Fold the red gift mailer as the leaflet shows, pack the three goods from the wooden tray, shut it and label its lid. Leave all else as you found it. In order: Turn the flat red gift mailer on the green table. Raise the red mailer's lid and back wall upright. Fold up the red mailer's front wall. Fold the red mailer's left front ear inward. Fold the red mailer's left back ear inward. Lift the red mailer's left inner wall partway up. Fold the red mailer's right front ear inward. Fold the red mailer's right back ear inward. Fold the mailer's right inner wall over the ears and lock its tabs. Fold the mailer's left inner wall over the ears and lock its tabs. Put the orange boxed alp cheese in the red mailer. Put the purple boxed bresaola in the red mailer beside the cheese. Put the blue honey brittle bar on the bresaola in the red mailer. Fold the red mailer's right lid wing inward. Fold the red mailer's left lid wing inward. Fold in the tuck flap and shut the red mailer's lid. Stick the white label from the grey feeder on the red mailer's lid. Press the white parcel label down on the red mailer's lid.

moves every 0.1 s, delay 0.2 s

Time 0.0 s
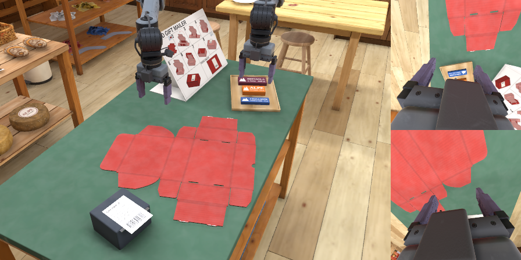C536 R464660521500600500411500545094e458598611 L553647532500600500411500545094e578597619

hold
B501503499
B504511498
B509522496
B513533494
B516543493
B519550491
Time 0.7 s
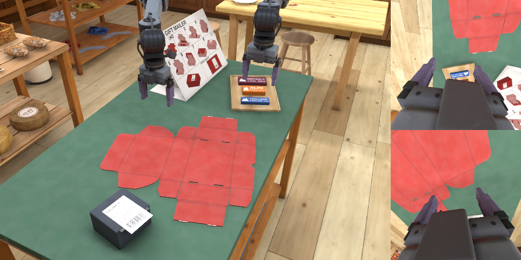C536 R467660516500600500411500546094e462598608 L557647527500600500411500546094e582597615

B522554490
B523558490
B523559490
B523558489
B522555490
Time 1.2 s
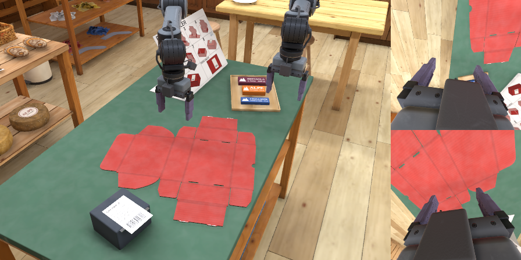C536 R484660494500600500413500549094e481598587 L574647502500600500413500549094e601597590

B520550491
B517543492
B513534494
B509524496
B505514497
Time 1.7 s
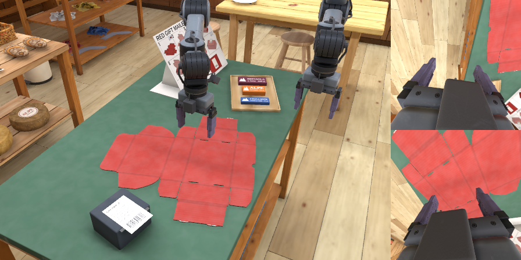C536 R500660473500600500415500552094e501598565 L590647477500600500415500552094e621597563

hold
hold
hold
hold
hold
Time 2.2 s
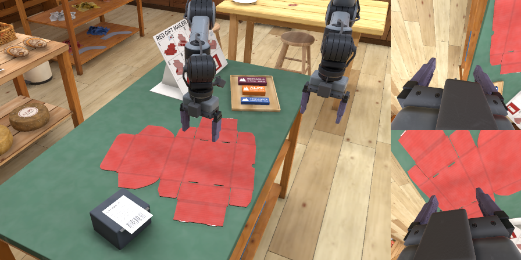C536 R502660469500600500415500553094e505598559 L592647473500600500415500553094e625597557

hold
hold
R500504500e500504500 L500504500e500504500
R500511500e500512500 L500512500e500512500
R500518500e500519500 L500518500e500519500
R500521500e500521500 L500521500e500521500
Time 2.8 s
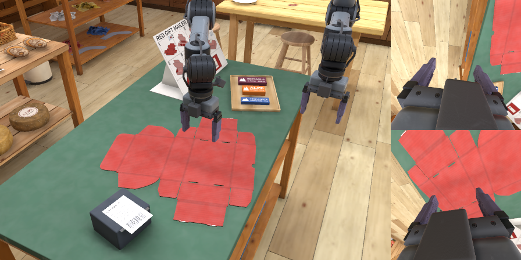C536 R503661469500600500415500552094e505599559 L593647473500600500415500553094e625598557

R500520500e500521500 L500520500e500521500
R500515500e500516500 L500514500e500516500
Re500507500 L500506500e500507500
hold
hold
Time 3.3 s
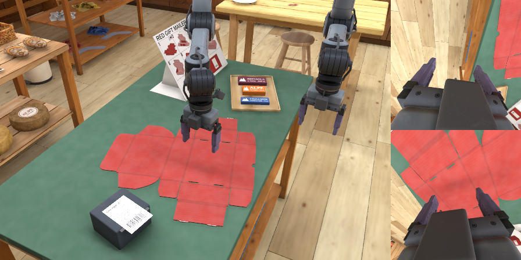C536 R503671469500600500415500553094e505609559 L593658473500600500415500553094e625608557

hold
hold
hold
R498501499499500501500
R493501496496500503500
R486501492493500505500
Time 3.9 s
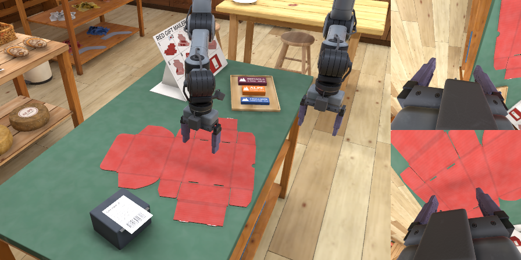C536 R503671469500600500415500552094e505610559 L593658473500600500415500553094e625609557

R481502490490500507500e478502507
R480503489487499507500e470501510
R481504490485497506500e465500513
R484506495485496504500e461497516
R489510503486495501500e458495519
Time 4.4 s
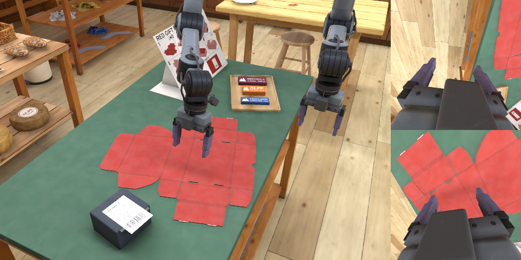C536 R494672464488598482414499552094e495610563 L593658473500600500415500553094e625609557

R493514513489493497500e457492521
R498517525493493493500e458489522
R500520536498493491500e459486522
R501522544502494490500e463485521
R501521549505496489500e467485520
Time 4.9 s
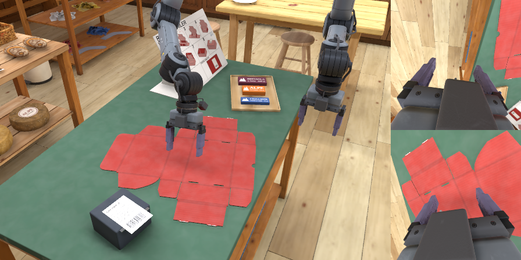C536 R490679472495592462410512541094e473607574 L593658473500600500415500553094e625609557

R500518550507498489500e472485518
R499514545507499491500e479487514
R499509534506499493500e485490510
R499505521505499496500e492494505
R500502508e497498501
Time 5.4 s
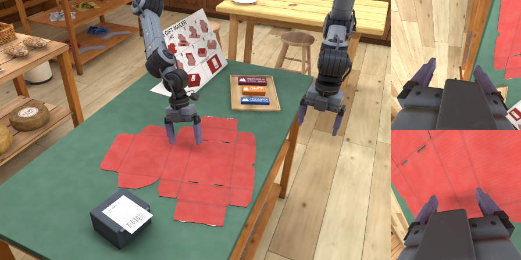C536 R490689497514595471411525538094e456598585 L592658473500600500415500553094e625609557

R500501501
R500500500
hold
hold
L498500499
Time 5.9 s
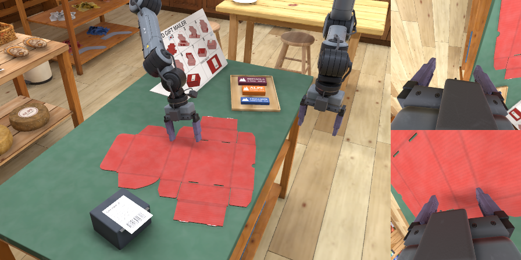C536 R490690501516595474411526538094e454597586 L593658473500600500415500553094e625609557

L492500495498500501500
L482501489496500502500
L471501484494500503500
L460499478492501504500e497507480
L451499476491501506500
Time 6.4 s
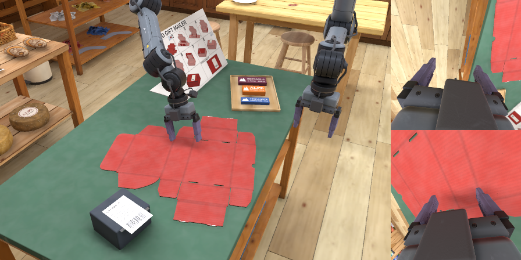C536 R490690501516595474411525538094e454597586 L587658470498600496415500553094e626610555

L441497476490501508500
L434495478489501510500
L429494482489502511500
L425495488491502513500e495504460
L426496495492503514500e495502458
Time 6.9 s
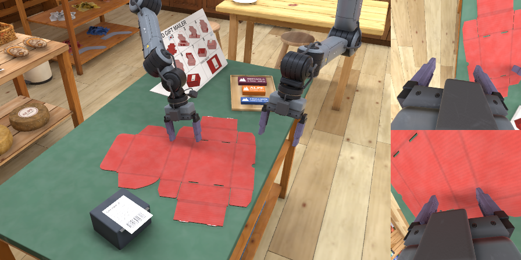C536 R490690501516595474411525538094e454597586 L555657458484596478416498554094e625614539

L431499503495504514500e496500457
L438504510498504513500e496497456
L448510515500504512500e498493455
L461518518503504509500e500490455
L476525519506504506500e500488456
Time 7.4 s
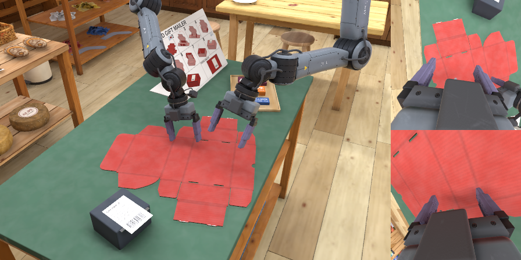C536 R490690501516595474411525538094e454597586 L518657459460587470421484559094e622614514

L490530516509502504500e501486459
L504533511510500501500e502484462
L516534506510499498500e503482464
L524534501510497495500e503482467
L529531497510496494500e503483472
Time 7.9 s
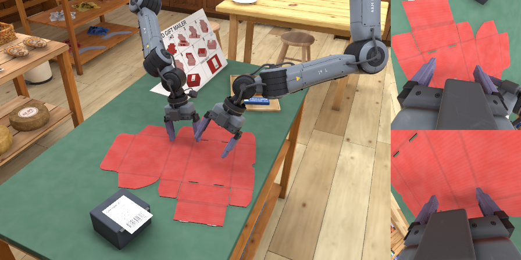C536 R490690501516595474411525538094e454597586 L511673467454587483424471559094e622607490

L531526494509495494500e503484476
L531521492507494494500e503486481
L527516492505495494500e502488485
L521511494504496495500e501491489
L512507496503497497500e500495494
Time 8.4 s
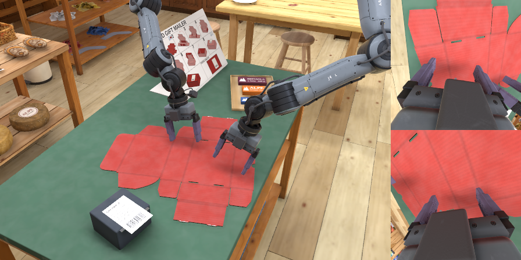C536 R490690501516595474411525538094e454597586 L527688464466594493416472546094e624598475

L506503497
hold
hold
hold
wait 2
L499500501
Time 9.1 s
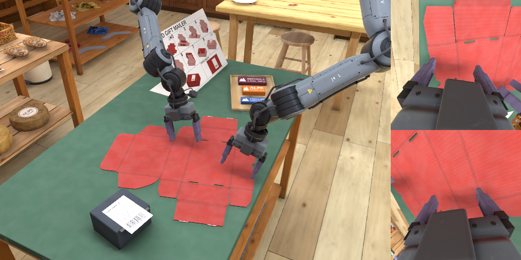C536 R490690501516595474411525538094e454597586 L532690462469595495413474543094e624595472

hold
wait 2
R500502500500500500460 L500502500500500500460
R500504500500501500460 L500504500500500500460
R500505500500501500460 L500505500500500500460
R500505500 L500505500500500500460
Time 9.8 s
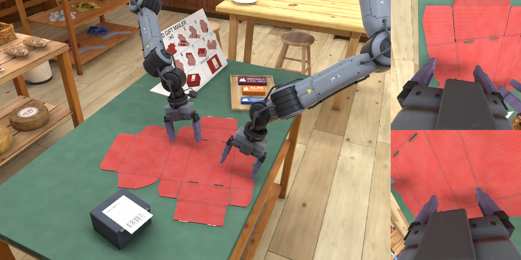C536 R490690501516595474411525538094e454597586 L532690463469595495413474543094e624595472

R500505500 L500505500500500500460
R500504500500500500460 L500505500500500500460
R500504500500500500460 L500505500500500500460
R499505500500500500460 L500505500500500500467
R500506500500500499460 L500506500
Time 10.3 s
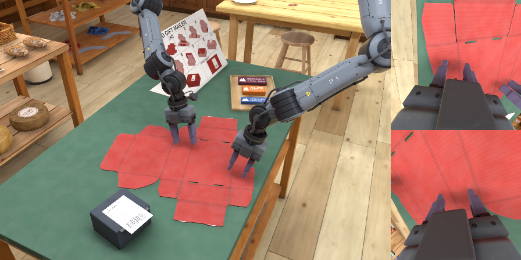C536 R490693501516595474412525539054e455598586 L532693463469595495413474543033e623596473

R500507500500500499460 L500508500
R500509500500500500464 L500510499
R500510501 L501510501
R502506500 L507506506
R504505499 L515505514
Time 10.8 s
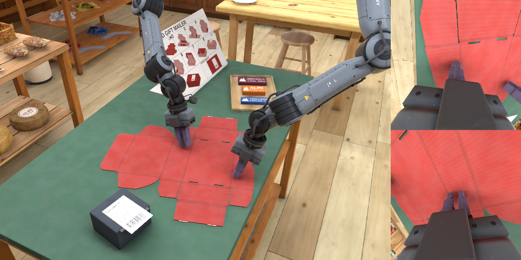C536 R490697501516595474412526539014e456599585 L532697463469595495413474543000e621597474

R511504497 L527506526e524499505
R516504495 L535507536e530498507
R517504495 L537507542e533498511
R516503493 L534506543e531498512
R519503491 L533506544e528497512
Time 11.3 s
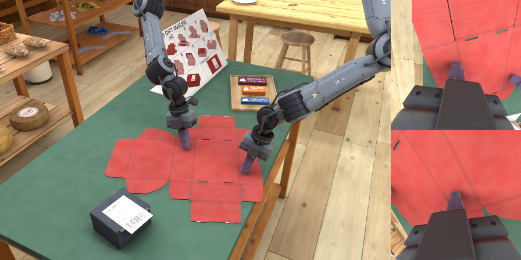C536 R492698500516595474411525539000e458600584 L541698470469595494413474543000e631596476

R522503489 L533506545e526497513
R526503487 L531506546e523497514
R529504486 L528506548e520498514
R534504483 L525506549e516500515
R539504480 L522506549e512502515
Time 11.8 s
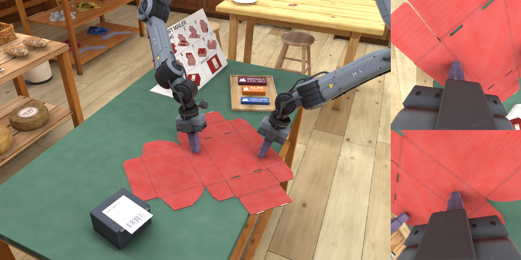C536 R501698494516595474411525539000e463602578 L557698490469595494413474542000e647594481

R543504480 L516506547e507505515
R542504483 L511506540e503506514
R536504488 L506506532e500506511
R526503493 L503506522
R515503497 L501506512
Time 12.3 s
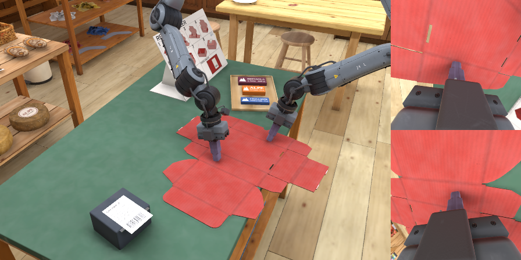C536 R520698482516595474411525539000e475605566 L568698513470595495413474543000e654594488

hold
L500505506
hold
R504501502500500499540 L500504505
R504494502500500499540 L501496504
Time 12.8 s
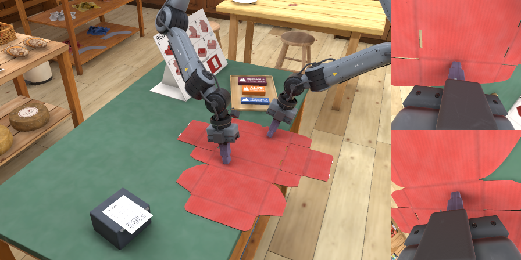C536 R526698480515595474411525539000e479606563 L568698517470595495413475543000e654595490

R506486505499500500540 L501487501501500501500
R512486514497501504540 L502484484502497505500
R520491525495502508540e495503516 L504487466503494509500
R529497533494502511540e497502512 L507493455504492511500
R530499535494502512540e500501503 L507498451505492512500
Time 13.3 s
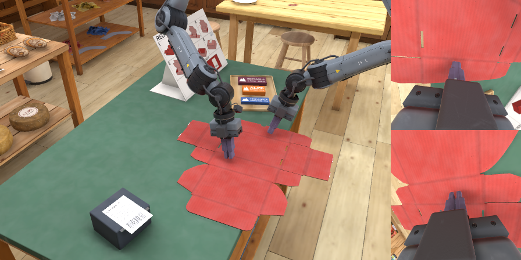C536 R529693483513595472411524539013e478607566 L569693516467594496413471541000e657592489

R530500536494503512540e503500493 L506500450505492513500
R530500535494503511528e509498482 L506500449505491513500
R530501535495502511500 L507500449505491513500
R525502531495502510500 L506500449505491513500
R516508521496501507500 L506500450505491513500
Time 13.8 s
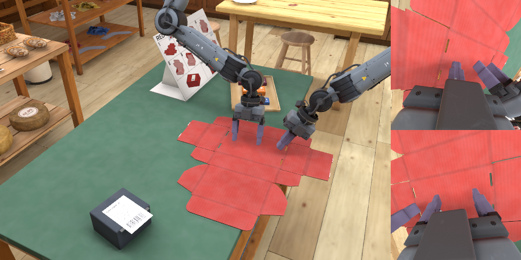C536 R546692502491592462409508541084e479607566 L571691489447585497417449523000e664581482

R507514510 L506500450505491513500
R502515504500500501500 L506500449505491513500e493503495
R501512502 L505500449504491513500
R500507500500500500500 L505502450504492513500
R500507501499500500500 L505507454504492512500
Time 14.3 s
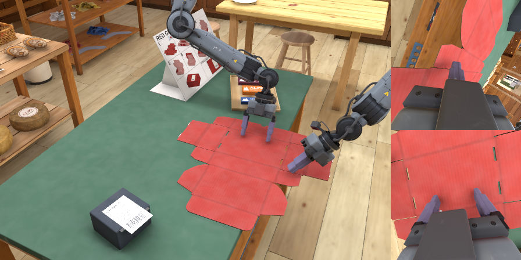C536 R554697511480588457410500543084e488607559 L574691460428569495430428503000e664580480

L500518464503494508500
R500507501499500500500 L493530478502497503500
R500507501499500500500 L482531488
R500507501499500500500 L475527492
R500506501498500501500 L471524494
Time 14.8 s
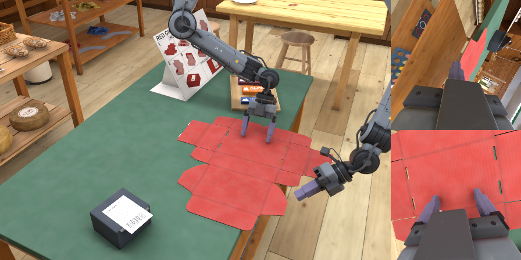C536 R554697511479587456410500543085e489607557 L574699438418556490445417490000e650591480

R500506501498500501500 L470521495
R500506501498500501500 L474514497
R500506500498500501500 L481507498500500500500
R500506501498500501500 L491497499
R500506501497500501500 L495486500
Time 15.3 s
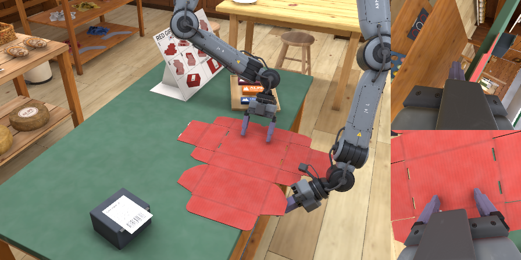C536 R554697511477585452410500543085e490606555 L558711435418556490445417490000e625602481

R500506501497500501500 L496480501
R501507501497500501500 L492477504
R501507501497500501500 L492474504502502498500e527482487
R501507501497499501500 L495471502503505497500
R501507501498499501500 L498465501501508496500
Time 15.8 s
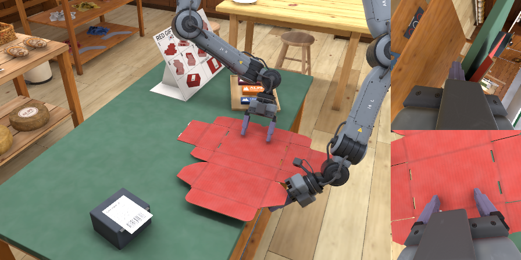C536 R554696511474580447410500544085e493605551 L554704436418556490445417490000e633598479

R501507501498499501500 L501461505499511495500
R501507501497499501500 L503456510497514495500
R501508501498499501500 L505454515495515496500
R501508501499499501500 L508456523493516498500e528465490
R501509501499499500500 L511460530492516499500e527466494
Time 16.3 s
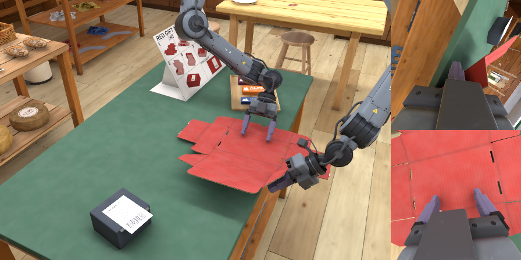C536 R554696511471575441410500544085e497604548 L553684438422563503437422501000e647583469

R501509501499499500500 L513466536493516499500
R501508501499499501500 L514473540495516499500
R501508501499499500500 L516480543499513498500
R501507501500499500500 L519486545504509497500
R501507501500499500500 L519495547506505498500
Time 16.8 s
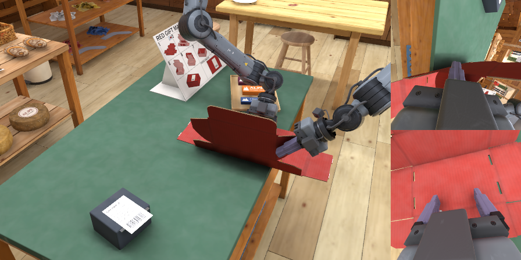C536 R554696511469571437410500544085e500603547 L560664454427567516439427530000e662566467

R501508501500499500500 L519503547505502498500
R501508501500499500500 L518515545
R498508502500499500500 L514525540501501500500
L508531531
R497508502 L504532521e492518503
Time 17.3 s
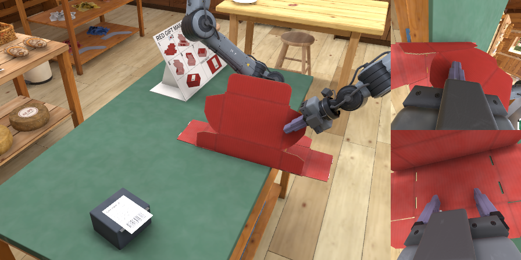C536 R555696511468569435410500544084e503603547 L570663479432568526439427531000e670561472

L501528513
L499522506
L499513503
L500505501
L500496499
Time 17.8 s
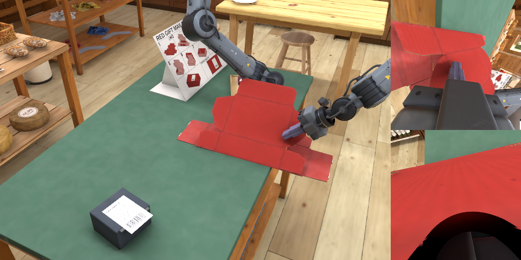C536 R555696511468568434410500544084e503603546 L573678489432568527440426531000e666570474

L500486496
L500473490
L498465481
L494467470
L490475463
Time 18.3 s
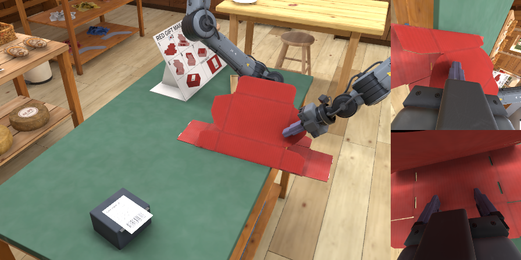C536 R555696512468568434410500544084e503603546 L573672487432568527439427531000e668566473

L489485457498499501500
L492495453496498502500
L497504453496496502500
L502509454497494502500
L509511457499492502500e494504496
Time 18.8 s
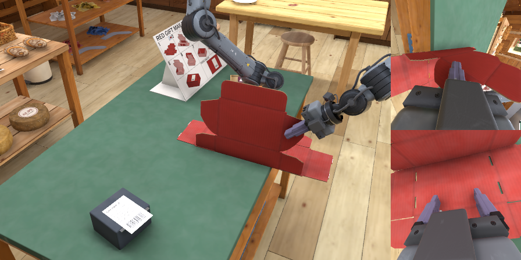C536 R555696511468568434410500544084e503603546 L568661465431568524440427532000e668561469

L515511463500492501500e496502497
L517509474501494501500
L514507484501496501500
L508504493
L503501498
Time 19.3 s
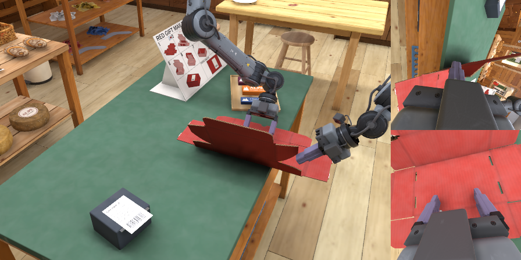C536 R555696511468568434410500544084e503603546 L573666444426566514438426526000e665563468

hold
hold
hold
hold
R498508501501499499460 L507506507
R498508501501499499460 L515512514
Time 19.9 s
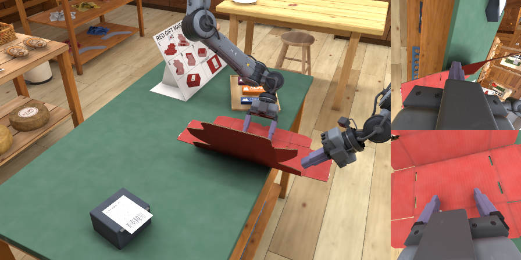C536 R555696511468569434410500544084e503603546 L575667441426566513438425525000e665563468

R499508502502500499460 L524518521
R499506501 L530522527
R498499501502499498460 L529521537
R498491499503499497460 L524516544
R499489494506498493460 L518511548
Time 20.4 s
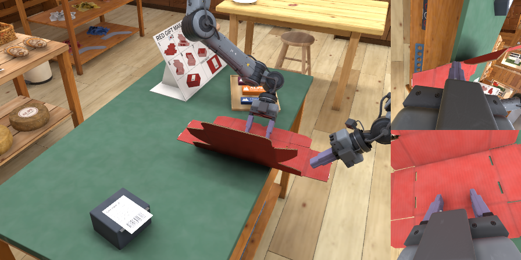C536 R555696512469569435410500543059e503603546 L586675452426566513438425525000e668564472

R500494489510497488463 L515509549
R498498488511497486500e459501517 L514509551e508498509
R499499488511496486500e463504524 L513508552e506500508
R501500487511496485500e469506530 L514508551
R500500487511496485500 L514509552500500499500
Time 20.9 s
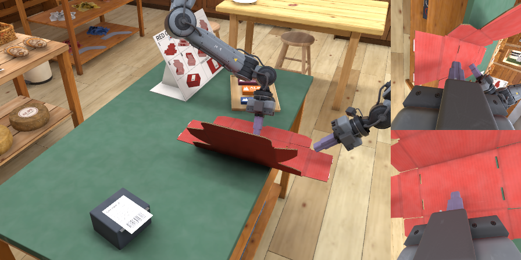C536 R554692507486582445409511540000e487602549 L597681479426566513438425525000e675562478

R500500487511496485500 L510509551498500496500
R499500486511496486500 L506510547494500492500
R499500486511496486500 L500510538491500489500
R498501487511496486500e502502503 L496509529490500487500
R498502488511497486500e504499494 L493508522489500485500
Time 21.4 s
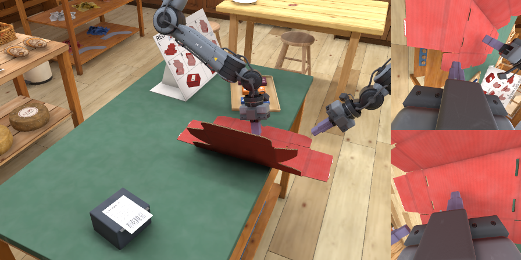C536 R554692500515592463412529537000e477606566 L603686506432573508432433529000e678565484

R499504489510497488500 L491507518488500485500
R500510494506498493500 L491507518488500485500
R501515498503499497500 L492507517489499485500
R501516501 L492507517489499485500
R500512500 L492507516488500485500e482535524
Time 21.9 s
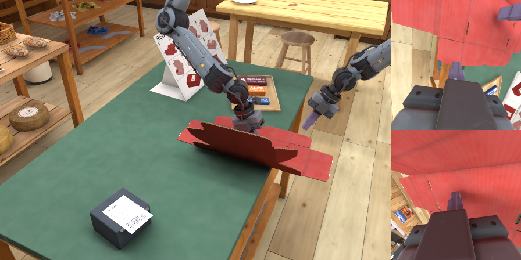C536 R553695495535591479417540538000e480606564 L599690517454588490417461541000e676574491

R499508501 L492508515489500485500
L493507514490499486500
L494505512491499489500
L496503509494500492500
L499502504497500496500
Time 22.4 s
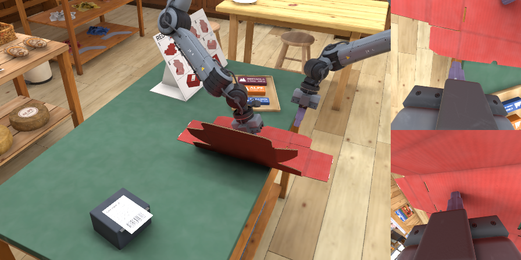C536 R553698495536591480417541538000e481607563 L595693526478593471411493545000e666592505

hold
hold
hold
L500508498
L500517496
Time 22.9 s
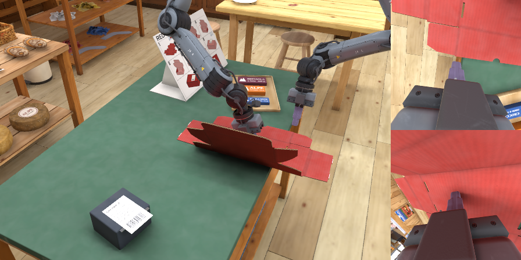C536 R553698495536591480417541538000e481607563 L594694528483593467411500545000e662598511

L500520495
L500518494
L499508492
L498496493499500500500
L497488495499500501500e502498493
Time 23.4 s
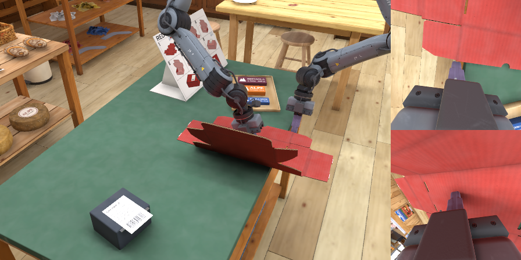C536 R553698495536591480417541538000e481607563 L594702525483593467411500545000e660599511

L496485496499500503500
L493484494500500507500
L490485493502501510500
L488483487502501513500
L486481480503502516500
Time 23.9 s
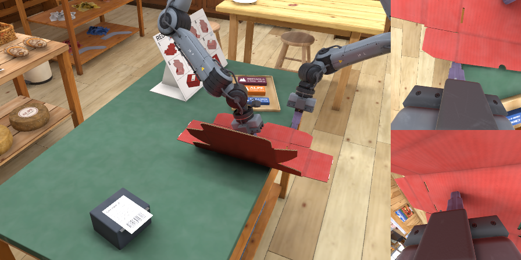C536 R553698494536591479417541539000e481607563 L592696524477592467411494545000e662597508

L484479476504503516500
L484479472505502514500
L484484469506502508500
L483490465506502501500
L482500462508501498500e493487470
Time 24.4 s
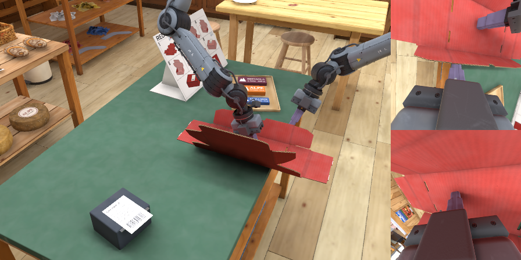C536 R553698494536591479418541539000e481607563 L585686514454586477418469547000e670586496

L484509465509501496500
L490513472508501496500
L493513481506501497500
L497508488
L498503493
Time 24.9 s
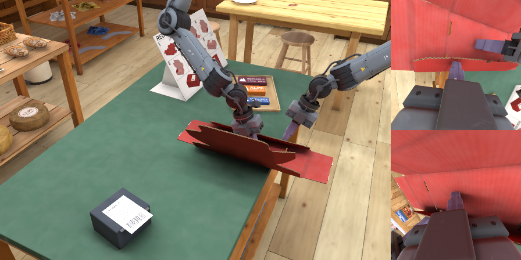C536 R553698494536591479418541539000e481607563 L577689499458591492417466544000e666580483

L501498498497499501500
L504492506494499502500
L511488517491498504500
L519487526491498504500
R495508507 L526496527
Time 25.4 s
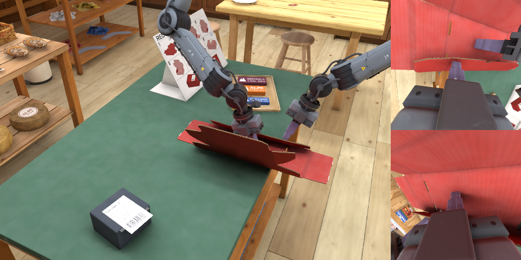C536 R553698494536591479418541539000e481607563 L578687500457589488418466546000e667580483

R488508510 L527505522501500498500
R481508513 L519510518507501495500
R477508514 L510511516511502493500
R476508513 L505510511510501494500
R479508511 L504507508507501495500
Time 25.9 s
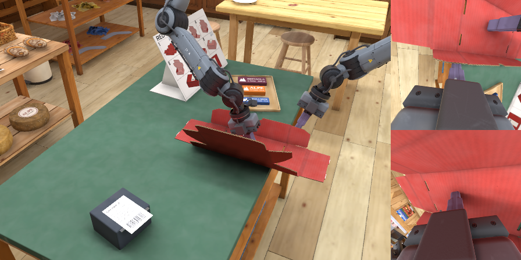C536 R550698496537590479418543538000e478607565 L591687512459591489417468545000e672578489

R485509509 L502504505
hold
L499500502501500500500
R494508505 Le498499496
L499500501
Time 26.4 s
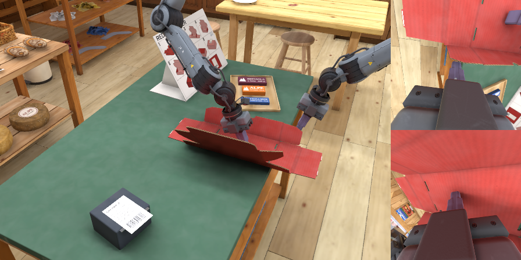C536 R545698498537590479418543538000e474606569 L593690514465594497415470544000e671577487

hold
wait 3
L498501502
hold
L499500502
hold
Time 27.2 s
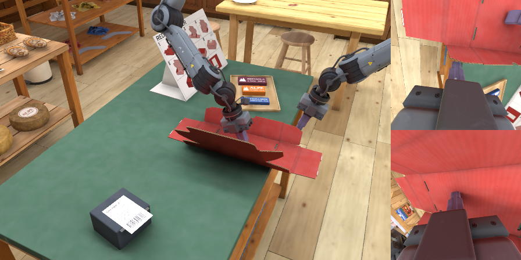C536 R545698498537590479418543538000e474606569 L592690514465594498415469543000e671577486

hold
L494500493
L490500484
L487498477
L485496474
L479495475
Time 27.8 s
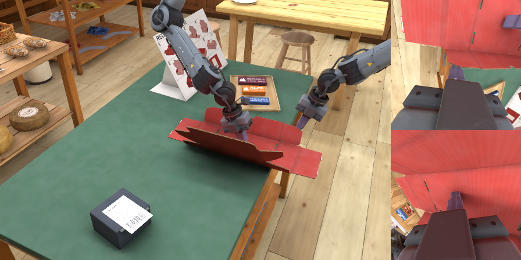C536 R545698498537590479418543538000e474606569 L590690511465594498415469543000e670577485

L473496481
L468497489500500498500
L465499497501500496500
L467502506502500494500e470524494
L470505513502500491500e466526496
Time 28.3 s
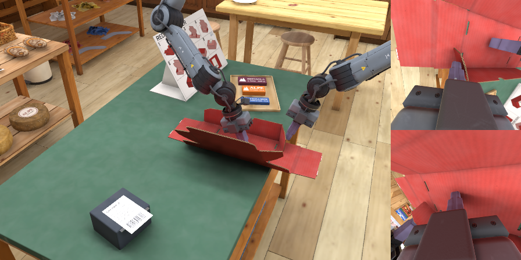C536 R545698498537590479418543538000e474606569 L578688500466594498415470544000e664580481

L476505516502500491500
L485505515502500494500
L499501504501500500500
L513497491499500505500
L528496484498500509500
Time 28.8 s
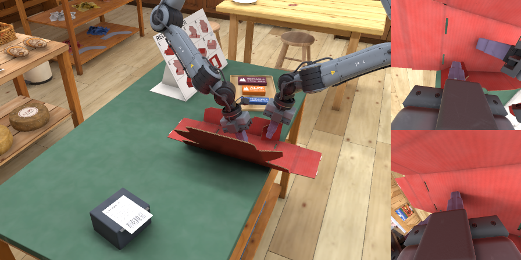C536 R544698498537591479418542538000e474606569 L564690505479598501412481543000e649592480

L536496481498500511500
L535499470498500508500
L526502459500500506500e516474491
L514505455504501508500
L505506458508502512500
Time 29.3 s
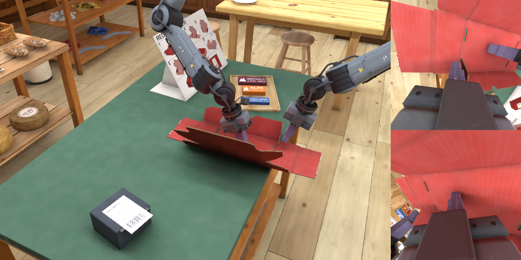C536 R544698499537591479418542538000e474606569 L579688495466594498415470543000e664579479

L499506464510502514500
L495505469511502515500
L493505471511502515500
L493505471511502516500
L491505470511502516500
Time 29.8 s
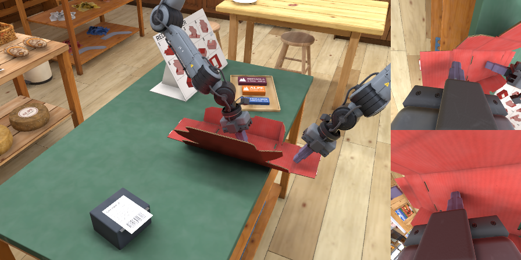C536 R544698499537591479418542538000e474606569 L581691472446583513426446539000e664574474

L488506470510502515500
L476507473506501510500
L467508481503501505500
L477502502500500501500
L494493523498499499500e520493506
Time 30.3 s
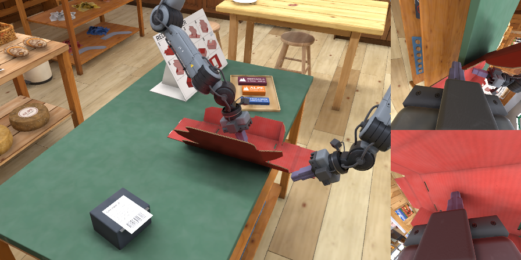C536 R544698499537591479418542538000e474606569 L574694456428563529444422529000e649584471

L507487533496498499500e535485510
L506483533495497500500
L500484534494497499500
L492487533493497497500
L482490531492497495500
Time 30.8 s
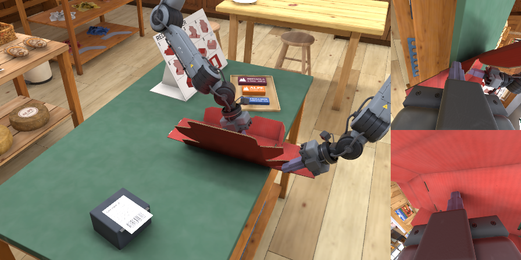C536 R544698499537591479418542538000e474606569 L569690465427564524444423532000e656581474

L476494527491497493500
L472500521491497491500
L470506515492498491500
L473510509494498493500
L481509503496499495500
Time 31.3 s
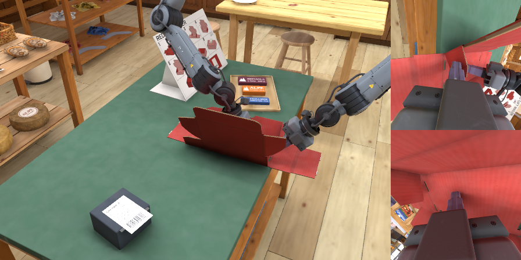C536 R544698499537591479418542538000e474606569 L560686480434574508434436540000e661581478

L498502500500500499500
L515494498504501504500
L529492492507502508500e519479495
L536493488509503511500e519477495
L542498487508503510500
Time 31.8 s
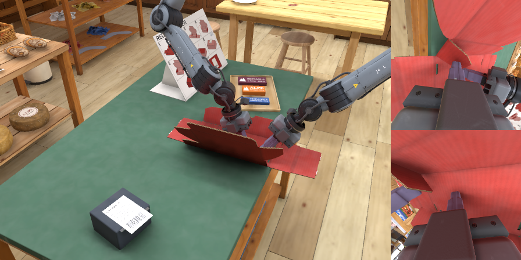C536 R544698499537591479418542538000e474606569 L555687482437578505431441541000e657585479

L546503492506502507500
L549506501504501503500
L548506508502501499500
L530504508
L509501503
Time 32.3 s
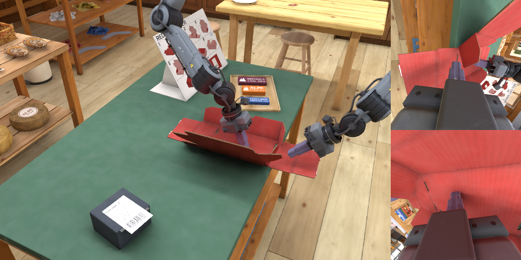C536 R544698499537591479418542538000e474606569 L579687477428567517441427535000e667575479

hold
hold
hold
hold
L520504497501501492500
L541508494502502485500
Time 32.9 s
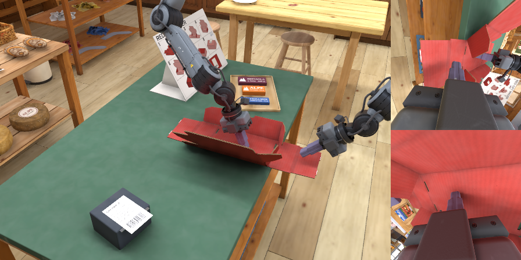C536 R544698499537591479418542538000e474606569 L587687478429568518440428535000e670572479

L548510491502503482500
L540515492502503483500
L522525496502502489500
L504532502501501495500
L491526506e484521498
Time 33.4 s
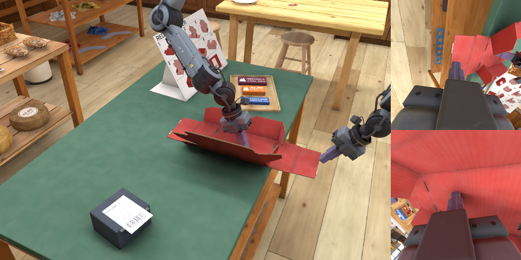C536 R544698499537591479418542538000e474606569 L605692474448583522426444536000e671567477

L488514506500500499500
L489495505499500500500
L492478505498499501500
L492470504497499503500
L488468506497499505500
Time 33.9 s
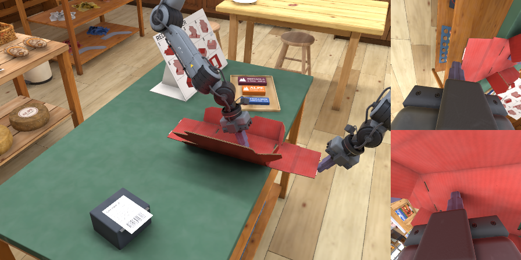C536 R544698499537591479418542538000e474606569 L603701475452585522424447537000e666574477

L485468507497499506500
L482469509498499506500
L476468512500499507500
L470467516502500507500
L464470518503501508500
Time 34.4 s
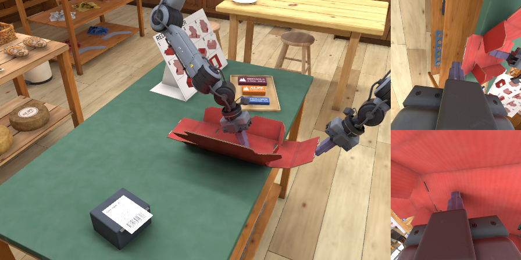C536 R544698499536591479418542538000e474606569 L597684478445582516427444538000e674562477

L460476518504501508500
L459484519503501506500
L460491518502500504500
L468496515500500501500
L478499511499500498500
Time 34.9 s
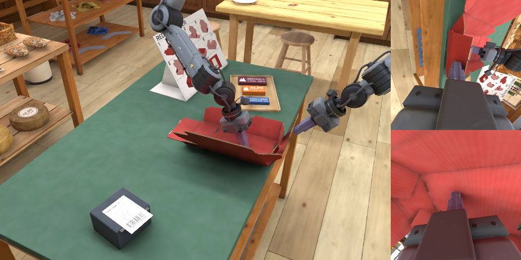C536 R544698499536591479418542538000e474606569 L578670487435574520435433535000e674562477

L496500503499500496500
L514500495498500496500
L530501488497500494500
L537502484497499492500
L540505483496499490500
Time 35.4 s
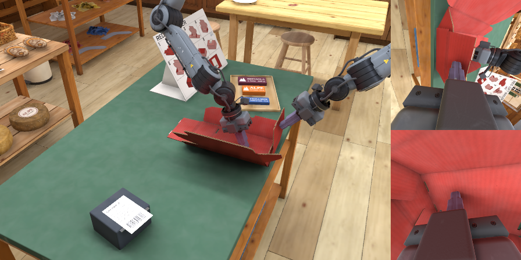C536 R544698499537591479418542538000e474606569 L572668490438576519432436536000e672566477

L539503484496500490500
L529484488498500494500
L515465493
L492470504499500497500
R497506504 L470484514498500496500
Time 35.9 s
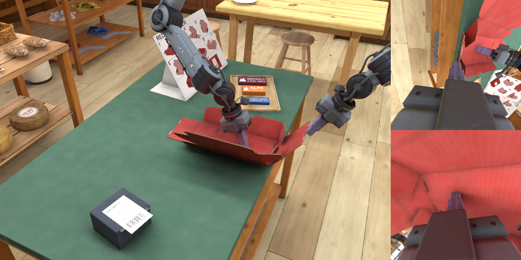C536 R544698499537591479418542538000e474606569 L591667481450586513423450540000e678552477

R497497504e496498499 L457495519498500496500e484530490
R497486504e491496501 L454501519498500495500
R497469503e487494503 L452505519498500495500
R496458504e483493506 L454508519498499495500
R488461516499501502500e477492516 L457516518498499496500
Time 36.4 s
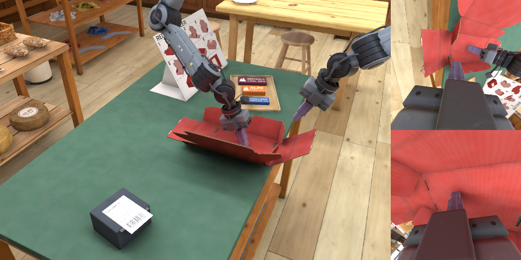C536 R543695500536591480417541538000e472605569 L576658488456590510420457541000e673559473

R479469529498501504500 L460526515499500497500
R473479539498501504500 L466536513499500497500
R471486541497501505500 L472542510
R470489542497501505500 L476544508499500499500
R471490543498501505500e472477541 L479542506499500499500e471524509
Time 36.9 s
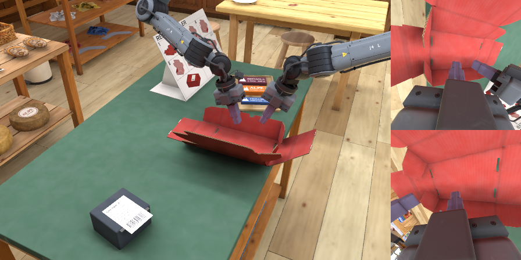C536 R535676511531592477416538539000e459600581 L554670497463593506417464542000e651584473

R472492544498501505500e474473541 L485537505e477517507
R476497545498501504500e479473543 L492532501
R485508547498501502500e487477541 L499527501
R493519545499500501500 L501521501
R498529532 L501515499
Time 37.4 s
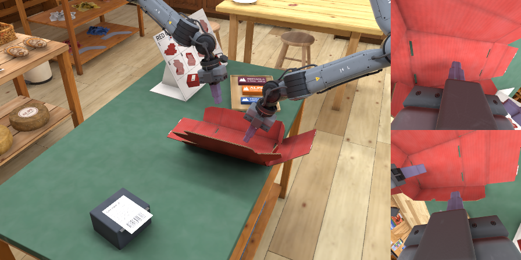C536 R520672536522594472413531539000e445587605 L544692500464593505416466542000e638596478

R500536518 L501511499
R501532504 L500508499
R501524497
R500513496
L500507499499500499500
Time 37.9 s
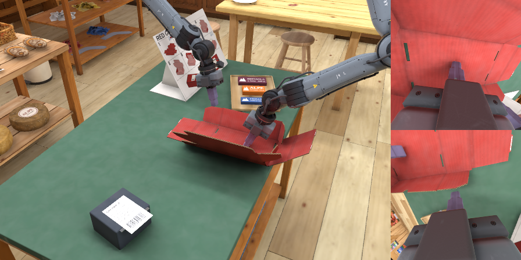C536 R519687551521594472413531538000e448587614 L544698501464593506416465542000e636598480

hold
hold
hold
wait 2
R498499501
hold
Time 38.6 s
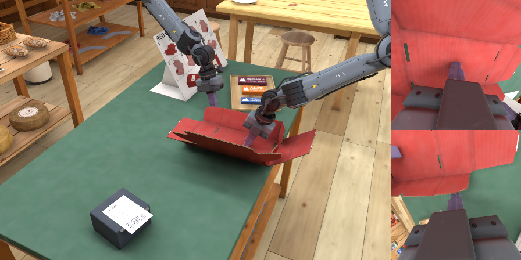C536 R519690550521594471413531539000e449589613 L544698501465593506416465542000e636598480

hold
hold
R492501495
R485501489500499500500
R483497480e493496488
R485493473e494498484
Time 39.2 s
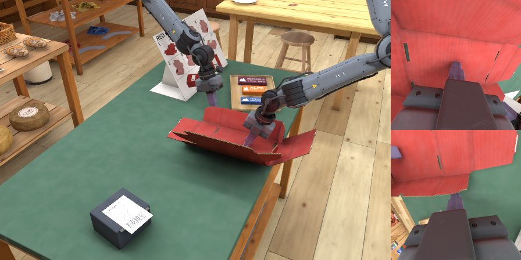C536 R518690549521594471413531539000e448588613 L544698501465593506416465542000e636598480

R493492468e499504482
R502492468e503509479
R512494469501500501500
R519497473503500502500
R525501480506500503500
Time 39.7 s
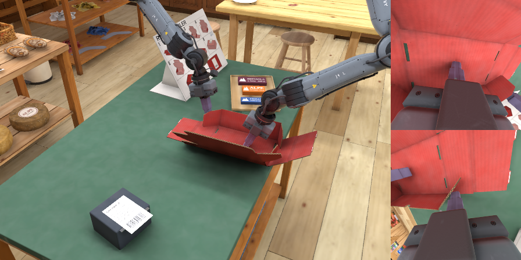C536 R513687535521594472413531538000e447589604 L544698501465593506416465542000e636598480

R527504487508500505500
R525505493508500505500
R519505499506500503500
R502501502501500500500e501500496
R485496504496500498500
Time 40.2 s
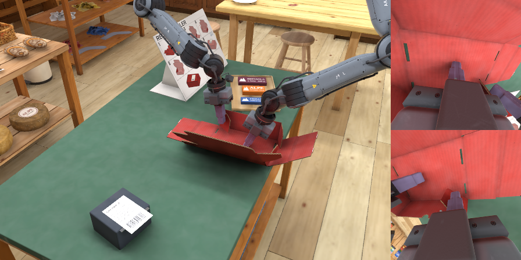C536 R525688524515597482411521541000e458600589 L544698501465593506416465542000e636598480

R469495510492500496500
R462496513491500495500
R455500506493500496500
R453504493496500497500
R455506481497500494500e485485498
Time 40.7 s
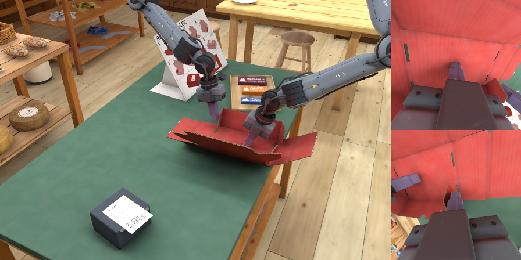C536 R516687528519595475412528539000e450593597 L544698501465593506416465542000e636598480

R460507474498499489500
R467506471498498486500
R474506470497498484500
R477506470497498483500
R478505469497498482500
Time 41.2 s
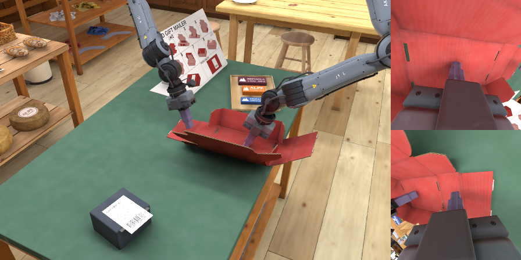C536 R493690518534589469417544535000e443586597 L544698501465593506416466542000e636598480

R480506465497498484500
R484507463497498486500
R501507465498499492500
R517506474
R520501499499501501500e501503504
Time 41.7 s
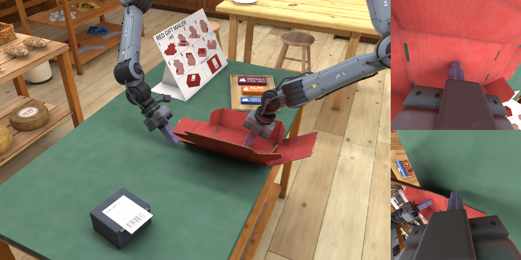C536 R482693499561572466434569528000e448590577 L544698501465593506416466542000e636598480

R514493521498502502500
R512487530497502503500
R518483527497502503500
R524483520496502503500
R529485513495502504500
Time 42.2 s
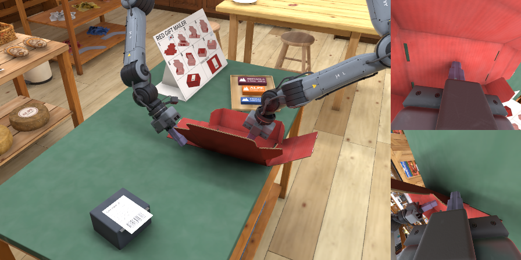C536 R490691500560571462434570527000e448591582 L544698501465593506416466542000e636598480

R533490506497502506500
R534495499498503508500
R532501492499503509500
R528506488500502509500
R522509486500501507500
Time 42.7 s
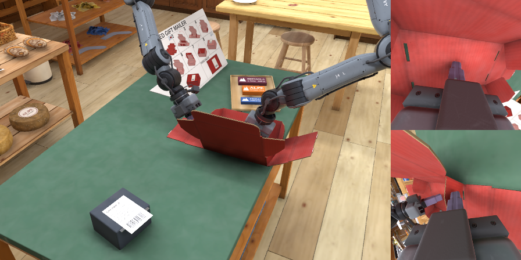C536 R507685504550574455428564526000e448592595 L544698501465593506416466542000e636598480

R514509488500501504500e511509485
R500502498500500500500
R487494510500499497500
R473491517500498492500
R465492519500497489500
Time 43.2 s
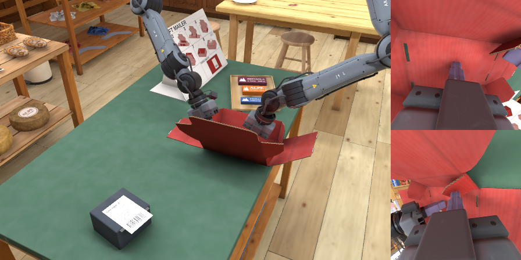C536 R516688499541579454423557528000e454597589 L544698501465593506416465542000e636598480

R464495524500498490500
R470498530501498494500
R475499535504499501500
R478499536507500507500
R479501529509500512500e488483510
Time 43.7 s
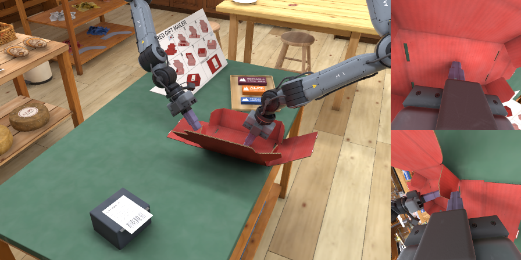C536 R500684512554572456431568525000e445588600 L544698501465593506416466542000e636598480

R479502520510500514500
R478502514511500515500
R478503514512500515500
R478503514511500515500
R478503514511499514500
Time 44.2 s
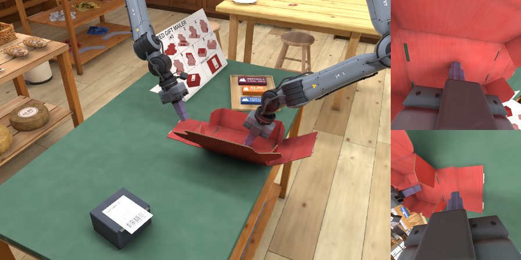C536 R489685526537588470419546535000e440581604 L544698501465593506416466542000e636598480

R478503514511499514500
R478504513511500515500
R477508514510500514500
R476512515509500512500
R479515512506500507500
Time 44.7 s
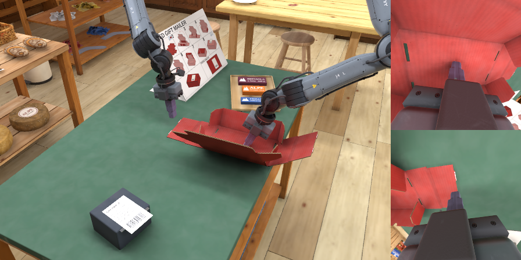C536 R477687534511599491410514542000e439581599 L544698501465593506416466542000e636598480

R485515507e500501497
R492510504
hold
hold
hold
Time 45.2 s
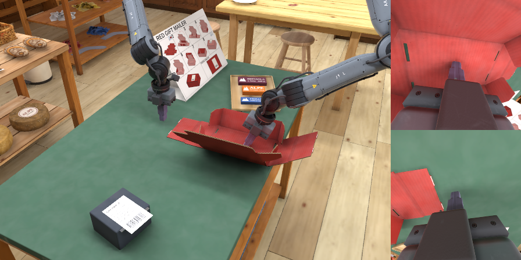C536 R468694539500600500409500542000e440582596 L544698501465593506416465542000e636598480

R499507501500501500540
R499513502500501500540
R500513502500500500540
R499510501500500500540
R501505500500500500540
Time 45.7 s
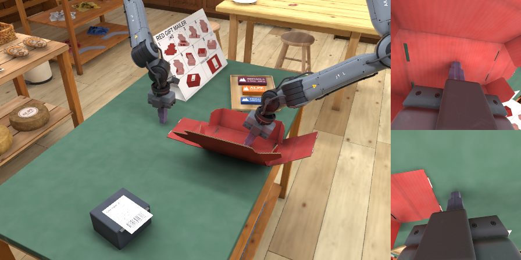C536 R468697540501600500410500543000e441583596 L544698501465593506416465542000e636598480

R503501499500500501540
R504501498500500500540
R504499499500500500535
R505495498
R501489500
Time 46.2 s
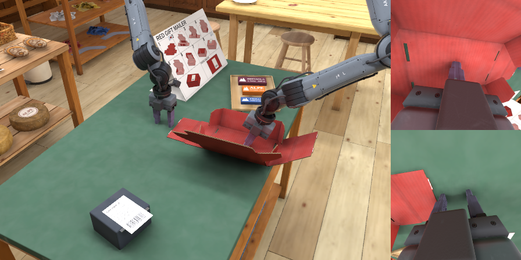C536 R469699539500600500410500543056e442585595 L544698501465593506416466542000e636598480

R503485498
R505485497
R507486496
R509487496
R511488495
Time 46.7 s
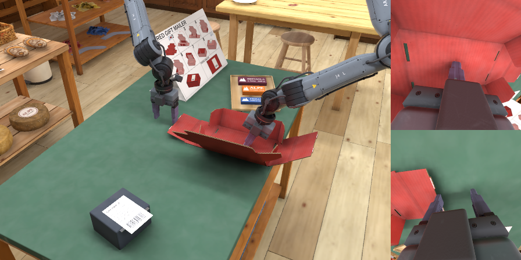C536 R471693538499600501410499543068e441584596 L544698501465593506416466542000e636598480

R513488494
R513489494
R512491494
R504499498
R496508502e498497502
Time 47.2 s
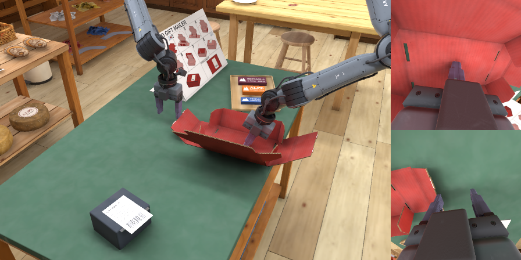C536 R475686537499600501410499543068e440583594 L544698501465593506416466542000e636598480

R489514504
R487515505
R487516506
R488517506
R492517504
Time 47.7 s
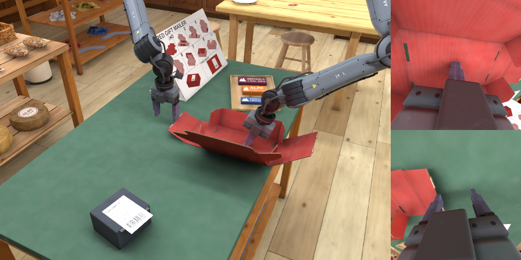C536 R471691538500600500410500543070e440582596 L544698501465593506416466542000e636598480

R498514501
R503508498
R507501497499500499500
R507495497496500496500
R505491498493500493500
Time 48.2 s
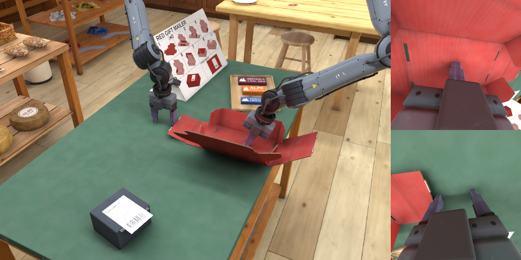C536 R470698539500600500410500543070e442585595 L544698501465593506416465542000e636598480

R507488497491500489500
R509486495489500487500
R511486494488500487500
R511485493487500488500
R513484493488500489500
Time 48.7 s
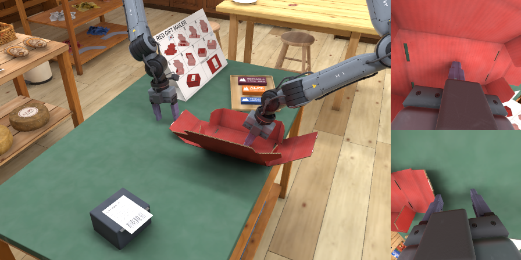C536 R473692537518597483412523541069e439580603 L544698501465593506416466542000e636598480

R514485492490500490500
R516485492492500490500
R519484491494499488500
R523485491497498486500e498500494
R526487491500497485500
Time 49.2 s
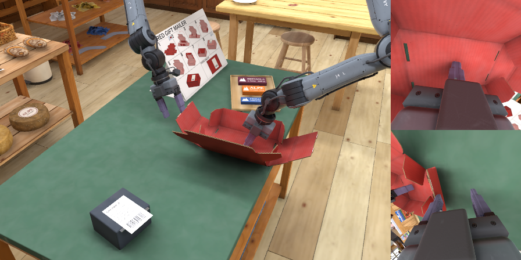C536 R482683532536586465419548534069e438575611 L544698501465593506416466542000e636598480

R517493495501498491500
R506498499500500497500
hold
R500501501
hold
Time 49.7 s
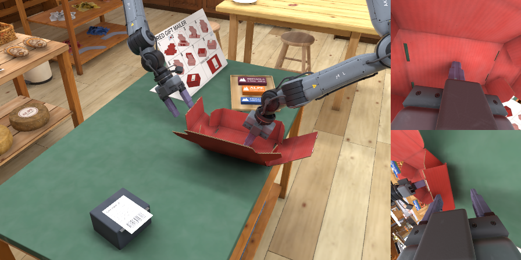C536 R490679529551578465428562531069e437576609 L544698501465593506416466542000e636598480

R503500500
R516496493499499496500
R530492487497499494500
R532492486499500498500
R527494489501500503500
R517496493503500506500
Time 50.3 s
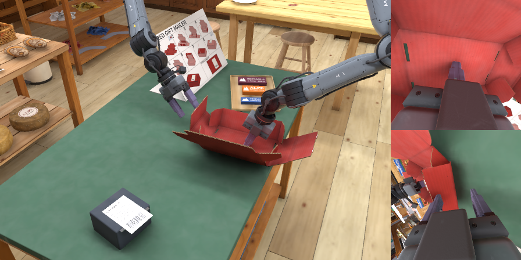C536 R496677526556575463431566529070e439578608 L544698501465593506416466542000e636598480

R507498497503501507500
R493500503502501505500
R481503509501500503500
R468507514501500502500
R461511517
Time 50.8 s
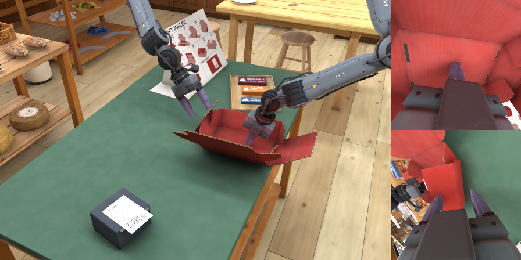C536 R504674522549580465426559532070e440581605 L544698501465593506416465542000e636598480

R460516518
R463520517 L501505499
R471519513e498496500 L501497499
R480515509 L501486499
R490508504 L501469499499501500500
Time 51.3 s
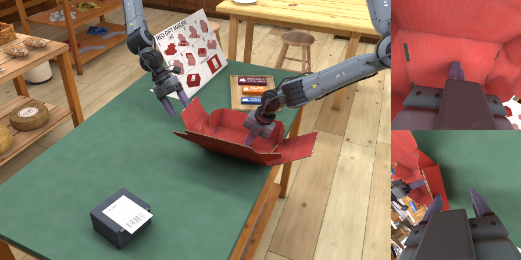C536 R485682531548581466425558532070e437576610 L544698501465593506416466542000e636598480

L502459499499503499500
L505464498497509498500e505487485
L507473498495514497500e499488484
L509481499494517496500
L509487499495517496500
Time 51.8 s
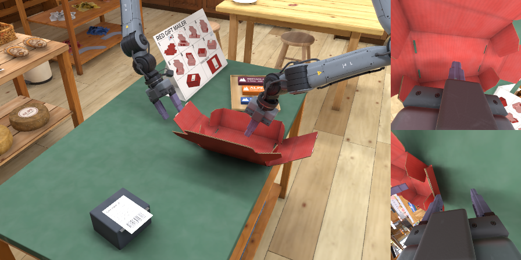C536 R479685534548581466425558532070e437575610 L545682500467594506419468549000e640593475

R500501500 L509490499495516495500
L509491498494517495500
L509492499495517496500
L510492499495516496500
L509493497495516496500
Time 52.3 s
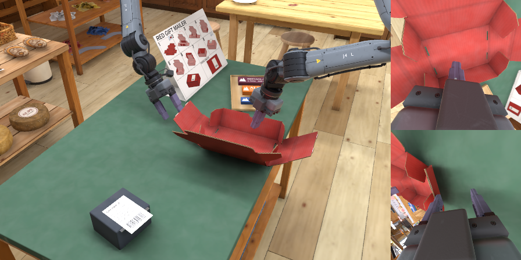C536 R479686534548581466425558532070e437575610 L550674499475597504437481575000e637589470

L508494496495517496500
L509495496496517496500
L510496496497517496500
L509498494497517496500e495492491
L509500493497518496500
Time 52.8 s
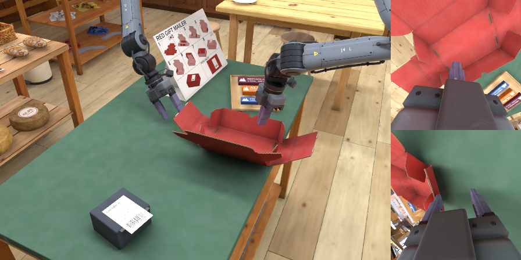C536 R479686534548581466425558532070e437575610 L555670498483599502464492593000e635587466

L509501491498518497500
L509501491499517497500
L509502491499517496500
L508503491498517496500
L509503491498517497500
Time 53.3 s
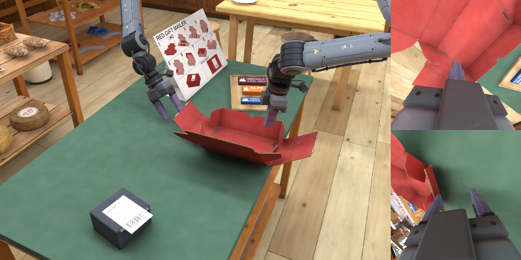C536 R479686534548581466425558532070e437575610 L560670493490599502496498600000e633582462

L510503490499518497500
L509502490499517496500
L507502492499515497500
L505502493499512498500
L505501494499509498500
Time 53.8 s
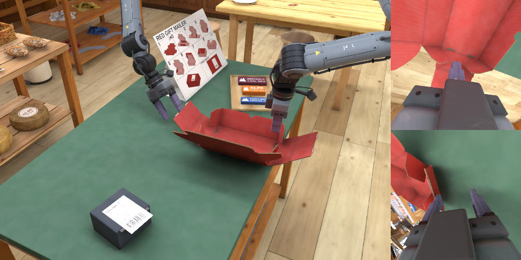C536 R479686534548581466425558532070e437575610 L565671488497600501530500595000e632580460

hold
L501501500
hold
R500500500
hold
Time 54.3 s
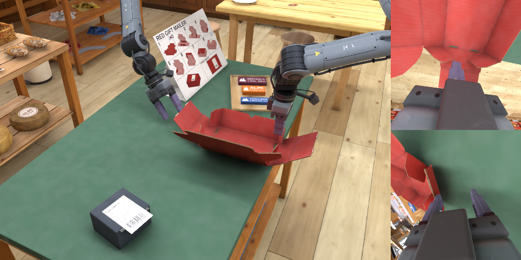C536 R479686534548581466425558532070e437575610 L567672486500600500543500590000e632579459

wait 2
R500501499 L500500499
hold
R501500500
hold
R500500500
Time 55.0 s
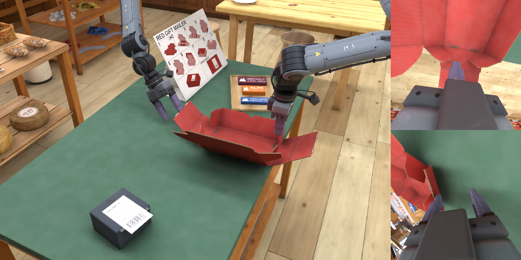C536 R479686534548581466425558532070e437575609 L567672485500600500542500591000e632579459

L501500500500500500540
L501501500500500500540
L501502500500500500540
L502502499500500500540
L502502499500500500540
L502502500500500500540
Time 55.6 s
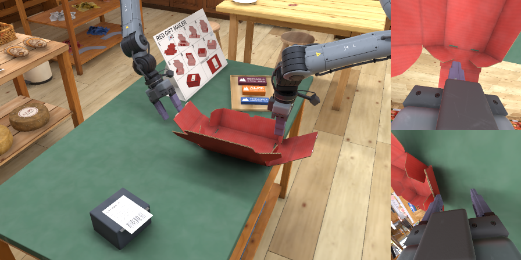C536 R479686534548581466425558532070e437575609 L567673485500600500542500591003e633579459

L501503500500500500540
L501503499500500500540
L502502499500500500528
L502502499
L501504500
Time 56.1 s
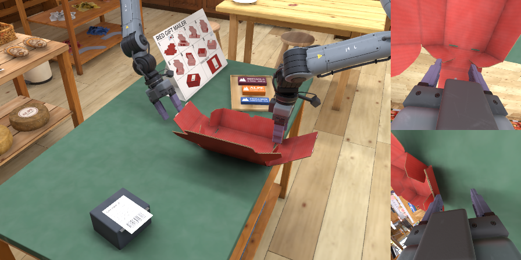C536 R479686534548581466425558532070e437575609 L568674485500600500543500591075e633579459

L500508500
L500509501
L502508503
L503507506
L504505510e500501501
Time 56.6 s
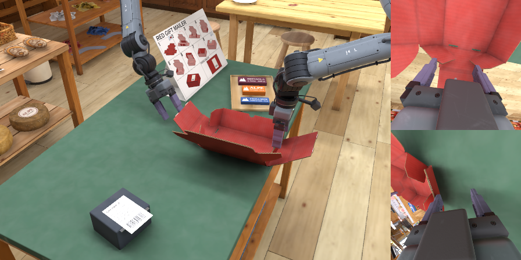C536 R479686534548581466425558532070e437575609 L569677485500600500542500591088e634580460

L505505513
L504505512
L503504510
hold
L501503504
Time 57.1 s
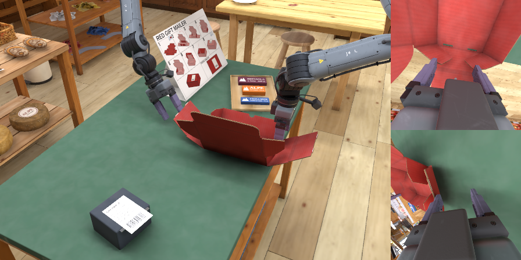C536 R479686534548581466425558532070e437575609 L571679489500600499542501591087e635581461

hold
hold
hold
R508495497500500499500 L498506503500500500460
R518491493499500497500 L495509504500500500460
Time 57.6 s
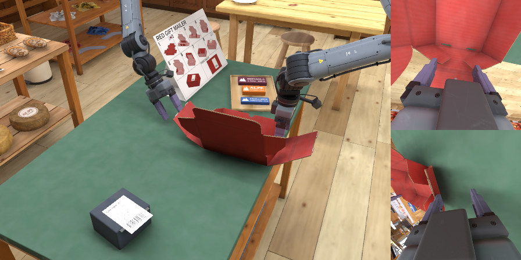C536 R479686534548581466425558532070e437575609 L572679490500600500543500591088e635581461

R527487489498499496500 L493512506501500500460
R532483487498499495500 L492515508
R534483485497500494500 L491518508502500500460
R535486485497500494500 L493518506501500500460
R531490486500500499500 L495515504501500500477
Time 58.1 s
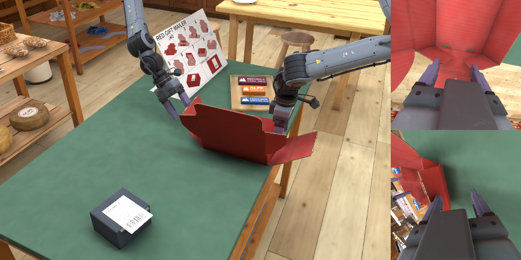C536 R491680528553577465428563530070e438577608 L570680491500600499543501590064e633582462

R524493489502500504500 L496510502
R516495493503500506500
R510497496503500506500
R509499497500500501500 L499507501
R510502496498500495500
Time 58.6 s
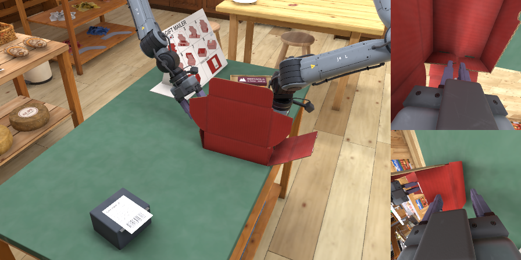C536 R505675521552578465428562531069e441582604 L567683493500600500543500590017e631584463

R512504495496500492500
R515506493495500492500
R518509491496501497500e508511493
R520511489497502504500 L502506500
R514511491497503511500 L502505500
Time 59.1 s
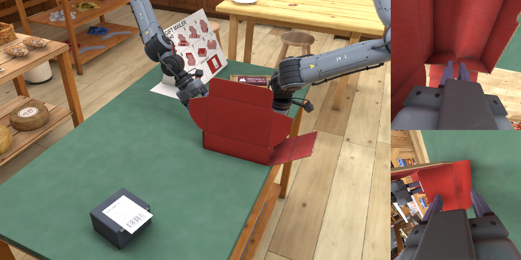C536 R512677518558572461433569528069e444586602 L567683493499600500543500590017e630585463

R507512494498504516500 L502503500
R501512496499505518500 L502501500
R499511497500505519500 L502499500
R498512498501505519500 L501500500
R498512498500505519500
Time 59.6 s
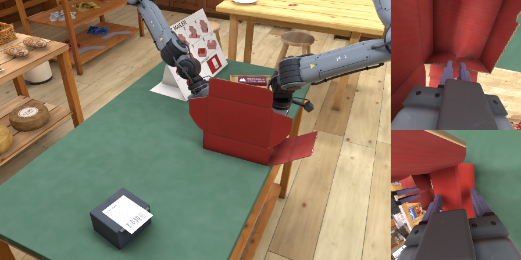C536 R517683514539580455422555529070e450593600 L567683493499600500543500590018e631585463

R497512498500504519500
R496512499500504519500
R494511499500505518500e514511483
R493509500500504517500
R492506500499503514500
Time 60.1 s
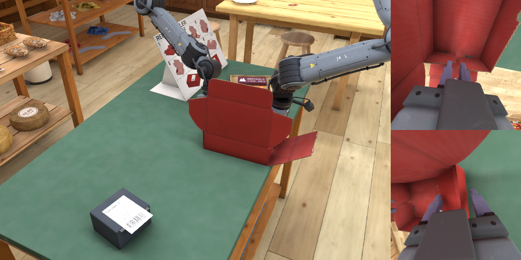C536 R516689512505589454410524537070e458600597 L567683493500600500543500590019e631584463

R494504500499503510500
R496502500500502506500
hold
R498501500
hold
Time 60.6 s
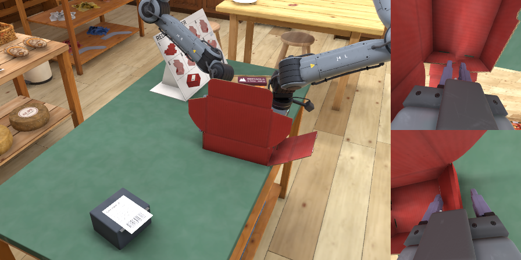C536 R514691513483587455409504542070e462603588 L567683493500600500543500590019e631585463

hold
R498501500500500502460
R498502500500501505460
R498503500499502507460
R498503501499502508500
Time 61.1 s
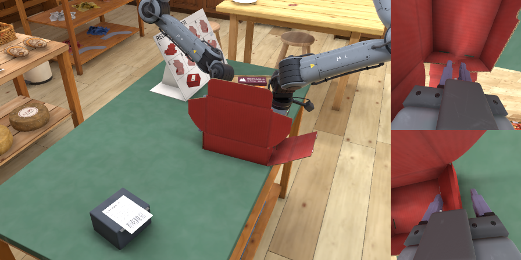C536 R513692513482587455409503542070e462603587 L567683493500600500543500590019e631585463

R497502502500502507500
R497502501500501506460
R498501501500500504460
R501501500500500501490
R500502500501501501490
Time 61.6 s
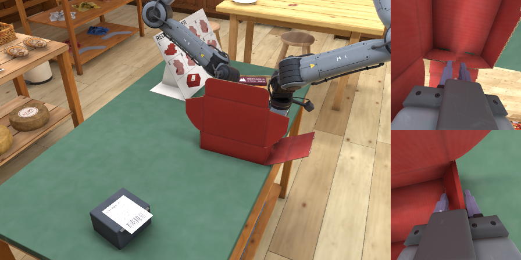C536 R512693513470584455411492545037e465604579 L567683493500600500543500590019e631584463

R499503500502502502490
R500502500502502502493
R500502500502502503493
R500502500502501502493
R500502500501501502500
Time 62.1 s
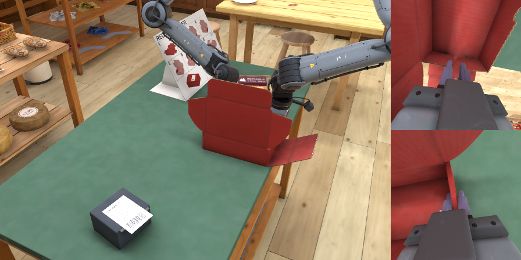C536 R512692513471583453411494544015e465604580 L567683493500600500543500590019e631584463

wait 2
R500504500501502502508
R500507500501501501500
R500510500
R500512500501501501500
R500514500500501501500
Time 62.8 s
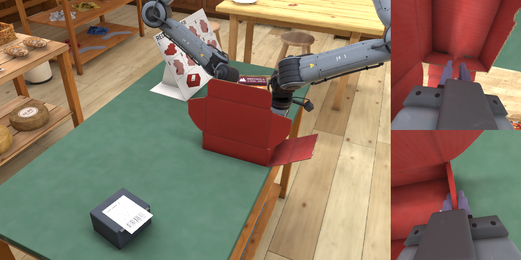C536 R512692513472584453410494544015e465604580 L567683493500600500543500590019e630584463

R500511500499501500508
hold
R500507500499500501500
hold
R500506500499500501508
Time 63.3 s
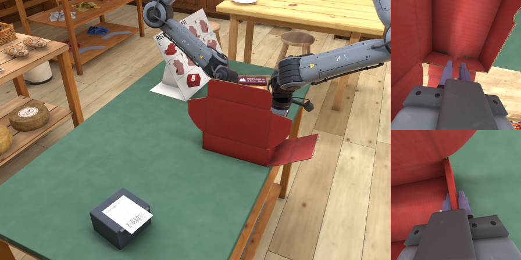C536 R512695513473584454410495544016e466605582 L567683492500600500543500590019e630584463

hold
hold
R500505500498500501490 L501491501500499500481
R500504499497500500500 L501482501500498500500
R500503499497499499500 L499482499501493502500
R500502499 L498487499502487504500
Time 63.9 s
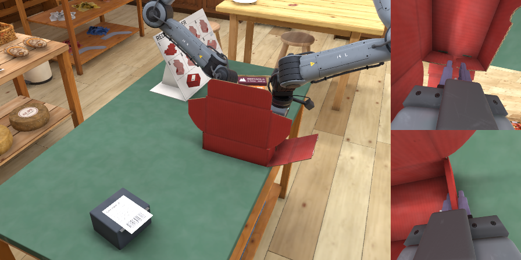C536 R512695513474585454410497544014e466605582 L567680493500600500542500591019e631584463

R499502500498500501500 L498492500503484504500
L498495500503484504500
L497496499503483505500
L497497499503483505500
L498497500503483505500e514495503
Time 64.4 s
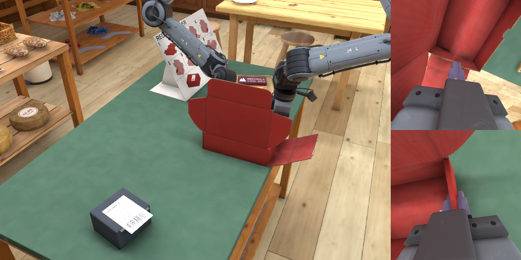C536 R513695513476585453410499543013e465604584 L566674492493600503517498599000e637582463

L497496500503483505500
L498497500502483505500
L497497500502484505500
L498497499503484505500
L497496499503483505500
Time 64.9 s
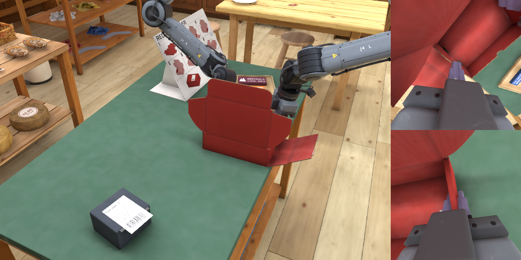C536 R513695513476585453410499543013e465604584 L565672492482598504484493598000e645580465

L498496500503483505500
L497497500503483505500
L498497499502483505500
L497496499502483505500
L498497500503484505500
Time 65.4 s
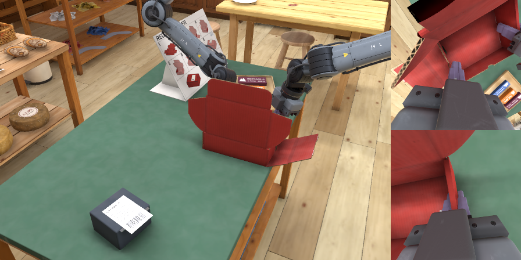C536 R513695513476585453410499543013e465604584 L563670492472596503454484588000e652578468

L497497500503484505500e508497504
L497497499503483505500
L498497500503483505500
L498497500502483504500
L498496498502483504500
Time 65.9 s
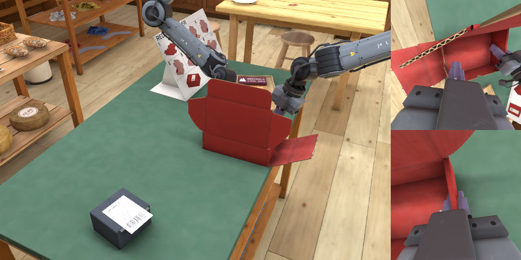C536 R513695513476585453410499543013e465604584 L562668491463593497431475567000e657577471

L497496494502485505500
L498498488502488504500
L504499480502493503500
L509498474501498502500
L510498470501500504500
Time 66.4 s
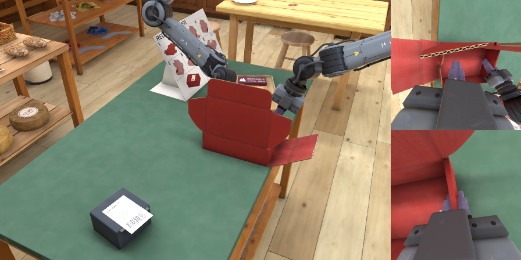C536 R513695513476585453410499544013e465604584 L560667487458590491417466545000e661577474

L507499471503501507500
L505501474503502507500
L503502480502501505500
L501501496500500501500
R500502499 L501499513499500498500
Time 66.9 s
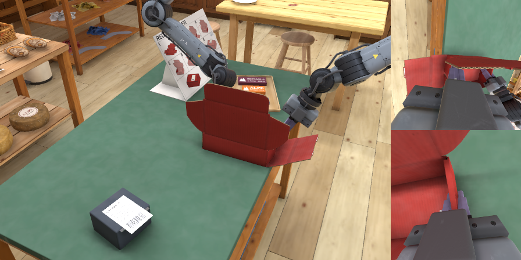C536 R512695513476585453410499544013e465604584 L564667472450586495421457544000e666569473

L506497526500500497500
L514495530502500497500
L524492524507502501500
L531490515511503505500
L529491508510503505500
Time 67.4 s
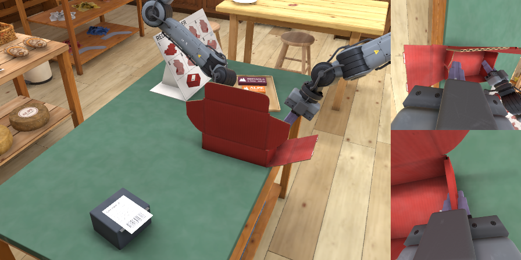C536 R512695513476585453410499544013e465604584 L569665482452588497420457543000e668568474

L520493506507502504500
L510497503504501502500
hold
L500500500
hold
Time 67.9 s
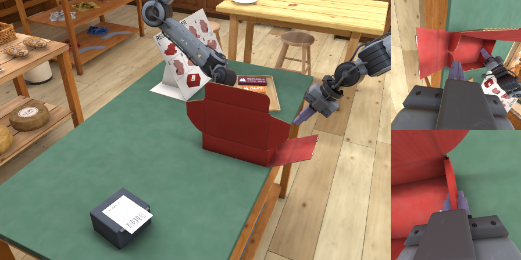C536 R513695513476585453410499544013e465604584 L580661485446584511425447539000e676555476

L502501499500500500540
L508505496500500500540
L518509492501500500540
L529513487502501501540
L537517482502501501540
L542520481502501501540
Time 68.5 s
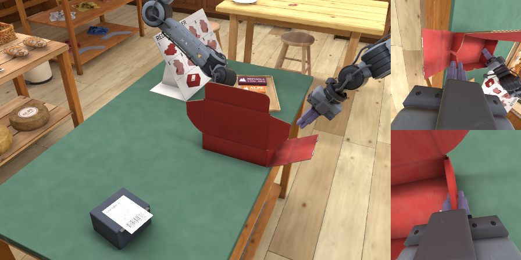C536 R513695513476585453410499544013e465604584 L584663484446584511425447539011e677554476

L543522481502501502530
L539527482
L531534486501500501500
L513540494e487528497
L497540501
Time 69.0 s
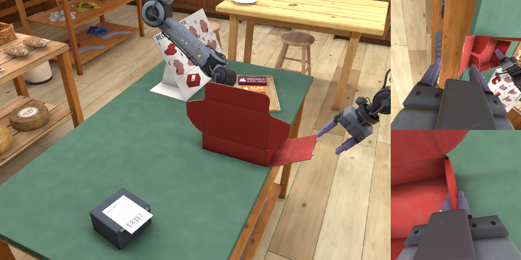C536 R513695513476585453410499544013e465604584 L606675473444582515427443539070e678552477

L482521507500500500500
L475499512
L473482512501500502500
L473474512502500504500
L471474513502500505500
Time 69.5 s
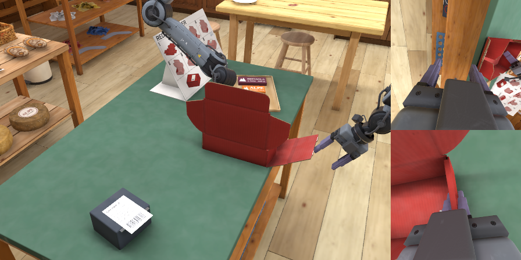C536 R512695513476585453410499544013e465604584 L603689474444581516428442538070e673564477

L467478515503501507500
L465484516503501507500
L464490516503500506500
L466496515502500504500
L468500514
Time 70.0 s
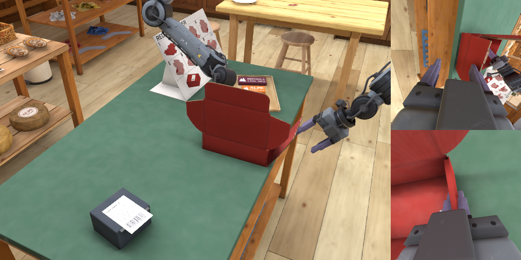C536 R512695513476585453410499544013e465604584 L586676482436574520434433536070e673562477

L470504513500500501500
L471506513499500501500
L474509511496499499500e487519500
L477511508493498497500e487518501
L484512503490496494500e490516504
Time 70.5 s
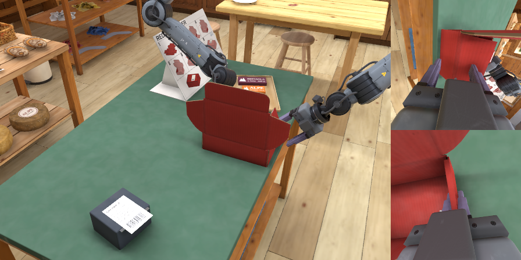C536 R512695513476585453410499544013e465604584 L569677490433571521437430535070e668572477

L492512500487495491500e492514505
L497512498486496489500
L499512497486496488500
L500511497486495487500
L500511497486495487500
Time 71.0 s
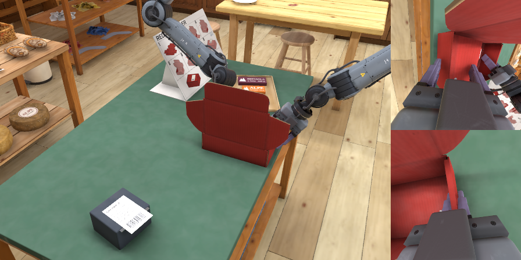C536 R512695513476585453410499544013e465604584 L561683492441581502427446543070e662581479

L501512497486496488500
L502512496486496488500
L504511495487495488500
L505509495487496489500
L506506495489497491500
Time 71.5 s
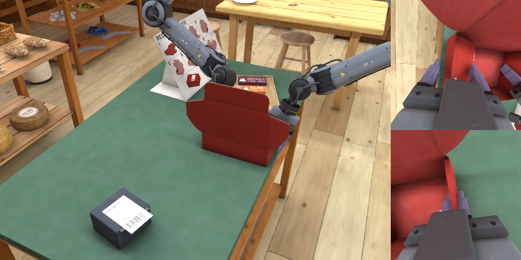C536 R512695513476585453410499544013e465604584 L561689490462589474415477547070e655591485

L505504495492497493500e483509500
hold
hold
hold
hold
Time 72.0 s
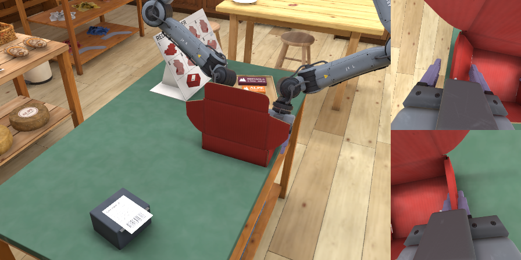C536 R512695513476585453410499544013e465604584 L563692488476587458410496544070e647598487

L501501499498500498460
L502501498496499497460
L502502498494498496460
L504503498493498495500
L503502498494498495460
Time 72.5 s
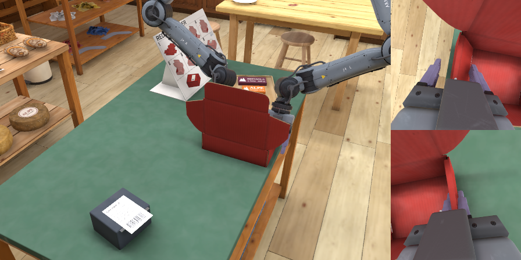C536 R512695513476585453410499544013e465604584 L564692488478586454410500543070e645599487

L503501499496498496460
L504502498498499497463
hold
L503503498498499497500
hold
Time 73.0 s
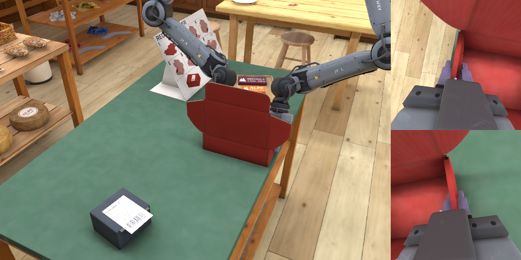C536 R513695513477585453410499543013e465604584 L564692488482584449409506542022e639602488

hold
L499505500499498498497
L499508500
L499511500499499499500
L499513500499500499508
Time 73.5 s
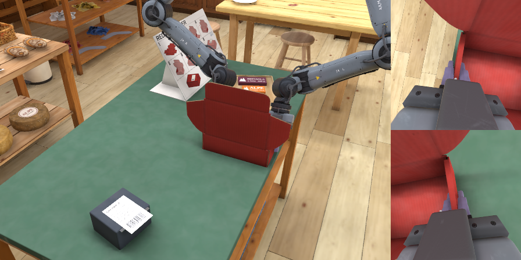C536 R513695513476585453410499543013e465604584 L565692487482584449409506542014e640601488

L499512500499500500508
L499511500
hold
hold
R498500499498500502505 L499503500499500503505
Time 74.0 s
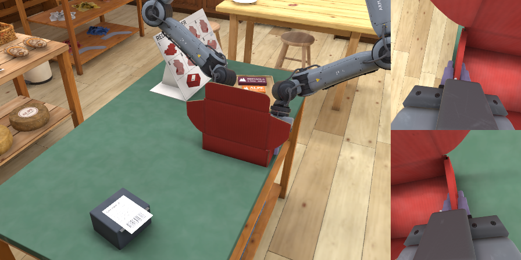C536 R513695513477585453410499543013e465604584 L565695487482585450409506542016e640602489

R498498499498501502500 L498499499500501504500
R496498502498504501500 L494499498499504503500
R495499506499507501500 L490500496499508502500
R495500511500511501500 L486501495499511501505
R495500515500513501500 L484501493499513500505
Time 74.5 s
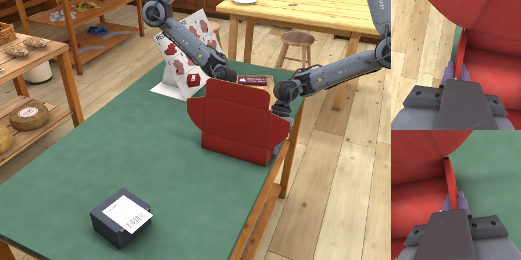C536 R512695514474584452411499546014e465604584 L563695487477584451411502545015e642601489

R495500514500512500500 L485501494499511500500e496496490
R496500510500509500500 L489502496500508500505
R497500505 L494501498
R499500501500502501500 L498501499499501500500
hold
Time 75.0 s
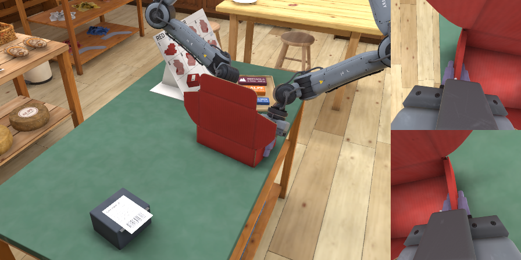C536 R510695520466584458421499562014e468606584 L556695485468584457421501561013e641598484

hold
R498498499500501500540 L500499499500500501540
R498496499499500500540e496498496 L499497500500500501540
R498496499499500500540e495497495 L499496500500500501540
R498495499499500499540 L499494500500500500540
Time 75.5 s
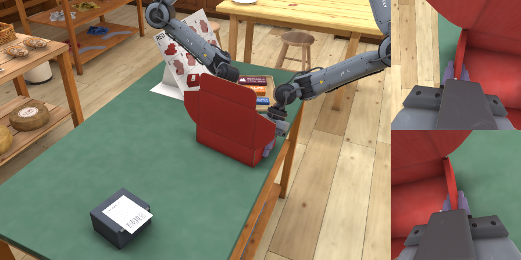C536 R510694520466584458421500562014e468606584 L555694485467584457421500561013e641598484

R500490499498499497540 L499487500501500499540
R501484500496498494533 L499478501503500498539
R500476500494496491500 L499466500504500497500
R499469500493495488500 L499458502505501496500e516484490
R497465501492495485500 L498461514507504494500
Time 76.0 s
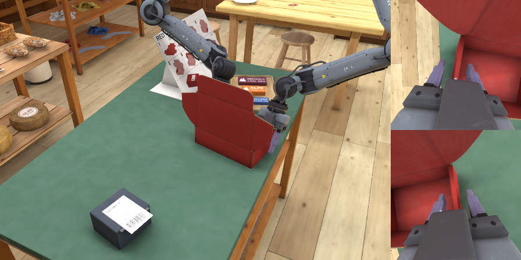C536 R510688520473584453420508560054e463603586 L555686485469586460421500561054e644596482

R494463503492495484500e463467529 L496469528508508492500
R487463508493495484500e460457529 L495484540508511491500
R480463511494495484500e461448532 L494496545507513490500
R476462513494494483500 L493502549507515490500
R476463514495494483500 L494502550508515491500
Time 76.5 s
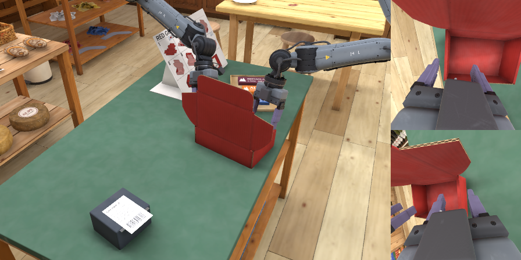C536 R505668522501580439422539549056e444586601 L554670498477594475430502572078e650595485

R478464514496494483500 L495502549508514491500
R480466512496495484500 L495502548507514490500
R483474509496496488500 L493502547506514491500
R488482506497497492500 L494501544506513491500
R495491503499498495500 L497501534505510493500
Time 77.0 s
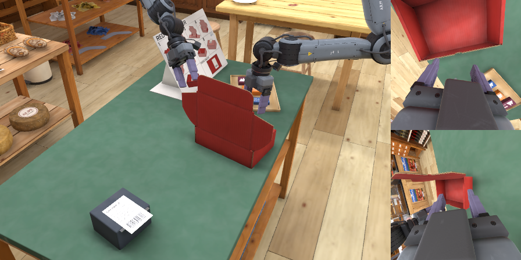C536 R493648530530569434433565537056e431556620 L551671526491599493454502589078e645607511

R498497501 L497500525504507495500
L499500512502504497500
hold
hold
hold
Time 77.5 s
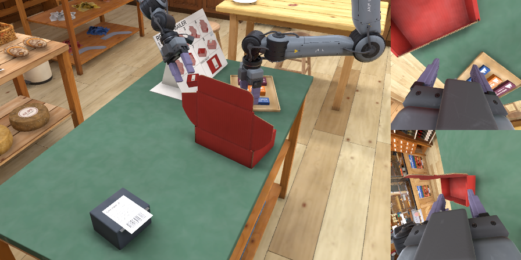C536 R491644531536565434436569534056e431549624 L550671540500600500467500595078e638612525

hold
B497499497
B488496487
B475493473
B462490460
B452488450
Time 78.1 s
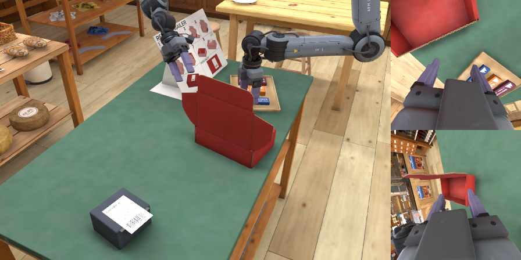C536 R491644534535565433437569535056e433549628 L550671541500600500469500595078e638612526

B445487443
B442487439
B442487438
B446487442
B452488449
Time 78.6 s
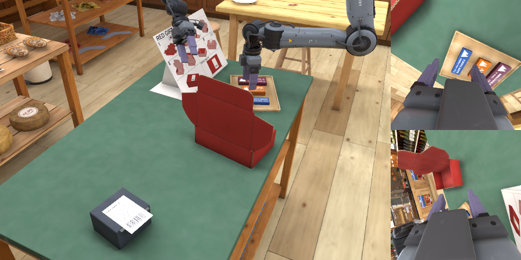C536 R496644575521566427445569547056e457549679 L555671571500600500488500599078e638612538

B461490459
L500500498 B473493471
B486497484
hold
hold
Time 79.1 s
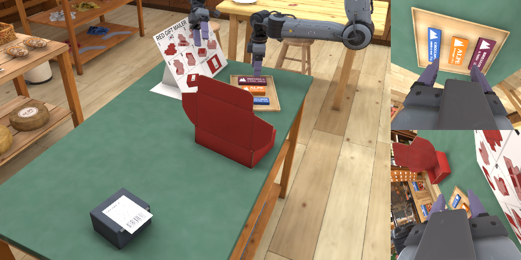C536 R508644612508566425454569556056e487549720 L565671597500600500506500600078e640612549

hold
hold
hold
hold
L500510500500500500493
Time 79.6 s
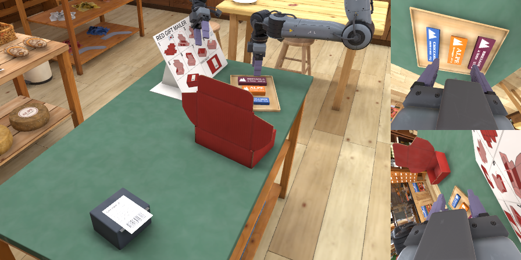C536 R508644612507565425455569556056e489549721 L565671597500600500507500600078e640611549

L500522501
L499533500
L499541501
L500540501
L500533500
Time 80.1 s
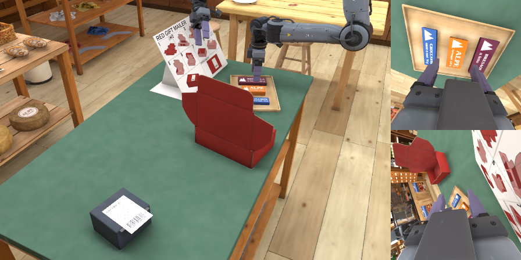C536 R508644612507565425455569556056e489549721 L565680597500600500507500600073e637612546

L500525500
L500516500
L500508501
hold
hold
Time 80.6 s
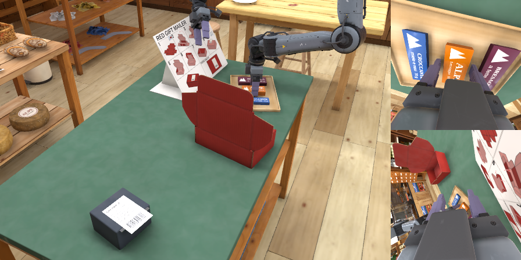C536 R508644612507565425455569556056e489549721 L565697597500600500507500600071e630613543

hold
hold
hold
L500500499
hold
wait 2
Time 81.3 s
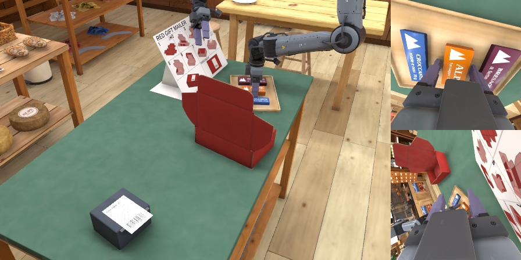C536 R508644612507565425455569556056e489549721 L565697597500600500507500600071e630613543

L500500500500500500495
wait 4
L500500500500500500495
hold
L500500500500500500495
hold
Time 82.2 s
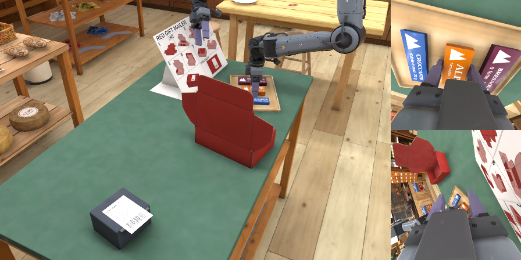C536 R508644612507565425455569556056e489549721 L565697597500600500507500600061e630613543

L500499500500500500495
hold
L500500500
L500497500
L500492500500500500495
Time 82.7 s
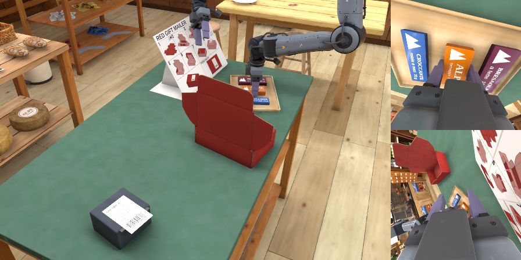C536 R508644612507565425455569556056e489549721 L565697597500600500507500600054e630613543

L500485500
L500479500
L500477500
L500479500
L500485500
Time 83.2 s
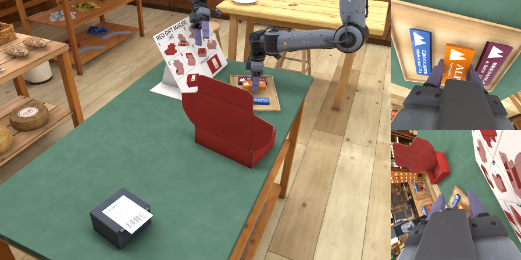C536 R508644612507565425455569556056e489549721 L565690597500600500507500600054e633612543

hold
hold
L500500500
hold
L499499495500499500500
L497498485500496500500
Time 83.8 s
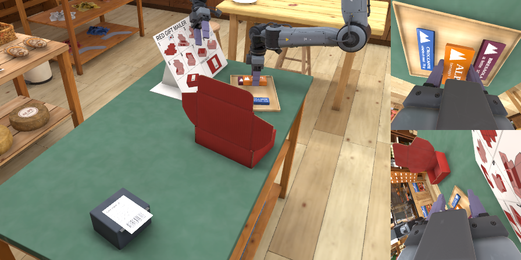C536 R508644612507565425455569556056e489549721 L565685597500600500507500600054e635612545

L494497473500493500500
L491495462500490500500
L489494454500487500500
L489494450500486500500
L489494448499486500500
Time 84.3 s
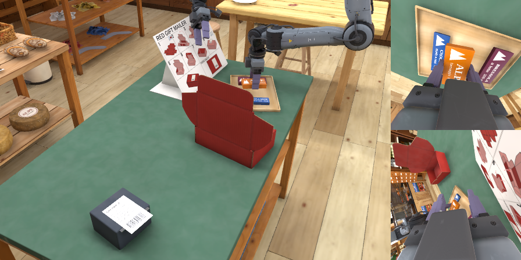C536 R508644612507565425455569556056e489549721 L562683586500600500496500600054e641611548

L488494448499485500500
L488494448499485501500
L488494449499486500500
L488493448500486500500
L487493448500486500500
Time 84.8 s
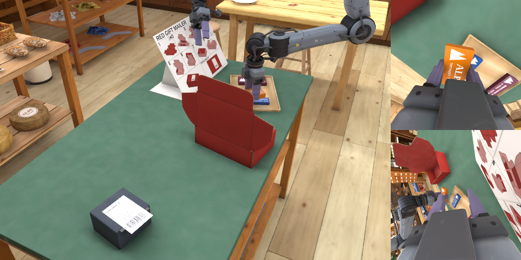C536 R508644612507565425455569556056e489549721 L555680558500600500469500595054e643611562

L487493449499486500500
L487493448499485500500
L487493448500485500500
L487493449500486500500
L488493448499486500500
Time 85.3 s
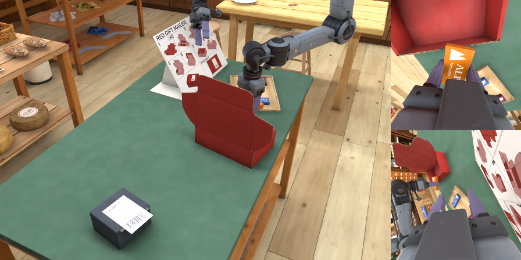C536 R508644612507565425455569556056e489549721 L549677529500600500444500583054e628614568

L488493448499486500500
L490503456499488500500
L492519469499491500500
L497531482500495500500
L499536493
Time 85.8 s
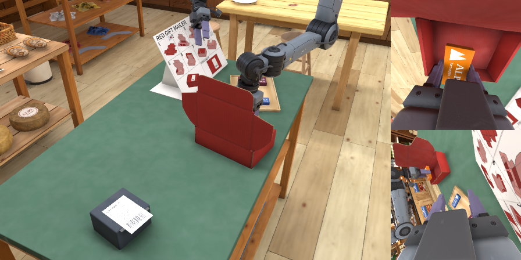C536 R508644612507565425455569556056e489549721 L541675502500600500424500565054e612615557

L500535499
L501530501e503499488
L500522501
L500516500
L499510501
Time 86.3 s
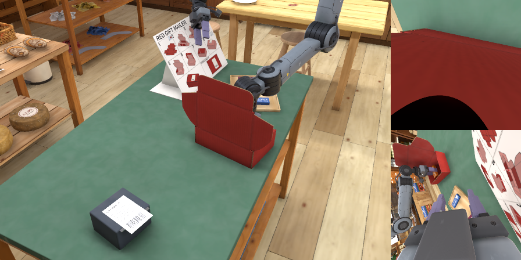C536 R508644612507565425455569556056e489549721 L540693497501600500421500562054e610614548

hold
hold
hold
L500501500500500500514
hold
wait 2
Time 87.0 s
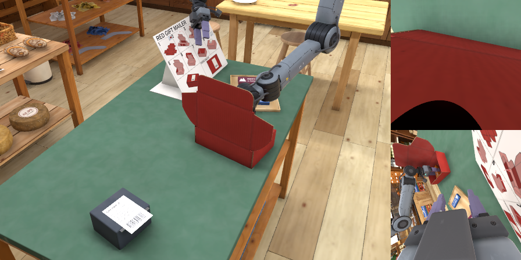C536 R508644612507565425455569556056e489549721 L540698497500600500421500562054e609614546

hold
hold
L500498500
L500491500
L500483501
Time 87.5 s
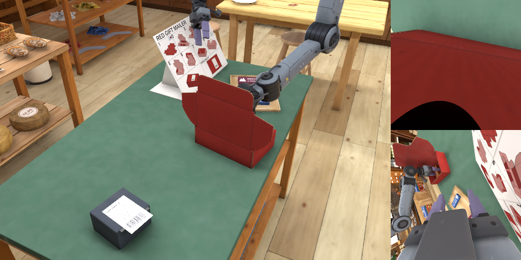C536 R508644612507565425455569556056e489549721 L540698497500600500421500562068e609614546

L500476501
L500472500500500500500
L500463499
L500457502
L503463515500503500500
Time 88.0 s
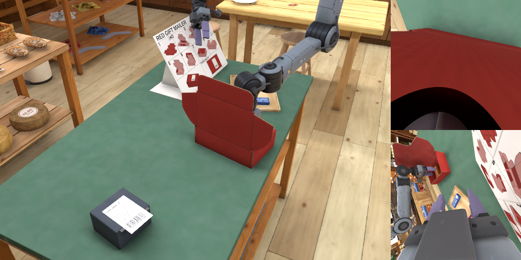C536 R508644612507565425455569556056e489549721 L540686497500600500421500562068e610615550

L506474529500507500500
L508488542500509499500
L508499548500511499500
L510504550500512500500
L510504550501511500500
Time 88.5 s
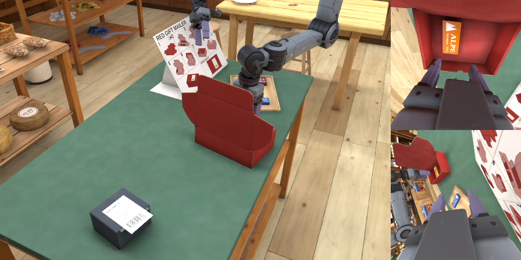C536 R508644612507565425455569556056e489549721 L543671511500600500429500570068e614616562

L510504551501511500500
L508504550500511500500
L509504550500512500500
L510503550501512500500
L510503550501511500500
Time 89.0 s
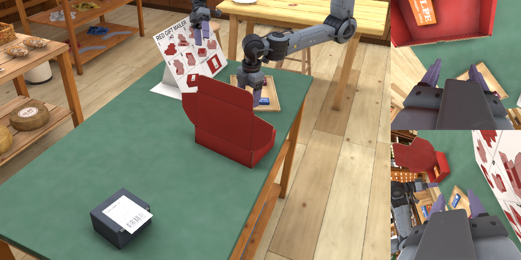C536 R508644612507565425455569556056e489549721 L549673539500600499446501584068e631614569

L509504550500511500500
L508504550500511500500
L508504549501511500500
L508503550501512500500
L509503550501512500500
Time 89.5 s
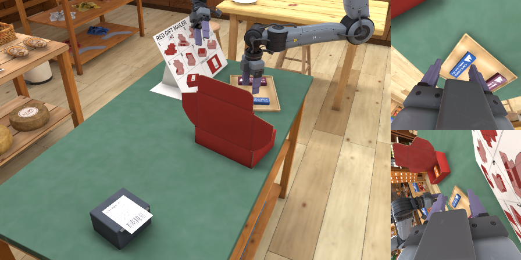C536 R508644612507565425455569556056e489549721 L555675567500600499466501594068e643612561

L509504549501511500500
L509504550500511500500
L508503550500511500500
L508503549501511500500
L508503548501511500500
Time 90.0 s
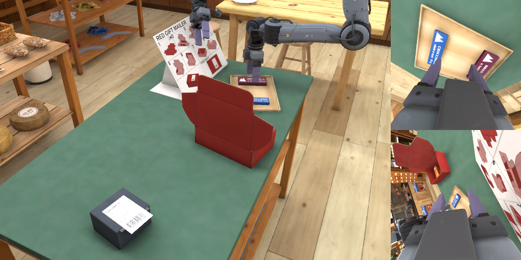C536 R508644612507565425455569556056e489549721 L562677595500600499487501599068e639612550

L508503544500510500500
L506502535500508500500
L504502524501506500500
L502501512
L501500503
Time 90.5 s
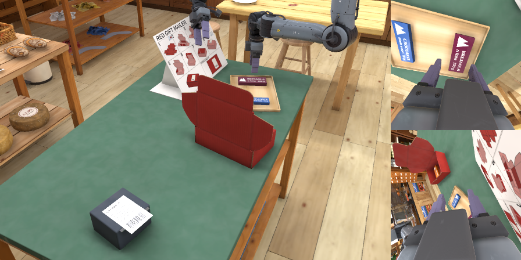C536 R508644612507565425455569556056e489549721 L566678618500600499505501600068e626615551

hold
L500500500
L500501500500500500504
L500507500
L500515500
L499524500
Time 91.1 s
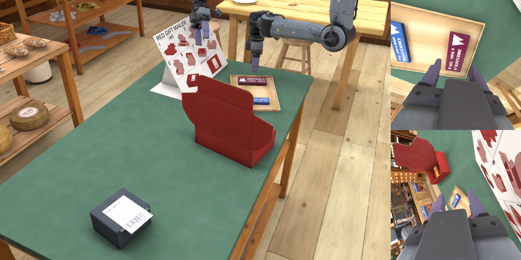C536 R508644612507565425455569556056e489549721 L567679620500600500507500600068e625615552

L500529501
L500528500
L500523500e487500498
L500517500
L500512500
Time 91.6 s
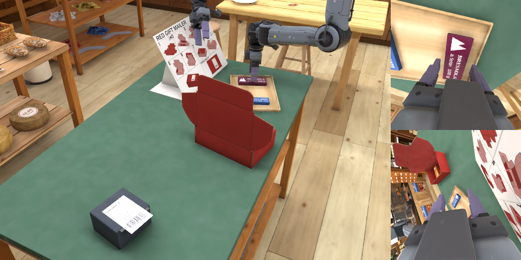C536 R508644612507565425455569556056e489549721 L567692620500600500507500600072e619615551

L501507500
hold
hold
hold
L500500500500501500495
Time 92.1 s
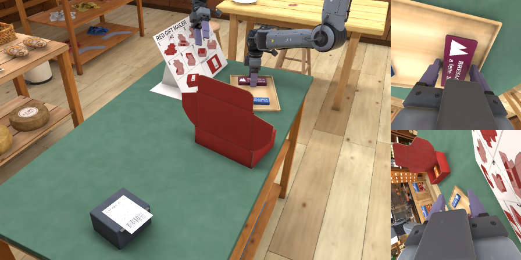C536 R508644612507565425455569556056e489549721 L567697620500600500507500600072e616615550

hold
hold
hold
hold
L500500500500500500495
hold
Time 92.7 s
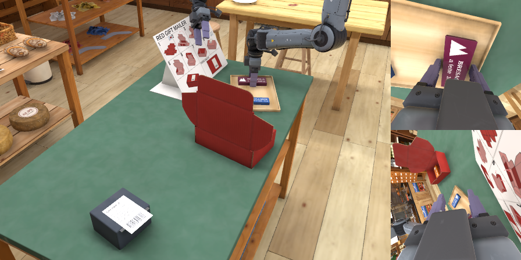C536 R508644612507565425455569556056e489549721 L567697620500600500508500600067e616615550

L500500500500500500495
hold
L500500500500500500495
hold
hold
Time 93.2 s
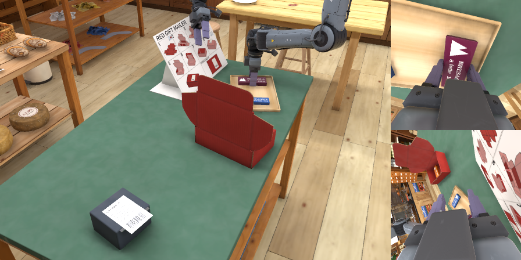C536 R508644612507565425455569556056e489549721 L567697620500600500508500600058e616615550

L500497500500500500505
L500492500
L500485500
L500479500
L500477500
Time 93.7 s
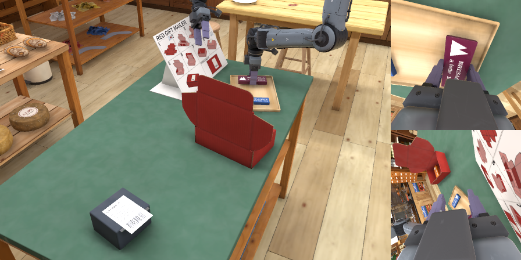C536 R508644612507565425455569556056e489549721 L567695620500600500508500600057e617615550

L500479500
L500485500
L500493500
hold
hold
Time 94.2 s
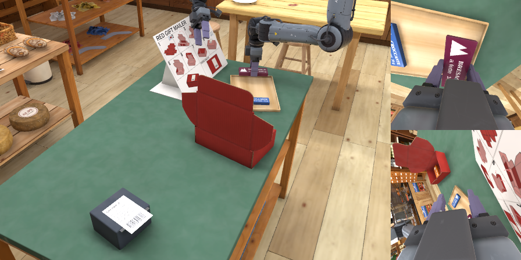C536 R508644612507565425455569556056e489549721 L567685620500600500508500600057e622615551

L496499491500497500500
L492498479500494500500
L489496467500492500500
L486495458500490500500
L484495453500488500500
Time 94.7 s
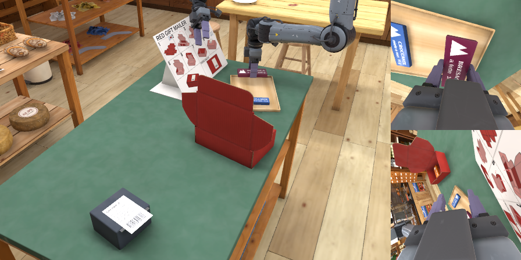C536 R508644612507565425455569556056e489549721 L564684614500600500502500600057e624615550

L483495451500487500500
L482494450499487500500
L482494450499487500500
L481494450500487500500
L482495450500487500500
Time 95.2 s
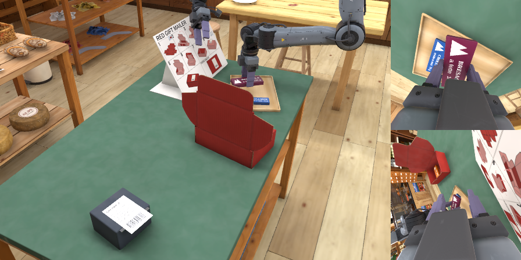C536 R508644612507565425455569556056e489549721 L554681587500600500478500598057e635613552

L482495450499487500500
L482494450499487500500
L482494451499487500500
L482494451499487500500
L481494450500487501500
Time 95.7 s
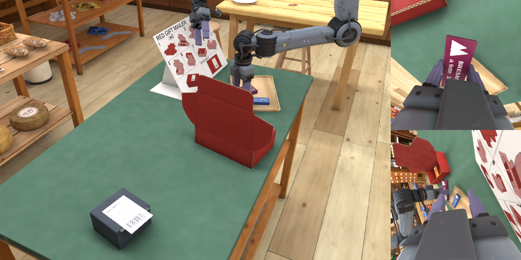C536 R508644612507565425455569556056e489549721 L544678559500600501454500589057e633614562

L481494450500487501500
L482494450499487500500
L482493450499488500500
L482494450500488500500
L483497453500488500500
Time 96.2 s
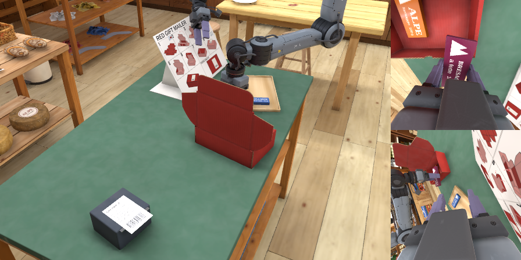C536 R508644612507565425455569556056e489549721 L533675532500600500434500575057e619616563

L487511463499490500500
L492526476499493500500
L497535489
L499537497e498497482
L500533500
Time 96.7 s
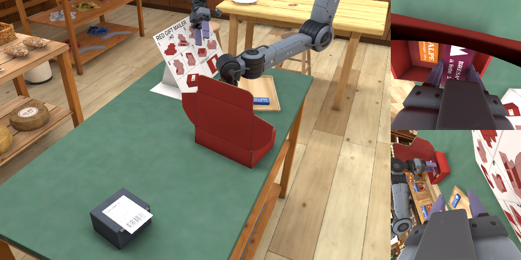C536 R508644612507565425455569556056e489549721 L526682512500600500421500562057e605614552

L501526500
L500519501
L500513501
L500506501
L500501500
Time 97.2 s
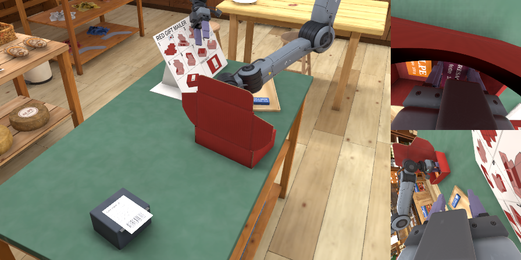C536 R508644612507565425455569556056e489549721 L526697511500600500421500562057e603613546

hold
hold
L500500500
hold
hold
hold
L500500500500500500514
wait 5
L500497500
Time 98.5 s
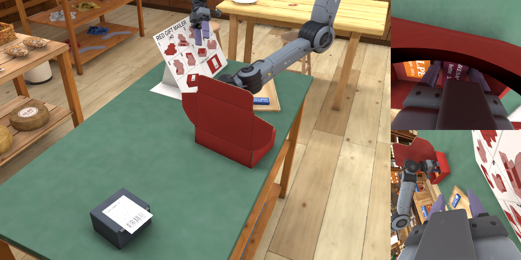C536 R508644612507565425455569556056e489549721 L526698512500600500421500562071e603613545

L500489500
L500481500
L500475500
L500469500
L500460500
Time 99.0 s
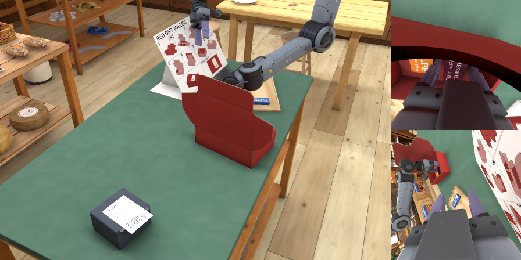C536 R508644612507565425455569556056e489549721 L526692512500600500421500562071e604613547

L503458505500502500500
L509467517500507500500
L516480529500512499500
L521494537500516499500
L522503541500518500500
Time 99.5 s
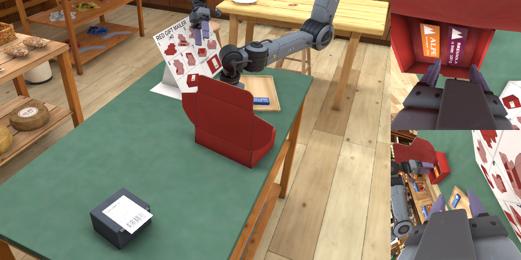C536 R508644612507565425455569556056e489549721 L529672516499600500426500567071e607615556

L523506542501518500500
L523506542501518500500
L523506542500518500500
L523506541500518499500
L523506541500517499500
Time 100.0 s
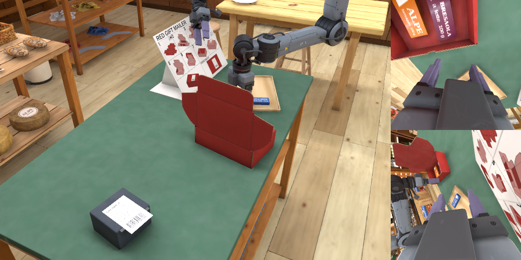C536 R508644612507565425455569556056e489549721 L542673539500600500453500588071e623615567

L522506542501517500500
L523506541501518500500
L522505541500518500500
L521505539500516500500
L519505534501514500500
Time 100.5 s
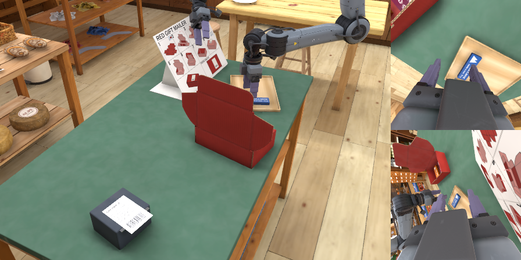C536 R508644612507565425455569556056e489549721 L555677562500600500486500599071e640612564

L514504526501511500500
L508502517501508500500
L503501508
hold
hold
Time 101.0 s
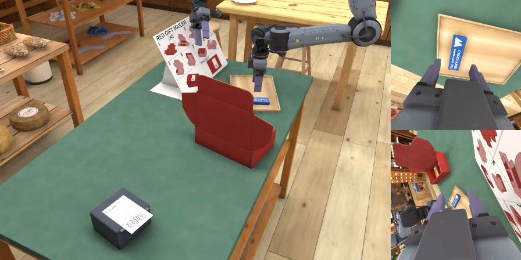C536 R508644612507565425455569556056e489549721 L563678576500600500508500600071e646610552

hold
L501507500500500500484
L501516500
L499524499e486501474
L499529500e483501472
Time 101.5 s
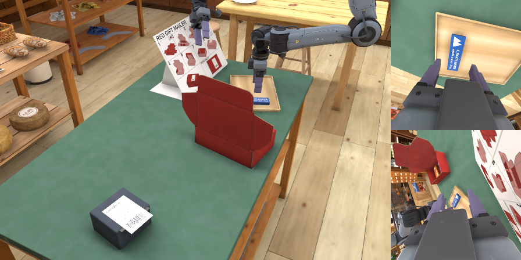C536 R508644612507565425455569556056e489549721 L564681577500600500508500600071e646610551

L500527500500501500500e486500478
L501523501e490500486
L500518501
L500512500
L500506499
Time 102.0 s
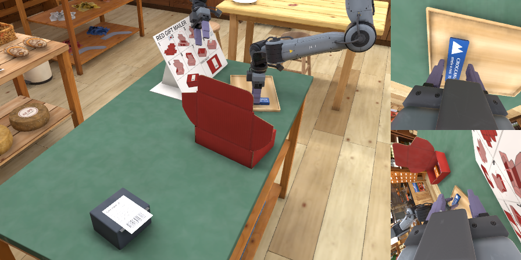C536 R508644612507565425455569556056e489549721 L564695577500600500508500600055e638610540

hold
L500500500
hold
hold
hold
L500500500500500500495
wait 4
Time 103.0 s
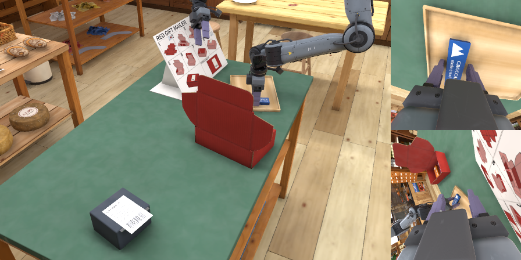C536 R508644612507565425455569556056e489549721 L564697577500600500508500600055e637610538

L500500500500500500495
hold
L500500500500500500495
hold
L500500500500500500495
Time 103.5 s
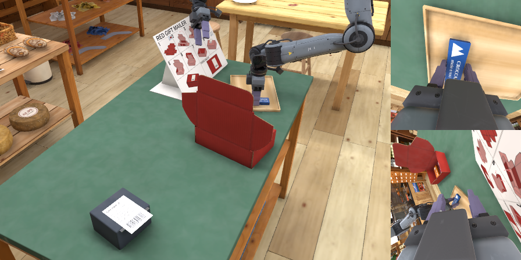C536 R508644612507565425455569556056e489549721 L564697577500600500508500600040e637610538

hold
hold
L500497500
L500493500500500500505
L500488500
L500483500
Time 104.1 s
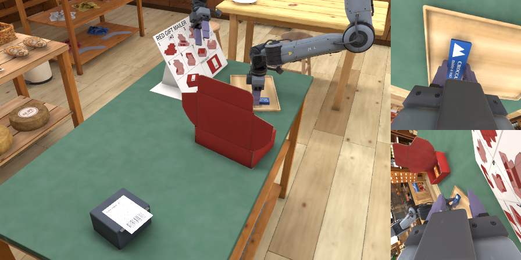C536 R508644612507565425455569556056e489549721 L564697576500600500508500600039e637610538

L500478501
L500473501
L500474500
L500480499
L500488499
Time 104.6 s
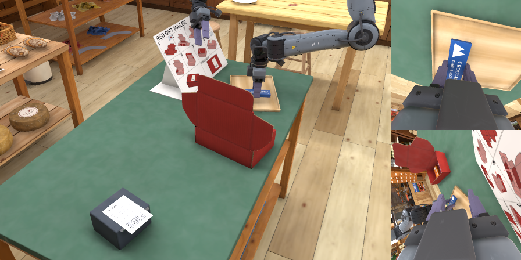C536 R508644612507565425455569556056e489549721 L564686577500600500508500600039e642610545

L500495500
hold
hold
hold
hold
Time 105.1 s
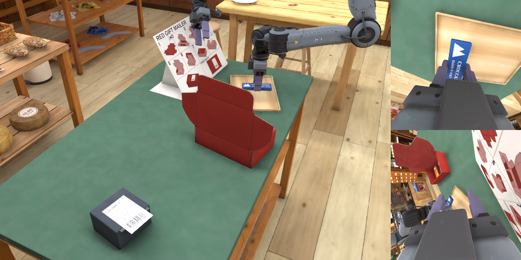C536 R508644612507565425455569556056e489549721 L564680576500600500508500600039e645610550

hold
L499500501
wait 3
L496498492500496500500
L490496482500492500500
L483495471500488500500
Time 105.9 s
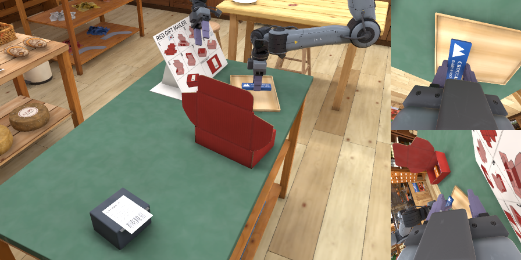C536 R508644612507565425455569556056e489549721 L564680577500600500508500600039e645610550

L479494463500484500500
L477493458499482500500
L477492456499482500500
L476492455499482500500
L475492456500481500500
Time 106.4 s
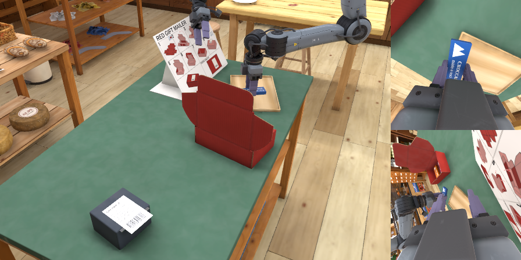C536 R508644612507565425455569556056e489549721 L554678560500600501483500599039e640612563

L475492456499481500500
L475492456499481500500
L476492455499482500500
L476491456500482501500
L476491456500481500500
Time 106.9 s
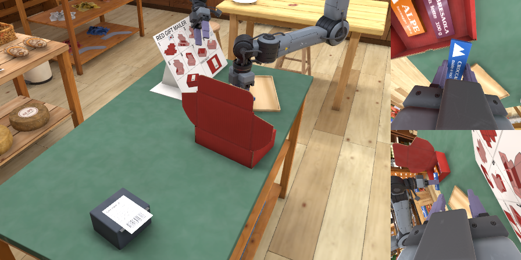C536 R508644612507565425455569556056e489549721 L540674536501600500449500586039e622615566

L477495458499482500500
L481509466499486500500
L487524477499491500500
L494534489500495500500
L499537497
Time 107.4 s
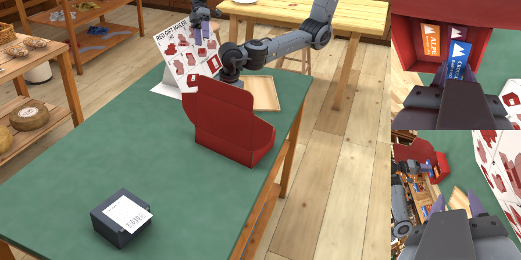C536 R508644612507565425455569556056e489549721 L527672514501600500424500565039e605614555

L501534501
L501527501e502498487
L500519500
L500513500
L500507501500500501500
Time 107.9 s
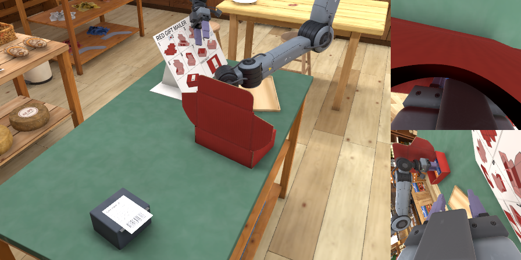C536 R508644612507565425455569556056e489549721 L525690511501600500421500561039e603613546

hold
hold
L500501500499500500517
hold
hold
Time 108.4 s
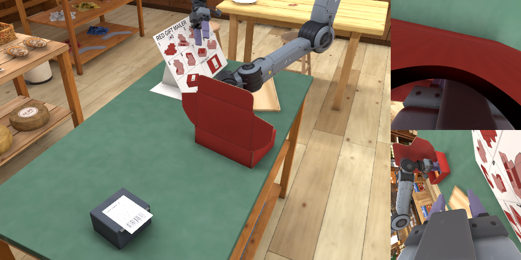C536 R508644612507565425455569556056e489549721 L525694511500600500421500561039e603613545

hold
hold
hold
L500498500
L500491500
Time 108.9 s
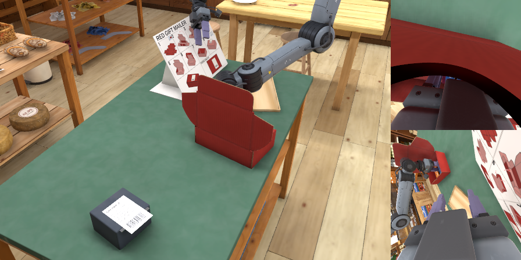C536 R508644612507565425455569556056e489549721 L525694511500600500421500561056e603613545

L499483500
L499476501
L500471501
L501463500
L501457502500501500500
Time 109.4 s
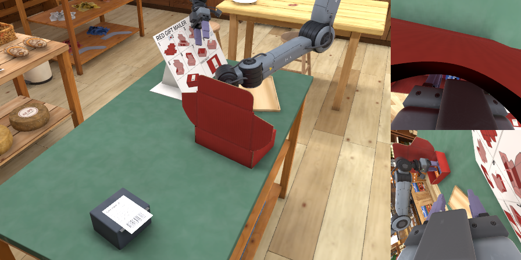C536 R508644612507565425455569556056e489549721 L525687511500600500421500561056e604614547

L508461512499501501500
L515470525497501503500
L522483535495501504500
L525493540493502504500
L525497542493502505500
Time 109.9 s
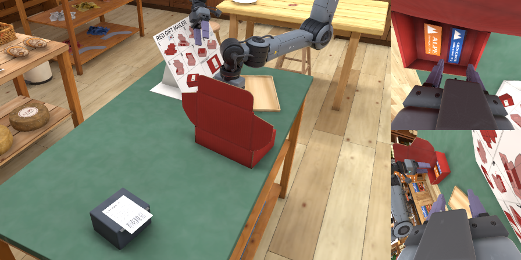C536 R508644612507565425455569556056e489549721 L528667516497600497422499562056e609615559

L525498542494502505500
L524498543494502505500
L524497543494502505500
L523498540495502505500
L521499537496502505500e501479434
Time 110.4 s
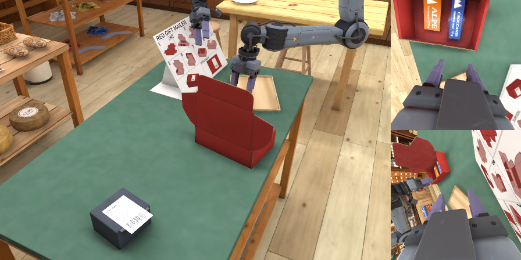C536 R508644612507565425455569556056e489549721 L542664539487598485424500565056e639612551

L521499536496502504500e482480440
L521499535496502504500e468484451
L520499531496501503500e465491468
L515500524497501502500e472496484
L510501516498501501500e482499494
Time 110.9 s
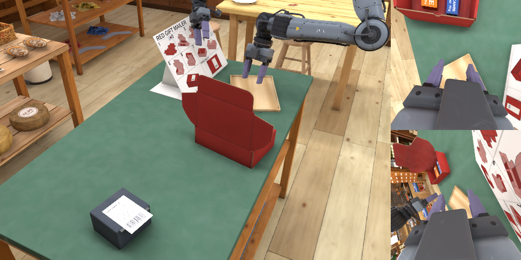C536 R508644612507565425455569556056e489549721 L555662560477594476426499568056e635601516

L505501506e492500499
L501501501500500500500e499501501
hold
L500500500
B502501501
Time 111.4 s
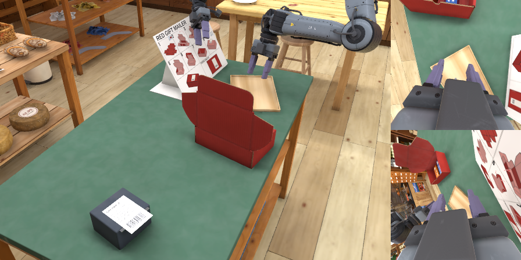C536 R508644612507565425455569556056e489549721 L560662567474593473427500569056e626600512

B510505503
B522511506
B534517509
B543522511
B550525513
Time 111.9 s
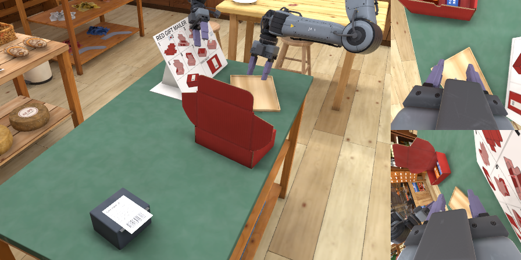C536 R506644608508566425454569556056e486549716 L559662563475593473427500568056e624600508

B553527515
B553527515
B549525513
B544522512
L500500501 B535518510
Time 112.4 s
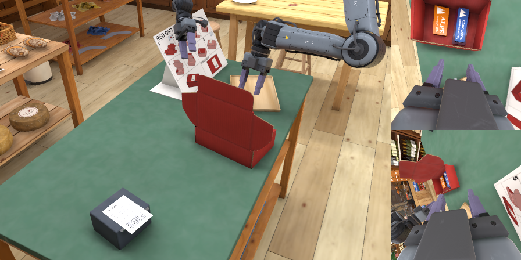C536 R492644575512565425451569553056e467549683 L547662533476593471423500564056e616600482

B525513507
B513507503
hold
hold
hold
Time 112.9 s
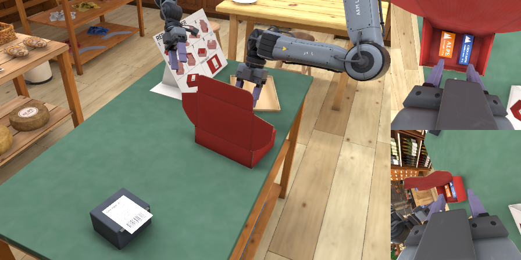C536 R484644554514565426450569551056e456549661 L541662514477593471421500561056e612600466

hold
hold
hold
L501501498500503499500
L503502496500507498500
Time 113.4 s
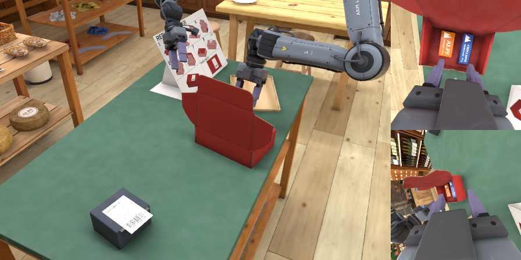C536 R485644555514565426450569552056e456549662 L541662515477593471421500561056e612600466

L505503494501511497500
L506504492501515496500
R500500498499497502500 L507505491500516496500
R499501495497494503500 L507504491500517496500
R498501491496491505500 L506504490501517495500
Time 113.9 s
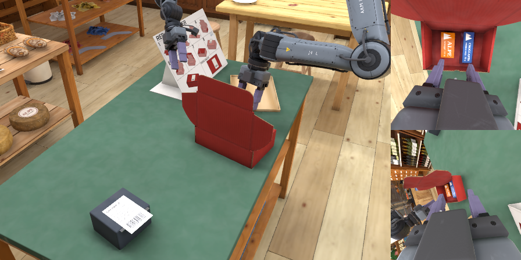C536 R485644555514565426450569552056e456549662 L543663512477594475432503574056e615597464

R498502489495487507500 L507505491501517495500
R499502489494486508500 L508506491501517495500
R498502488494486508500 L506505489501517495500
R498502488494485508500 L507505491501517495500e499491489
R498502488494485508500 L507505491500517496500
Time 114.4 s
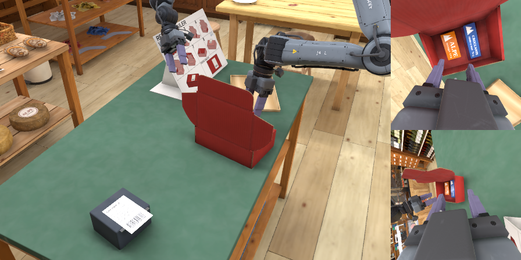C536 R484645551522561424434566535056e454552659 L547666507478596483460507592056e619593459

R497502487493485509500 L507505489500517495500
R498502488493485508500 L508505491501517495500
R499502489494485508500 L507505492501517495500
R498502488494485508500 L506505490501517495500
R498502488494485508500 L506505490501517495500
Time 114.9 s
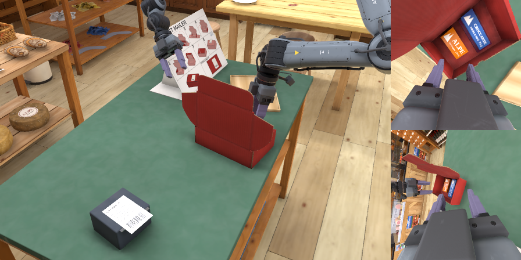C536 R483646544534556425418556505056e451556653 L551668502483598491493508599056e618587453

R498502487494486509500 L507505490501517495500
R498502488494486509500 L507504491501517496500
R498502488494485508500 L507504491501517496500
R498502488494485508500e491502479 L507505491500517495500
R498502488494485508500 L506505490500517495500
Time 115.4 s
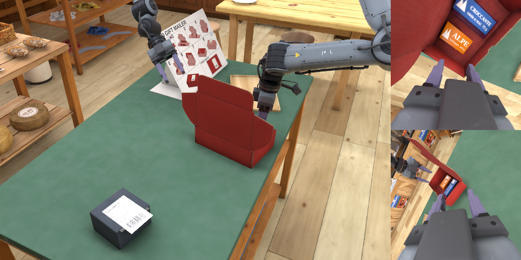C536 R481647537545555430412541475056e448559645 L554671496490599497527506596056e618583449

R497502488494485508500 L506506491501517495500e494495494
R498502488494485508500 L507507491501515496500e495495495
R499502487494486508500 L505512494500511497500e497499499
R499502487494486508500 L503518497500507498500
R497503486493485509500 L502518499
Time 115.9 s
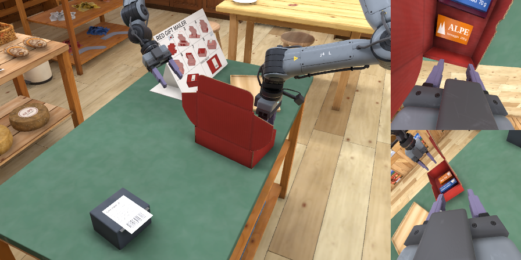C536 R480648530556555438419522446056e443561633 L558674491498600500557501582056e615580447

R495504482493485508500 L501513499500501500500
R492508472494488505500 L500506500
R491511464494491503500
R503512461496495501500
R518511463498499499500
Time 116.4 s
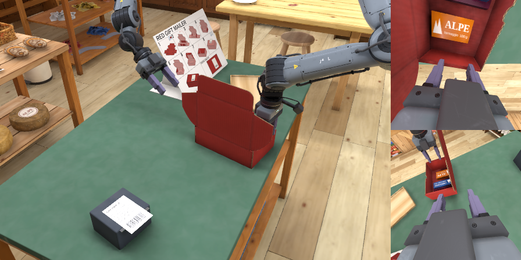C536 R477651520564556447435503424056e440562617 L558680490500600500562500579056e615581448

R530508482 L501506499
R534504504
R533501518e500503515
R533500520
R537502511
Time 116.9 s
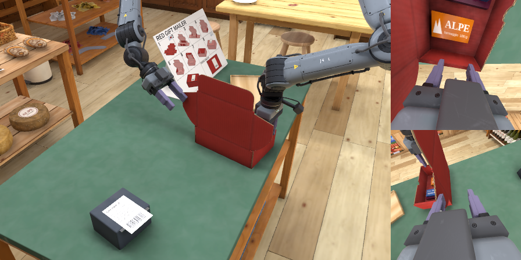C536 R487656507566554448438500421056e443570604 L558680490500600500562500579056e615581448

R535503499
R531503489
R527504484
R522504485
R517503487
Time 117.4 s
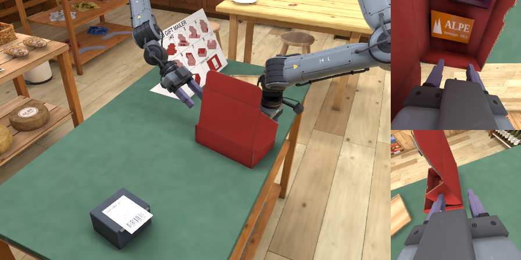C536 R503657510566555448438500421056e445573606 L559680490500600500562500578056e615581448

R510502492
hold
hold
hold
hold
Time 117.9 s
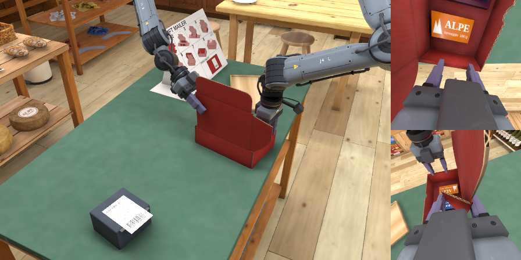C536 R511658504566554448438500421057e448577601 L559680490500600500562500578056e615581448

hold
R499499501
hold
R499500501
hold
hold
R499500500500500500490
R499500500500500500490
R499500500500500500490
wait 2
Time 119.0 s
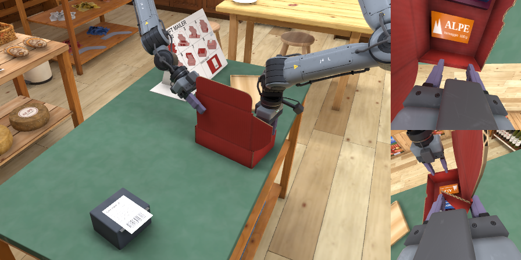C536 R511658504566554448438500421057e447577601 L558680490500600500562500578056e615581448

R499500501500501500460
hold
hold
hold
R500500501500500500497
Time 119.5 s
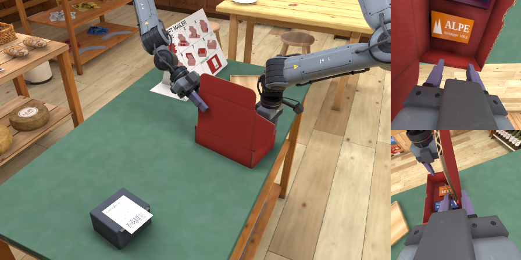C536 R511658504566554448438500422020e447577601 L558680490500600500562500578056e615581448

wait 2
R500500500
R498500499
R497500497 L500501500
R496500495 L500491499
R495500494 L503480495503500503500
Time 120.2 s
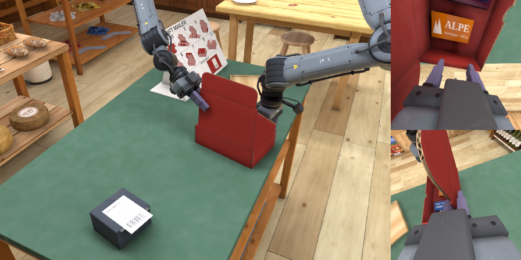C536 R510658503566554448438500421011e447577601 L559680490500600500562500578056e615581448

R494500493 L507473487507500509500
R496500493 L512473481509499513500
L513474480511499514500
L512475479511500515500
L511475478511500516500
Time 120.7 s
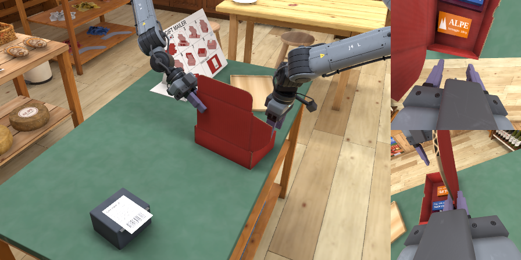C536 R508658501566554448438501421010e448577598 L562669484487599511562500579056e628569444

L512476478511500516500
L512476478512500516500
L509478477512500515500
L504481475511500515500
L493489472511500515500
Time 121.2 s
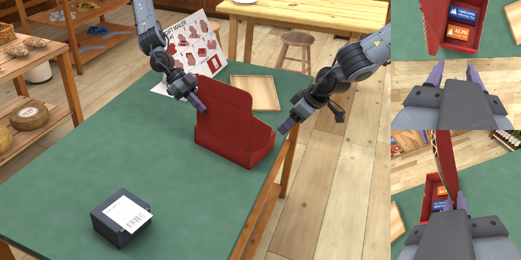C536 R508658501566554448438500421010e448577598 L568655472460586532562500579056e648543445

L480498467511500515500
L468504465511500515500
L463508465511500514500
L461509481508500511500
L460509506505500506500
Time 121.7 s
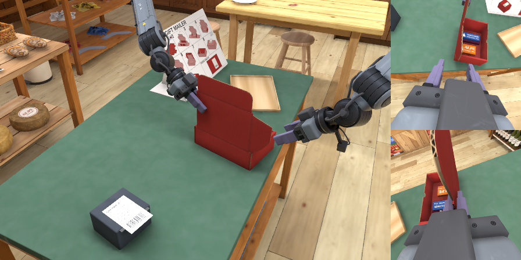C536 R508658501566554448438500421010e448577598 L559652454439563548562500578056e646545445

L472507526
L496504535
L511501537
L511501538e509493503
L501504535e503500502
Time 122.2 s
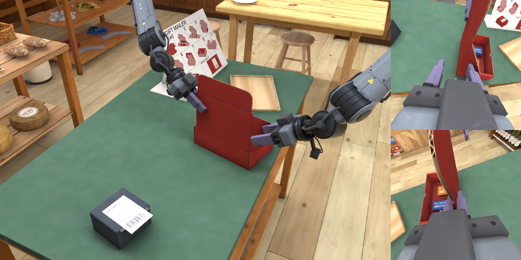C536 R508658501566554448438500421011e448577598 L547656463434555552562500578055e639557444

L491509528e495511501
L485513522
L481514518
L481514515
L483513512
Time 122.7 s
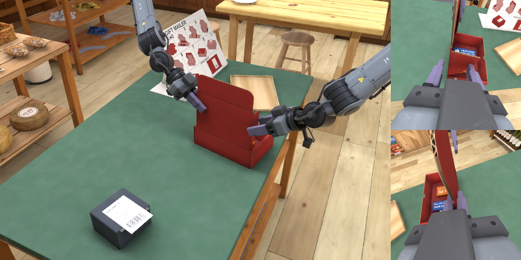C536 R508658501567554449439500421011e447577598 L544660478435555552562500578056e639560445

L488510508
L494504504
L499501500
hold
hold
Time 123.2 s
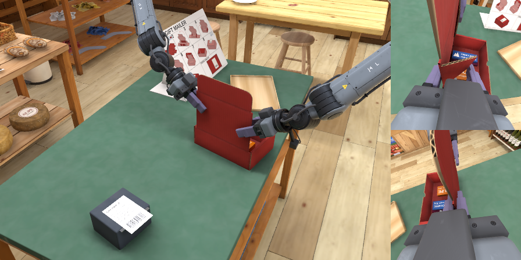C536 R508658501566554448438500421010e448577598 L538665483435555552562500578056e634568446

R500500500500500500540 L498500498500502501490
R500500500500500500540 L495500495500503501490
R500500499500501501540 L494500494500502500460
R501500500500501501540 L496500495500501500460
R501501503500502500540 L496500495500500500490
R501501505500504500540e499500508 L495500493499500500490
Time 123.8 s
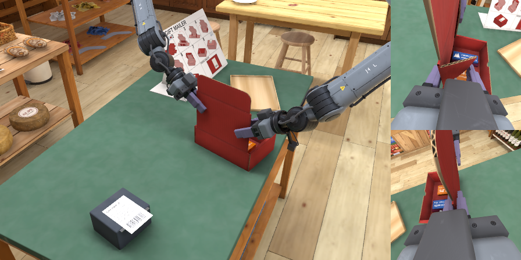C536 R508658501566555448438500422016e447577598 L536665482436554555565500576056e632569445

R505500508500503500539 L495500494500500500490
R508500510 L495500495500500500461
R508501510
R505500510 L499500498
R498495511
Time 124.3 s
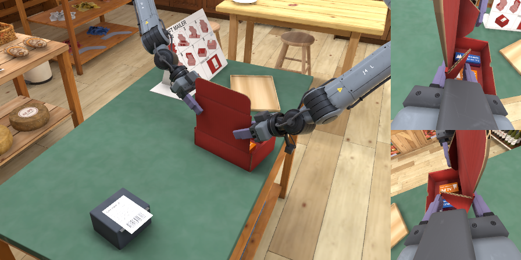C536 R510658504564555446435500424075e447577602 L534665479436554555565500576032e630569445

R488489514
R476482520 L499500500
R469477523
R465474512502500504500
R464473494504501509500e486470500
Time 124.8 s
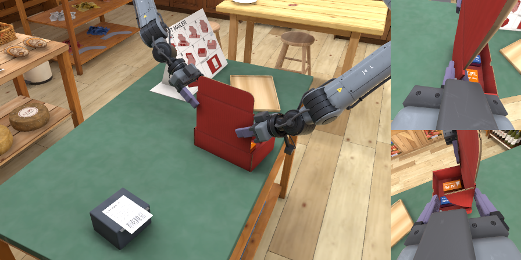C536 R506654512564555446435500424084e445573611 L534665478436554555566500576010e630569445

R466475476506501512500
R469477465508501514500
R475478460508501516500
R484479460508501516500
R507484464507502514500
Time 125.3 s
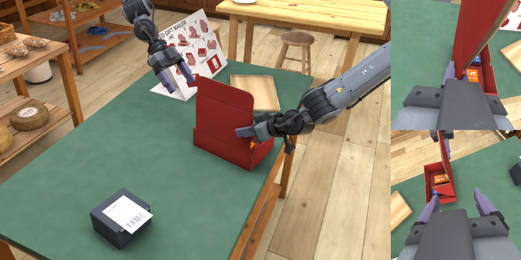C536 R488640507552569450434496425084e438558608 L533665478436554555565500576010e630569445

R531490468506502512500e510490445
R543494472506502511500e516492441
R544495474505502511500e522494441
R544497482505501508500e524496449
R544499491506500505500
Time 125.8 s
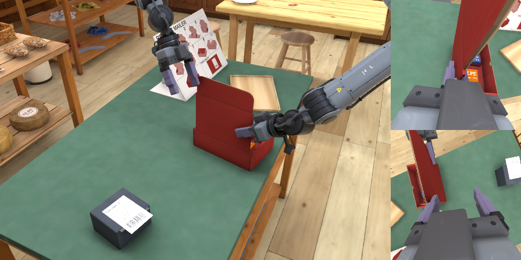C536 R494632487531586460434489426084e441551579 L533665478436554555565500576010e630569445

R538506508509499501500
R531515521512499498500
R523526523513499498500
R517535518511498498500
R509536509509499499500
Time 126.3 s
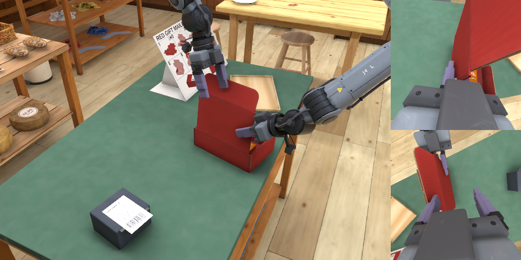C536 R515633486524593474434496425083e452551559 L534665479436555555566501575013e630569445

R503529503506499500500
R501517501 L498498499501499499504
R500508501500500500500
hold
hold
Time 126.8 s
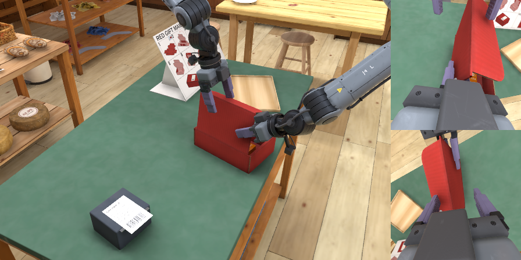C536 R520647490527596489437509423084e458557553 L534665478437555555566501575013e630569445

L499499500501498500504
hold
hold
hold
R499503501500500500464 L499499500500499500540
L499499500500499500540
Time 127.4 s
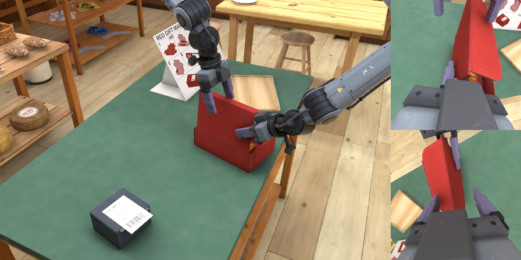C536 R520647490526596489436509423084e459557553 L534665478436554555565500576012e630569445

L499499500501499499540
L499499500501499499540
L499500500500499500540
L501501500500499500540
L501501500500499500540
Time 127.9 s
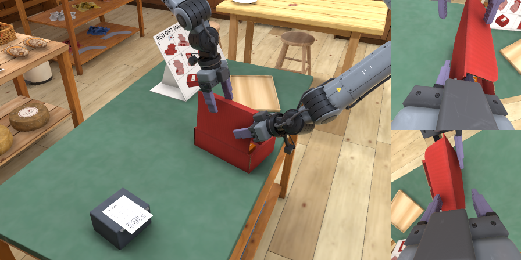C536 R520647490527596490436509423066e459557553 L533664478436554555565500576036e630569445

L500500499500500500540
L500500499500500500540
L500500500500500500526
hold
hold
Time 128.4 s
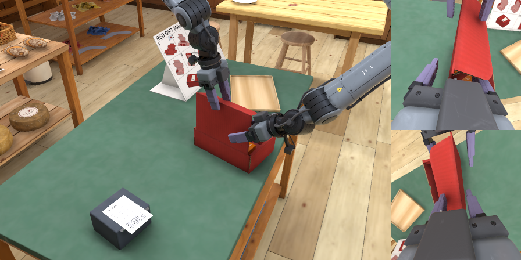C536 R520647490527596490436510423049e459557553 L533665478436554554565500576089e630569445

R500505501498501501500
R502505504498501502500e499500501
R505506506498500503500 L503500500
R505506506498500504500 L508500500
R505505507498501504500 L510501502
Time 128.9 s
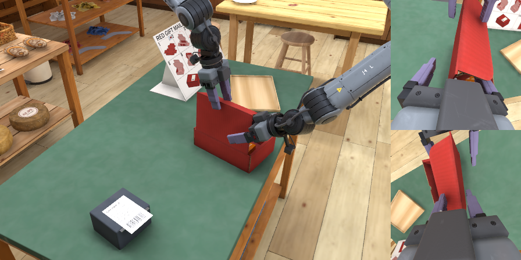C536 R521647491525596489436508424049e459557553 L534665478436554554565500576094e630569445

R505505507498501503500 L510501505
R505505507498501503500 L508501509
R505504507498500504500 L508501510
R504503506499500503500 L510500505
L515497496
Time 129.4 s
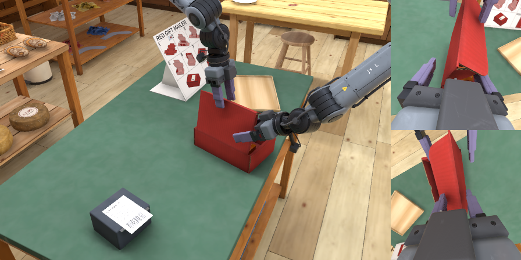C536 R524648495518597486435501424048e460558552 L538665481436554554565500576093e633568446

L522495486
L529495477
L528496469500501499500
L520495463498501497500
L502495459496500495500
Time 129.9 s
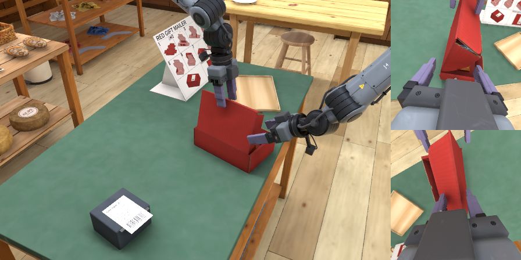C536 R525648496516598486435500424048e461558551 L550663474436555554565500576093e638562445

L483495459495500494500
L469496461494500493500
L465497463493500491500
L464504477494501490500e466510488
L463514500496502490500
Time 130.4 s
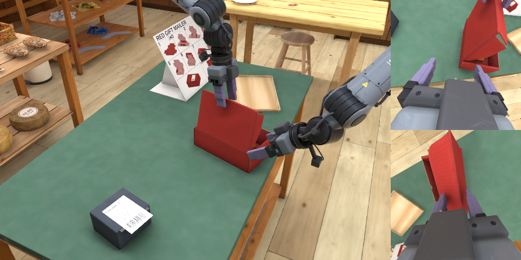C536 R525648496516598486435500424048e461558551 L544661452443566549565500576093e634559442

L463522519498502490500
L465525527498502490500
L465525528498502491500
L466525528499502491500
L467525528499502491500
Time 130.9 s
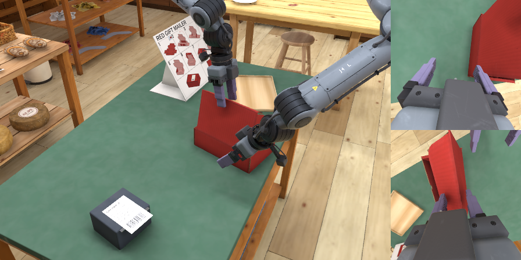C536 R525648496516598486435500424048e461558551 L524671457458578546567492573093e613569439

L469525529499501493500
L473523527499500495500
L480520524
L489513520
L498506516
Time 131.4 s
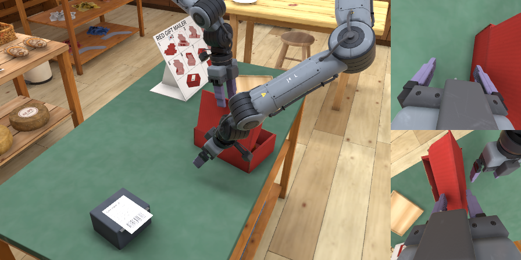C536 R525648496516598486435500424048e461558551 L507684473470584546568485572093e590581446

L501501511
hold
hold
hold
L500500500
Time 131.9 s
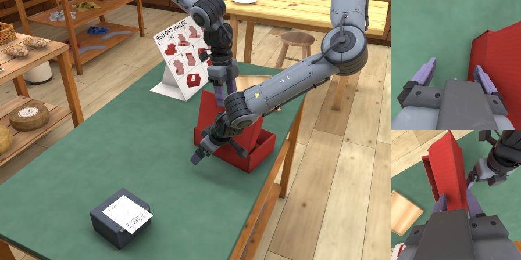C536 R525648496516598486435500424048e460558551 L506686479470584546567485572093e587584449

R501504502501500499500
R503507505505500497500 L500501500500501500500
R508513511505500499500
R514520518502500505500
R516525521497501509500
R515526520491501511500 L500500500
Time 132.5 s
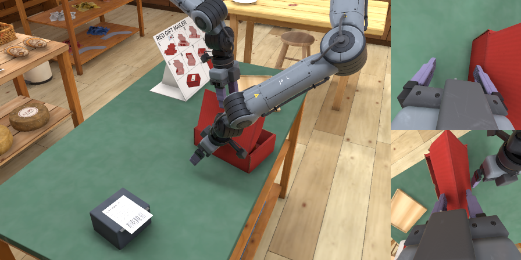C536 R528652499516598491434504425049e462560550 L506687479470584546568485572093e587584449

R511524516487501512500e515515496
R509522513487501510500e515514497
R507521510490501508500e515515498
R505520509492501507500e514515499
R503519507492501506500
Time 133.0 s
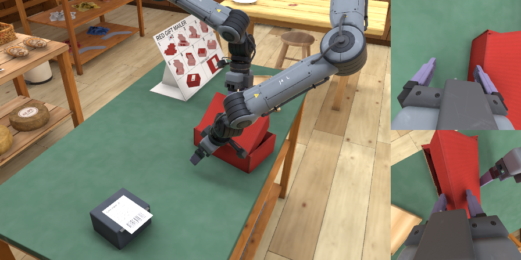C536 R535664507496596474435477428049e471567547 L506687479470584546568485572093e587584449

R502518506493501506500
R503516506e509518508
R504512507502501500500e503517511
R505509507507500497500e500510508
R506508507511500494500
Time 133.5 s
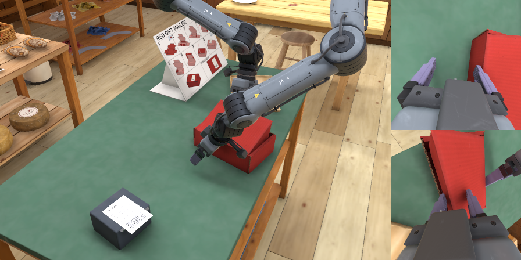C536 R538673511486592464437463432050e478576548 L506687479470584546568485572093e587584449

R505508506514500493500
R504508505516500492500
R503508503514499493500
R502508502511499494500
R501509501507500496500
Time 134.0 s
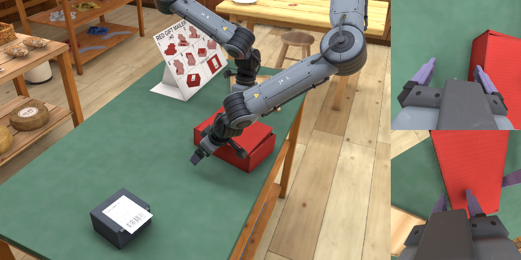C536 R540677513497599486434487426048e478579550 L506687479470584546568485572093e587584449

R501509500505500497500
R501507500503500497500
hold
R500501500
hold
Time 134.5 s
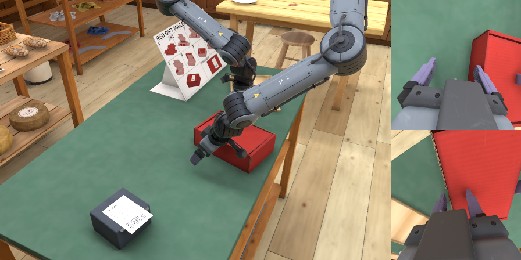C536 R540681514504600497434500425048e479580550 L506687479470584546568485572093e587584449

hold
R500491500499500498460 L500491498500500500460
R499481502498500495460 L499480495500500500460e505488490
R495471506495500492460e467487514 L497469491500500500460
R492462510493500489500e456483524 L497461488
R487458513492497489460e452480532 L497458483
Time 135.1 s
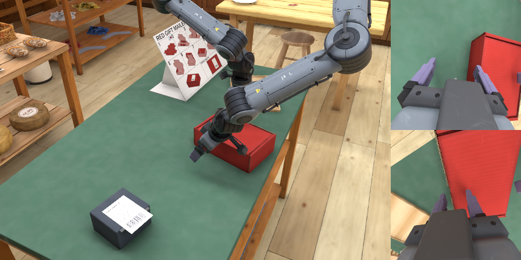C536 R540675515509599494434501425048e475579552 L505681478470584546568485572093e588582447

R483459513491493491471e455478535 L498458477500500500460
R478463509490490496500e463476530 L499460471500501500466
R475469505490487502500 L500463467
R473473503491486504500 L500465465
R473474503491486505500 L500465464
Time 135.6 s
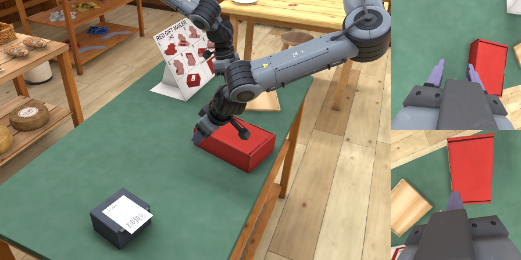C536 R531653521523595479444496418000e452567568 L504658465470584546568486572053e592570439

R473474503491486505500 L500466464
R473474502491486505500 L501466463
R473474502491486506500 L501466463
R474474503491487506500e483474529 L500466464
R474474503490487505500e486476535 L500468466
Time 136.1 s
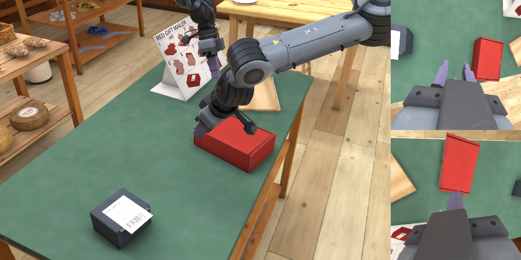C536 R516639523521593469469476408000e441554581 L504638445470584546568485571036e592559434

R473474503491486505500e488478539 L500471469e490474494
R473474503491486505500e491480540 L500477476e490473495
R474474502490486505500e494481542 L500483482e494479498
R474474504491486505500 L500493491
R473474503491486505500
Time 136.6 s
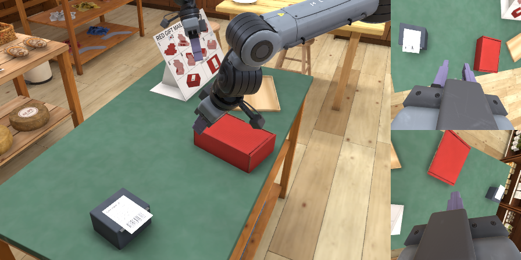C536 R501624525521588458497457410000e434541601 L503622428470584546569485571036e588546431

R473474503491486505500
R474474503491486505500 L501500500
R475475502491487505500
R476478502491488505500 L500500500
R481482502493491504500
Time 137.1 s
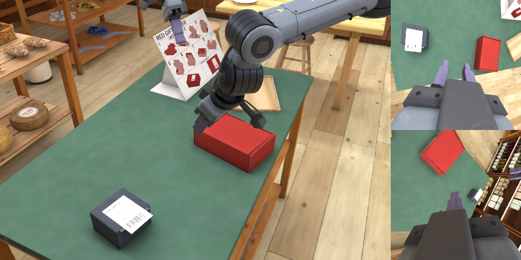C536 R486609527525582449526444422000e435532624 L503621427470584546569485571036e586544430

R487487501496494503500
R494494500498496501500
R498499500
R500501500500500500500
hold
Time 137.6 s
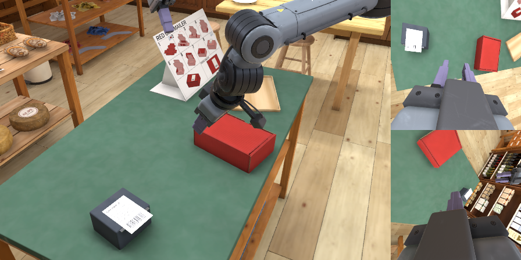C536 R479602528528579445539438431000e438530636 L503621427470584546569485571036e586544430

B500500499
B501500489
B502499472
B504498456
B504498449
B502498454
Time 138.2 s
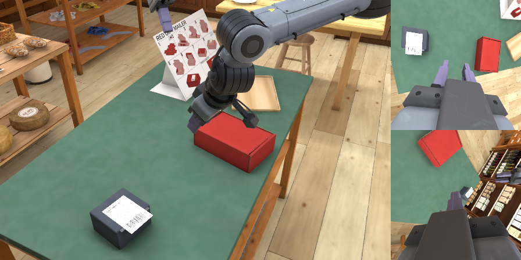C536 R477602531525579444536438430000e441530640 L498621429472584547571485569036e581544430

R501500500 L501500500500499500500 B501498467
B501499485
hold
hold
hold
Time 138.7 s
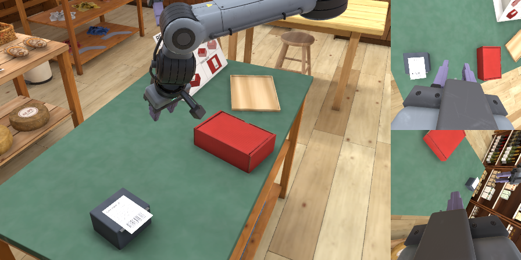C536 R471602544517579441526439425000e451530658 L477621441479584550580485558036e559544429

hold
hold
hold
R500501500 L500501500
R500506500e500506500 L500506500e500506500
R500512500e500512500 L500512500e500512500
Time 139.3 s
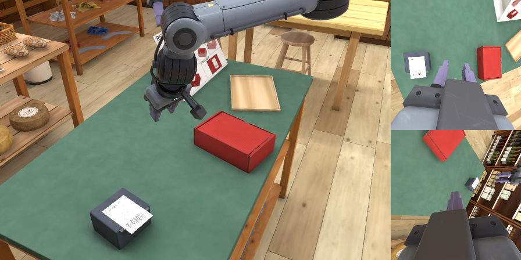C536 R471602544517579441526439426000e450530657 L477621440479584550580485559036e560544429

R501517500e500517500 L501517500e500517500
R500521500e500519500 L500521500e500519500
R500525500e500523500 L500526500e499523501
R500521500e500521500 L500521501e499521500
R500518500e500518500 L500518500e500518500
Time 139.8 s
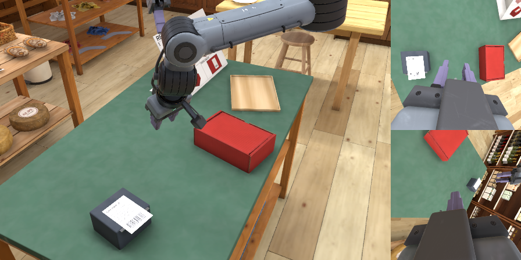C536 R471610544517579441526439425000e450537657 L477629440479584550580485559036e560551429

R500517500e500517500 L499516499e500517500
R500517500e500518500 L500517500e500517500
R500517500e500517500 L500517501e500517500
R500517500e500517500 L500517500e500517500
R500517500e500517500 L500517500e500517500
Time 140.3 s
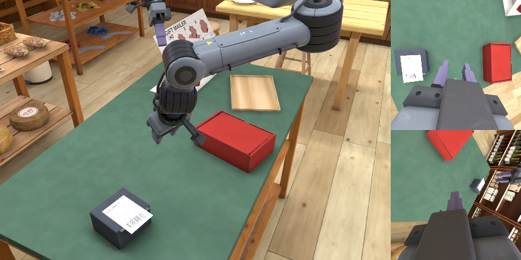C536 R471620544517579441526439426000e450548657 L477640440479584550580485559036e560562429

R500516500e500516500 L500515500e500516499
R500517500e500517500 L500517500e500517500
R500517500e500517500 L500517500e500517500
R500516500e500516500 L500517500e500516500
R500517500e500517500 L500517500e500517500
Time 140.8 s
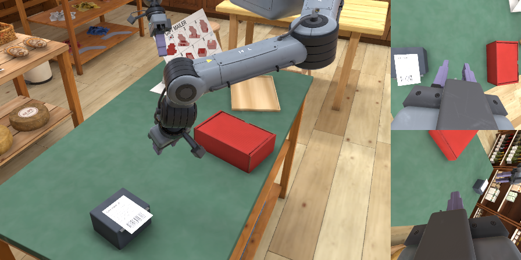C536 R471630544517579441526439425000e450557657 L477650440479584550580485558036e560571429

R500516500e500516500 L500515500e500516500
R500515500e500515500 L500515500e500515500
R500515500e500515500 L500515500e500516500
R500514500e500515500 L500514500e500515500
R500514500e500515500 L500514500e500514499
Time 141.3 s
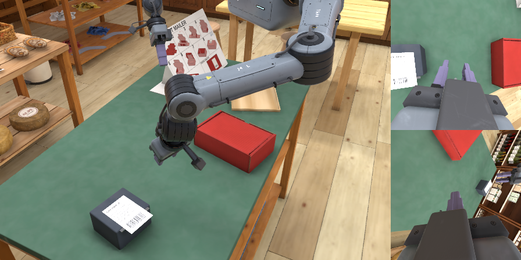C536 R471639544517579441526439426000e450566657 L477659440479584550580485559036e560580429

R500512500e500515501 L499512500e501514499
R500506500e500509501 L500506500e501510499
hold
hold
hold
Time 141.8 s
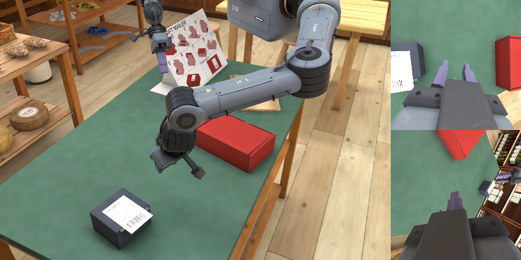C536 R471646544517579441526439426000e450574657 L477665440479584550580485558036e560588429

hold
hold
L499501500
L498502501501498500500
L495504504503495501500
L492506506505493501500
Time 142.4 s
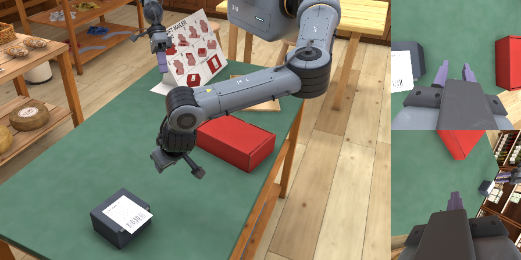C536 R471645544517579441526439426000e450574657 L477665440479584550580485559036e560588429

L490508508506490501500
L486509510508487502500
L486509510511484502500
L484509510513482502500
L483508508515480502500
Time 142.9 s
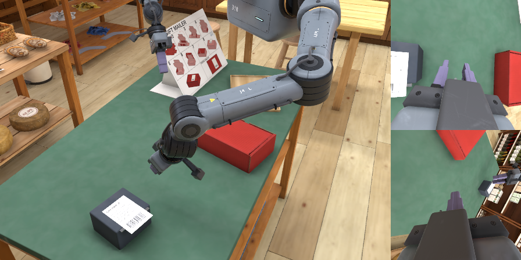C536 R471646544517579441526439425000e450574657 L472669444469578554570480569036e562593429

L483506505517477502500
L485504500518475502500
L488502495520475502500e524522505
L491499490522474502500e526521506
L494496485523474503500e528521508
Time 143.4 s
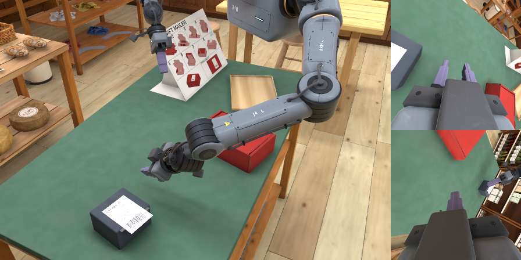C536 R471646544517579441526439425000e450574657 L463672448444560557539458582036e571607431

L498495479524474503500e528520509
L503494474525475503500e529518509
L508492469524476504500e529516510
L512490467523477504500e529513511
L516490466522479505500e528511510
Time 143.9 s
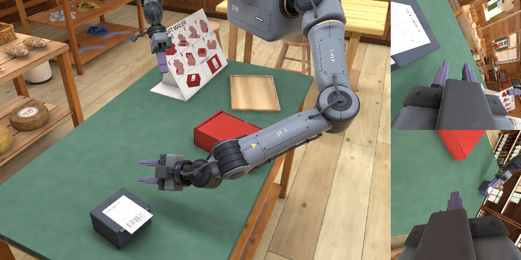C536 R471646544517579441526439425000e450574657 L461670438417534544503424565036e586617435

L520489466521481506500e527509510
L522488467519483506500e525506509
L522488469517485506500e522504508
L522489472515488506500e519503507
L520489476513490506500e516502507
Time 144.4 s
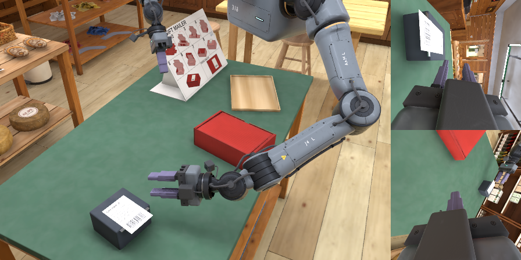C536 R471645544517579441526439426000e450574657 L470664419403514518492404527036e601622440

L518490480510491506500e514502506
L515492485508493505500e511501505
L511495489506496503500
L506496493503498502500
hold
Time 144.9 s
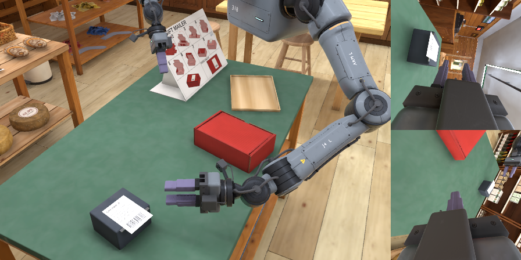C536 R471646544517579441526439425000e450574657 L480658406400502501498400503036e610623443

L500500500
hold
hold
L498509500500499498500
L495520499500499496500
L491531499501500494500
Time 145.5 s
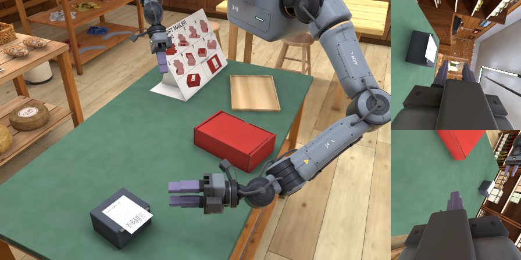C536 R471646544517579441526439425000e450574657 L482657405400500499500400500036e611623444

L488538499501500492500
L484538499500500494500
L481534499500500497500
L478522499500500502500
L478510499500500506500
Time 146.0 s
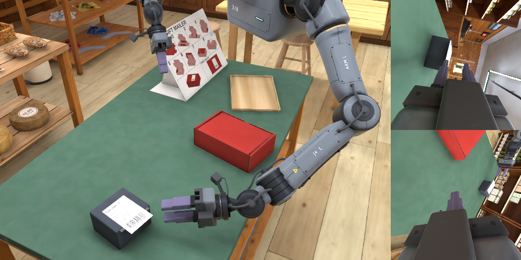C536 R471646543517579441526439425000e450574657 L476674404401510499490401500036e602629445

L480503499500499507500
L484500500500499506500
L492500500499500504500
L498500500
hold
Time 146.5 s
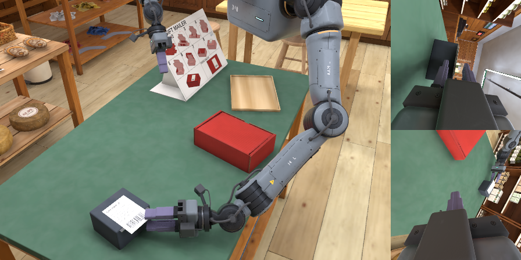C536 R471646544517579441526439425000e450574657 L465680404400501498499400499036e586635449

hold
hold
hold
L500500499
L501500498
hold
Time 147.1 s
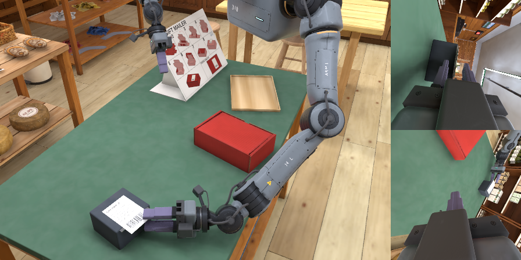C536 R471646544517579441526439425000e450574657 L465680404400500499500400500036e584636450

hold
hold
L500500500500500500464
hold
hold
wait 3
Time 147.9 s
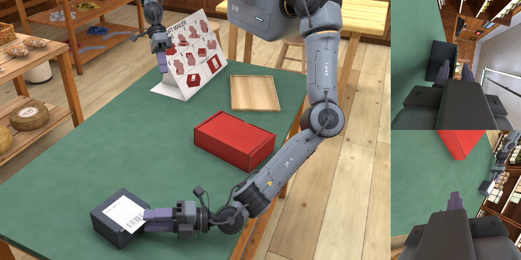C536 R471646544517579441526439425000e450574657 L465680403400500499500400500025e584635450

hold
hold
L500499500499500498500
L500498500498500496500
L499496500496500494500
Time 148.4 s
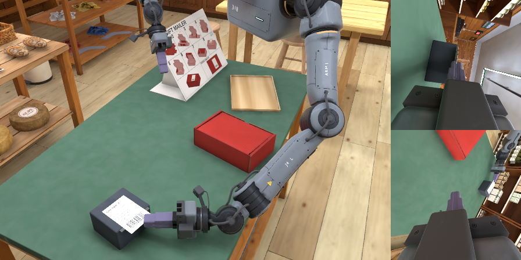C536 R471646544517579441526439425000e450574657 L465680403400500499500400500000e584636450

L499494500493500491500
L499491501491500489500e515483485
L498488501491500488500e515480483
L497486501491500488500
L497485501491500488500
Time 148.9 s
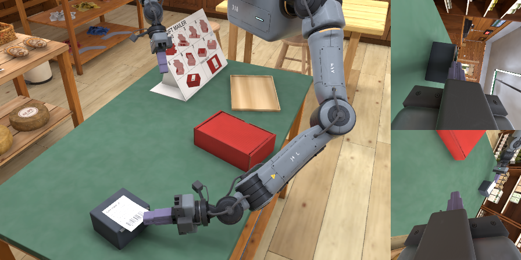C536 R471646544517579441526439426000e450574657 L465678404401513498487401511000e590630445

L498479502494501493500
L500471501500501500500
L501470500504500505500
L501475499505500506500
L500485500503500504500
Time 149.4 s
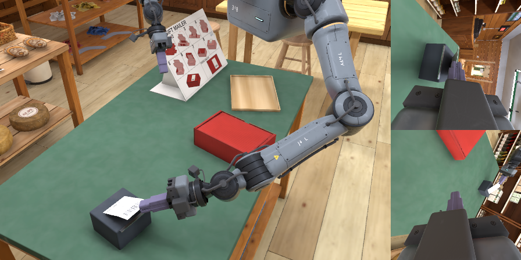C536 R471646544517579441526439426000e450574657 L464667404404527496473406522000e596621438

L500493500
hold
hold
hold
L501494504
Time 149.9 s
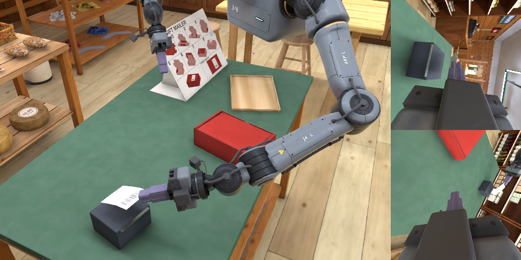C536 R471646544517579441526439425000e450574657 L464659404402521496478404518000e598620438

L503489511501499500500
L507492525501497501500e518495501
L510498538500496501500
L513501546500496501500
L513500548500495501500
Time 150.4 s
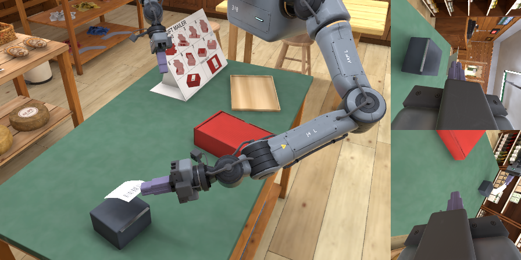C536 R471646543517579441526439426000e450574657 L466656410402521494479404516000e603619438

L513500548500495501500
L512500549500496501500
L512500549501495501500
L513500548501495501500
L513500548500495501500e508515517
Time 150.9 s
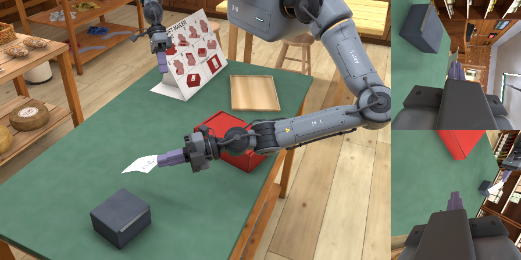C536 R471646544517579441526439426000e450574657 L474656436403520486478403514000e614621443

L512500548500495501500
L512500548500495501500
L513501549500496501500
L513500549500496501500
L513500548500495501500
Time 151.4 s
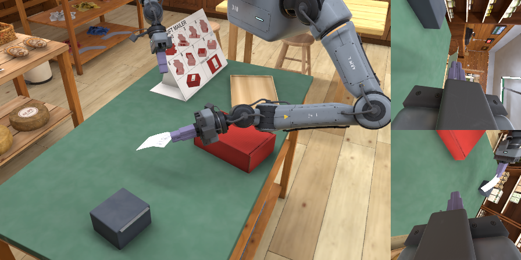C536 R471646543517579441526439425000e450574657 L482656463405518476478403511000e619631454

L512500548500495501500
L512500549500495501500
L513499548500495501500e501520552
L513500548500495501500e501515551
L512500548500495501500e502511552
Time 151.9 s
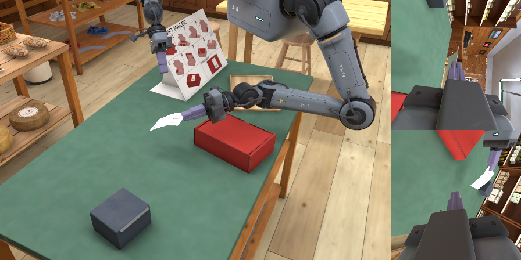C536 R471646544517579441526439425000e450574657 L490656490407517468479403509000e622646479

L512500548500495501500e502506552
L512500547501495500500e502502548
L512500543501496500500
L509500533500497501500
L506500523500498501500
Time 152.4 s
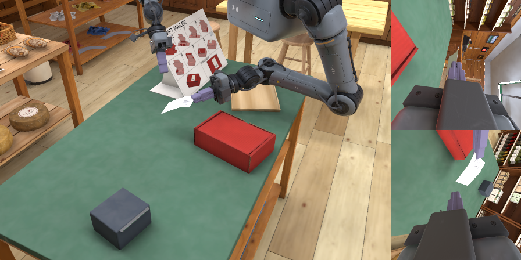C536 R471646544517579441526439425000e450574657 L498656516410517459479402506000e623651508

L503500512
hold
hold
hold
hold
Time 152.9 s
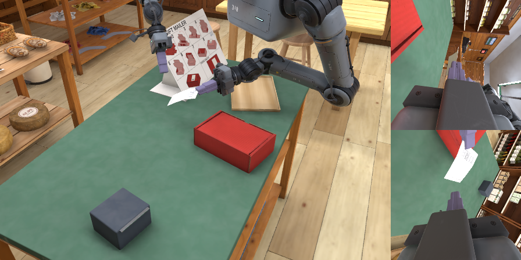C536 R471646544517579441526439425000e450574657 L501656527412516456480402505000e624650518

B500499502
B500497508
B500495517
B500493526
B501490535
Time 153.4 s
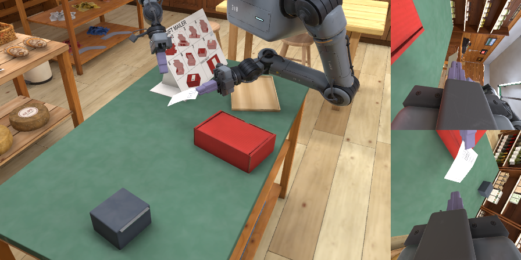C536 R471646543518579441527439426000e449574656 L501656527412516455480402505000e625650519

B501488543
B501486550
L500499500500499500500 B501484556
B502482562
B502481567
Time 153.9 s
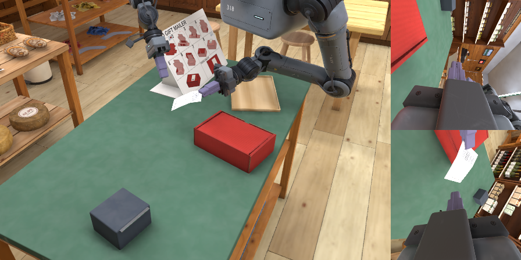C536 R473646533527579445539439431000e434574643 L505656522421516441479402501000e628650533

L499500500 B502479571
B503478575
B503478578
B503478579
B503478580
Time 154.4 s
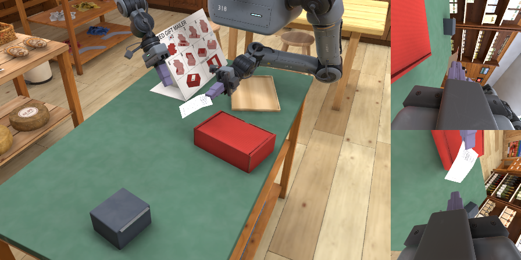C536 R478646519541579454556439444000e411574615 L511656517440516422480402495000e626650560

B503478579
B502478577
B502478575
B502479571
B502481566
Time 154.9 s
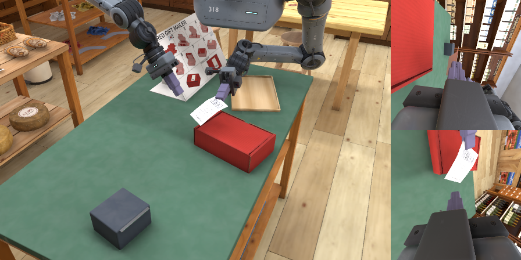C536 R488646504553579469570439464000e395574575 L521656512467516407482402490000e617650588

B502483561
B502485555
B501486548
B501488541
B500491533
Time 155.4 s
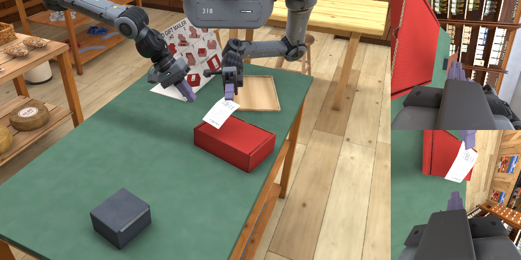C536 R499646495559579483577439482000e392574541 L529656511490516402485402486000e604650609

B498494525
B498497516
hold
hold
hold
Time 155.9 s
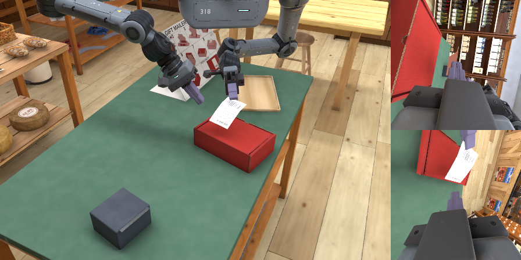C536 R504646493560579489578439490000e393574526 L532656512500516401487402484000e596650618

hold
L500508501
R501501500 L500518501501501499500
R506507501 L501525501503501497500
R514514503 L501528501505501496500
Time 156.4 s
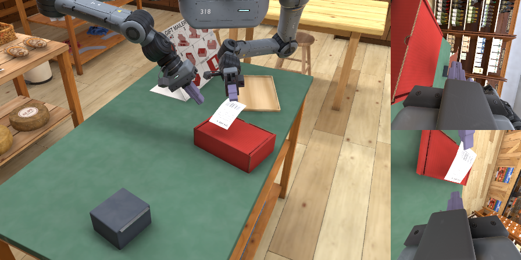C536 R504646493560579488578439489000e394574526 L532658512499516401486402484000e596650618

R522523505 L502526503506500495500
R528530506 L504521505507500494500
R532534507 L504515505509500493500
R532536507 L503511503510500492500
R523535505e523521482 L502508502511500491500
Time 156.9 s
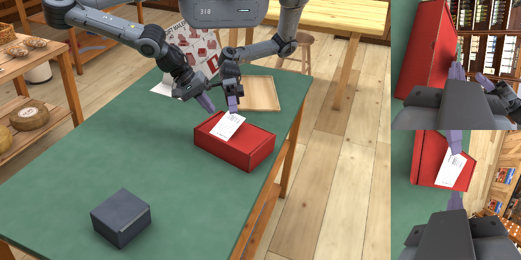C536 R515657495560579489578439489000e401579516 L533672514501527404477406474000e596649618

R513532503 L501506501511500491500
R505528501 L500505501508500493500
R501524501 L500504501506500496500
R500518501 L500502501504500498500
R500512500 L500500501501500499500
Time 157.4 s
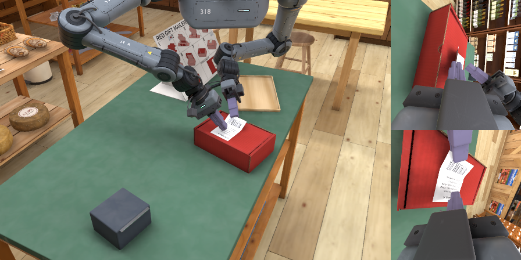C536 R524675497560579488578439489000e412591508 L534675514506542410463417459000e590649620

R500506500
R500502500
R501497501
R503491503
R509489510
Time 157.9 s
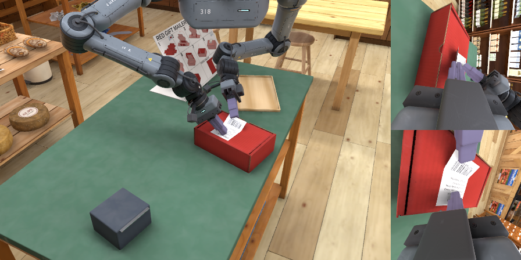C536 R524679497561579488578438489000e412594508 L534676515507544410462418457000e589649620

R514493516
R512502514
R507509509e508506496
R502510504
R501508501
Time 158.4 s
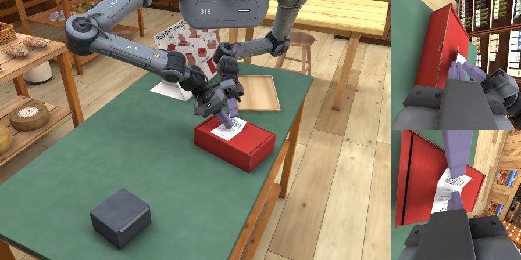C536 R530677503560579488578439489000e416595506 L534676515507544410462418457000e589649620

R500505500
hold
hold
R500503500 L500499500500500500514
hold
L500498500
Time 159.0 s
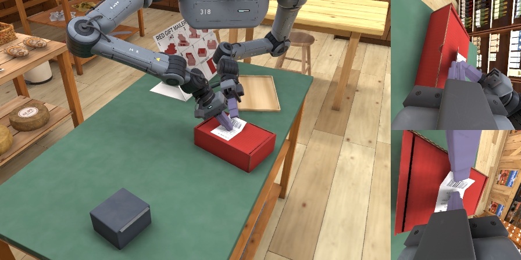C536 R530679503561579488578438490000e417597506 L534676515507544411462418457000e589649620

L500496501
R500504500 L500494508e504498502
L499490516
L499483519e499490517
R500502500 L498476521e493483528
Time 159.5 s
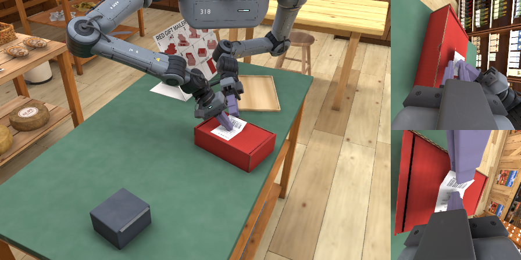C536 R530679503561579488578438490000e417597506 L534674517507544410462418457014e589649620

R501494502 L498470522e492481528
R502487503 L499476515
R502489501 L500489505
R500496499
hold
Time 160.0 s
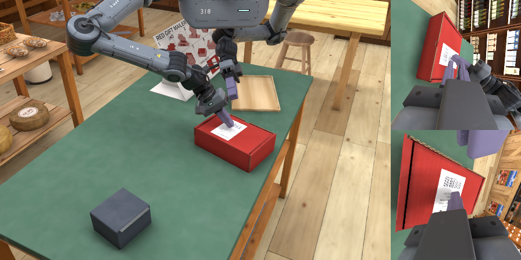C536 R531676504560579488578438489000e417595505 L533661527506544411462418457014e587642632

hold
R500500500
hold
R501500500
R502500500
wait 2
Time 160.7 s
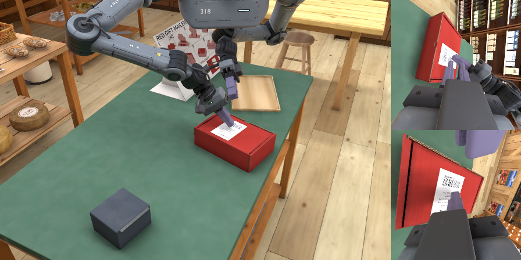C536 R531676504560579488578439489000e417595505 L533661526507544411462418457014e587641632

hold
R504499505
R509499511
R513500516
R514501518
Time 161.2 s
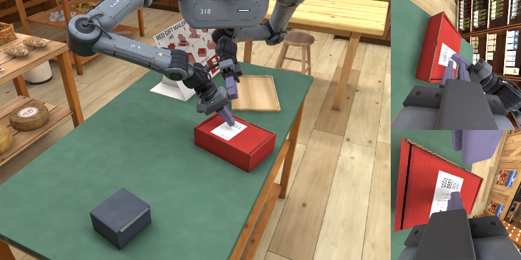C536 R532675505560579488578439489000e418595504 L533661526507544410462418457014e587641632

R509506513
R503511505
R500511501
R500508500
R500505500
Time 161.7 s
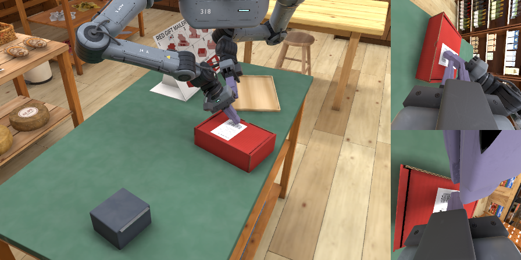C536 R537679511560579488578439489000e423600503 L533661526507544411462418457014e587641632

hold
hold
R496495495500500500540 L500500500500500500526
R490487488500500500540
R484477479500500500540e485474501 L499500500
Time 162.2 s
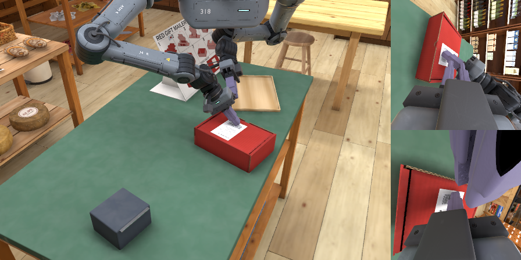C536 R537679511561579488578438490000e423601503 L534661526507544411462418457014e587641632

R481471472500500500540
R480470468500500500540
R481471470500500500539
R484477476
R489484482
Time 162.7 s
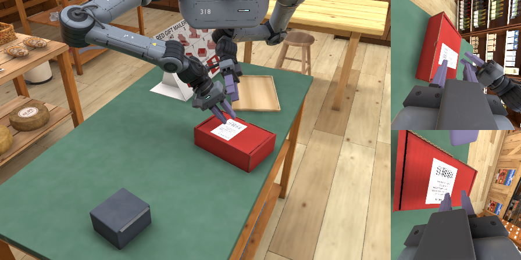C536 R527666498561579488578438489033e414589505 L533661526507544410462418457040e587642632

R495492491
R499497497
hold
hold
hold
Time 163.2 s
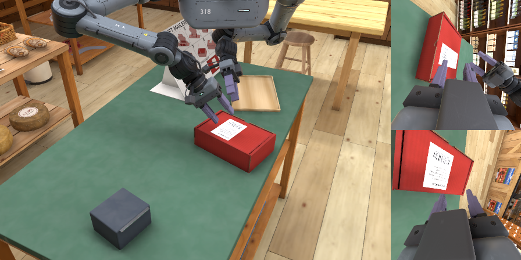C536 R523659492561579488578438490051e409582508 L533661526507544411462418457040e587642632

hold
hold
hold
hold
hold
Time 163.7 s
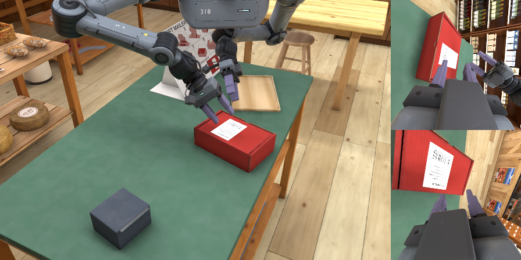C536 R523660492561579488578438490051e409582508 L533661526507544411462418457040e587641632

hold
hold
hold
hold
hold
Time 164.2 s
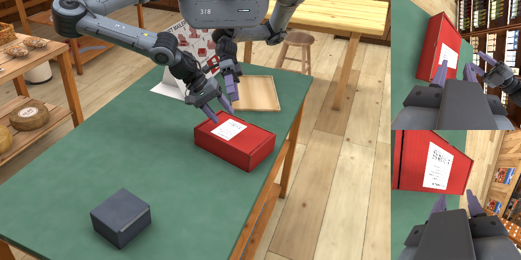C536 R523660492561579488578438490051e409582508 L533661526507544411462418457040e587641632

done
